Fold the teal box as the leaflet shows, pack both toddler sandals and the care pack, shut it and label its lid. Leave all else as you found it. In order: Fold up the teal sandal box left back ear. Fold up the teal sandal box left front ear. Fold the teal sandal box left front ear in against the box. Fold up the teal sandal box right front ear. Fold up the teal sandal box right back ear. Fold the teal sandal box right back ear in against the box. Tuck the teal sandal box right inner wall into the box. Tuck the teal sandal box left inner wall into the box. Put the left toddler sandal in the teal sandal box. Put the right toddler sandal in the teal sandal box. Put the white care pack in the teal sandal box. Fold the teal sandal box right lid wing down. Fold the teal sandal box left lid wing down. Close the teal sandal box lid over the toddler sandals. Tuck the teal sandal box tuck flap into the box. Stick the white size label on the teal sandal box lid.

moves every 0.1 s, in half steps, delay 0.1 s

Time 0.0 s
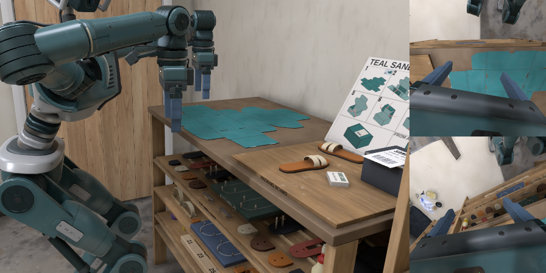C519 R480560449499600500480500598110e422518402 L496561536500600500480500598110e468524604

hold
B502498506
B507493520
B514487538
B520483553
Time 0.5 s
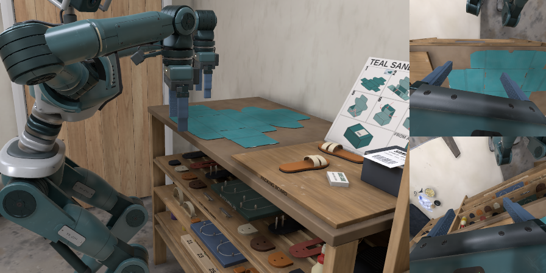C519 R485560451500600500476500597110e427518402 L498561538500600500477500597110e467524604

B523481559
B522482556
B517485546
B510490530
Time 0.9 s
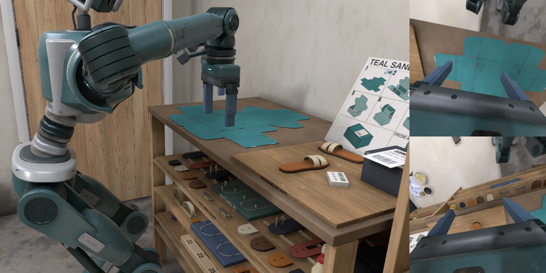C519 R508561462499600500461500592110e458518404 L506561551500600500461500592110e465524610

hold
hold
hold
hold
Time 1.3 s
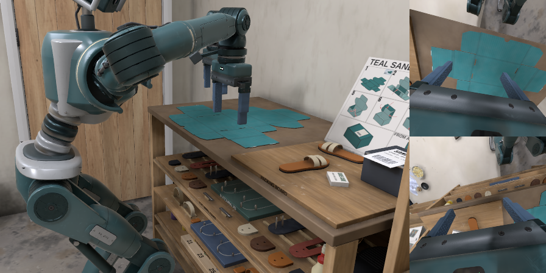C519 R512560464499600500457500590110e468518406 L507561553500600500458500591110e464524612

hold
L506514552500500500460e480492537
L510530605500500500460e461498572
L511536630500500500460
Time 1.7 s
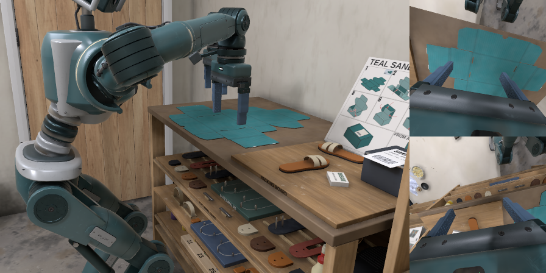C519 R512561464499600500457500590110e467518406 L508563560500600500458500591102e462523615

L512538628500500500460
L512536623500498500460
L511536625500498500460
L512534623500500500460
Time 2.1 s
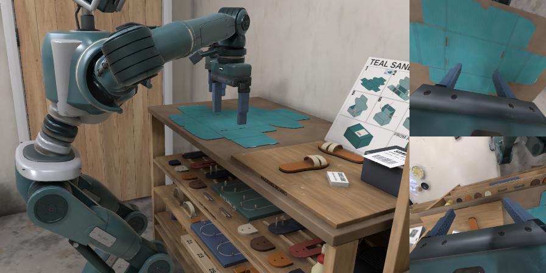C519 R512560465499600500457500590110e467518406 L510571588500600500457500590066e452528631

L513536626502500501460
L513536626502500501460
L512538623500500500460
L512542619500500500465
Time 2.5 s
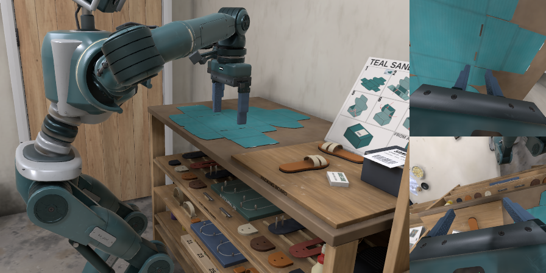C519 R512560464499600500457500590110e467518406 L513579615500600500457500590030e444532640

L511548603
L505544563
L501538525
L501522503
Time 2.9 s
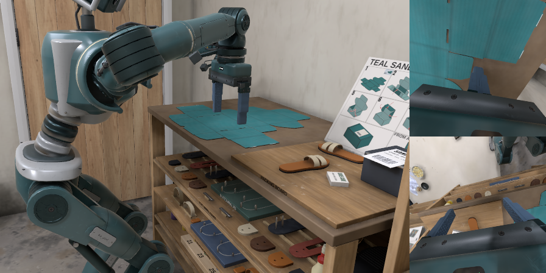C519 R512560465499600500457500590110e467518406 L514588633499600499457500590000e440537643

L501508498
hold
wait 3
R502502501
R505504504504502502500
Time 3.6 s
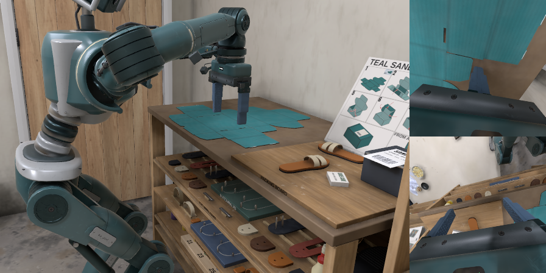C519 R512560465499600500457500590110e467518406 L515590633500600500457500590000e440538643

R508508511508504502500e510518498
R511512514512504503500e516530499
R516516521515506505500e522538500
R519518529519506507500e528544502
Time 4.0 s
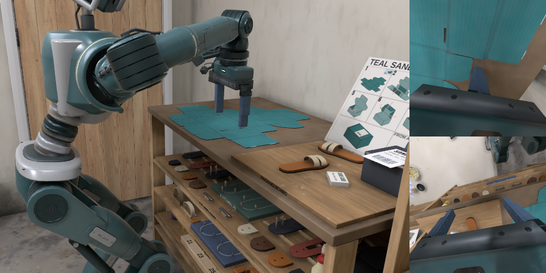C519 R513562466498600504459496591110e469522406 L515590633500600500457500590000e440538643

R524522538521506508500e535550506
R527526546522506510500e543552512
R529528556523506513500
R530526568523504513500e559560526
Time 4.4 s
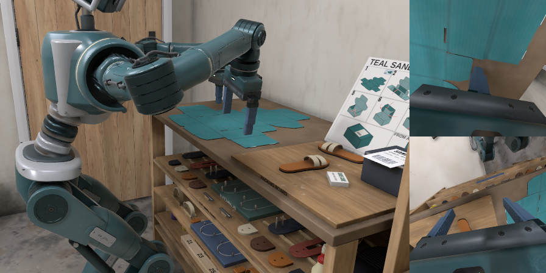C519 R518567474492598520465479591110e477532407 L515590633500600500457500590000e440538643

R528526580520504514500e566558538
R526524590517502515500e571550552
R522522602515498516500e572540559
R518520611511496514500e574534571
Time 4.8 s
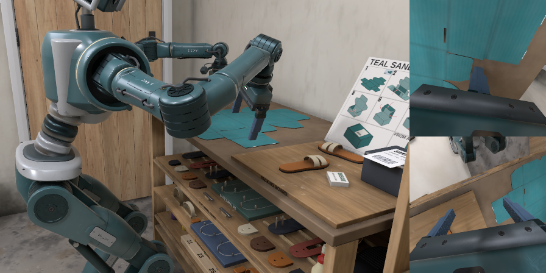C519 R524572491482592534470462588110e491545415 L515590633500600500457500590000e440538643

R512514614506494512500e574522582
R504512622502492510500e570514589
R497508621497492507500e565500596
R493506621494492504500e560484602
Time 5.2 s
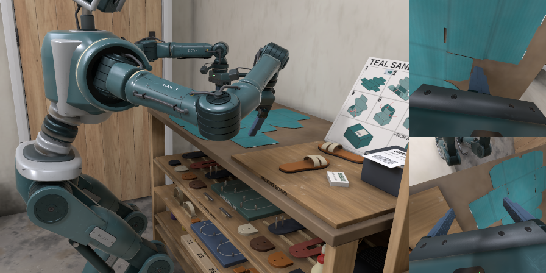C519 R527576516471588537471455584110e507550433 L515590633500600500457500590000e440538643

R488504618489492499500e552472605
R483502609487492496500e542466607
R481500600484492492500e532458604
R481500591482494487500e523448600
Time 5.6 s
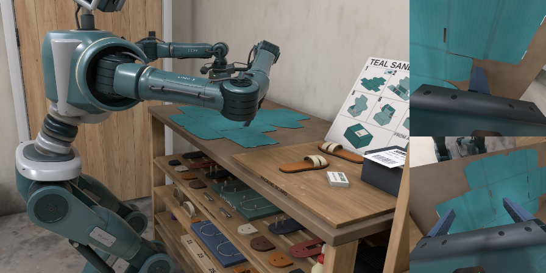C519 R525577538468590529466460585110e518545456 L515590633500600500457500590000e440538643

R483500581482496482500e512448595
R487498569485498481500e504448588
R488500561485498481500e497452581
R493500552485498480500e490450571
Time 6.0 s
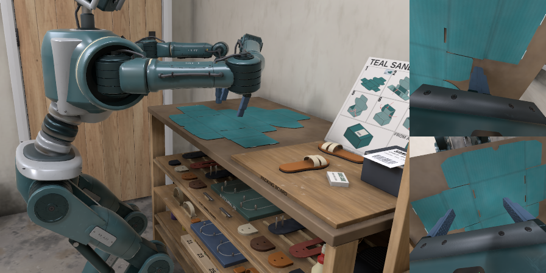C519 R520577559479597514459478588110e521534477 L515590633500600500457500590000e440538643

R495496542487500481500e487454558
R498496532489500481500e486462551
R500496527492502485500e487470540
R500496522493502488500e488478534
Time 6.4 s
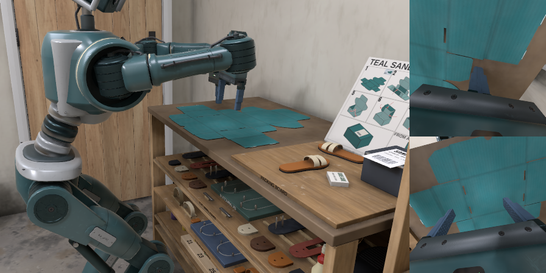C519 R519577568493600504456494590110e519524491 L515590633500600500457500590000e440538643

R500496513495500491500e491484522
R499500506498500495500e495490511
R501500503
hold
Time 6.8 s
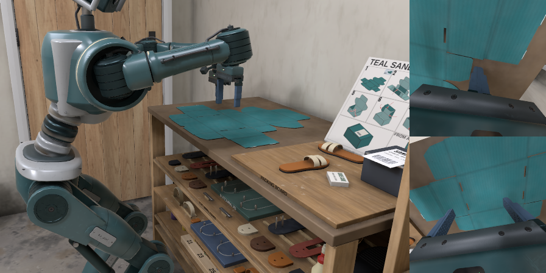C519 R519576571500600500457500590110e517520496 L515590633500600500457500590000e440538643

hold
hold
R500544500500498500490
R500584500
R501580498
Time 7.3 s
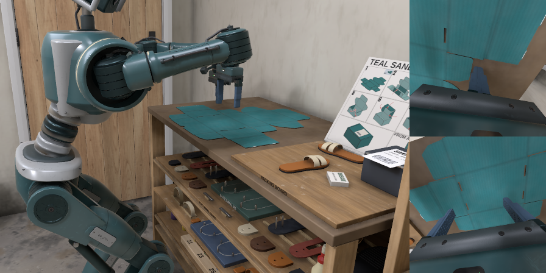C519 R519579572500600500456500590107e517522496 L515590633500600500457500590000e440538643

R500546500
R500520500
hold
hold
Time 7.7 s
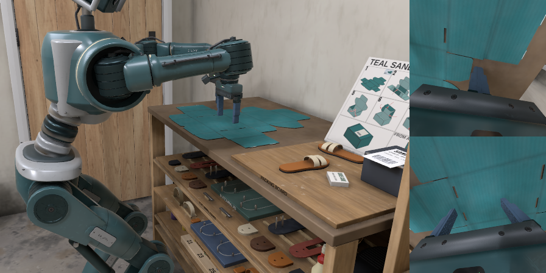C519 R519591571500600500456500590100e518528497 L515590633500600500457500590000e440538643

hold
R499518497 L500518504501498498500
R500536496 L501534507
R499540497500502500500 L501538503
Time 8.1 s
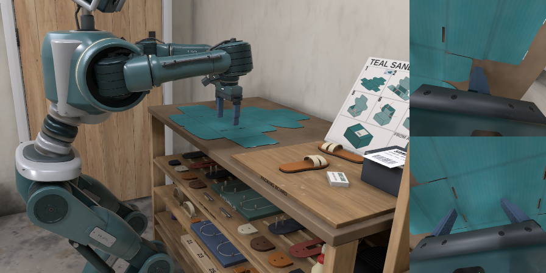C519 R519594571500600500456500590100e518528496 L515592633500600500456500590000e440539643

R498532499 L503530495
R498528499 L506518487
R498538499 L510508485
R498540499 L509504486
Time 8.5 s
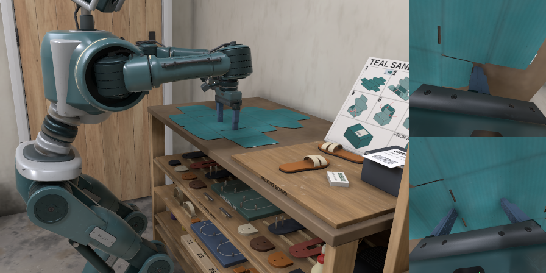C519 R519597571501600500457500590100e518531497 L515597632501600500456500590000e440541643

L505500494
L506490492
L506478492
L508472488
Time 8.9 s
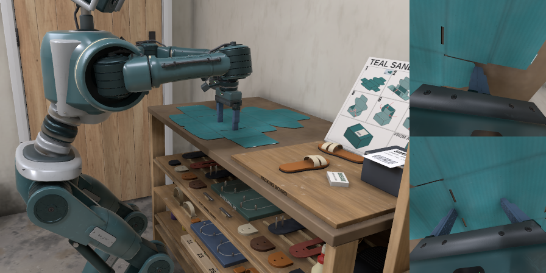C519 R519597571501600500457500590100e518531497 L515595631500600501456499590000e441541642

L510468483
L517466473492502498500
L525464461485502495500
L536472448477500489500
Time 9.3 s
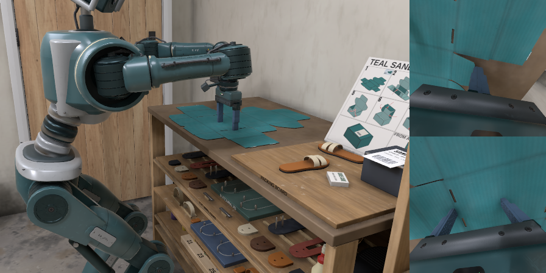C519 R519597571501600500457500590100e518531497 L517588629501600499456501590000e442538641

L542486440469500485500
L544502441465500485500
L544504446463500484500
L539520446466500484500
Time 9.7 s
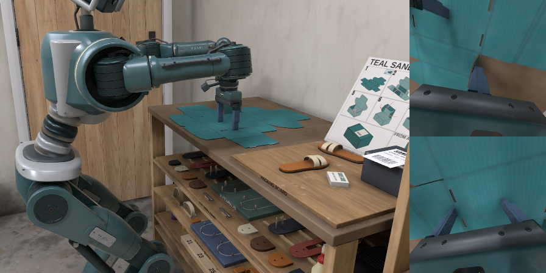C519 R519597571501600500457500590100e518531497 L525585617511597477458525587000e445540639

L533534449469500485500
L525548461478500490500
L517550473487500494500
L511534487495500497500
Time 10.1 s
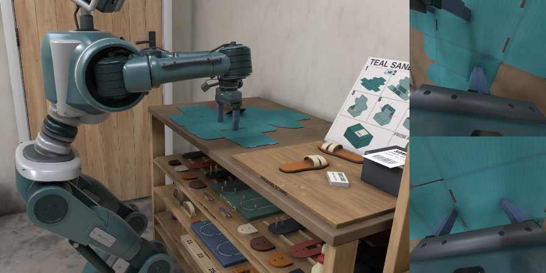C519 R519597571501600500457500590100e518531497 L530591607519590460461544581000e445548638

hold
hold
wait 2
L497506501
L463492498511500505500e474478525
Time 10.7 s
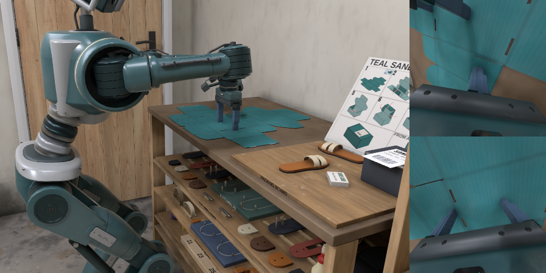C519 R519597571501600500457500590100e518531497 L531594606521588458462547580000e445550638

L423478498521500512500e456464541
L401474508527500513500
L397486515528500516500
L396496523528500516500
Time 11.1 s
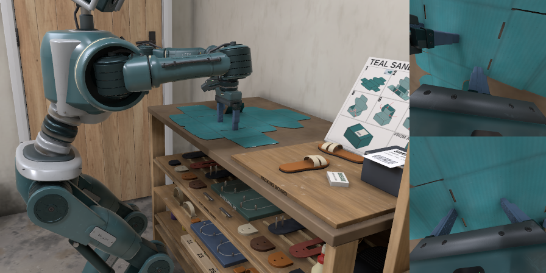C519 R519597571501600500457500590100e518531497 L514590606515595472459531586000e437545645

L395500529526500515500
L396504532526500515500
L395506529526500515500
L402514524521500512500
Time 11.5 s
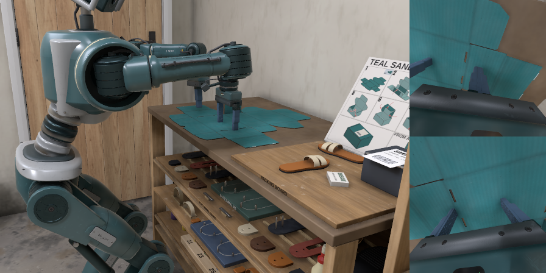C519 R519597571501600500457500590100e518531497 L491589611505600492457510590000e425540652

L414524518514500509500
L441526512
L466520506
L486512502
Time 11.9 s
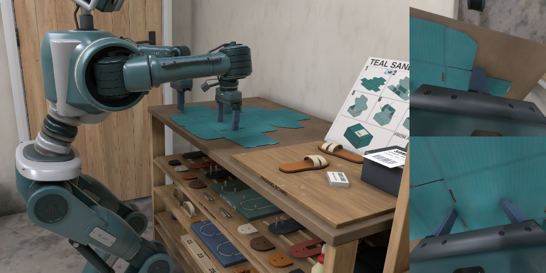C519 R519597571501600500457500590100e518531497 L475593614501600500457500590000e413540656

hold
hold
L503502504
hold
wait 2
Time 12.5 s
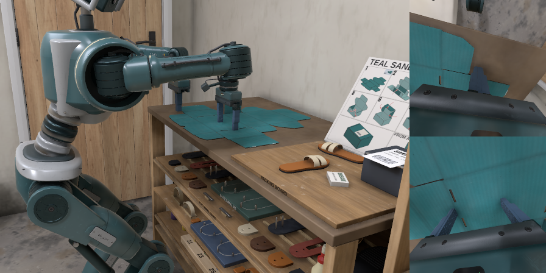C519 R519597571501600500457500590100e518531497 L474594614501600500457500590000e411541656

hold
L505504503
hold
L505506503
L504504502
hold
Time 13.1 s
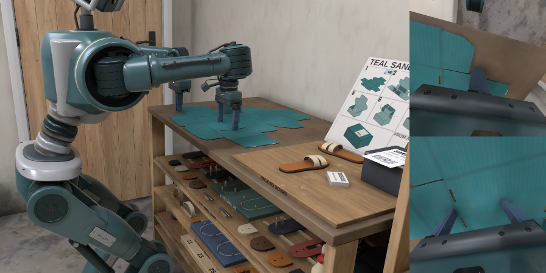C519 R519597571501600500457500590100e518531497 L474594614501600500457500590000e411541656

hold
L504516500
L505528498
L509524491
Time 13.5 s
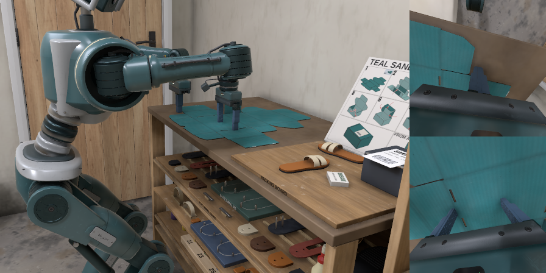C519 R519597571501600500457500590100e518531497 L474596614500600500457500590000e412541656

L512510484
L512510484
L508506488
L506496492
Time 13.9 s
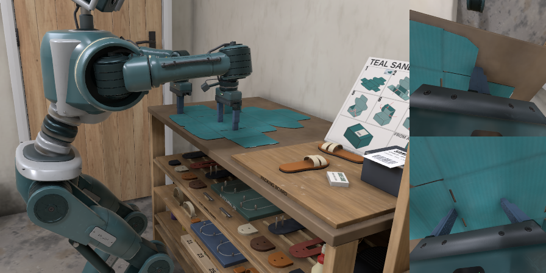C519 R519597571501600500457500590100e518531497 L475597612500600501457499590000e414542655

L506484492
L508472488
L510468483e512482497
L515466474493500497500e512482497
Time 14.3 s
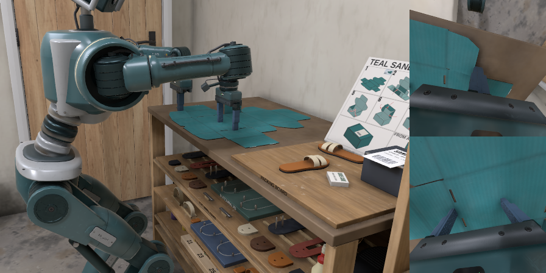C519 R519597571501600500457500590100e518531497 L476593612500600501456499590000e415541655

L519466460486500493500e512488497
L522474444474502490500
L525486430467502486500
L523502429466500484500
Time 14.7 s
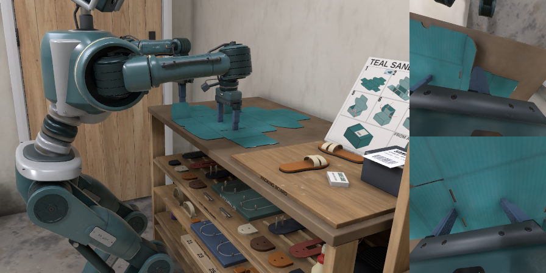C519 R519597571501600500457500590100e518531497 L479585603505599490457511589000e416538655

L520506434466500484500
L522520440465500485500
L524536445467500486500
L522546459477500489500
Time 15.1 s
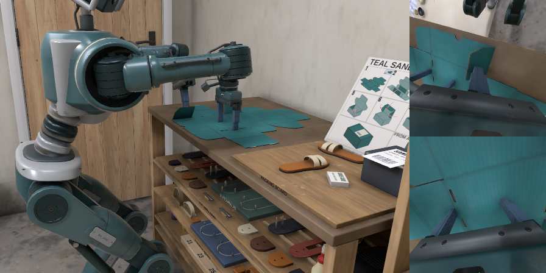C519 R519597571501600500457500590100e518531497 L482587591515594468459535584000e416544655

L517550475487500494500
L511534487495500497500
hold
hold
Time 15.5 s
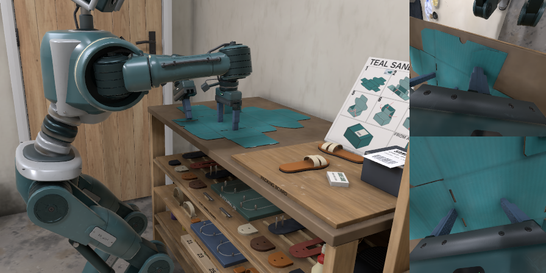C519 R519597571501600500457500590100e518531497 L485594585521588458462547580000e415550654

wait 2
L504504497499500502524
L497468496502500501500
L489432499506500501500e505460503
L483430503518498500500
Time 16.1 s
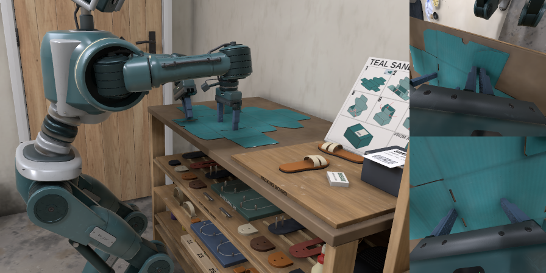C519 R519597571501600500457500590100e518531497 L485591584521589458462547580013e416549654

L476456504531496500500
L473472505538496500500
L472480508538496500500
L472492517538496499500
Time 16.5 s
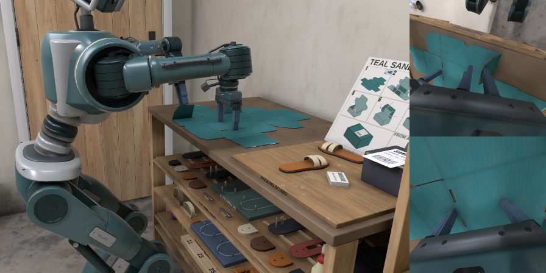C519 R519597571501600500457500590100e518531497 L480580584522595477460530587024e420539654

L474502525538496499500
L483512532533496500500
L490516531526496501500
L497512521515498501500
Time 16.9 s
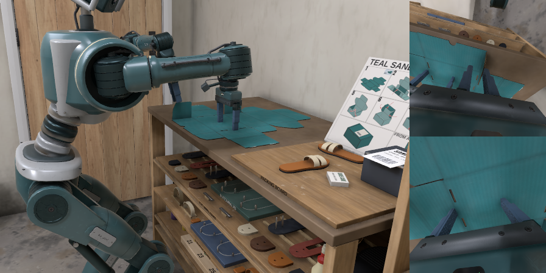C519 R519597571501600500457500590100e518531497 L474579589524597505457506590024e424533652

hold
hold
hold
L501528503
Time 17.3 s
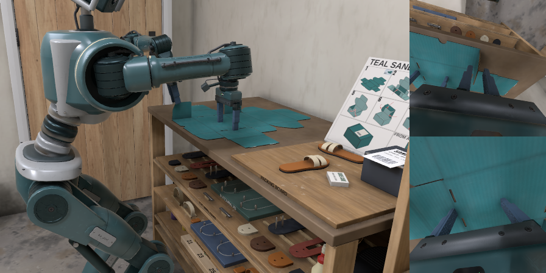C519 R519597571501600500457500590100e518531497 L473580591524596511456500590024e425533651

L500552504
L500550504
L501534503
L501520503
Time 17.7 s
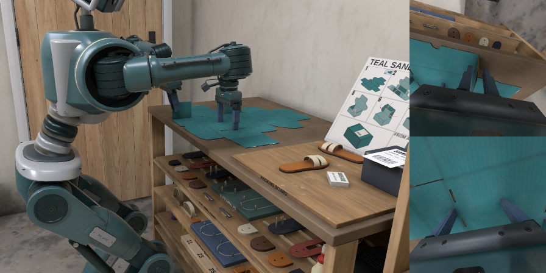C519 R519597571501600500457500590100e518531497 L473588592524596511457500590024e424537652

hold
hold
L504502502500498500497
hold
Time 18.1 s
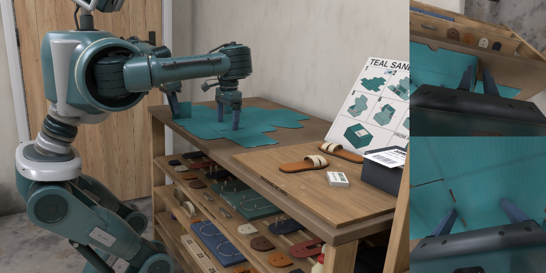C519 R519597571501600500457500590100e518531497 L472590592524596511456500590024e424538652

L504502502499500502497
hold
L504502502500500500497
hold
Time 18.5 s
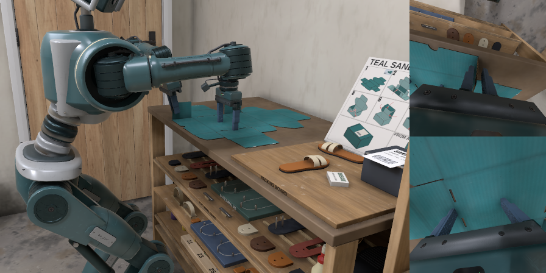C519 R519597571501600500457500590100e518531497 L473590592524597511456500590015e424538652

L502502501500500500497
hold
L504502502499500502497
hold
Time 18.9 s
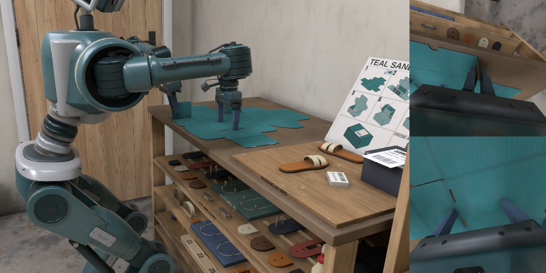C519 R519597571501600500457500590100e518531497 L472590592524596512456500590008e424538652

L502504501500500500497
L502504501
L501500507
L514484513e500484500
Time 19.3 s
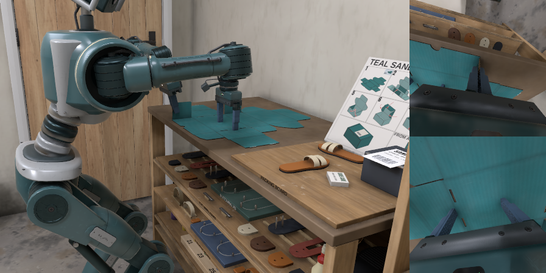C519 R519597571501600500457500590100e518531497 L473590591525596511456501590003e424538652

L529464518501498503497e503472499
L546456524
L563454530
L575464534503498493506
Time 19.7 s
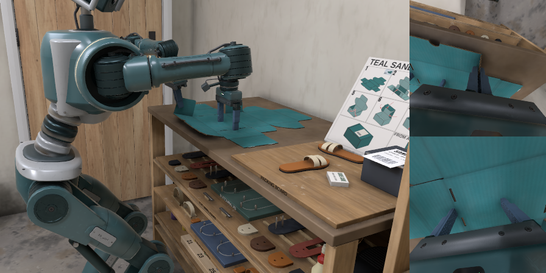C519 R520597572501600501458500591100e518531497 L478584594520598509458500591003e425535652

L580480536
L578498535
L569516531
L556526527
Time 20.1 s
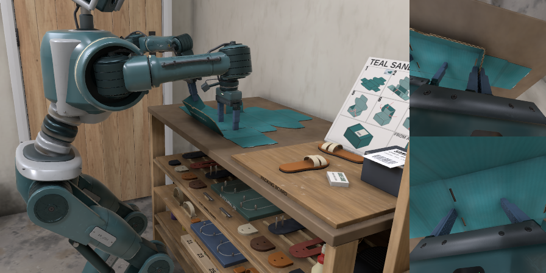C519 R520597572502600500458500591100e518531497 L492580601523597510458501591003e428533650

L541534520
L528548511
L514562507
L504572502
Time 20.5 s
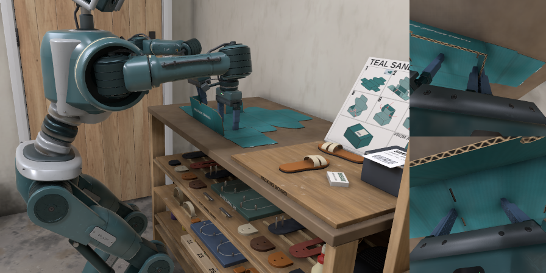C519 R520597572502600500458500591100e518531497 L499584604524596511457501590003e430536649

L500576500
L500570500
L500558500
L498542499
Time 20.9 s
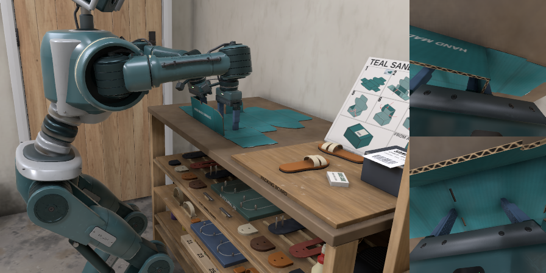C519 R520597572502600500458500591100e518531497 L501595605524596511456501590003e431540649

hold
hold
L496528500502500501540
L496524500502498501540
L498522499501498498540
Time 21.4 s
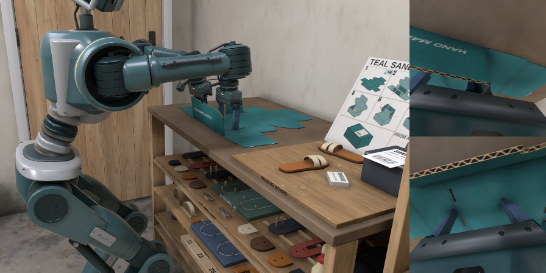C519 R520597572502600500458500591100e518531497 L501595605523597511456501590003e431541649

L504518502502500496540
L504518502503500499540
L503520504503500499540
L504520502503500499540
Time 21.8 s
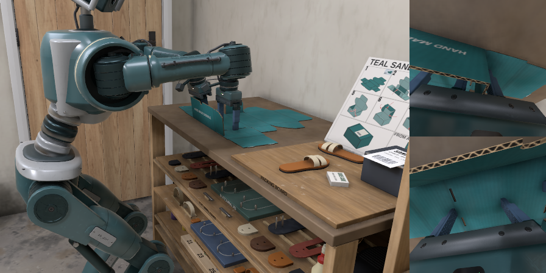C519 R520597572502600501458500591100e518531497 L500595605523597510456501590039e431541649

L503520504503498499540
L512518508503498499540
L522516510502500501534
L527514513
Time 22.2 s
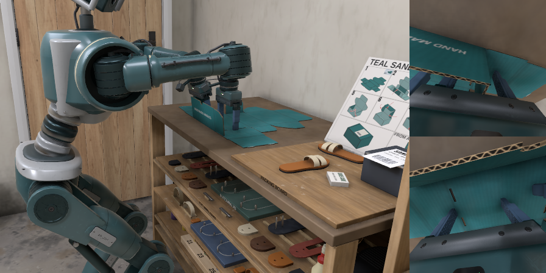C519 R520597572502600501458500591100e518531497 L501595605523597511456501590075e431541648

R495532493500496504460 L525514512501500498500
R495496487505496504460 L515528510
R494454475509496504460 L505542504
R499422462514498502460 L499544502
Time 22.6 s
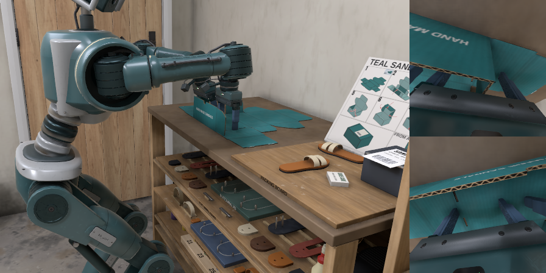C519 R519597570501600501457500590086e519531495 L505595607524597511456500590100e433541648

R501420438513498502460
R500432422512498503460e500468394
R492442419512500503460e493474395
R468458424512500503460
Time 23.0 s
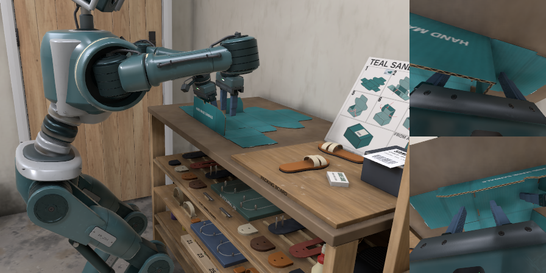C519 R518580558500599511456490589050e520523477 L505596607524596511456500590100e433541647

R444482436510500503460
R439524451508500502500
R449562467506500501500
R472590484
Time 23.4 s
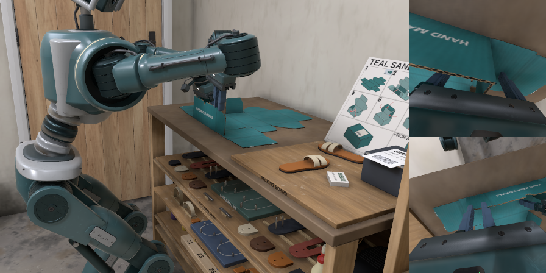C519 R508576543499598519457482588014e517523458 L505596607524596511456500590100e433541647

R501594498e505540498
R536564504501500503500e502522496
R563524508503498504500e499512493 Le498510499
R573504524505498507500
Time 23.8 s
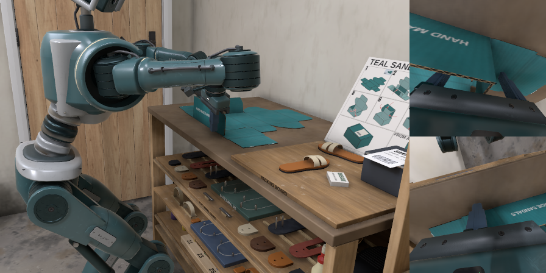C519 R507593541498598521457480588000e518530455 L505596607524596511456500590100e433541647

R564504546509500509500
R543504567510500511500
R517502579511498514500
R484502579512498517500
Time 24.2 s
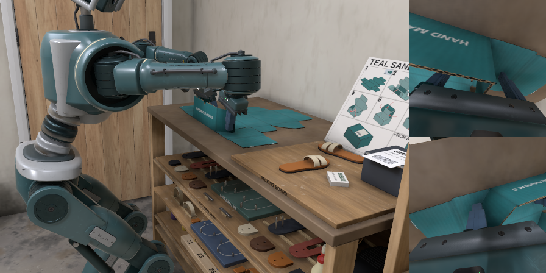C519 R519593550491596527457472586000e519534460 L505596607524596511456500590100e433540647

R460502569511498519500
R449502546506498516500
R452502526503500512500
R471502510501500507500e500496504
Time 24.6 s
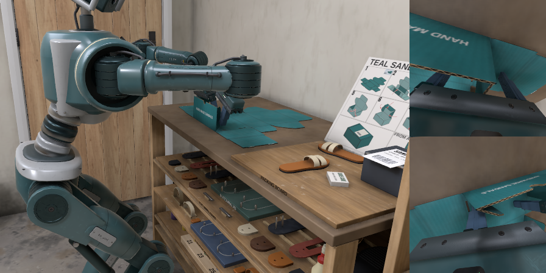C519 R513593563479592533460462583000e521537471 L505596607524596511456500590100e433540647

R492504503
hold
hold
hold
R509502504
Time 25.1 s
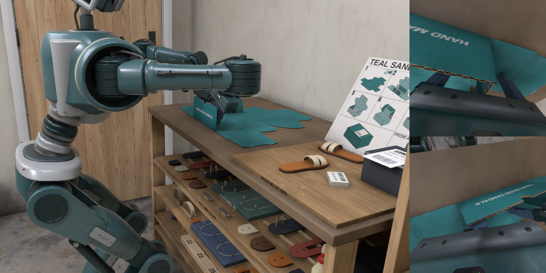C519 R508593564477591533461460583000e521537471 L505596607524596511456500590100e433540647

R541498520
R577494535
R592496526493500497500
R590500508485500490500
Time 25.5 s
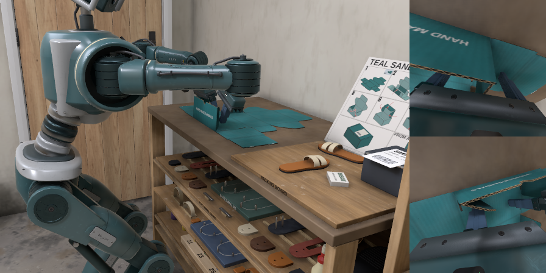C519 R517592568477591533461460583000e521537475 L505596607524596511456500590100e433540647

R587502486477500482500
R583506471472500480500
R579508460470500479500
R579508456470500479500
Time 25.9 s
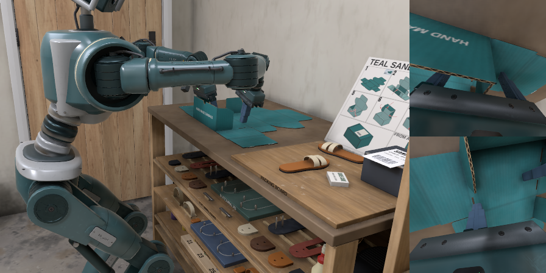C519 R535592566487597519458477588000e521534484 L505596607524596512456500590100e433540647

R574514451475500483500
R565518449484500488500
R545520457492500494500
R526516473
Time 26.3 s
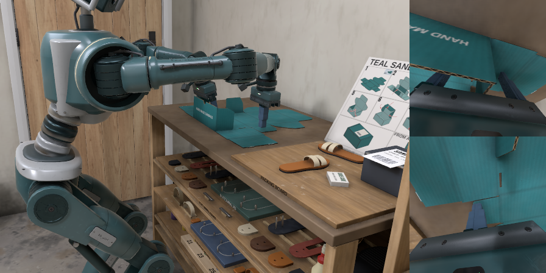C519 R550594555499600502456498590000e520532486 L505596607524596511456500590100e433540647

R514512489
hold
hold
hold
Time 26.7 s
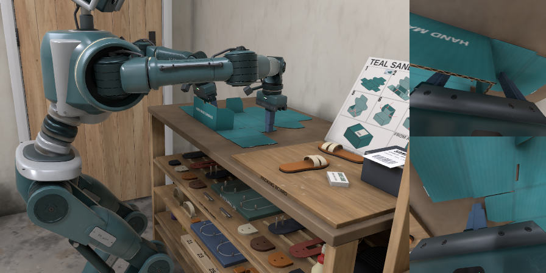C519 R553596551500600501456499590000e521533484 L505596607524596511456500590100e433540647

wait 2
R505506504
hold
R503506504
hold
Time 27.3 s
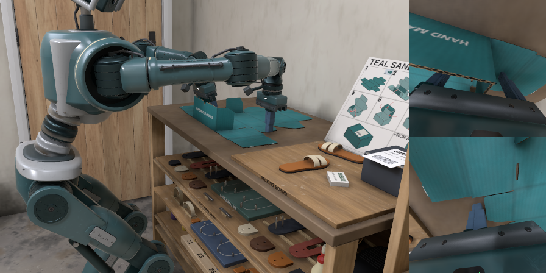C519 R553596552500600501456499590000e521533485 L505596607524596511456500590100e433540647

hold
R501514503498504499500e499496502
R500524504498508499500
R498518513499506502500
R495510520
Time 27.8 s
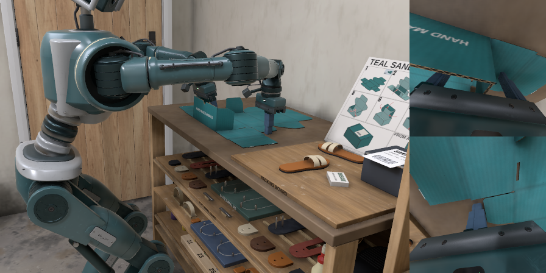C519 R553598552501600500459500591000e521533485 L505596607524596511456500590100e433540647

R495508520 L499544502
R496504513
R497494510
R497482512
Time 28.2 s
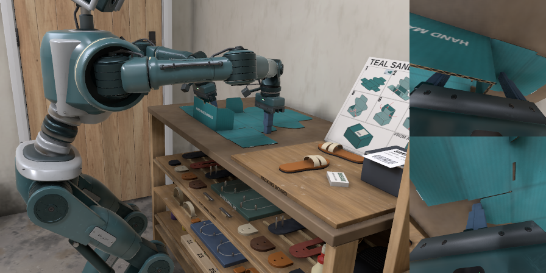C519 R553598553500600499460501592000e520533487 L505596607524596511456500590100e433540647

R495472515
R494470522
R490466531507498503500
R486466542514498507500
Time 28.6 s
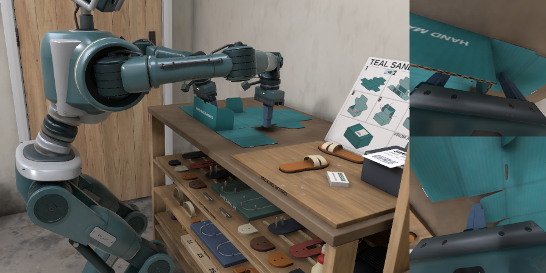C519 R552591555500600499460501592000e520531488 L505596607524596511456500590100e433540648

R483474558523500511500
R483486572532500516500
R484504574534498516500
R488508567535500515500
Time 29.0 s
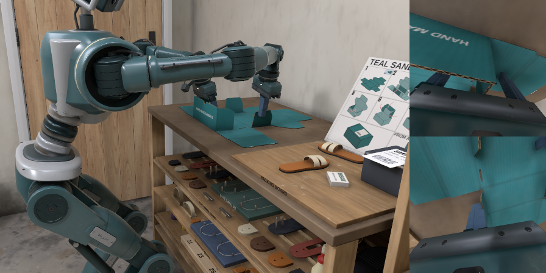C519 R548586567492598517460481590000e520530490 L505596607524596512456500590100e433540647

R484522566535500515500
R485536559532500513500
R487548545522500509500
R492550531513500506500
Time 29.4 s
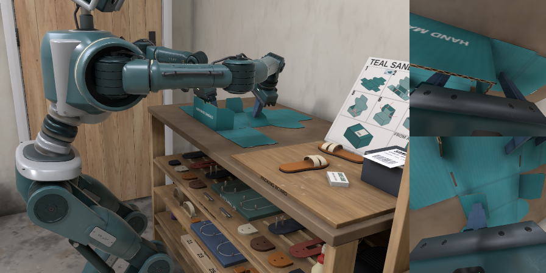C519 R544591579483590540463457582000e520539491 L505596607524596512456500590100e433540647

R497534516
R501516507
hold
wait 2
R503504504500500500524
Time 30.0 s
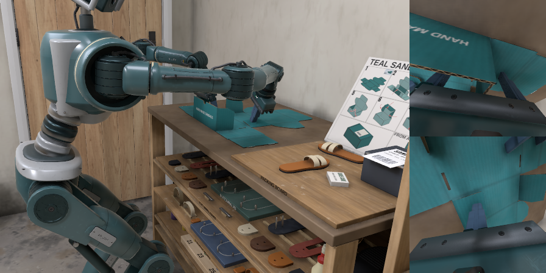C519 R543595582481588543464453581000e520543492 L505596607524596512456500590100e433540647

R506468505
R512430503496500498500
R521430501484500492500
R529454500474502485500
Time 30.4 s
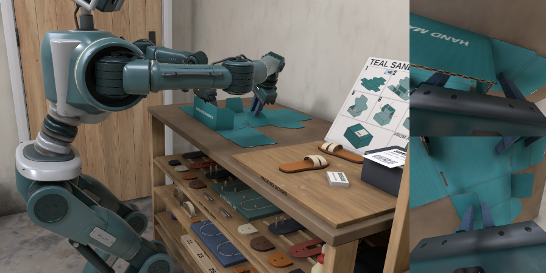C519 R545585582483589542463455581022e520539492 L505596607524596512456500590100e433540647

R534474499469502481500
R537480493469502481500
R536492484469502481500
R534506476471502482500
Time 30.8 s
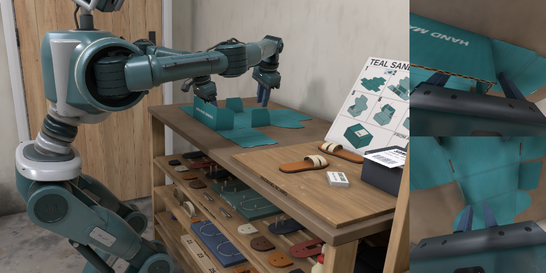C519 R551579581496598521460479589024e516530504 L505596607524596512456500590100e433540647

R526516473475502483500
R518518476479500488500
R511512487488500492500
R506508496
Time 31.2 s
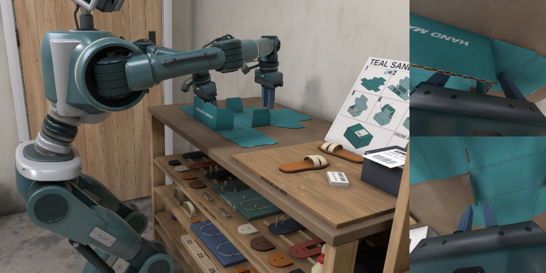C519 R556580575507600505459498591024e514528508 L505596607524596512456500590100e433540647

hold
hold
hold
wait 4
R505534504
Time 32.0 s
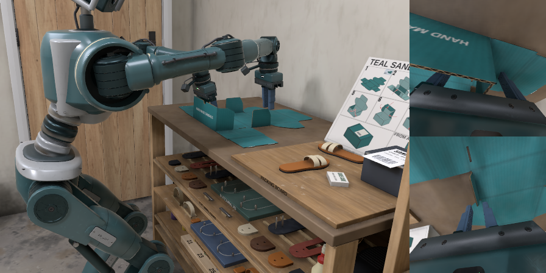C519 R556581575508600504459500591024e514528508 L505596607524596512456500590100e433540647

R505562504
R505562504
R505540504
R503522504499498502500
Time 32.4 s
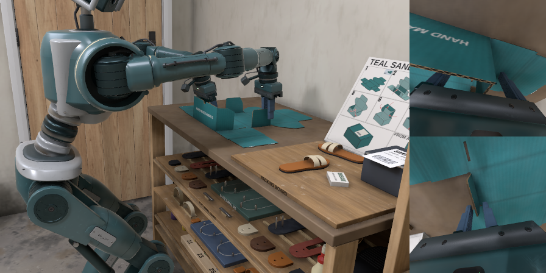C519 R556591575508600504459500591024e514532508 L505596607524596512456500590100e433540647

hold
hold
R504504502500500500497
hold
hold
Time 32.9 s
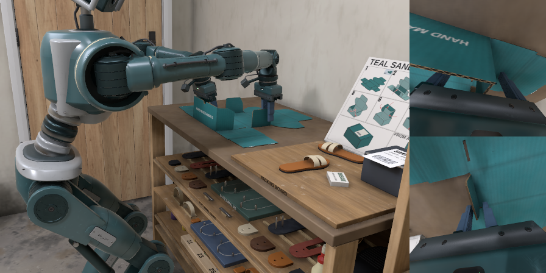C519 R556592575508600504459500591023e514533509 L505596607524596512456500590100e433540647

R503504504500500500497
hold
R504504502499500502497
hold
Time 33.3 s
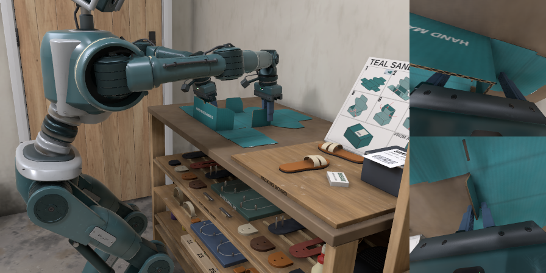C519 R556592575508600504459500591018e514533508 L505596607524596512456500590100e433540647

R501506503500500500497
hold
R504504502500500500497
hold
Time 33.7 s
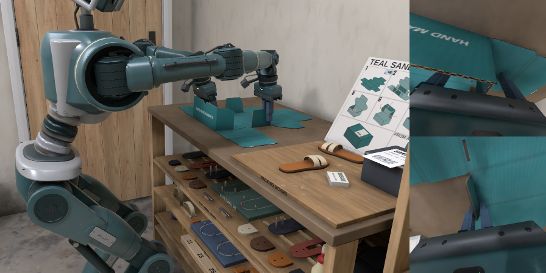C519 R556592575508600504459500591012e514533508 L505596607524596512456500590100e433540647

R504504502499500502497
hold
R504504502
R502500501
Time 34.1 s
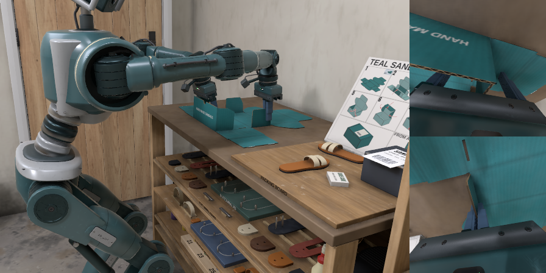C519 R556592575508600504459499591003e514533508 L505596607524596512456500590100e433540647

R488484497
R472464489e510464469
R455456483498500504500
R441462480497498505500
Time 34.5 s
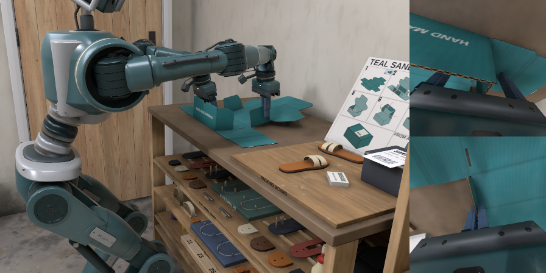C519 R553587573509600504459500591003e516530505 L505596607524596511457500590100e433540648

R429478477497498507500
R425494475
R429512477500496500500
R438526481503496493500
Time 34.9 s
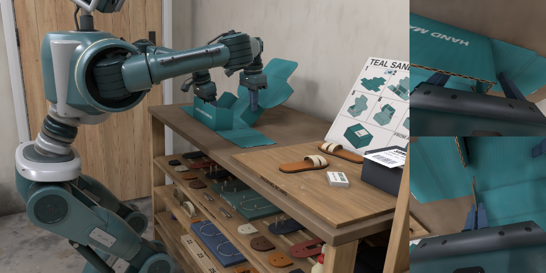C519 R540582567509600504460500592003e518523494 L505596607524596511457500590100e433541648

R451532486505498489500
R466532492506498487500
R480526499503498493500
hold
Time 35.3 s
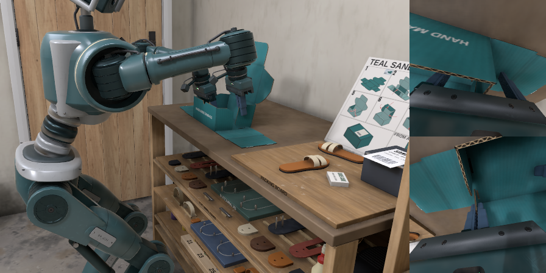C519 R532585564521597509460500592003e519522485 L505596607524596511457500590100e433541647

hold
hold
R495518502503496495497 L505528509499502502492
R490522502507496486500 L509516513499506502500
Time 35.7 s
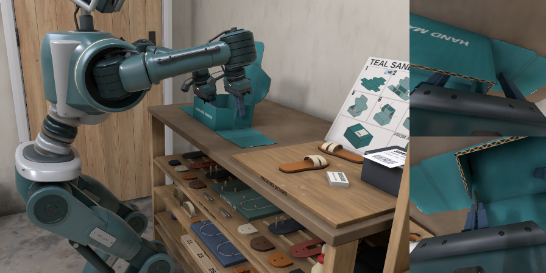C519 R531585564521597509460500592003e519521485 L505596607524596511457500590100e433541647

R490524502509498482500 L511514514501506498492
R490522502508498484500
R495520502504498491500 L503512504501500498492
hold
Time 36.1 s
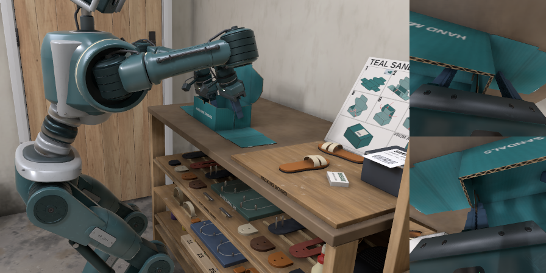C519 R530587563536592516460500591002e519520482 L506595608524597510460500592082e433540648

L501512503500500500492
hold
L501512503500500500492
hold
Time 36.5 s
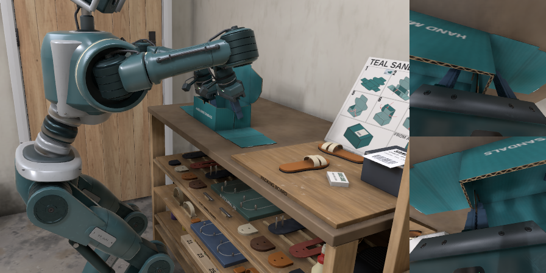C519 R529587563536592516460500592002e519520482 L506595608524597510460500592072e433540648

L501512503500500500492
hold
L500512500500502500492
hold
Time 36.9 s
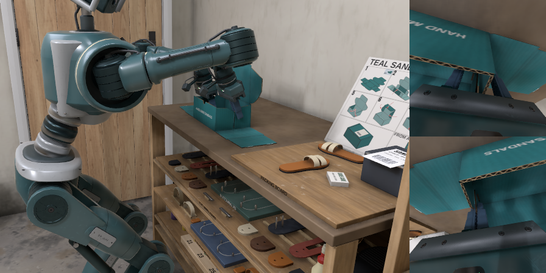C519 R529587563536592516460500592002e519520482 L507595608524596511460500592053e433540648

L500512500500500500492
hold
L500512500500500500492
hold
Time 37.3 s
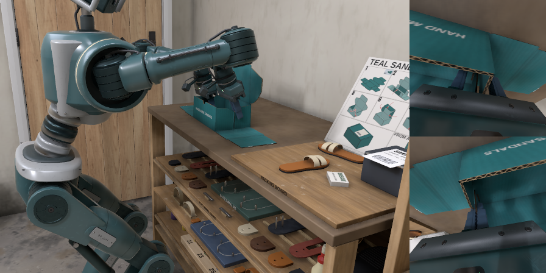C519 R529587563536592516460500592002e519520482 L507595608524596511460500592038e433540648

L500512500499500502492
hold
L502512501500500500492
hold
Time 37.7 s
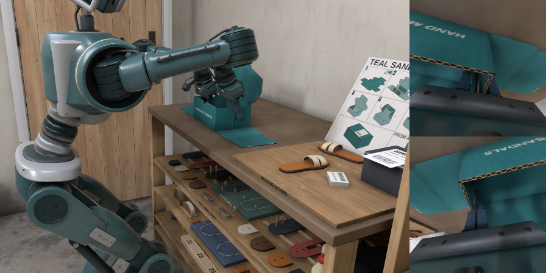C519 R529587563536592516460500592002e519520482 L506595608524597510460500592023e433540648

L502512501500500500492
hold
L500512500500500500495
hold
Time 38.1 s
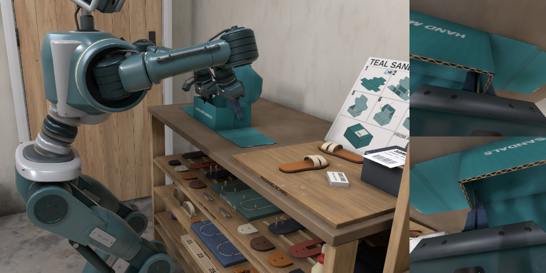C519 R529587563536592516460500592002e519520482 L507595608524597510460500592013e433540648

L499512502500500500497
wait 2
R499514502498498504518 L498514504
L498518504500500500497
R497508501 L498520504
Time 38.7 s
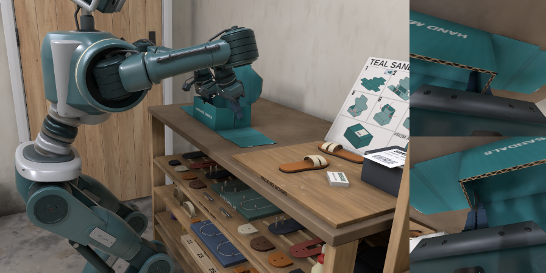C519 R529587563536592516460500592002e519520482 L507595608524597510460500592003e433540648

R482474496 L498522504
R469434485
R479414470500498504500e489454459
R503438448499500506495
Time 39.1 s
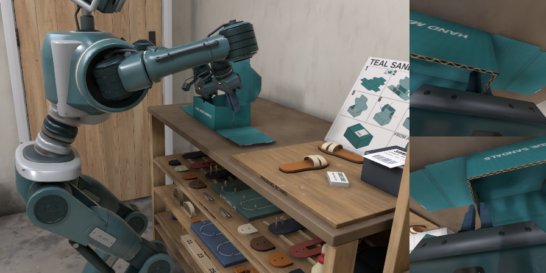C519 R526578561536592516459501591016e518517480 L507595608525596509461501592003e433541648

R526478428497500507492
R539516414497500507500
R545538411497502507495
R542546412497502507500
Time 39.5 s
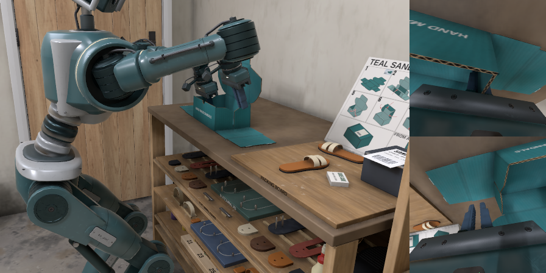C519 R531575545531594514459500591012e517515465 L507595608524597510461501592002e433540648

R541554415497500507500e485530424
R542560418497500507497
R541562424497502507500
R537560433497502505500
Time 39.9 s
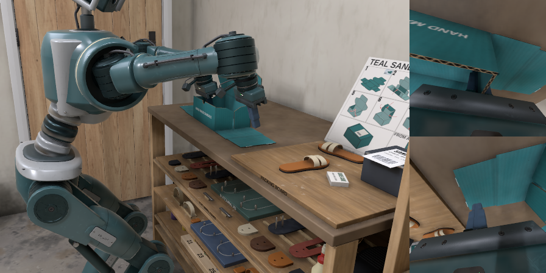C519 R540587527526596512460500591000e514522448 L507595608524597510461501592002e433540648

R527544453496500503500
R517526473496500503500
R510512489
hold
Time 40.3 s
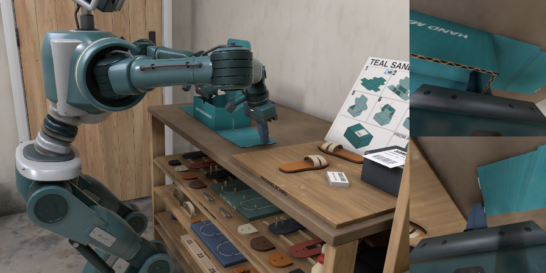C519 R545595517524597510460500592000e512527441 L507595608524596510461501592002e433540648

hold
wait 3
R499498502
hold
R500498500
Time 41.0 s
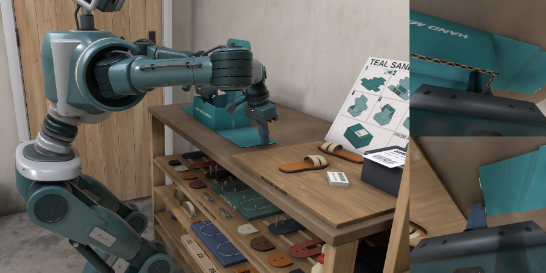C519 R545594517524597510460500592000e512528441 L507595608524596510461501592002e433540648

hold
hold
R497514501
R495524502
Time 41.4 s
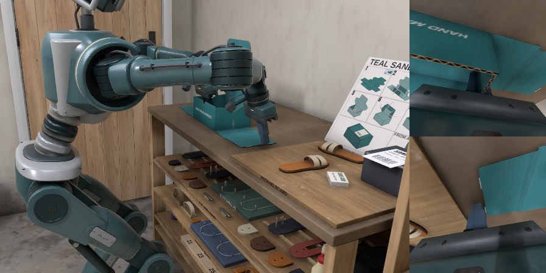C519 R545594517524597510460500592000e511527441 L507595608524596510461501592002e433540648

R493518510
R493506519
R495500515
R498496508
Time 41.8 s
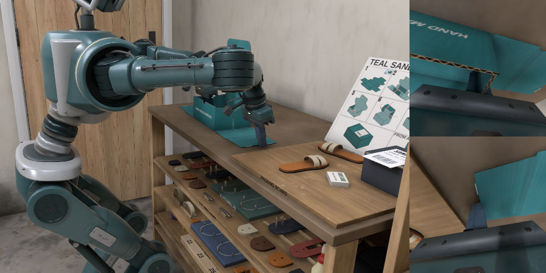C519 R543597519524597510460501592000e512528442 L507595608524596510461500592002e433540648

R498486508502500501500
R498476508
R496472509
R495470511
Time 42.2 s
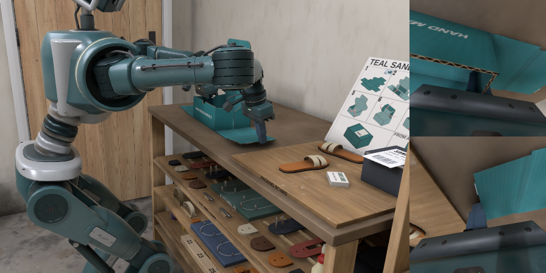C519 R543594519524597510461500592000e512527442 L507595608524596510461500592002e433540648

R495468515
R492468521504498502500e499480506
R490468526516498508500
R488470530530500512508
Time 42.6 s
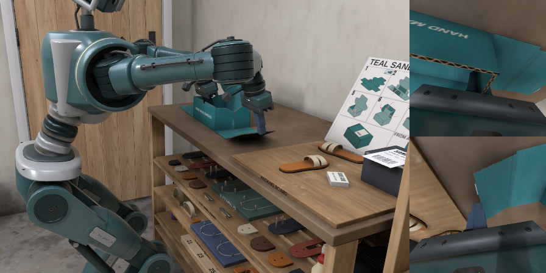C519 R542587522523597512460499592000e512524443 L507595608524596510461500592002e433540648

R488480530535500515500
R489488528537498516516
R490498526536498517500
R494498522535500515509
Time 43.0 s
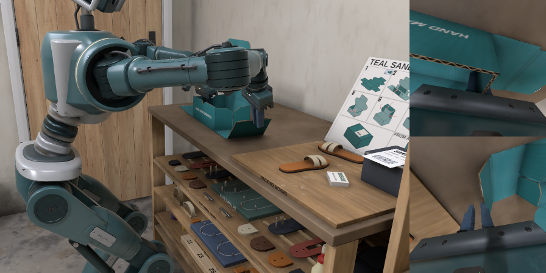C519 R540583526515593532462475589014e509527437 L507595608524596510461500592002e433540648

R493500523535500515500
R492502525535500515511
R491504527535500515500
R491506529535500515511
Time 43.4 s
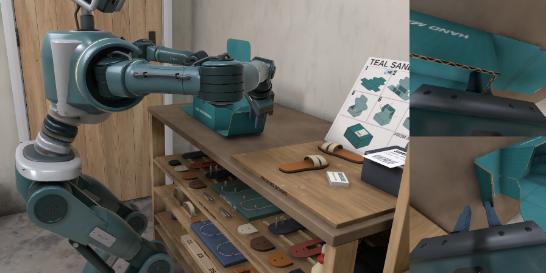C519 R538582532504581558467446577034e506533431 L507595608524596510461500592002e433540648

R490506531535498515500
R489506532535498515507
R486506533535500515500
R484506537532500513504
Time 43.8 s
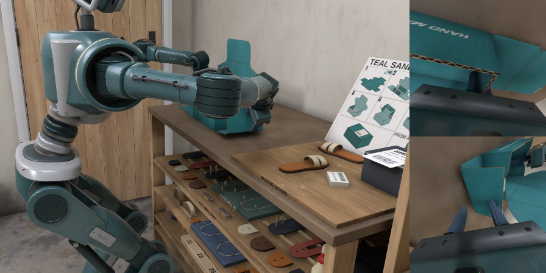C519 R535583538495563578474424560050e505539429 L507595608524596510461500592002e433540648

R483496545e514504518
R478486554500500500505
R481478549483500494500
R484476537471498491505
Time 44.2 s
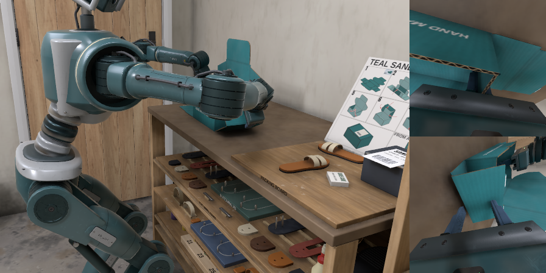C519 R531581548493556583477418553058e507540432 L507595608524596510461500592002e433540648

R487478532467500486500
R487484532465500485500
R490488531465500485500
R490490531463500484500e520438574
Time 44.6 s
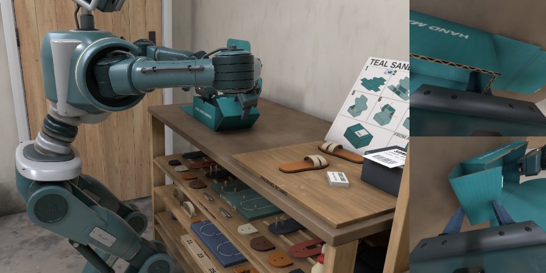C519 R528577554500575566469437571064e513529443 L507595608524596510461500592002e433540648

R491496529465500485500e515440580
R490498531467500486503
R490500531465500485500
R488502530464500487500
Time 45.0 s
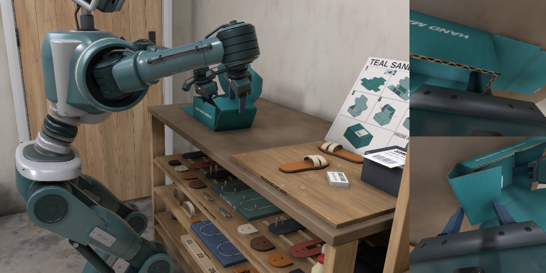C519 R526575560509589545463461584066e516517459 L507595608524596510460500592002e433540648

R488506530464500487500
R487510532467500486496
R486520529468500487500
R489532523471498491490
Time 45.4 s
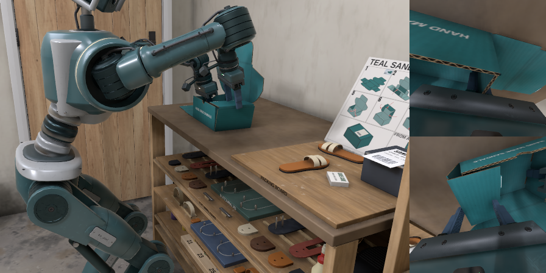C519 R524576564519595523461486591065e515508478 L507595608524596510460501592003e433540648

R494544513482498496500
R499554502496498500488
R502556496
R503550495503498504486
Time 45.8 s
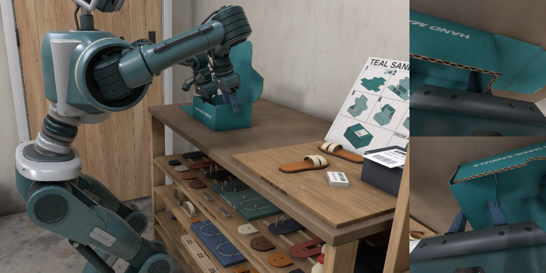C519 R523583566525596509461501592045e514508489 L507595608525596510460500592003e433540648

R505538489e506512492 L499522502
R505530489501500503483
R507526486
R508528484499500502490
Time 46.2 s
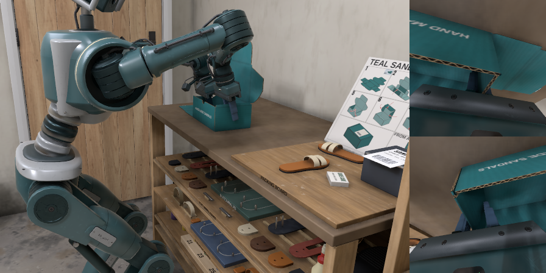C519 R524589564525596510461500592025e515511488 L507595608525596510460500592002e433540648

R508532484499498502490
R508536484
R506542487496500503500
R507538490
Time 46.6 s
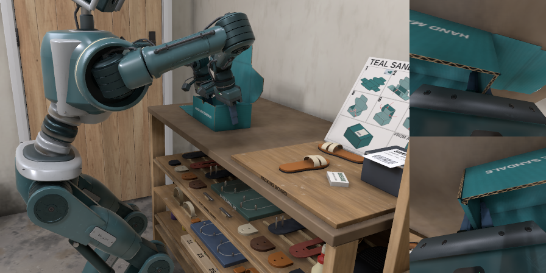C519 R525593563525596512460499592014e516512486 L507595609525596510460500592002e433540648

R506528492
R507522490497500501487
hold
hold
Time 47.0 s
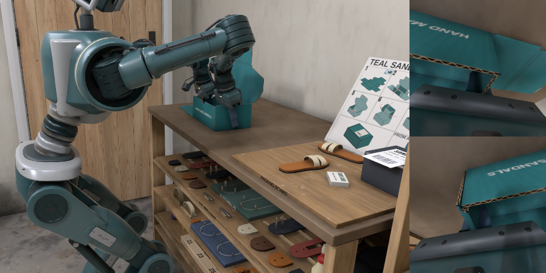C519 R525594562525596511461500592009e517514487 L507595609525596510460500592002e433540648

R505520494499500502500
R505522494
R505534494
R505544494
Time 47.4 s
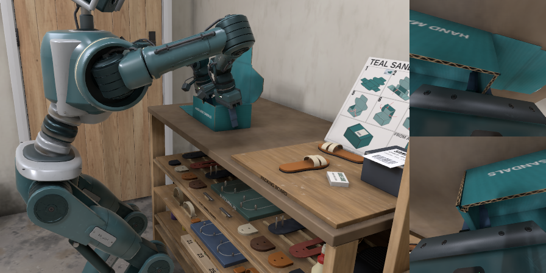C519 R525594562525596510461501592008e516513487 L507595609525596510460500592002e433540648

R506546492
R506546492501500503510
R506546492501500503505
hold
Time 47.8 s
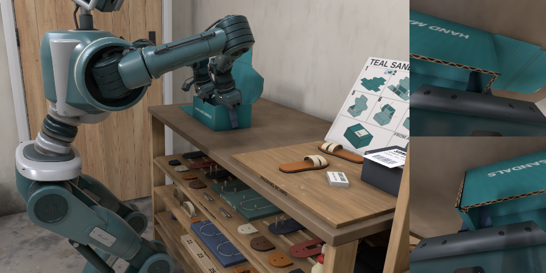C519 R524595562524597510461500592016e517514487 L507595609525596510460500592002e433540648

hold
hold
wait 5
R510526494
R510518494
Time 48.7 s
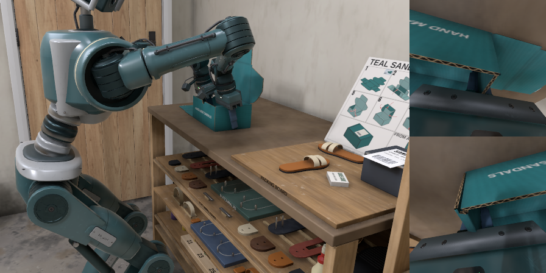C519 R524595562522597510461499592013e517515487 L507595609525596510460500592002e433540648

R510516494
R510518494502500496486
hold
hold
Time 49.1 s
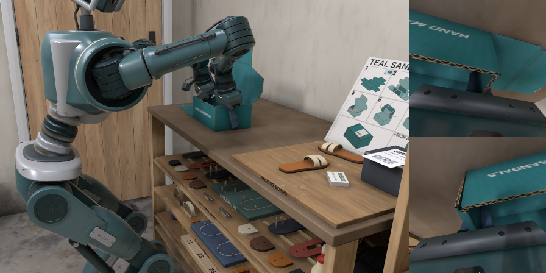C519 R524595562523597510461499592010e517514487 L507595609525596510460500592002e433540648

R507518495501498498500
R507520495
R507528495
R507536495
R507546495
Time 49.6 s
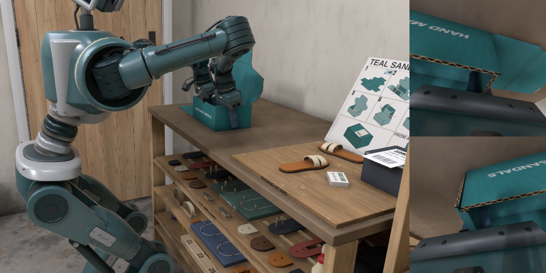C519 R524595562523597510461500592009e517514487 L507595609525596510460500592002e433540648

R508552493
R508554493
R508554493501500498510
R508554493501500498504
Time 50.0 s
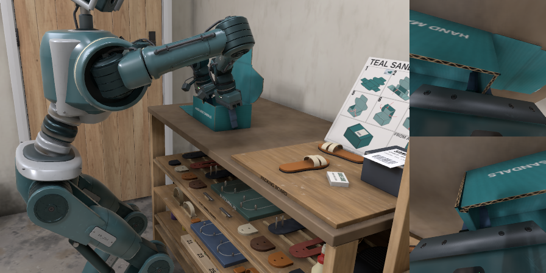C519 R524595562523597510461500592009e517515487 L507595609525596510460500592002e433540648

hold
R510550494
hold
hold
hold
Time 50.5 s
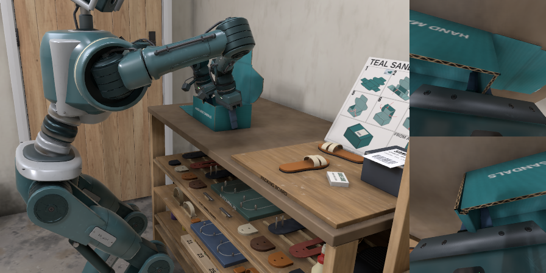C519 R524596562522597510461499592013e517515487 L507595609525596510460500592002e433540648

hold
hold
hold
L504504502
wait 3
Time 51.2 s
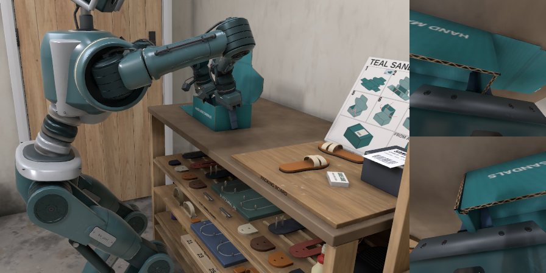C519 R524596562522597510461499592013e517515487 L507595609525596510460500592002e433540648

L504504502499500502511
hold
R510548494
hold
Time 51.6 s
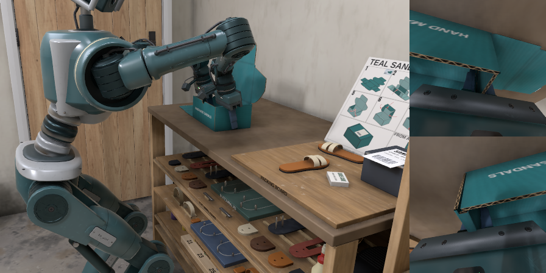C519 R524596562522597510461499592013e517515487 L506595609524596510460500592013e433540648

L504506500500500500500
hold
hold
L504506502
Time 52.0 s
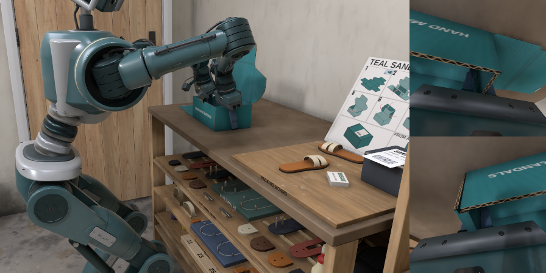C519 R524596562522597510461499592013e517515487 L507595609525596510460500592013e433540648

hold
hold
R510542494500500496496 L504504502500500500506
R510536494
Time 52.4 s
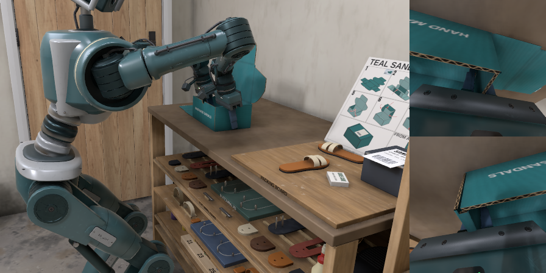C519 R524596562522597510461499592012e517515487 L507595609524596510460500592015e433540648

R510534494500500496497 L502504501
L500496500
L493460497
L486422493
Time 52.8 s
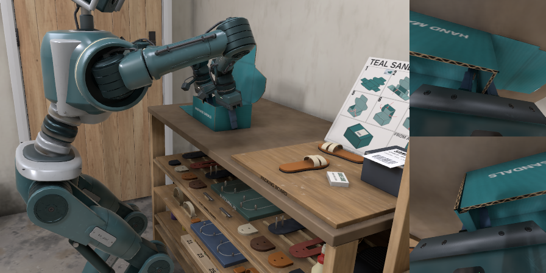C519 R524596562522597510461500592009e517515487 L506594608524596510460500592019e433540648

L479404492
L479408499
L483434532
L487466569499500502495
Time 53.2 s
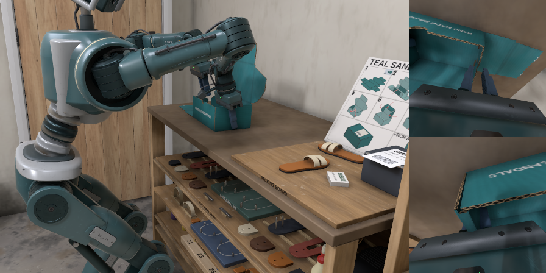C519 R524596562522597510461500592009e517515487 L501574608525596510461500592019e430532649

L483502592
L476526595499500502495
L471540593
L470548590502500501497
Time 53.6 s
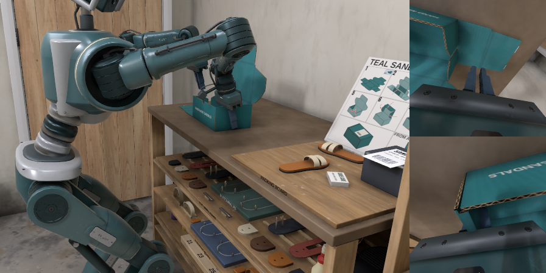C519 R524596562522597510461500592009e517515487 L496574627524597510461501592009e418533654

L472554586
L474560583500498500497
L478562578
L483558567e464508505
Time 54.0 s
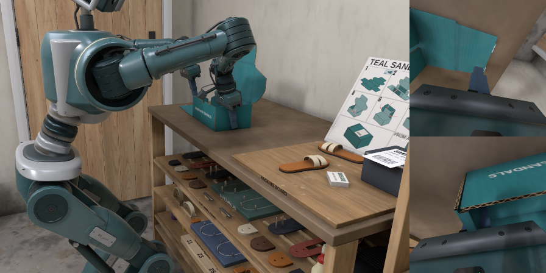C519 R524596562522597510461500592009e517515487 L489586645525596510460501592000e405538657

L489542550e479504501
L494526531
L498514514
hold
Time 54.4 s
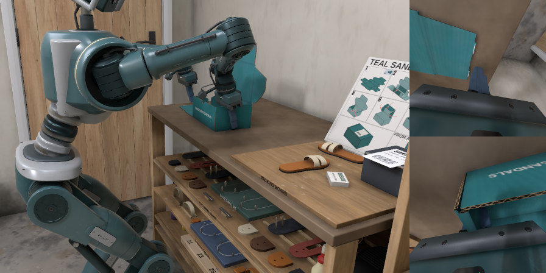C519 R524596562522597510461500592009e517515487 L487593654525596510460501592000e399540658

hold
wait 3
L504502497
hold
hold
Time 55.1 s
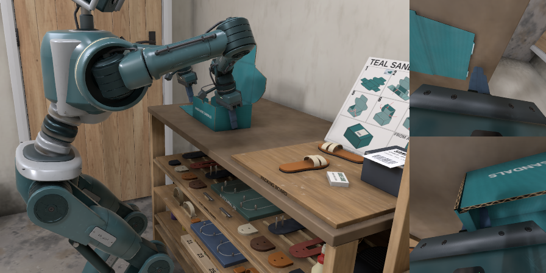C519 R524596562522597510461500592009e517515487 L487593654525596510460501592000e399540658

hold
L509514495499502502500
L511524490499504502500
L512520484
L511508481
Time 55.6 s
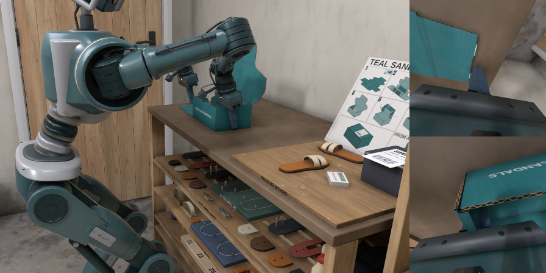C519 R524596562522597510461500592009e517515487 L488596653524597510461501592000e400540658

L509500486
L507496490
L507488490
L507478490
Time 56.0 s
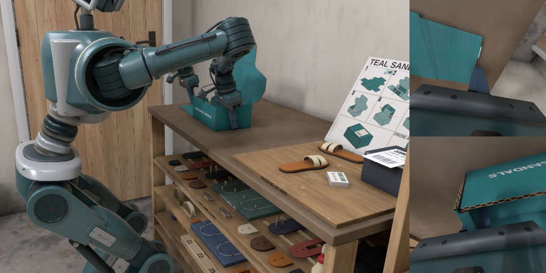C519 R524596562522597509461500592009e517515487 L488596652524597511461500592000e401540658

L508472488498502499500
L509472486
L510472483
L510470478496502500500
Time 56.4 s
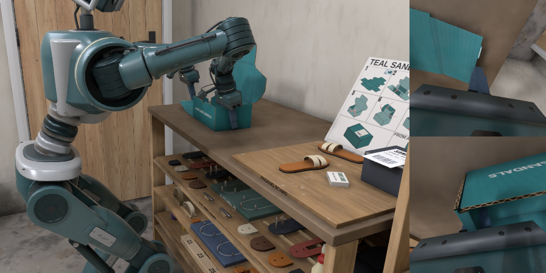C519 R524596562522597509461500592009e517515487 L489590651524596511461499592000e402539658

L513470473483502494500
L516474468470500488510
L516484468462500486508
L516494468462502486514
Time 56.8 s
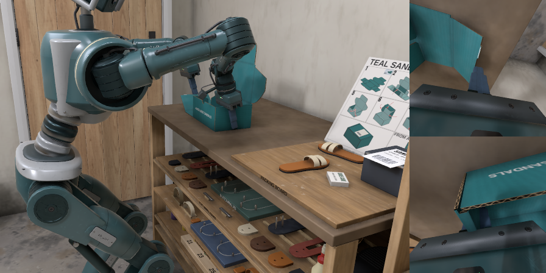C519 R524596562522597509461500592009e517515487 L490583647528596501461510592002e401538658

L514498476463500484500
L511498481463500484515
L512502479464500487500
L513502477465500485510
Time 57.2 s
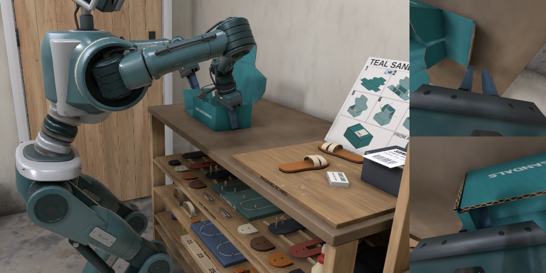C519 R524596562522597509461500592009e517515487 L493581641539589475465539585024e397540658

L514506476465500485500
L515506474465500485511
L516506472465500485500
L517508470464500487508
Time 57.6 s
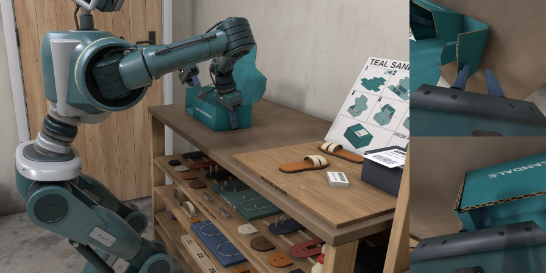C519 R524596562522597509461500592009e517515487 L495581636548575454470563572042e394544658

L517508468466500488500e496516498
L518506462468500487504
L521498457
L524490450500502500505
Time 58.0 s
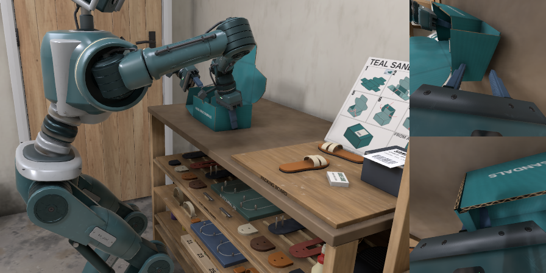C519 R524596562522597510461500592009e517515487 L498582629555555437478582553054e393548657

L523480453516502508500
L517478464527500513504
L514480471533500514500
L516486472535500515500
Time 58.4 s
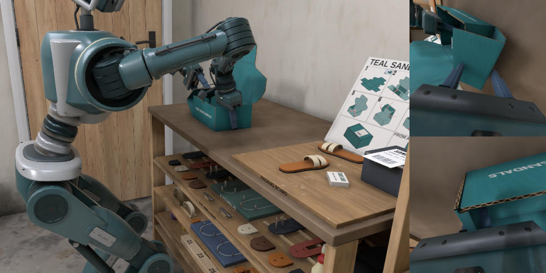C519 R524596562522597510461500592009e517515487 L502578619552563442475576560063e398546657

L516490472537500516500
L516492472535500515503e554462493
L516496472535500515500
L513500473534500516500
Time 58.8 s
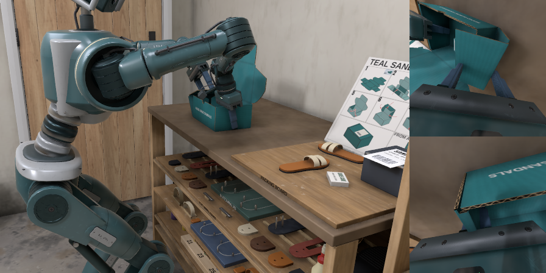C519 R524596562522597510461500592009e517515487 L504575613544581462468554578066e409539657

L513502473534500516500
L513504473535500515500
L515506474533500514500
L515510474533500514497
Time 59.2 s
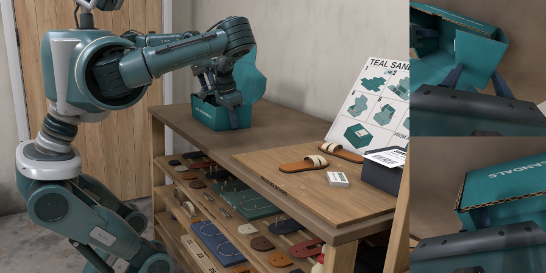C519 R524596562522597509461500592009e517515487 L506574608536591482463532587066e422532652

L512520479532500516500
L509532486529500514491
L504542495516500508500e527496482
L501548503505500503489
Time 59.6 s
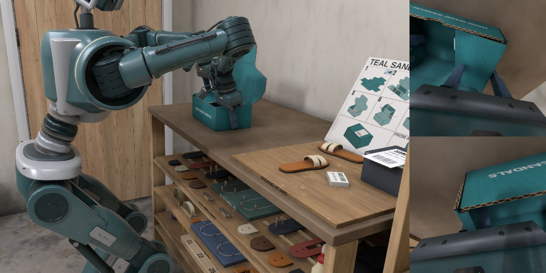C519 R524596562522597509461500592009e517515487 L508578603525596508461503592056e436527645

L500550509
L500548504497502501485
L498538508
L499534506497502501490
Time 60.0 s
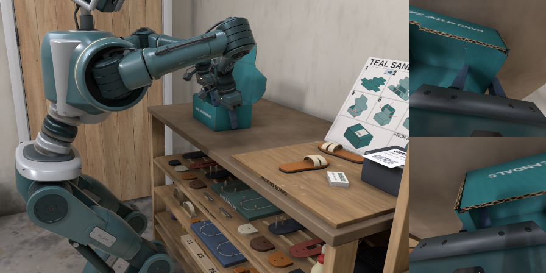C519 R524596562522597509461500592009e517515487 L508586605524596512461499592038e436529645

L497532510497500501486
L497532512497500501490
L497532510497500501490
L499532511
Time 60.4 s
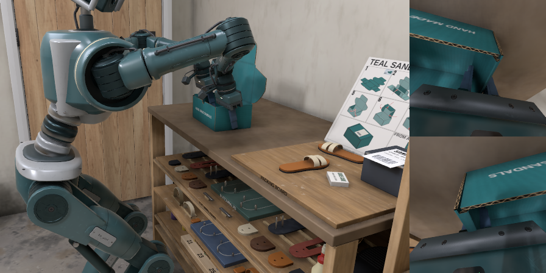C519 R524596562522597509461500592009e517515487 L507589607525596510462500592020e434531647

L499536506
L500538504
L500526504
L500524504499500502493
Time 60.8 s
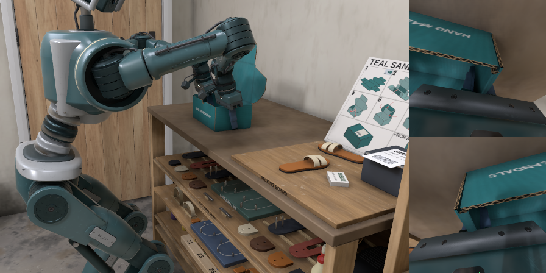C519 R524596562522597509461500592009e517515487 L506593608525596510461500592014e433533647

L500522504499500502493
L502522501497502501495
hold
L502524501
L502536501
L502546501
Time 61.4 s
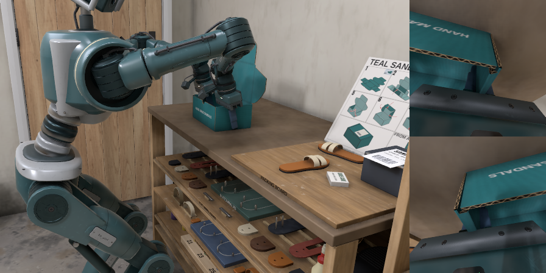C519 R524596562522597509461500592009e517515487 L506593608524596511461500592008e433533647

L501548503
L501548503499500502510
L501548503499500502505
L503542504
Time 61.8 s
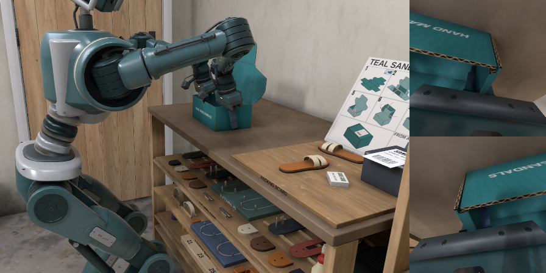C519 R524596562522597509461500592009e517515487 L506594608524597510461500592013e433534647

hold
hold
hold
hold
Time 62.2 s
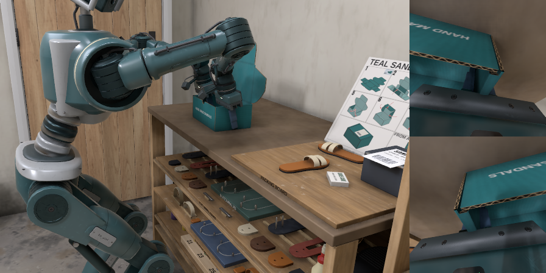C519 R524596562522597509461500592009e517515487 L506595608523597509461500592013e434534647

hold
R509534495502500496521 L504540506502500496517
R506532496 L505538504
R505520498 L504522502
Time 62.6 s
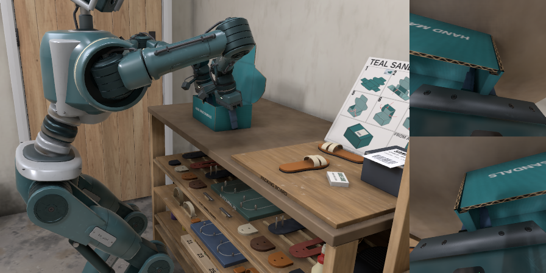C519 R524596562522597510461500592014e517515487 L506595608524597509461501592018e433534647

R500496500 L501498498
R488448497 L492452494
R474396490504498495534 L480402490502500496510
R471372477e476432457 L470372492
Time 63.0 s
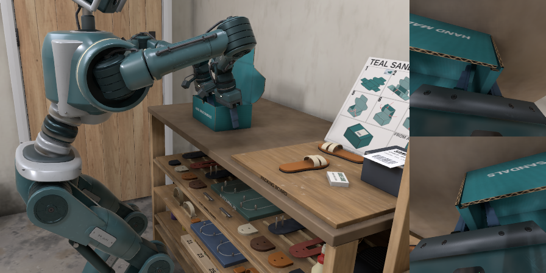C519 R524592562522597509461500592030e516513486 L506591607523597509461500592030e433532647

R483392465 L472380498498498499500
R515434432502498496500 L480406504484484506500
R548478396503496495500 L487434509472466513500e486476502
R573502384503496493500 L492450512464458516500
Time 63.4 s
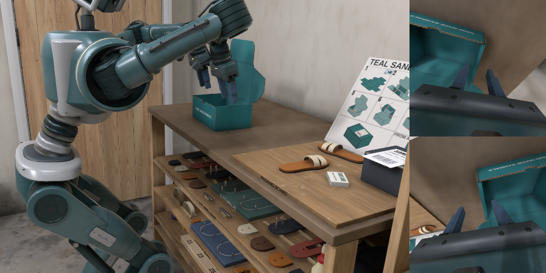C519 R521569553525596511460500592064e512502473 L500566607522597507457504590040e428522648

R587510393504494491500e485534384 L495452515464456516500
R596514406505494489500e481538402 L495454520462456515500
R606518413504494487500e482544418 L497452521462458515500
R611522418504494487500e484546432 L499452521464458516500
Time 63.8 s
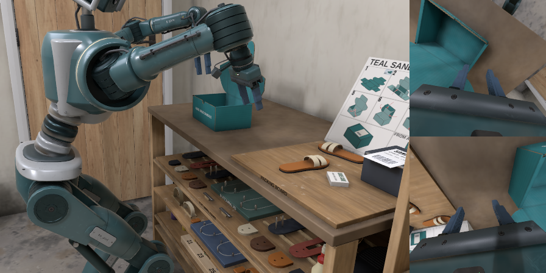C519 R539570530531594516456499590064e509509448 L498555610512598485430519569040e425520649

R611522420506492487500e483540443 L501454521464458516500
R611522422507492486500 L507458519464458516500
R610522424507494486500 L515464516464456516500
R604520426506494487500 L523472511464456516500
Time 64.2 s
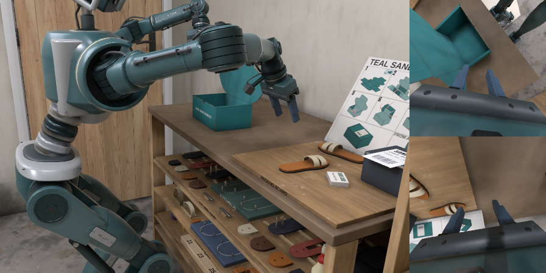C519 R563574514538590523450499587064e506518435 L498545614510592462410525537040e424520650

R594516434503494488500 L533478509464458516500
R567512452503496490500 L542486509462458515500
R540508473503498495500 L550492506462458515500
R516502490 L555496506464458516500
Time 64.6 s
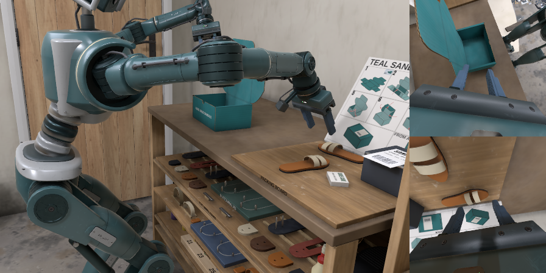C519 R582578500544585528447500585064e505524431 L505539617515580441402518499040e426522649

R505500498 L556498505466460515500
L547500503471466510500
L537500502479474507500
L521500503488484506500
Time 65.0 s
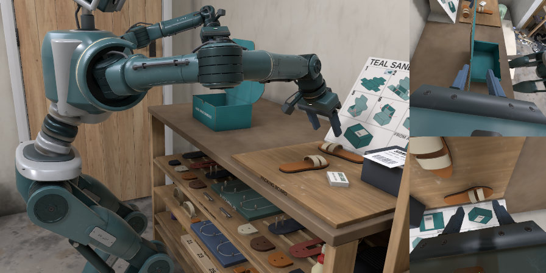C519 R585578498545585528447500585064e505525432 L517538618526565429405503468040e431526648

hold
hold
hold
hold
hold
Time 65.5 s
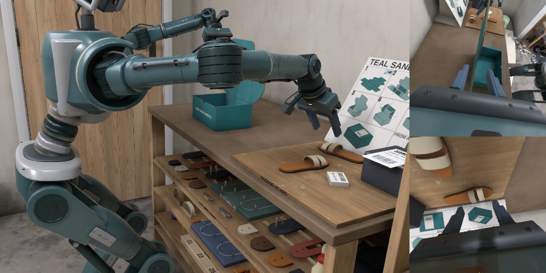C519 R585578498545585528447500585064e505525432 L519538618530562427408499461040e431526647

R498500499 L496500500
hold
hold
hold
R521534512500502500500 L511520477500500500474
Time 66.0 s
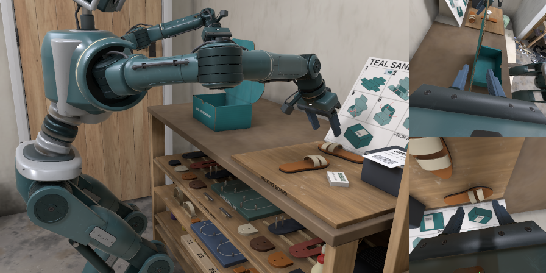C519 R584578498545585528447500585064e505525431 L519538618530562427408499461040e431526648

R538564523500504500500e531506542 L522540455499498502500e509510495
R534562521 L525548452
R522536515501500498487 L522538459
R508516506501500498500 L515526469
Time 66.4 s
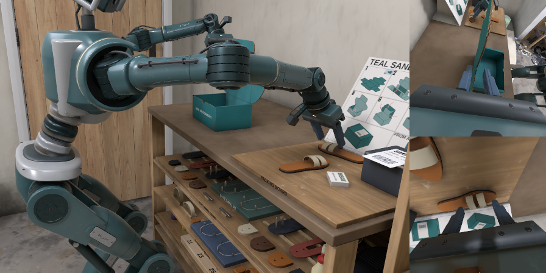C519 R590588502545585527448500585064e510526438 L522545611530562427408498461021e432528647

R504506502 L510518478499498502500
L505510489
hold
hold
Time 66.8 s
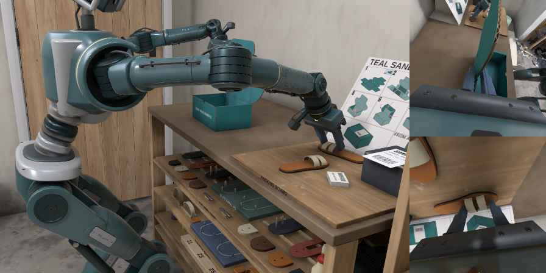C519 R591590502545585528448500586051e511527439 L525549606530562427408498460014e434530646

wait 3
R500500500500500500496 L499500502500500500496
hold
L500500500500500500497
R500500500500500500496
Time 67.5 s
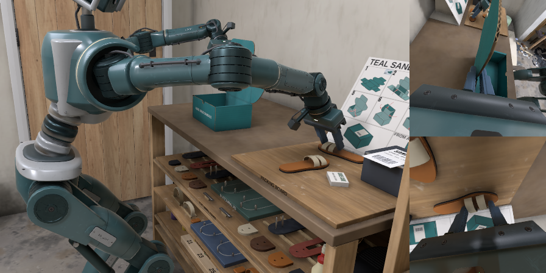C519 R591590502545585528448500585047e511527439 L525549606530562427408498460010e434530646

L500500500500500500497
R500500500500500500496 L500500500
hold
R500500500500500500496
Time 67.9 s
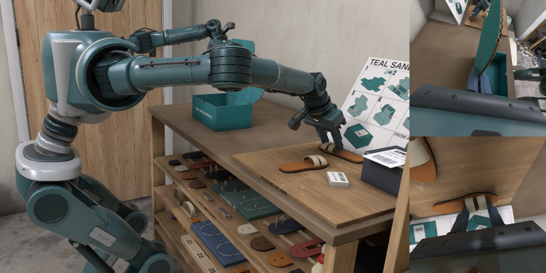C519 R591590502545585528448500585040e511527439 L525549606530562427408498460003e434530646

hold
L500500500500500500506
R500500500500500500496
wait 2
R500500500500500500496
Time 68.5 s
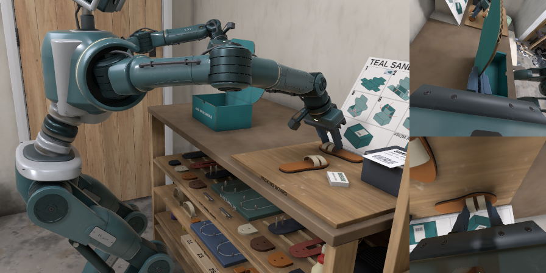C519 R591590502545585528448500585037e511527439 L525549606530562427408498460003e434530646

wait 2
R484450510499500502500
R462404524498502504500
R427408545497504505506
R400450561496508509500
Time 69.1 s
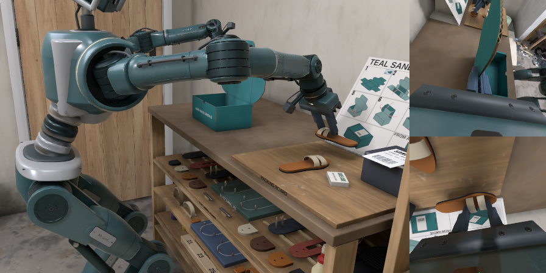C519 R586577506544586527449500586037e509523438 L525549606530562427408498460003e434530646

R387472568496508509500e495462511
R384478571495508511500e500460522
R381480572495508511500e504460533
R383480572495508511500e508460544
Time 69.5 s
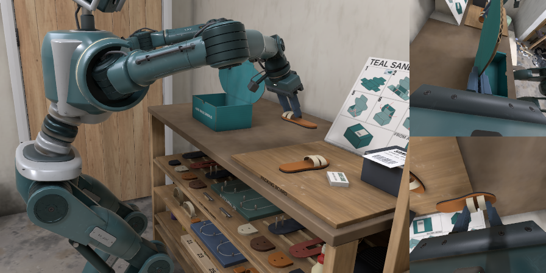C519 R561571520540589521455500589036e508515440 L525549606530562427408498460003e434530646

R384482575495508511500e510456558
R390484585495508511500e513456575
R409490601e516460596
R429494615e514466613
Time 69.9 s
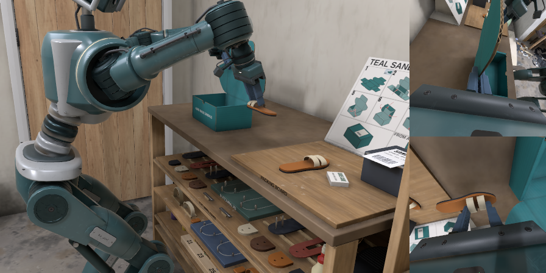C519 R537567537535592515460500592036e510506452 L525549606530562427408498460003e434530646

R443500623e509476624
R448502630e501486631
R455502629e491496629
R456504632502500501500e482504629
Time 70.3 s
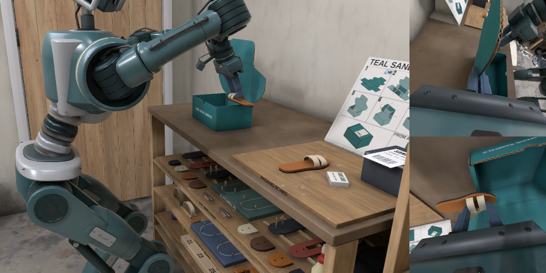C519 R526567560535593514460501592036e511501479 L525549606530562427408498460003e434530646

R457514630e476514628
R465530619e474528618
R487570587e485548591
R509604551e499560557
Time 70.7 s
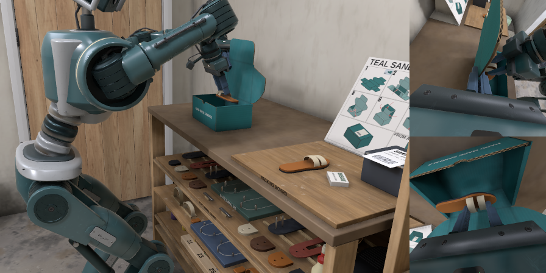C519 R516572590534593514461500592036e507504506 L525549606530562427408498460003e434530646

R518598522
R516570508
R513544502
R509530500500500500518
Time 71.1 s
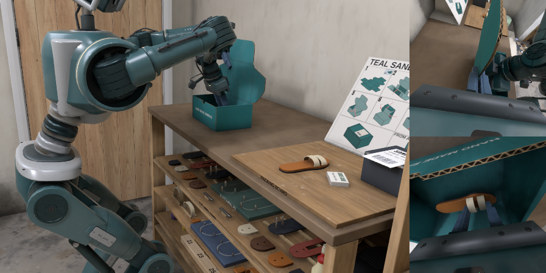C519 R519590595534593515460500592036e507514515 L525549606530562427408498460003e434530646

R506514501
R504514500
hold
hold
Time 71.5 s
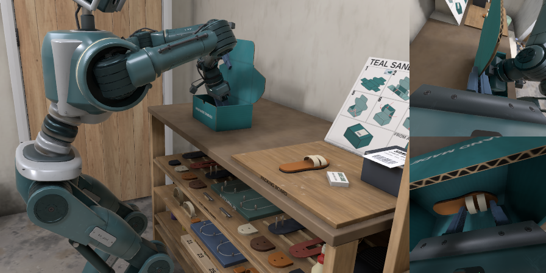C519 R520593595534593515460500592054e507517516 L525549606530562427408498460003e434530646

hold
hold
hold
R501498498
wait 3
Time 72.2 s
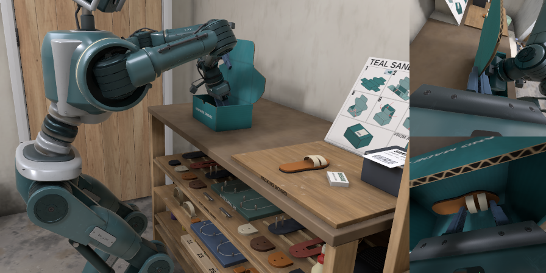C519 R520593595534593515460500592054e507517516 L525549606530562427408498460003e434530646

R491446496
R482396487500500500510
R487390467500502500500
R503422444499506502500
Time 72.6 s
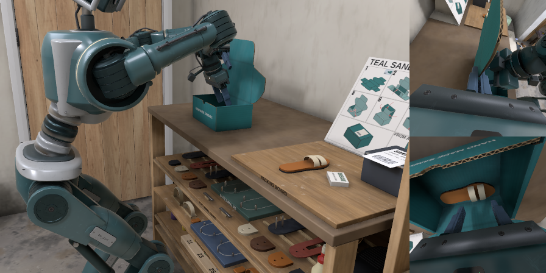C519 R518579593535593515460500592063e507511513 L525549606530562427408498460003e434530646

R525454412499510502500e516460417
R539480388499514502500e521470397
R545490375499516502500
R545492373499516502500
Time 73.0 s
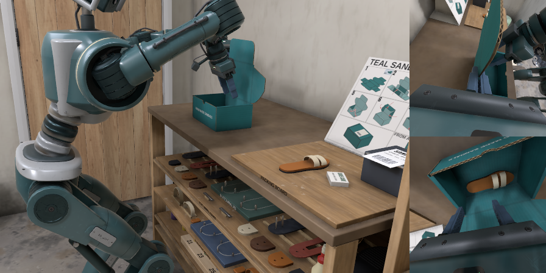C519 R523570573535593512468499595064e509502496 L525549606530562427408498460003e434530646

R548494372500516500500
R548496377499518502500e499502386
R551500380501526503500e493506399
R551504385501536503500e490512411
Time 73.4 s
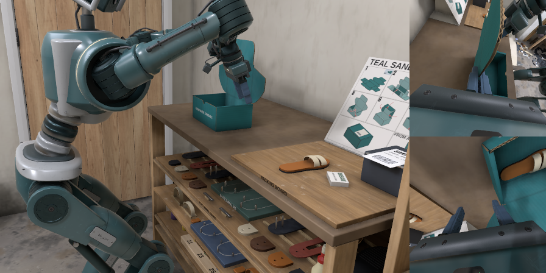C519 R534569546535593508481498598064e512501471 L525549606530562427408498460003e434530646

R550510391500548504500e490514429
R551512394499558506500e490516442
R555514395502560505500e489516448
R555516395502560505500
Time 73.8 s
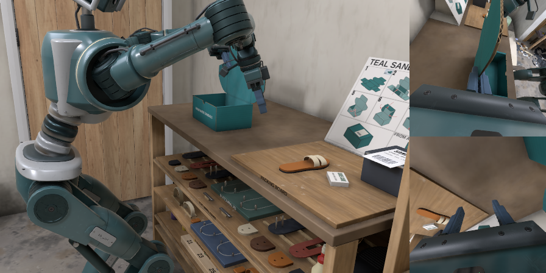C519 R545571522533594497518497598064e510504454 L525549606530562427408498460003e434530646

R553514399500560504500e496530458
R551516398500562504500e498538459
R551516398502562505500
R551516398502560505500
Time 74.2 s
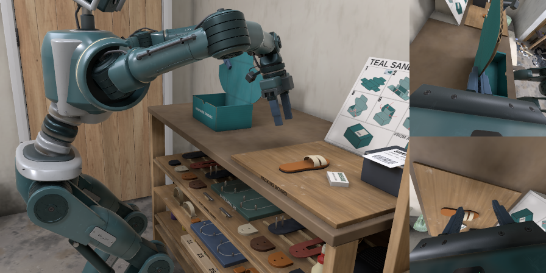C519 R556574500525596485559498580064e508511444 L525549606530562427408498460003e434530646

R549514404500556504500e498532477
R543514414500550504500
R529510439501536503500
R518506462500522500500
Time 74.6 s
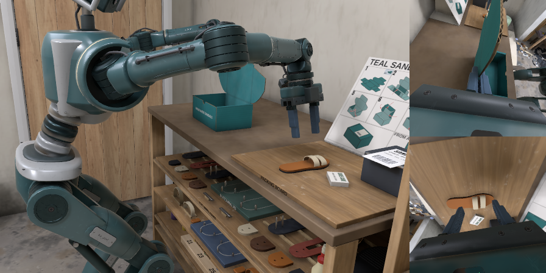C519 R566577481513597478586500551064e508517439 L525549606530562427408498460003e434530646

R508502484500510500500
R503500495
hold
hold
R510536489500502500500
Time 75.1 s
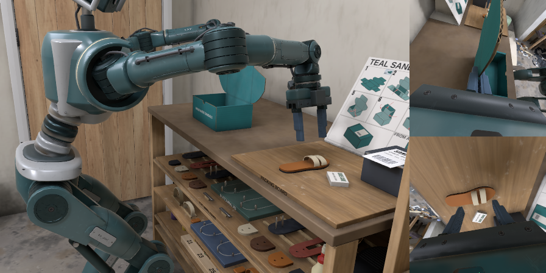C519 R568577478512597477589500545064e508518438 L525549606530562427408498460003e434530646

R519570478500506500500
R517570479
R508544488
R502518496
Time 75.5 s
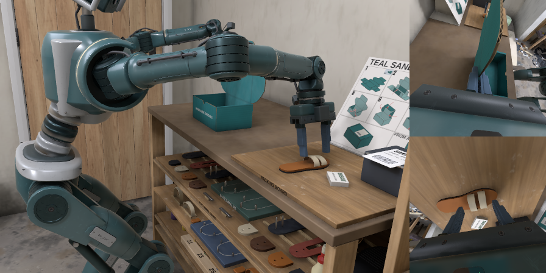C519 R570588474511597477591500542064e509522438 L525549606530562427408498460003e434530646

hold
hold
R500500500500500500487
hold
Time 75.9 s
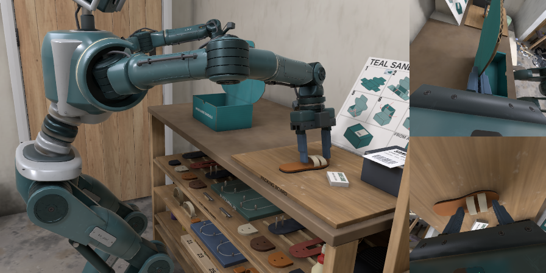C519 R571591474511597477591500543064e509523438 L525549606530562427408498460003e434530646

hold
hold
hold
hold
R500500500500500500496
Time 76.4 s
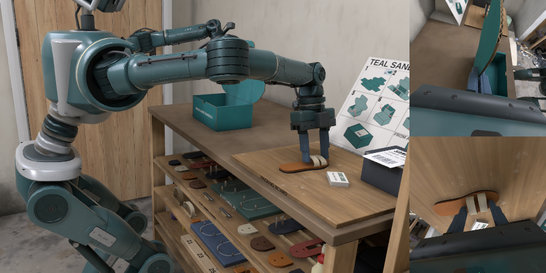C519 R571591474511597477591500542051e509523438 L525549606530562427408498460003e434530646

hold
R500500500500500500496
hold
R500500500500500500496
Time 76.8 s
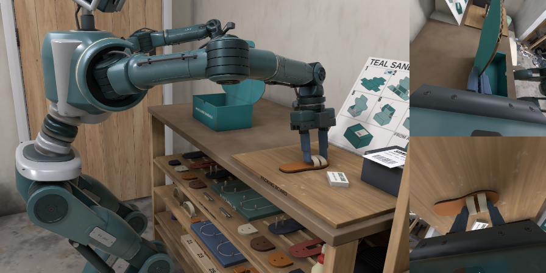C519 R571591474511597477591500542043e509523438 L525549606530562427408498460003e434530646

hold
R500500500500500500496
hold
hold
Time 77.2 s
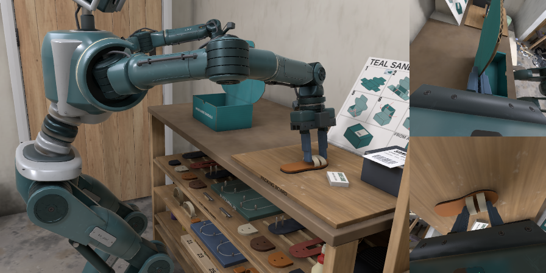C519 R571591474511597477591500542039e509523438 L525549606530562427408498460003e434530646

R500500500500500500496
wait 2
R492454512500496500496
R483412527500488500500
R470416543500470500500
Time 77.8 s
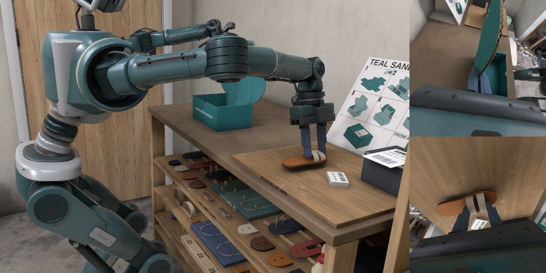C519 R570584475512597477590500545037e509522438 L525549606530562427408498460003e434530646

R462452557498450499500e490474497
R455476570498442499506
R449482578500440500500
R448484581499440502500
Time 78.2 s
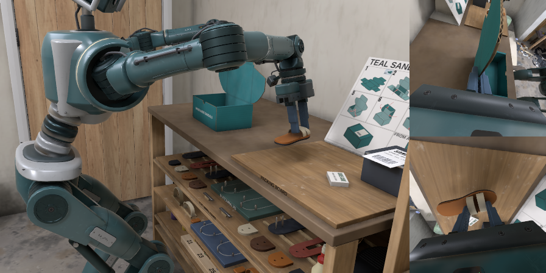C519 R562575486519596481572500569037e506517437 L525549606530562427408498460003e434530646

R448486580499442502500
R446488580502440501500
R445488582502440501500e506482520
R446486580500440500500
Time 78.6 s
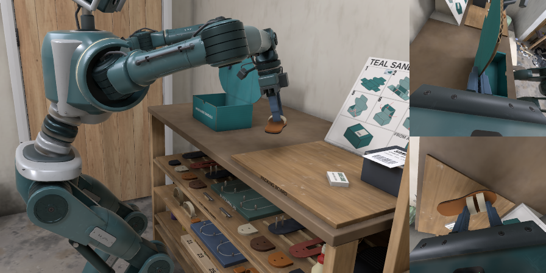C519 R549571506525597493529500596036e507515439 L525549606530562427408498460003e434530646

R446484580500440500500
R446486580500442500500
R444488584500442500500
R444490589500448500500e513482551
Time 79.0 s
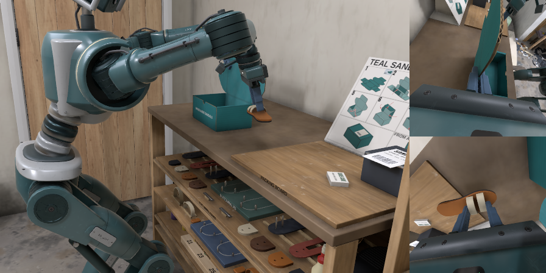C519 R537568523526596504485500599036e509511446 L525549606530562427408498460003e434530646

R446492594502458501500e514478567
R446494603500476500500e516476587
R445498614e514476609
R445500618e506480621
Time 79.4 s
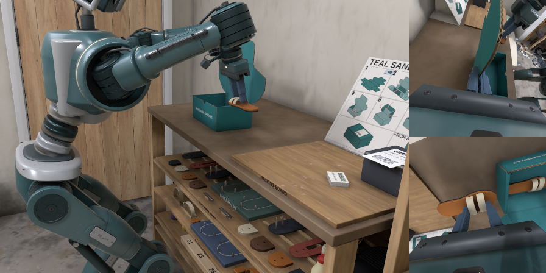C519 R525567544524597510460501592036e513507461 L525549606530562427408498460003e434530646

R447502619502500501500e497486621
R447502619e488492621
R448504617e480500619
R451518612e474510614
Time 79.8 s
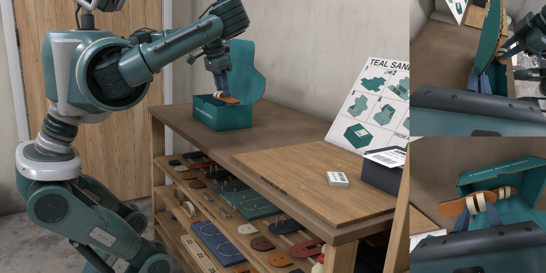C519 R513567570524597510460500592036e512503488 L525549606530562427408498460003e434530646

R458540602e474524605
R476578568e488540576
R493604532e501550545
R503590508
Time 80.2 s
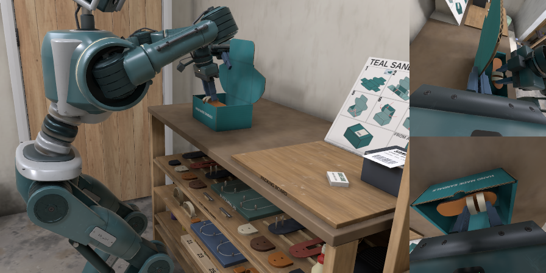C519 R506580588524597510460500592036e507508510 L525549606530562427408498460003e434530646

R504560500
R503536499
R503526499500500500518
R503514499
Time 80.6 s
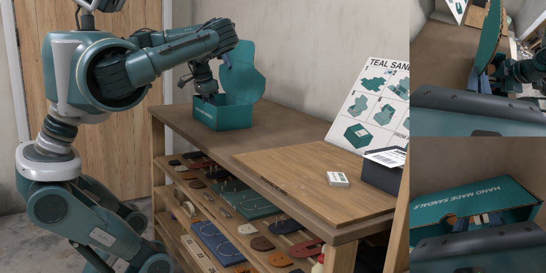C519 R506592589524597511460500592036e508515513 L525549606530562427408498460003e434530646

hold
hold
R500500500
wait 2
R493444497
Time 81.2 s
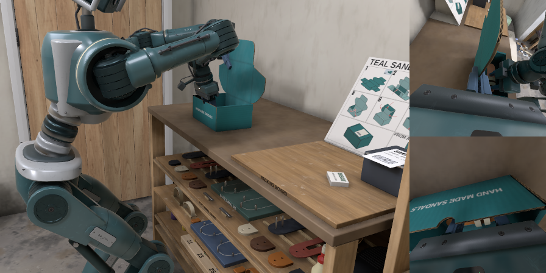C519 R506593589524596511460500592054e509516513 L525549606530562427408498460003e434530646

R487394489500500500530
R496392467500502500500
R513422440
R535454408499504502500e520468408
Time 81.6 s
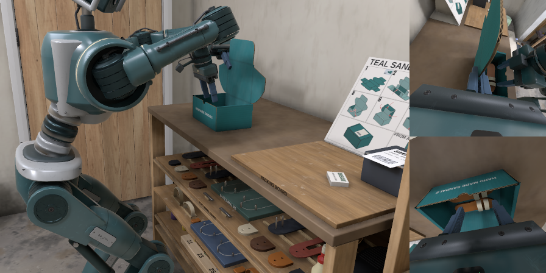C519 R505575584524596511461500592067e508508508 L525549606530562427408498460003e434530646

R548480386500506500500e523480387
R553492377500506500500e521494377
R553492377498506499500e514502374
R555494376498506499500e503508373
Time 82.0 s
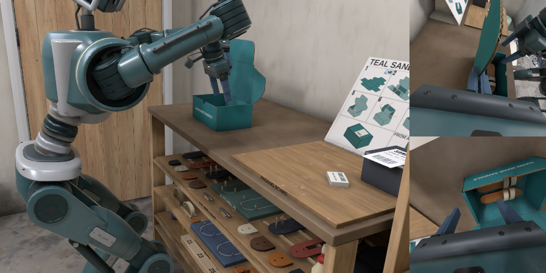C519 R515570560524596510464499593084e513504485 L525549606530562427408498460003e434530646

R555498376497506501500e494516373
R558502375499510502500e486524378
R560506376500512500500e478530385
R562510381498516499500e473534394
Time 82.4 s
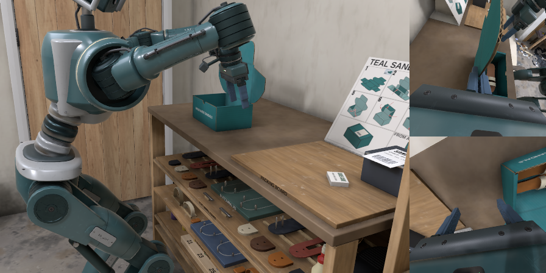C519 R528569533524597509470499595084e512507457 L525549606530562427408498460003e434530646

R563514382498518499500e469538407
R566516381498518499500e466540415
R564518380498518499500e462542422
R563518384500518500500e463544433
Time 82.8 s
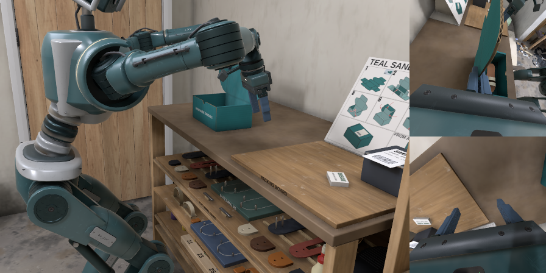C519 R541572508526597505482499598084e505515436 L525549606530562427408498460003e434530646

R565518383500518500500e463540442
R565518383498518499500
R563518382498518499500
R563518384498520499500
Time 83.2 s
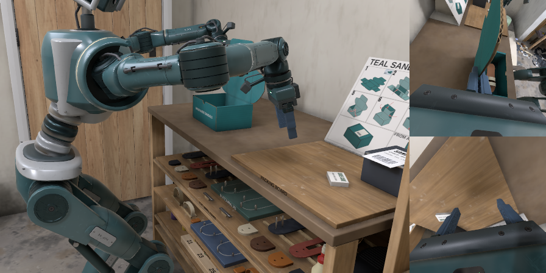C519 R555576483526597502495500600084e497524422 L525549606530562427408498460003e434530646

R563516384500518500500
R560514389500516500500
R554514402498516499500
R540510431498512499500
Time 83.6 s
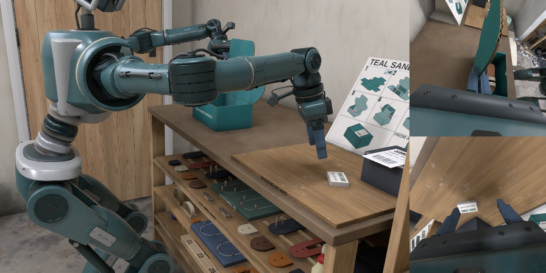C519 R569580458525597499508499600084e492530417 L525549606530562427408498460003e434530646

R524506460498506499500
R510502485
R504500497
hold
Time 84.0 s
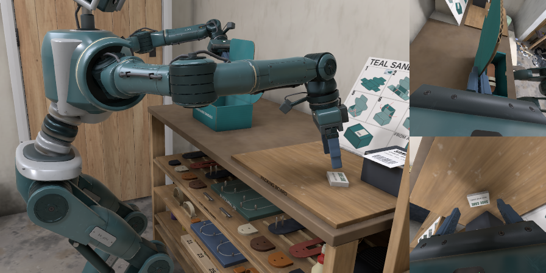C519 R573581450526597497512500599084e493530417 L525549606530562427408498460003e434530646

hold
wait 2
R516536499e509496509
R529570499e520494518
R525566499
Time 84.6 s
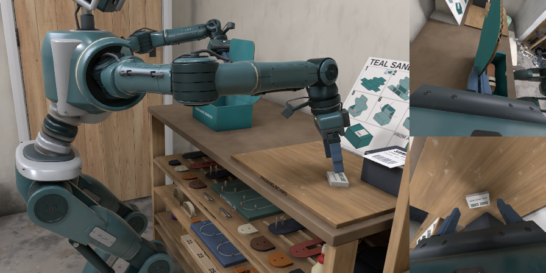C519 R575586450526597496512500599084e493530418 L525549606530562427408498460003e434530646

R513542500
R505520498
hold
R500500500
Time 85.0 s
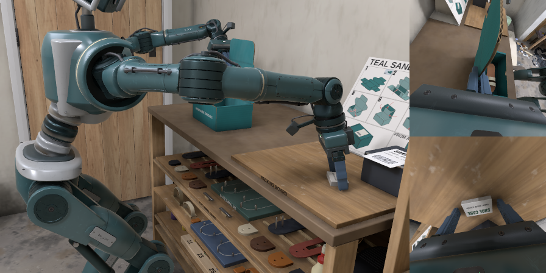C519 R578594450526597496512500599084e497530421 L525549606530562427408498460003e434530646

R500500500500500500487
hold
hold
hold
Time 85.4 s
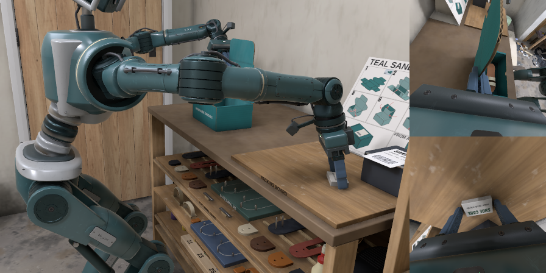C519 R578594450526597496512500599071e496530421 L525549606530562427408498460003e434530646

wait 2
R500500500500500500497
hold
R500500500500500500497
hold
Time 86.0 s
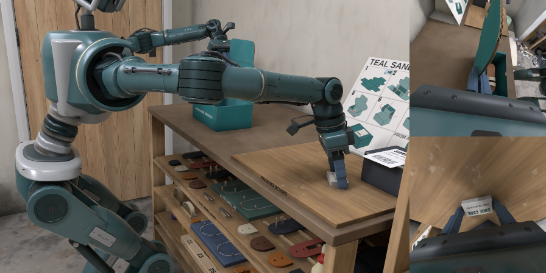C519 R578594450526597496512500599065e496530421 L525549606530562427408498460003e434530646

R500500500500500500497
hold
R500500500500500500497
hold
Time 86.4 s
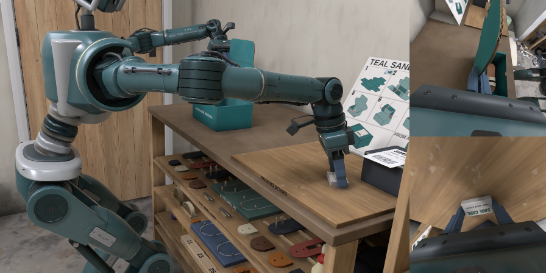C519 R578594450526597496512500599060e496530421 L525549606530562427408498460003e434530646

R500500500500500500497
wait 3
R491450518500498500500
R480404541502494501500
R462412575501486498500
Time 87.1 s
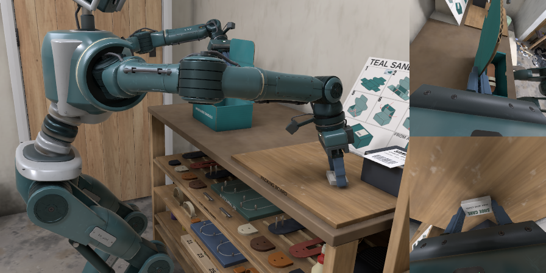C519 R577591451525597497512501599059e496530420 L525549606530562427408498460003e434530646

R448450604500480500500
R440472620500478500500e511480514
R438478625500478500500e519472525
R438480625500478500500e523470531
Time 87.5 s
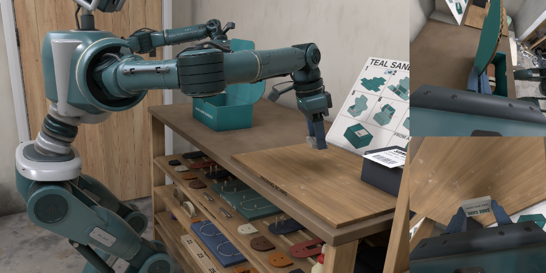C519 R567577471526596500499500600059e497526421 L525549606530562427408498460003e434530646

R438482623501478503500e529470541
R438480625501478503500e533466551
R438482623500478500500e534464559
R438480625500476500500e534462567
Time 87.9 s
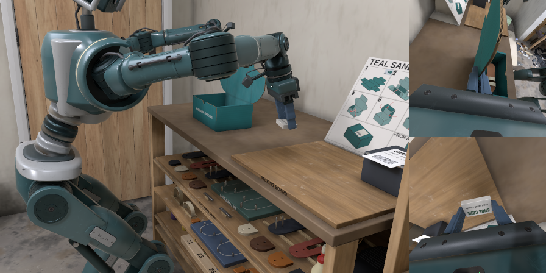C519 R554573498525597504483500599059e503519430 L525549606530562427408498460003e434530646

R438480623502476501500e532462576
R438482623502478501500e531464584
R441484623502480501500e528468593
R446490625502486501500e524470607
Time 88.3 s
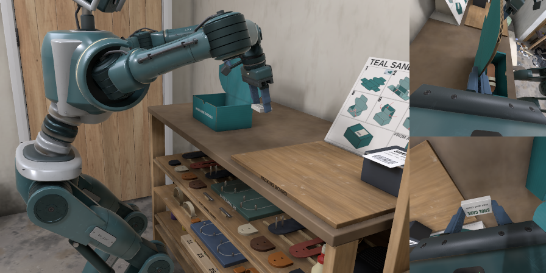C519 R540568525525597508466500594059e510511447 L525549606530562427408498460003e434530646

R451494630e519474618
R455498629500498500500e511480625
R458504629e504490626
R461516628e497502627
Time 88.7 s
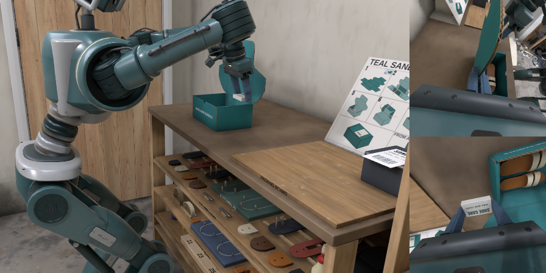C519 R529567552524597510460501592059e514505472 L525549606530562427408498460003e434530646

R467536619502500501500e492516618
R488574585e498536588
R507606546
R516600517
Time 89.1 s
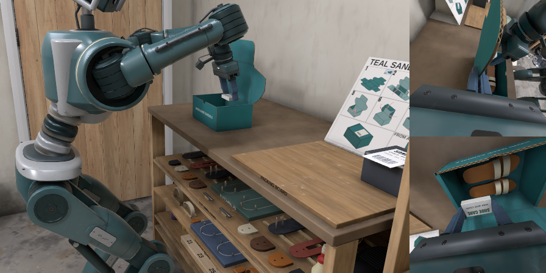C519 R522575576523597510460500592059e512508497 L525549606530562427408498460003e434530646

R515572505
R511544501
R506530501500500500511
R504516500
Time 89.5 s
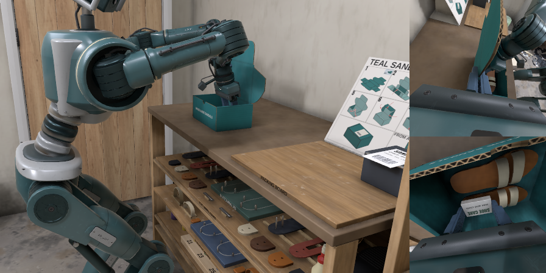C519 R525592579523597510460500592059e514517501 L525549606530562427408498460003e434530646

hold
hold
hold
hold
R487446494
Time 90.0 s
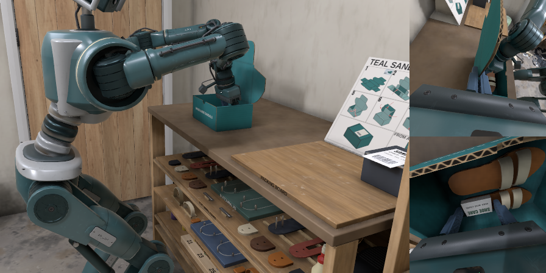C519 R525594579523597510460500592070e515518501 L525549606530562427408498460003e434530646

R474396485502502501500
R466390475506510510500
R465418467510522520500e497460447
R467438462515532529500
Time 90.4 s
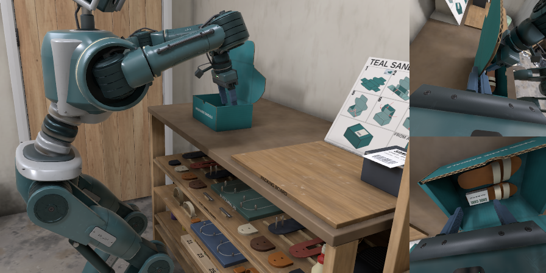C519 R521578576521597512463497593070e514510496 L525549606530562427408498460003e434530646

R470454461519540534500
R475462459522542537500
R482464458521542539496 L498500499501500498500
R496468458521542539500 L491502496504500491500
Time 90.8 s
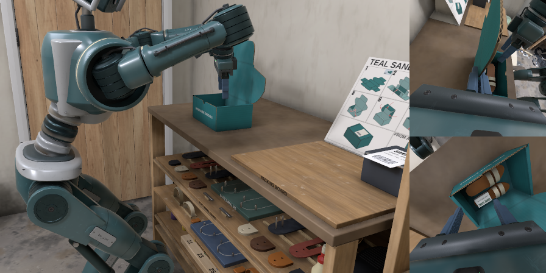C519 R514566568503598522493479597070e515508480 L525549606530562427408498460003e434530646

R508472460519542538496 L484504492509500482500
R522474459521542539500 L478506490510500478500
R531476459522542537496 L480508490510500478500
R538478458520542536500e488528423 L487508494506502487500
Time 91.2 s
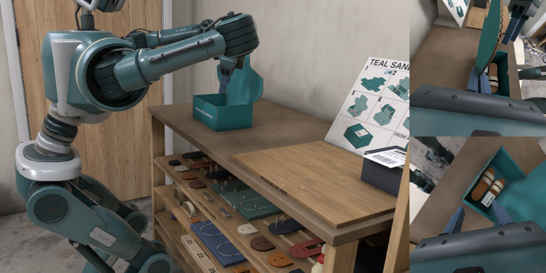C519 R515560559485591539531467589063e516513463 L522549605538561431409511460003e428531650

R540478459519542538496e485526430
R544476459521542539500
R543476461522542537495 L500506500500500500500
R545476466520542536500
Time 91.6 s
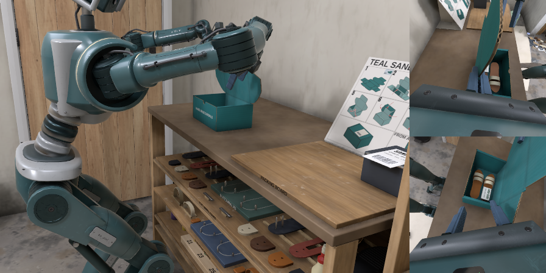C519 R524555550476578559566469568055e513520447 L520549604541561432410517461003e424532652

R551476478519540534500
R571478496515528525500
R592482517510516516500
R597500547504508506500e535496575
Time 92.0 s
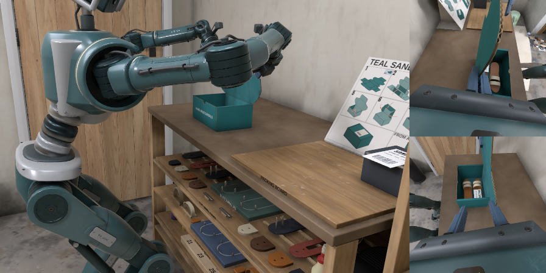C519 R536549545478563575588480542050e510525440 L520549604541561432410518461003e424532652

R587520564e538498592
R539536563500500500500e527510568
R491544551e513512533
R459534525
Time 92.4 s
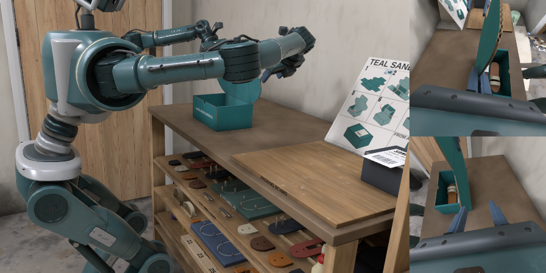C519 R552552556478560577590483539050e517526455 L520549604541561432410517461003e424532652

R443518504
R435514506
R433514523
R446508538
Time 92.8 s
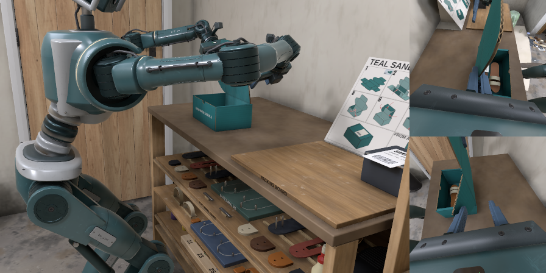C519 R541557559479560577591482539050e516526452 L520549604541561432410518461003e424532652

R457504548
R467502555
R473500556500500500496
R483500545
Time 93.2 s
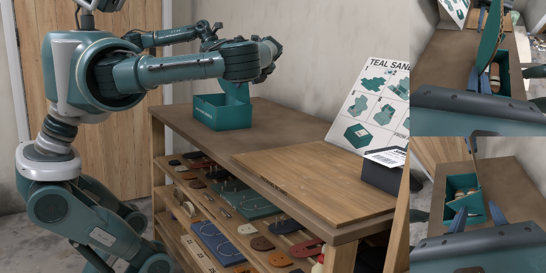C519 R532558569478561577590483539050e517525456 L520549604541561432410517461003e424532652

R492500531500500500496
R500498518
R507498508500500500496
R509498504
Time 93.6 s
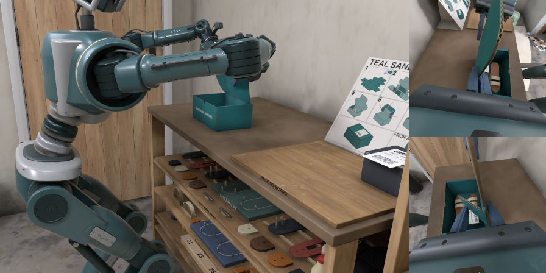C519 R529558576478561576590483539042e518524462 L520549604541561432410517461003e424532652

R510498503500502500496
hold
R504500500500500500496
hold
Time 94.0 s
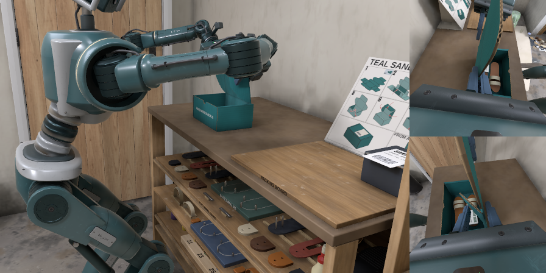C519 R531558576479561576590483539034e519524463 L520549604542561432410518460003e424532652

R502500501500500500496
hold
R500500500500502500496
hold
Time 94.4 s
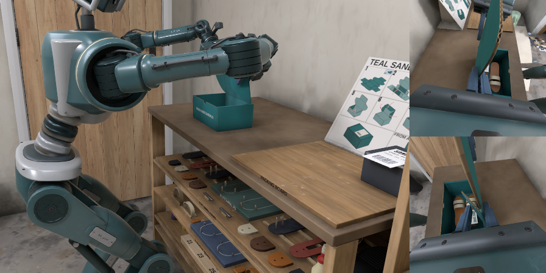C519 R531558576478561576590483540027e519524463 L520549604542561432410518460003e424532652

R500500500500500500496 L500500500500500500500
hold
R500502500500500500496
hold
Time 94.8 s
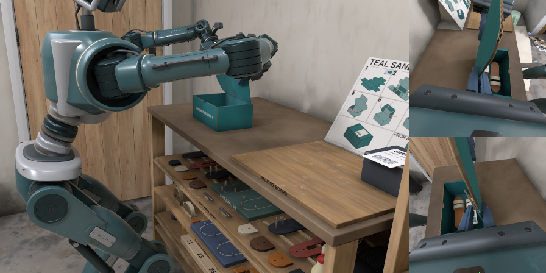C519 R531558576479561576590483539020e519524463 L520549604542561432410518460003e424532652

R500502500500500500496
L502502501500500500540
R498502499500500500496 L502504501499500502540
L500504500499500502540
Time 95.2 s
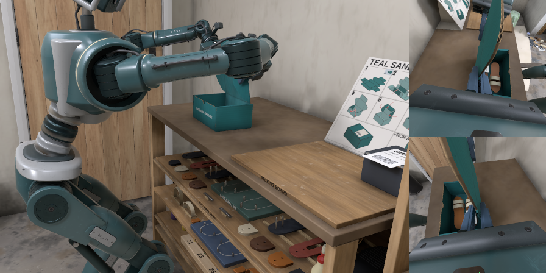C519 R531558576478561576590483539013e519524463 L520550604541561432410518461007e424532652

R500502500500500500497 L500502500500500500534
hold
hold
hold
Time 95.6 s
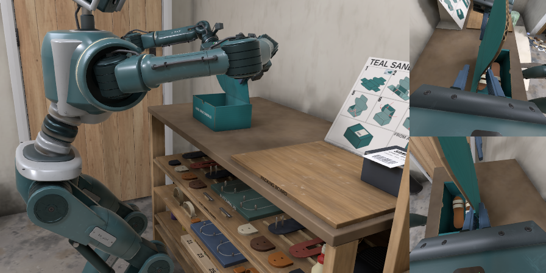C519 R531558576478561576590483539007e519524463 L520550604541561432410517461043e424532652

hold
hold
hold
L490482520499500502500
L475452557
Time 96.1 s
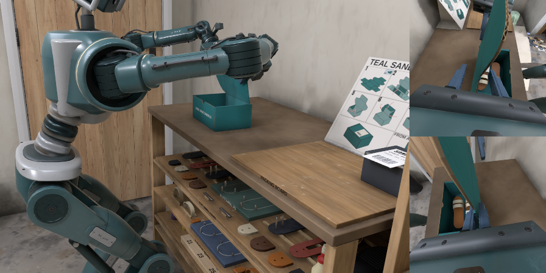C519 R531558576478561576590483539007e519524463 L520550604541561432409517461050e424532652

L481446591499500502500
L509472611
L529516601499500502500
L527556577
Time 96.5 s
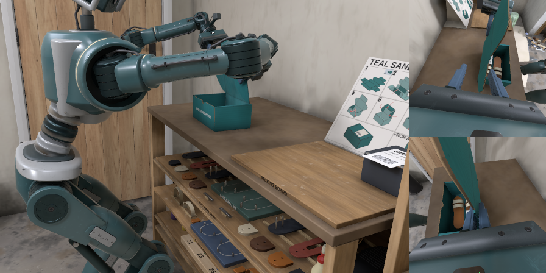C519 R531558576478561576590483539007e519524463 L519542624540561431409516461050e424530652

L518570537
L509562491
L494540462
L471524459e455506520
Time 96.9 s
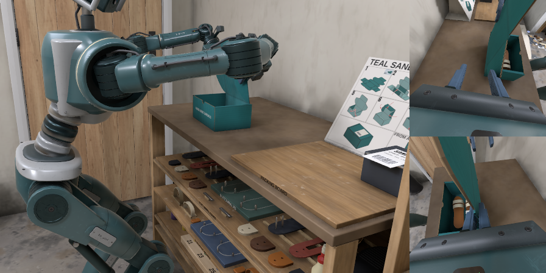C519 R531558576478561576590483539007e519524463 L522554628540561431409515461050e428535650

R499502502 L462514455
L469514441
L483510434
L500506436
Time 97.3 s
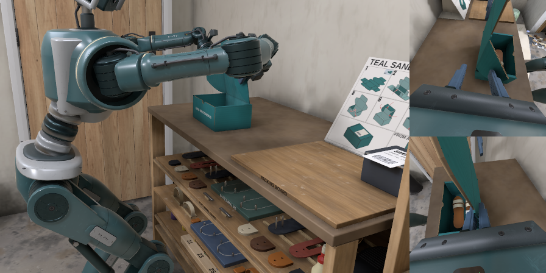C519 R531558576478561576590483540007e519524463 L515557618540561432409515461050e419536654

L514502438
L520502441
L520500450500500500493
L519498465
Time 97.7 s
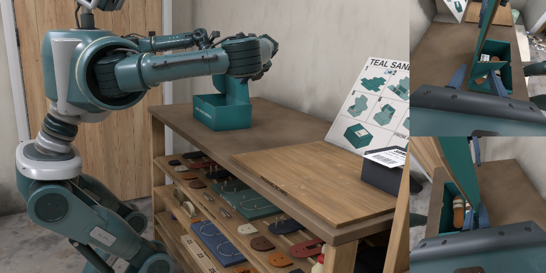C519 R531558576478561576590483539007e519524463 L517558605540561431409515461050e421536653

L515498483
L512498494500500500493
L510498503
L511498505500498500493
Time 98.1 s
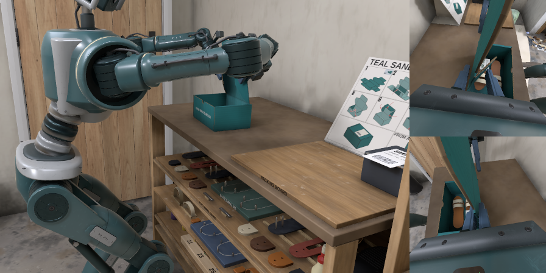C519 R531558576478561576590483539007e519524463 L520557602539561432409515461036e425536652

hold
L503500504500500500493
hold
L502500501498500499493
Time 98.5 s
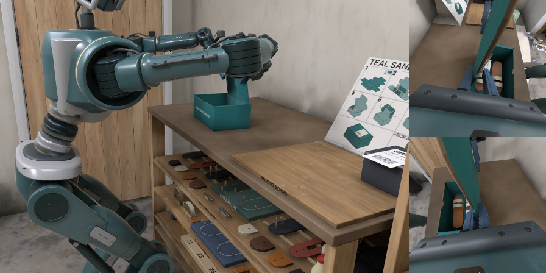C519 R531558576479561577591483539007e519524463 L521557603540561432409515461023e426536651

hold
L500500500500500500494
R500502500500500500523
L500502500500500500496
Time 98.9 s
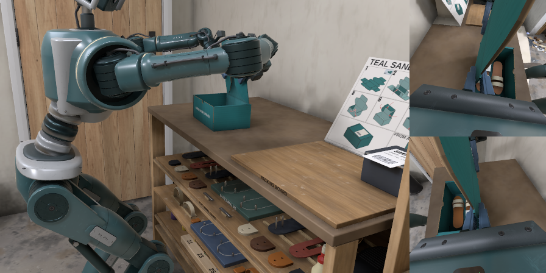C519 R531558576478561577590483539007e519524463 L521557603540561431409515461011e426536651

hold
hold
hold
L500502500500498500497
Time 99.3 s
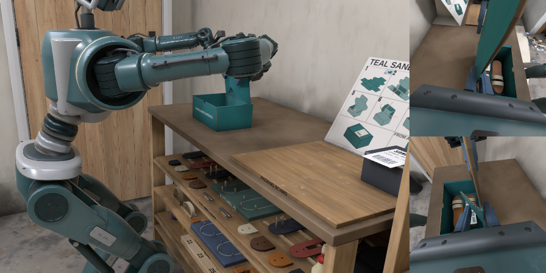C519 R531558576478561576590483539030e519524463 L521557603539561431409515461007e426536651

hold
hold
R505502485
R513504460
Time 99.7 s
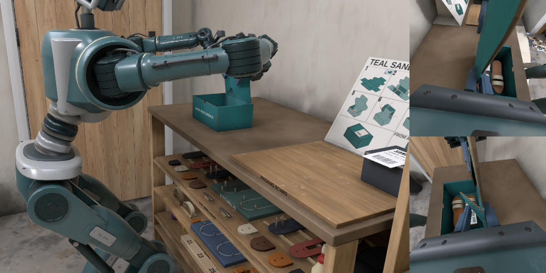C519 R531558576479561577590483539030e519524463 L521557603540561431409515461007e426536651

R519504438
R518502431
R516496434496500498540 L496504498503498493500
R512490443488502497540 L488510497507498481500
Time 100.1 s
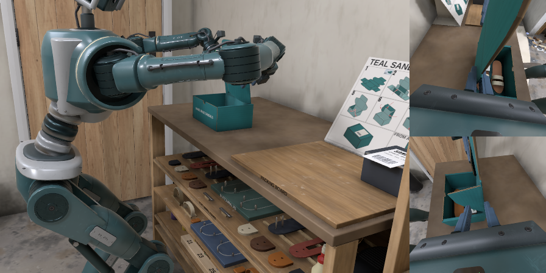C519 R535559563479561577591483539030e517526454 L521557603540561431409516461007e426536651

R503480461474504494540 L483516494510500474500
R497472479457506493538 L480518495512500470500
R491464491447508490500 L480522495512500470500e452510517
R490462493444508491500e488414567 L481524498511500472500
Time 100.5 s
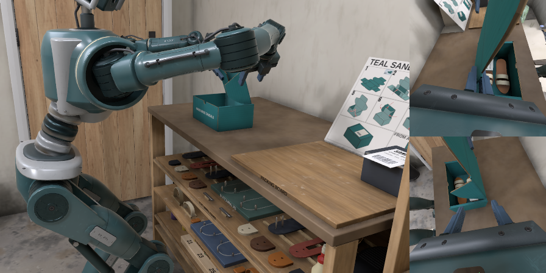C519 R535553556485578561591487539065e515519452 L518558601553556436415537463007e418538654

R489460490443508490500e481414575 L483526498511500472500
R489458490443508488500e478422583 L483528498511500472500
R491460491443508488500e475434588 L485530499511498472500
R491458491445508489500e471442593 L487532500510498474500
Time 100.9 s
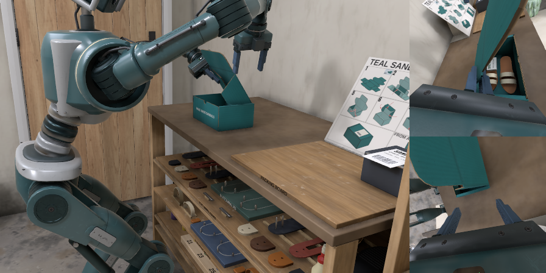C519 R533544553495597525593495537080e511501467 L514561599565547440427559467007e408541657

R481466515457506493500 L488528501510500480500
R466482557478502496500
R457496590494500499500
R451502601
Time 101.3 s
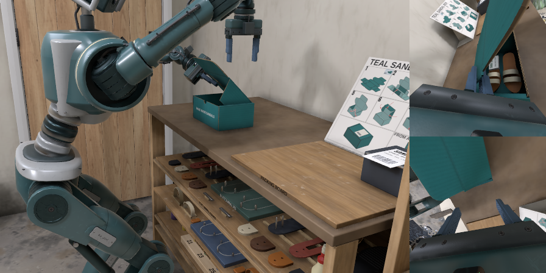C519 R527538560501600500594500535080e505492487 L512563599571540442436571470007e403543657

R455504594
R460506578
R462512546
R458526513e495490497
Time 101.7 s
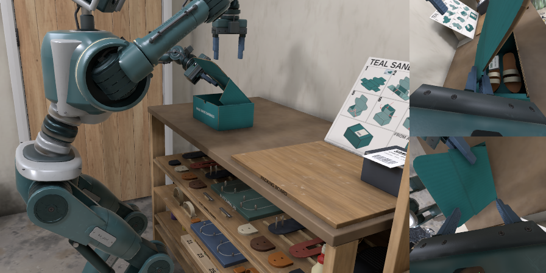C519 R518539578500600500594500534080e501494504 L512563599571540442436571470007e403543657

R460538492
R466550488
R473556491
R478560494 L504510506497496505504
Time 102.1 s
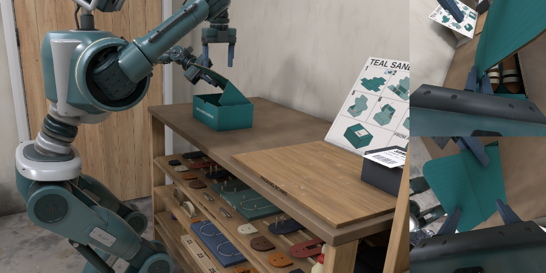C519 R509547577501600500594499535080e501492502 L512563599571541442435571471008e403543657

R488558497
R502552501
R510538503500500500495 L503502504496498503504
R512524503
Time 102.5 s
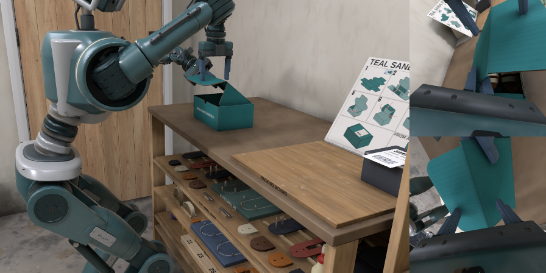C519 R508558576500600500594500535079e504495501 L512564599571542443435570471009e403543657

R513512504498500499493
R515506505
R517504506501500498493
R519504507
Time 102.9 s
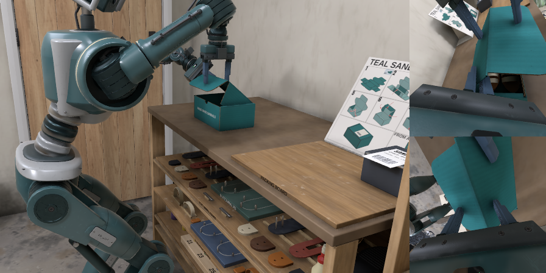C519 R509560577499600499594501535069e504497502 L512564600571541443436571471009e403543657

R517504506501502498493
R517504506
R515504505500500500493
hold
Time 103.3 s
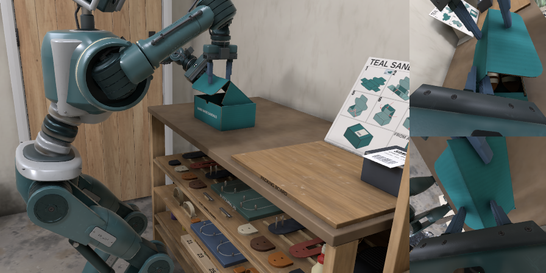C519 R511560578500600500594500535056e505498503 L512564600571541444436571470008e403543657

R505504503501502498493
R505504503501502498500
R504504502500500500496 L499504497
hold
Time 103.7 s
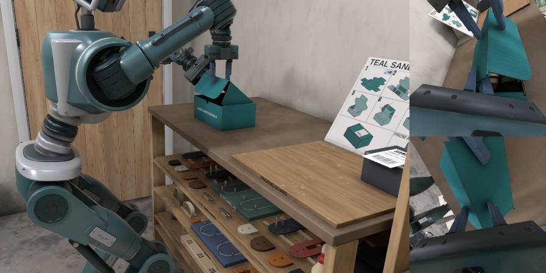C519 R513560578500600500594500535043e505498503 L512564600571541443436571471008e403543657

hold
R506502501500502500493
R510504503
R505506503502500496495 L498506499497500501500
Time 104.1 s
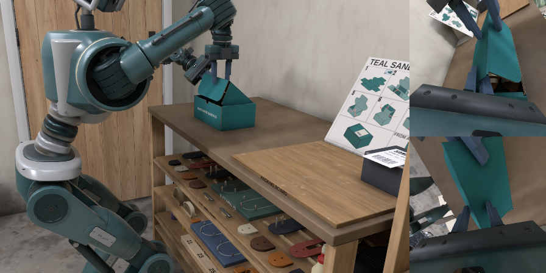C519 R513560578500600500594500535038e505499503 L512564600571541443436571471008e403543657

R502510501502500492500 L496508498500500496500
R496516498504502487500 L493514497503500488500
R493520497508502479500e489476486 L491518496506500483500
R492524498510502474500e482470487 L491522496508500479500
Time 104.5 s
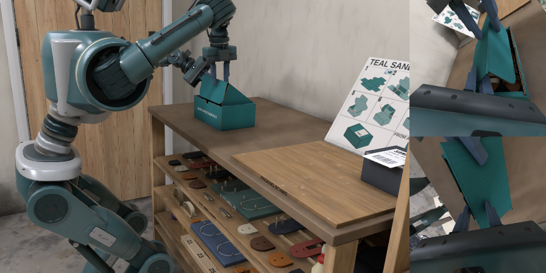C519 R512562578508600503593492535035e504497502 L511565599575537444442576473008e401544657

R492524498509500473500 L491522496506500478500
R492522498510500474500 L491524496506500478500
R494520499509500478500 L493522497506500483500
R497512501506500487500 L494518499503500493500
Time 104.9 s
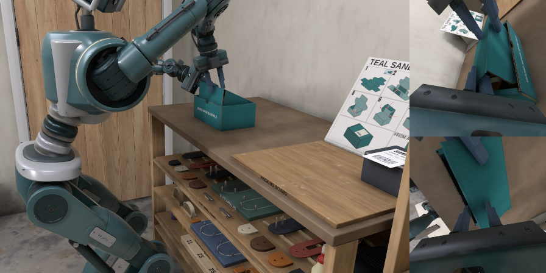C519 R510567577527596510590471534034e501491500 L510568599581525447458588478008e397549657

L496512500500502500500
hold
hold
L498510499
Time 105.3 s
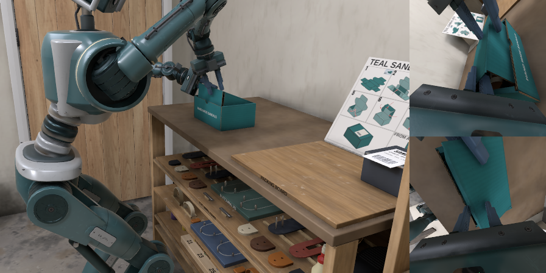C519 R509568576530595511589468533034e499490500 L510569599581523447461590479008e396551657

hold
R505500504500500500540 L498510499497500505490
R502502501497496507540
R498504499492492516540
R495506496492490521540
R495504493492488521533 L498508499497500505540
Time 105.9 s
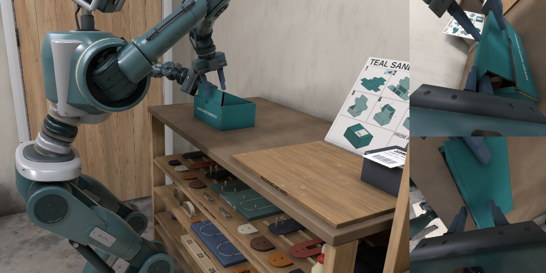C519 R509568576524597509589474537055e501492500 L510569599582523447461590480008e396551657

R495504493490488522500 L500506500
R494504495490490520500 L500504500
R495504497494494513500
hold
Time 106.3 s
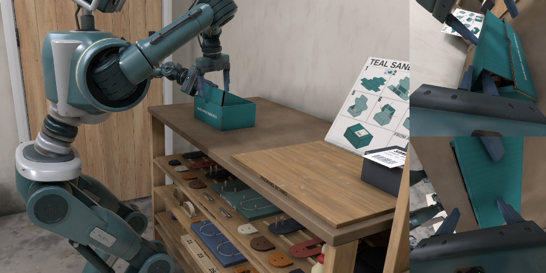C519 R508569575508600504589491545088e505497499 L510570599581524447459589479026e396551657

R498504499
L493508501
L471504515
L449498531499502502460
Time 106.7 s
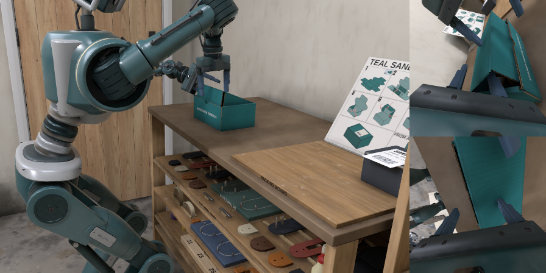C519 R507569575507600503588493546088e506498500 L510568599581524447460589479047e396550657

R500502500500500500500 L441490540502502501460
R501502498 L442482537504502502460
R494512495 L457480526513510506466
R486526493 L470486517523516513500
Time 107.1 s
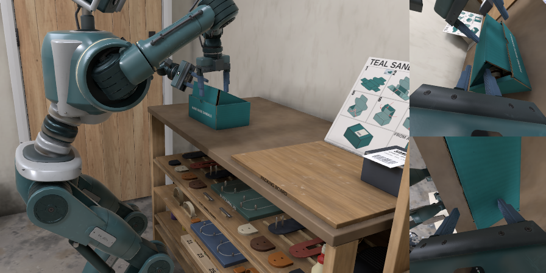C519 R507569575507600503588493547088e506498499 L498566606580526446458589480025e382548656

R482534491 L478486514528518516500
R484532492 L480488515530518517500
R489526495 L482488514528518516500
R495526497 L487490514527518517500
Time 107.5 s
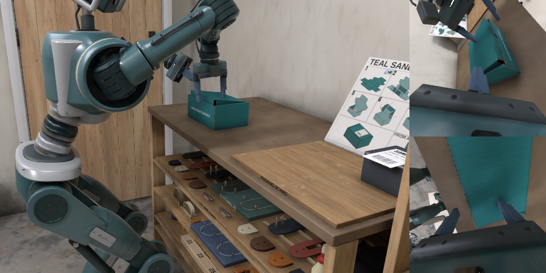C519 R504575573507600503588492546088e506499499 L492563610570545444448585503000e381545656

R496524498 L491490514527518517500
R498522499 L493490514528520516500
R498520499 L497492516528520516500e549484504
L503494517529518518500
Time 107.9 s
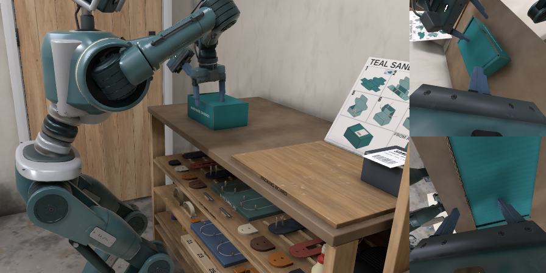C519 R504578573508600504588491546088e507499499 L490561612557562446441577524000e388543658

L507494517529518518500
L509496518528518516500
L514496518528518516500
L518496518527518517500
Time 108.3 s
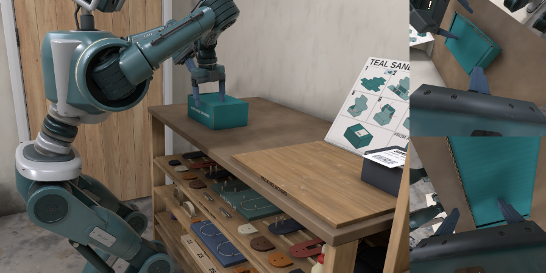C519 R504578573509599505588490546088e507499499 L491559616539580455437559551000e400540658

L522494519527518517500
L522494519528518516500
L522494519530518517500
L524494520530518517500
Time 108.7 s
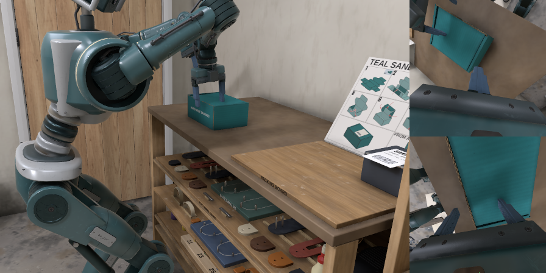C519 R504578573509599505588490546088e507499499 L495558620523592469439538570000e414535655

L524494520528518516500
L524494520528518516500e555468473
L524494520528518516500e550456471
L523494518526516515500e539446470
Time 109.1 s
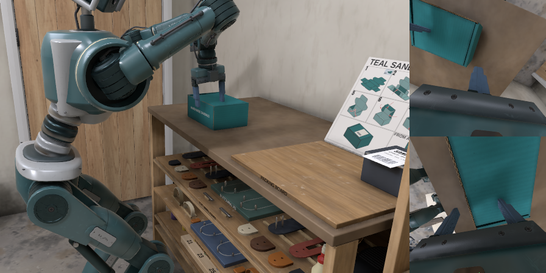C519 R504578573509599505588490546088e507499499 L499556624508599488447515583000e427529650

L515496514517510510500e521464479
hold
hold
hold
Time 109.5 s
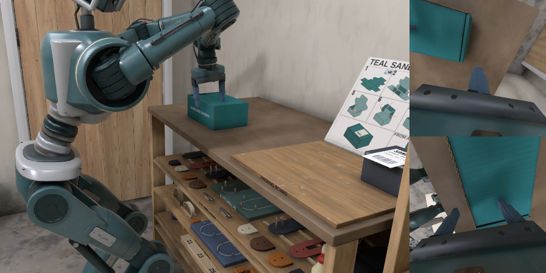C519 R504578573509599505588489546088e507499499 L502555627500600500453500588000e433521646

hold
hold
hold
L504502502
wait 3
R511472477501500498460e494478471 L504512473500502500500e503488495
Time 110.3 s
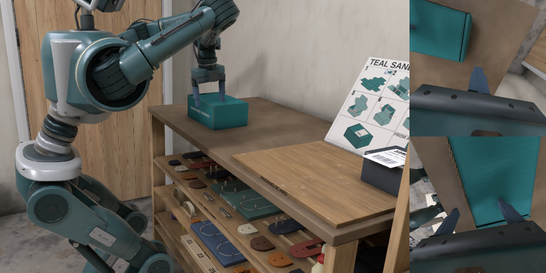C519 R504578573509599505588490546088e507499499 L502555627500600500453500588000e433522646

R529430449503500488460e487452434 L505520447e509484491
R546424422509502482460e490454402 L504514446
R556454403507502481460e495472386 L503506466
R565482392507502481462e496490378 L502506486
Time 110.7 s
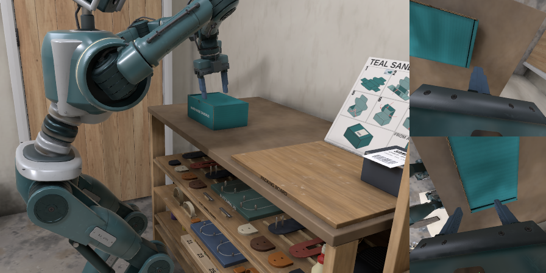C519 R509567563517598508587481545068e505492487 L503557619500600501454500589000e434520644

R567494388507502481500e494502375 L501502494
R564500385507502481500e487514374
R564500386507502481500e490540373
R565500387507502481500e493570368
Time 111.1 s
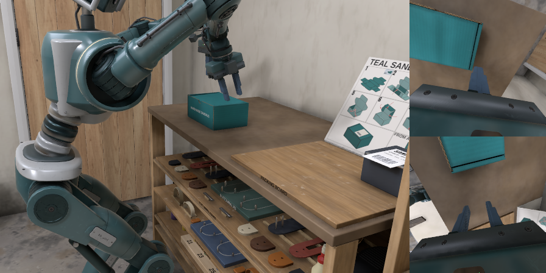C519 R523565539531594514584466543032e503492460 L503558617500600500454500589000e435520644

R565500387505502480500e485588371
R566500385505502480500e471602375
R567498384505504480500e456604383
R565500383507504481500e444604400
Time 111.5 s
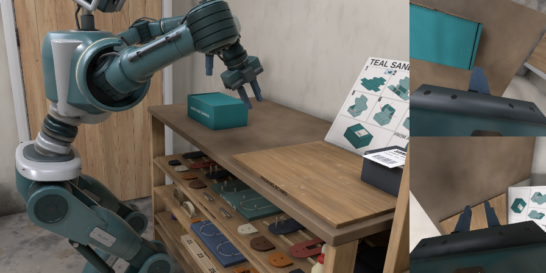C519 R535565518542589518579454540030e500510431 L503558617500600500454500589000e435520644

R564498386507502481500e436600416
R564498385507502481500
R564498385505504480500
R564500385505504480500
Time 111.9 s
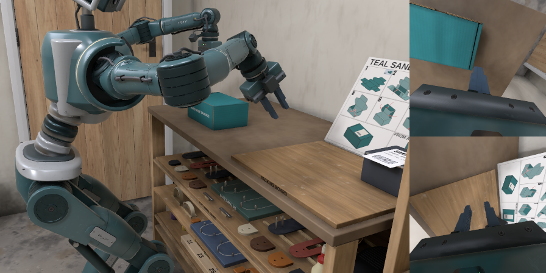C519 R551564491556580523571440535030e486532412 L503558617500600500454500589000e435520644

R564498385507502481500
R564498385508502479500e447562481
R561498387508502479500
R560498389507502481500
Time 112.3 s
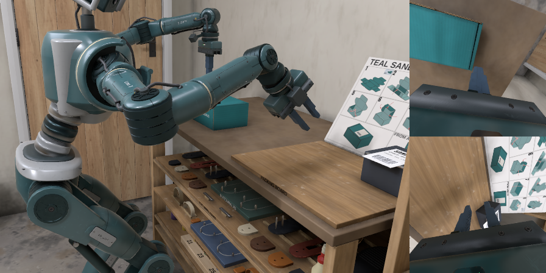C519 R565564466567569526562428531030e473546405 L503558617500600500454500589000e435520644

R561498387507502481500
R557496394507502481500e489516499
R551496407505502485500e499512502
R536498435503502488500
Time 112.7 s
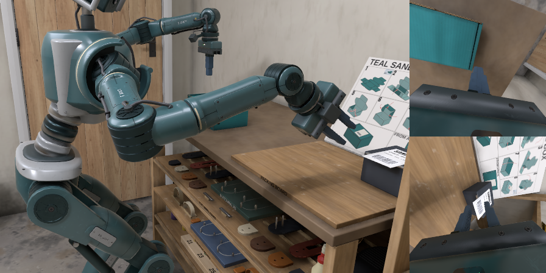C519 R579563442576558529552418525030e468552404 L503558617500600500454500589000e435520644

R521500461
R509500482500500496500
hold
hold
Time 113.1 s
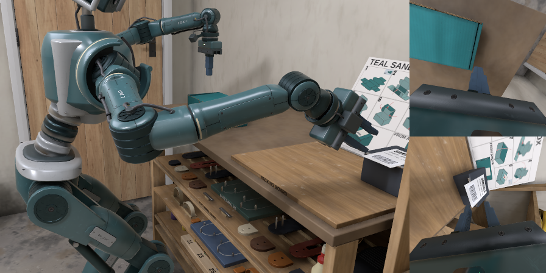C519 R584563432580553530547415524030e468552404 L503558617500600500454500589000e435520644

hold
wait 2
R499500502 L498498499
hold
hold
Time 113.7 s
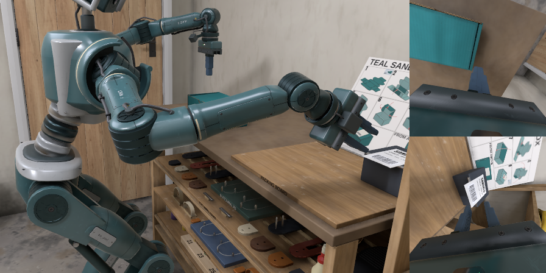C519 R584563433580552529547415524030e468552404 L503558617500600500454500589000e435520644

R500502500
hold
R502508501
R514538509501500498500
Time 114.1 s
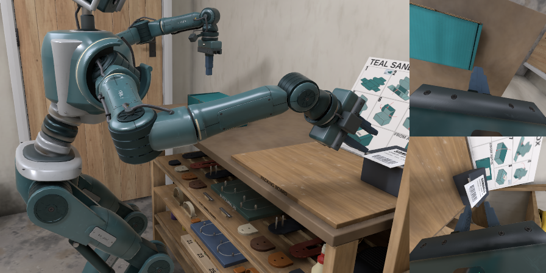C519 R584563433580552529547415524030e468552404 L503558617500600500454500589000e435520644

R526570515503500495500
R535564519e525466503
R539536521e532456507
R532516517e531464508
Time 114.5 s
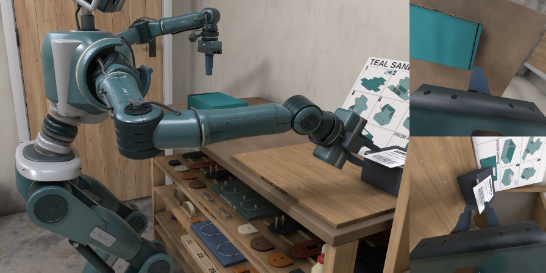C519 R588573435581550530545414522030e470549405 L503558617500600500454500589000e435520644

R522508510
R511502505
hold
hold
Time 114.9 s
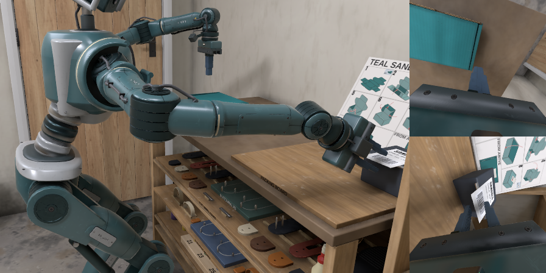C519 R594576438581550530545414523030e476543406 L503558617500600500454500589000e435520644

R504496502
R507492503
R509490504
R507492503501500498495
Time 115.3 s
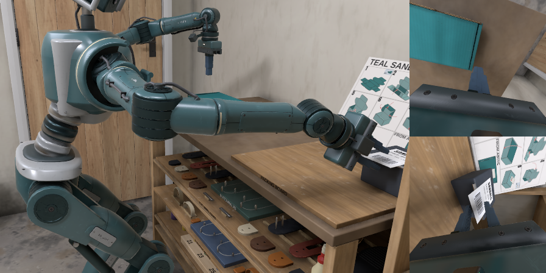C519 R595575439581550530545414523030e477543407 L503558617500600500454500589000e435520644

R504492502
R502492501500500500495
R500490500500500500495
R500490500
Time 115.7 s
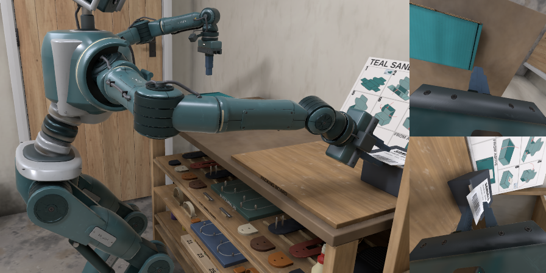C519 R596574439581550530545413522021e477542407 L503558617500600500454500589000e435520644

R500494500500500500495
hold
R500500500500500500495
hold
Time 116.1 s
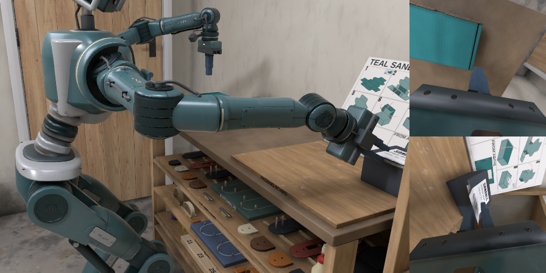C519 R596573439581550530545413522011e477542407 L503558617500600500454500589000e435520644

R500500500500500500497
hold
R496492503500500500497
R481458522
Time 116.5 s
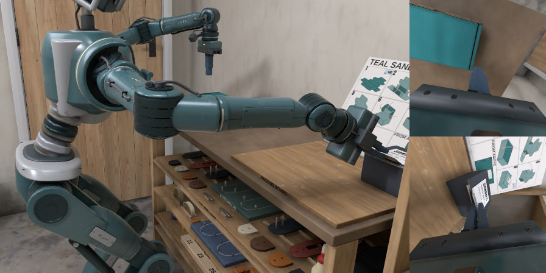C519 R596573439581550530545413522001e477542407 L503558617500600500454500589000e435520644

R463424549
R448436580
R443468606
R443486619
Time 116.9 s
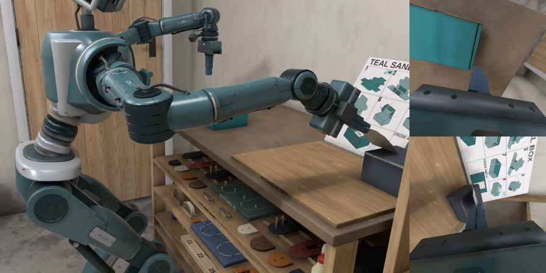C519 R587561452581550530545413522000e474544406 L503558617500600500454500589000e435520644

R444490622500498500500
R441490623
R441490623
R440490624
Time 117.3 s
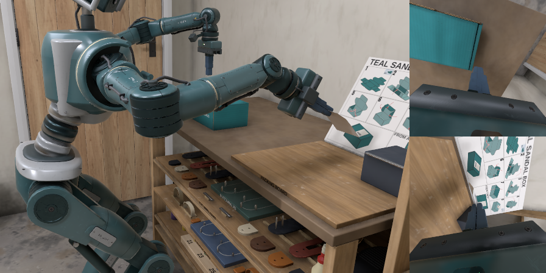C519 R574558478581549530544413523000e477541407 L503558617500600500454500589000e435520644

R441490623
R441488623502498501500e569444551
R442490621
R437490618
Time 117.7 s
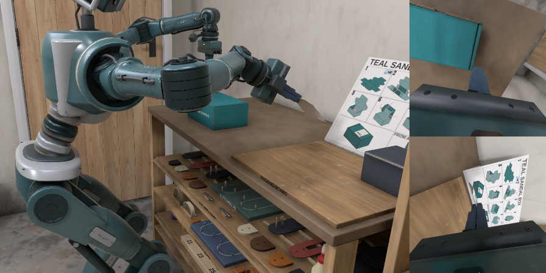C519 R561556504581549531544413523000e489532414 L503558617500600500454500589000e435520644

R428496616
R420498610e568438604
R414500605e559438617
R412500604e552444632
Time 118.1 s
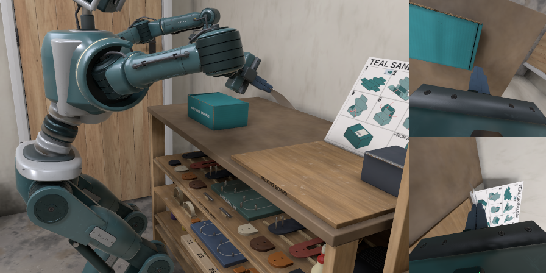C519 R545555528581549531544413523000e505518434 L503558617500600500454500589000e435520644

R410502603e542452642 L504500495
R410502603e528458653 L525500467
R410502603e513468657 L546500436
R409504602e497476658 L556498420
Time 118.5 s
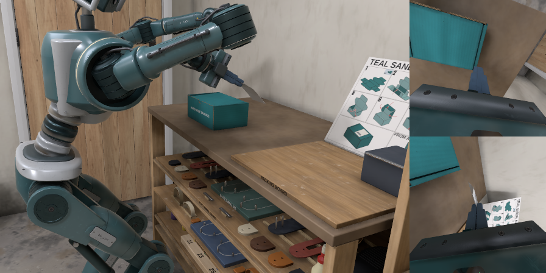C519 R525555550581549531544413523000e514508464 L507558612500600500454500589000e437519642

R411506602e484486650 L556500420
R418518607499498502500e471502648 L556504420
R431536602 L552514425
R457548570 L534538448
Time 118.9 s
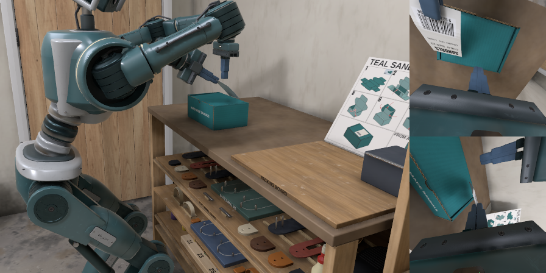C519 R507558572581550531545414523000e510505498 L519558595500600500454500589000e451518629

R481550535 L514558471
R495544511 L503554488
R498534504 L498536495
R500518500 L498516499
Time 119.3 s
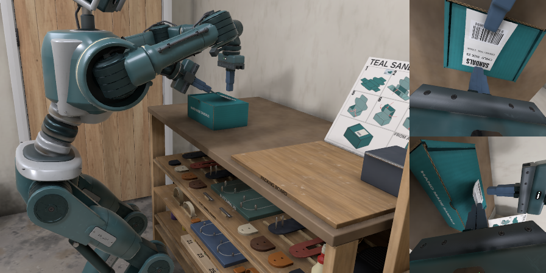C519 R503567579581550531545414523000e507511512 L522569589500600500454500589000e456522624

R500506500
hold
hold
R507500503 L500508500
R513500506 L501514498
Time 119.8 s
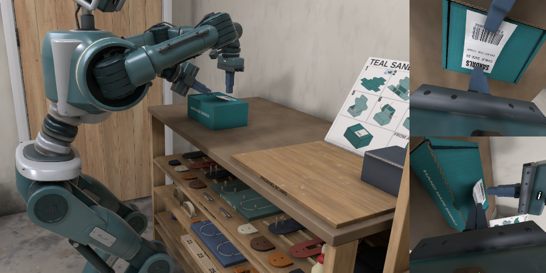C519 R503569579581550531544414523000e507512513 L522570589500600500454500589000e456523625

L501512498
L499504497
R500504500 L499510497
R500510500 L500520500
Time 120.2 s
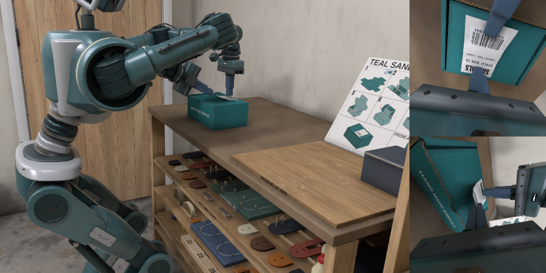C519 R505569580581550531545414523000e508512512 L522572589500600500454500589000e456524625

L502524501
R500502500501500498516 L500522500
L500518500
hold
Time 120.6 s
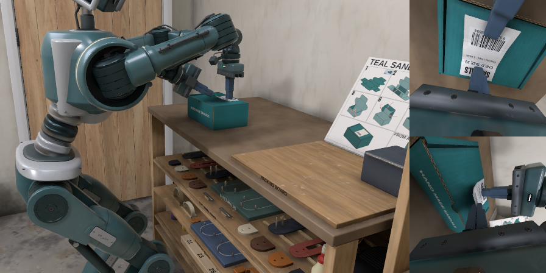C519 R505570580581549532544413523003e508513513 L522575588501600500454500589000e456526626

R500500500499500502500
hold
hold
R498500499
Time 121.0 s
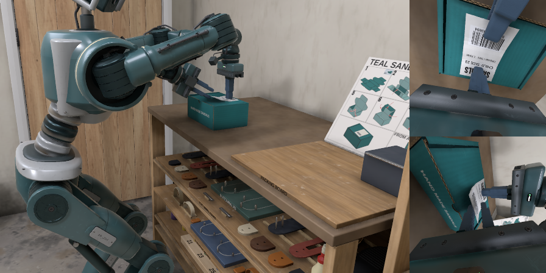C519 R504570580581550532544413523016e508513513 L522575588501600500454500589000e456526626

R483490494
R471480482499500502534e487470500
R493480450493500514500
R525486421487500527500
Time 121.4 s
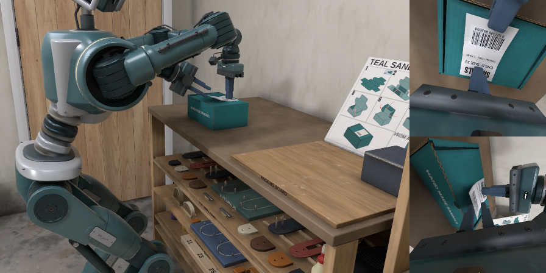C519 R501568578581550531545414523019e506510513 L522575589501600500454500589000e456526626

R542490403484500534500
R543490401484500534500
R541490402484500534500
R541490400481500535500 L500514500
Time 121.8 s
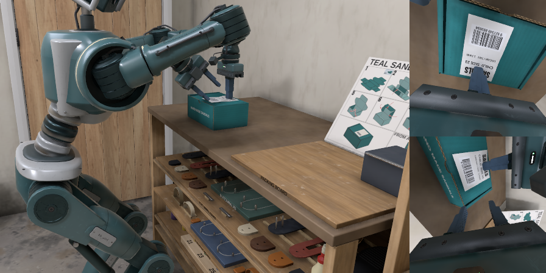C519 R506565562569567526560426531050e514508487 L522575589501600500454500589000e456526626

R541488402481500535500e494512370 L500502500
R540488404483500532500e484514381 L495488497
R534488416486500529500 L467482482
R525488430489500523500 L441486470
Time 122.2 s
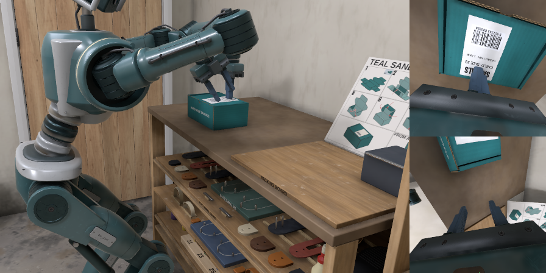C519 R516562538547587515577451540050e514511458 L522574588500600500454500589000e456526626

R514494462492500512500 L455502478
R506500487 L482516491
L498524499
L500522500
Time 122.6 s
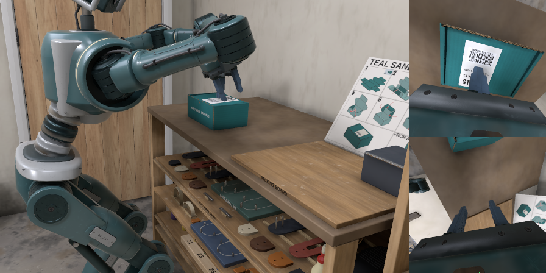C519 R519561529537592510582462543050e512513449 L513574584500600500454500589000e453525629

L500514500
hold
hold
L500512500
L500500500
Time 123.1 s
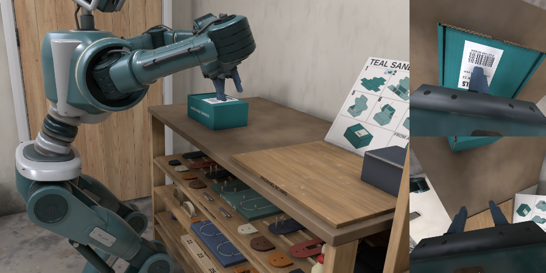C519 R519561528538592510582462543050e512513449 L513575584501600500454500589000e453526630

L495486497
L466480484
L441486471e481482517
L455502478
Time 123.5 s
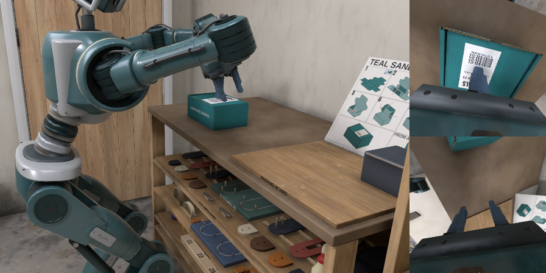C519 R520561529538592510582462543050e512513449 L510573582500600500454500589000e452525630

L484516492
L499522497
L500522500
L500514500
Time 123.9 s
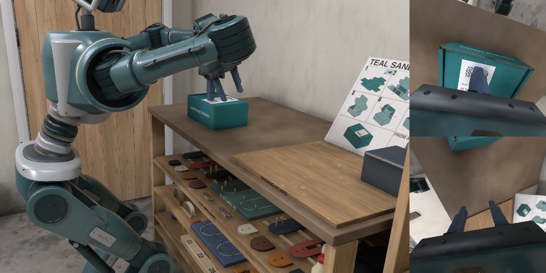C519 R520561529538592510582462543050e512513449 L504575580500600500454500589000e450524632

hold
R502502501499500502500
hold
hold
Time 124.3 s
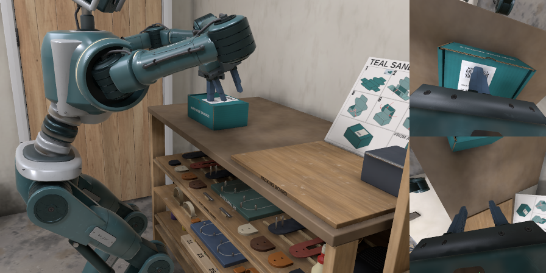C519 R519561529537592510582462543050e512513449 L504576580501600500454500589000e450525632

R500500500
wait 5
R504500500
hold
hold
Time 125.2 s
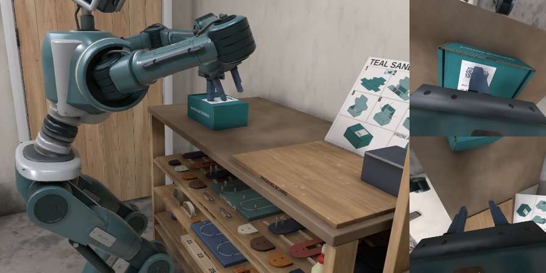C519 R520561528537592509582463543050e512513449 L504576580501600500454500589000e450525632

hold
L500490500
L496466505499500502540
L479438525500500500540
L455424552500500500540
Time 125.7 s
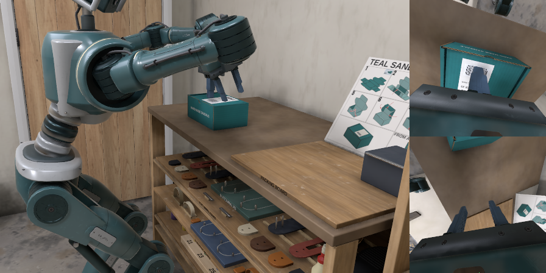C519 R520561528537592509582463543050e512513449 L504571580500600500454500589003e450523632

L433432574500500500540
L423452587500500500540
L419460590500500500534
L424464583e408496549
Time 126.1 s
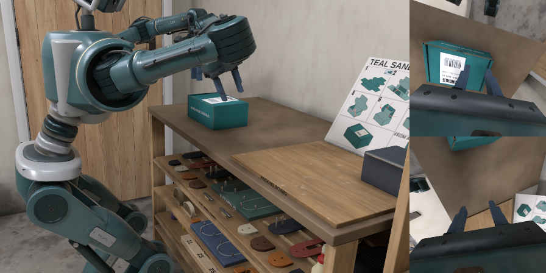C519 R520561528537592509582463543050e512513449 L489558597501600500453500589039e435519643

L445474560e432496531
L467486537e458500518
R500502500 L485494517
hold
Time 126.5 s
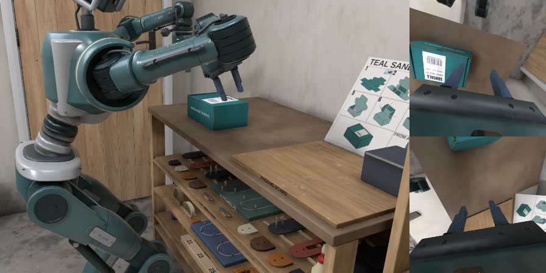C519 R520561528537592509582463543050e512513449 L479553608501600500453500589059e420519651

hold
hold
hold
hold
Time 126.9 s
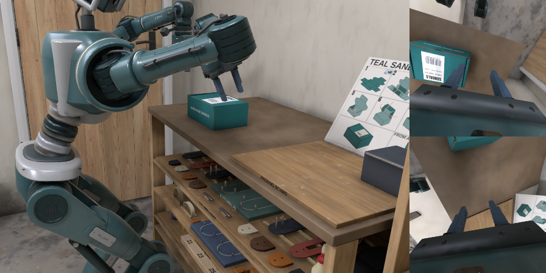C519 R520561529537592509582463543050e512513449 L478553608501600500454500589059e420519651

hold
hold
hold
hold
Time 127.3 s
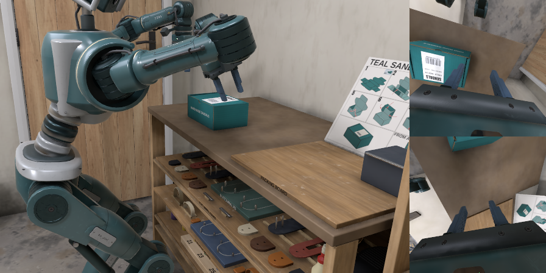C519 R520561529537592509582463543050e512513449 L478553608501600500454500589059e420519651

hold
hold
hold
hold
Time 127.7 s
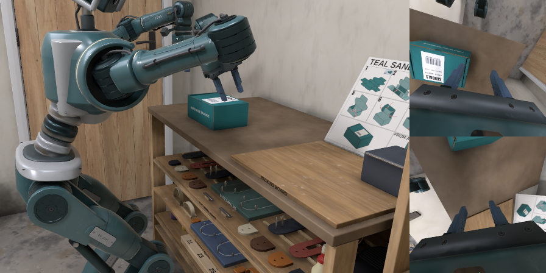C519 R520561529537592509582463543050e512513449 L478553608501600500454500589059e420519651

done
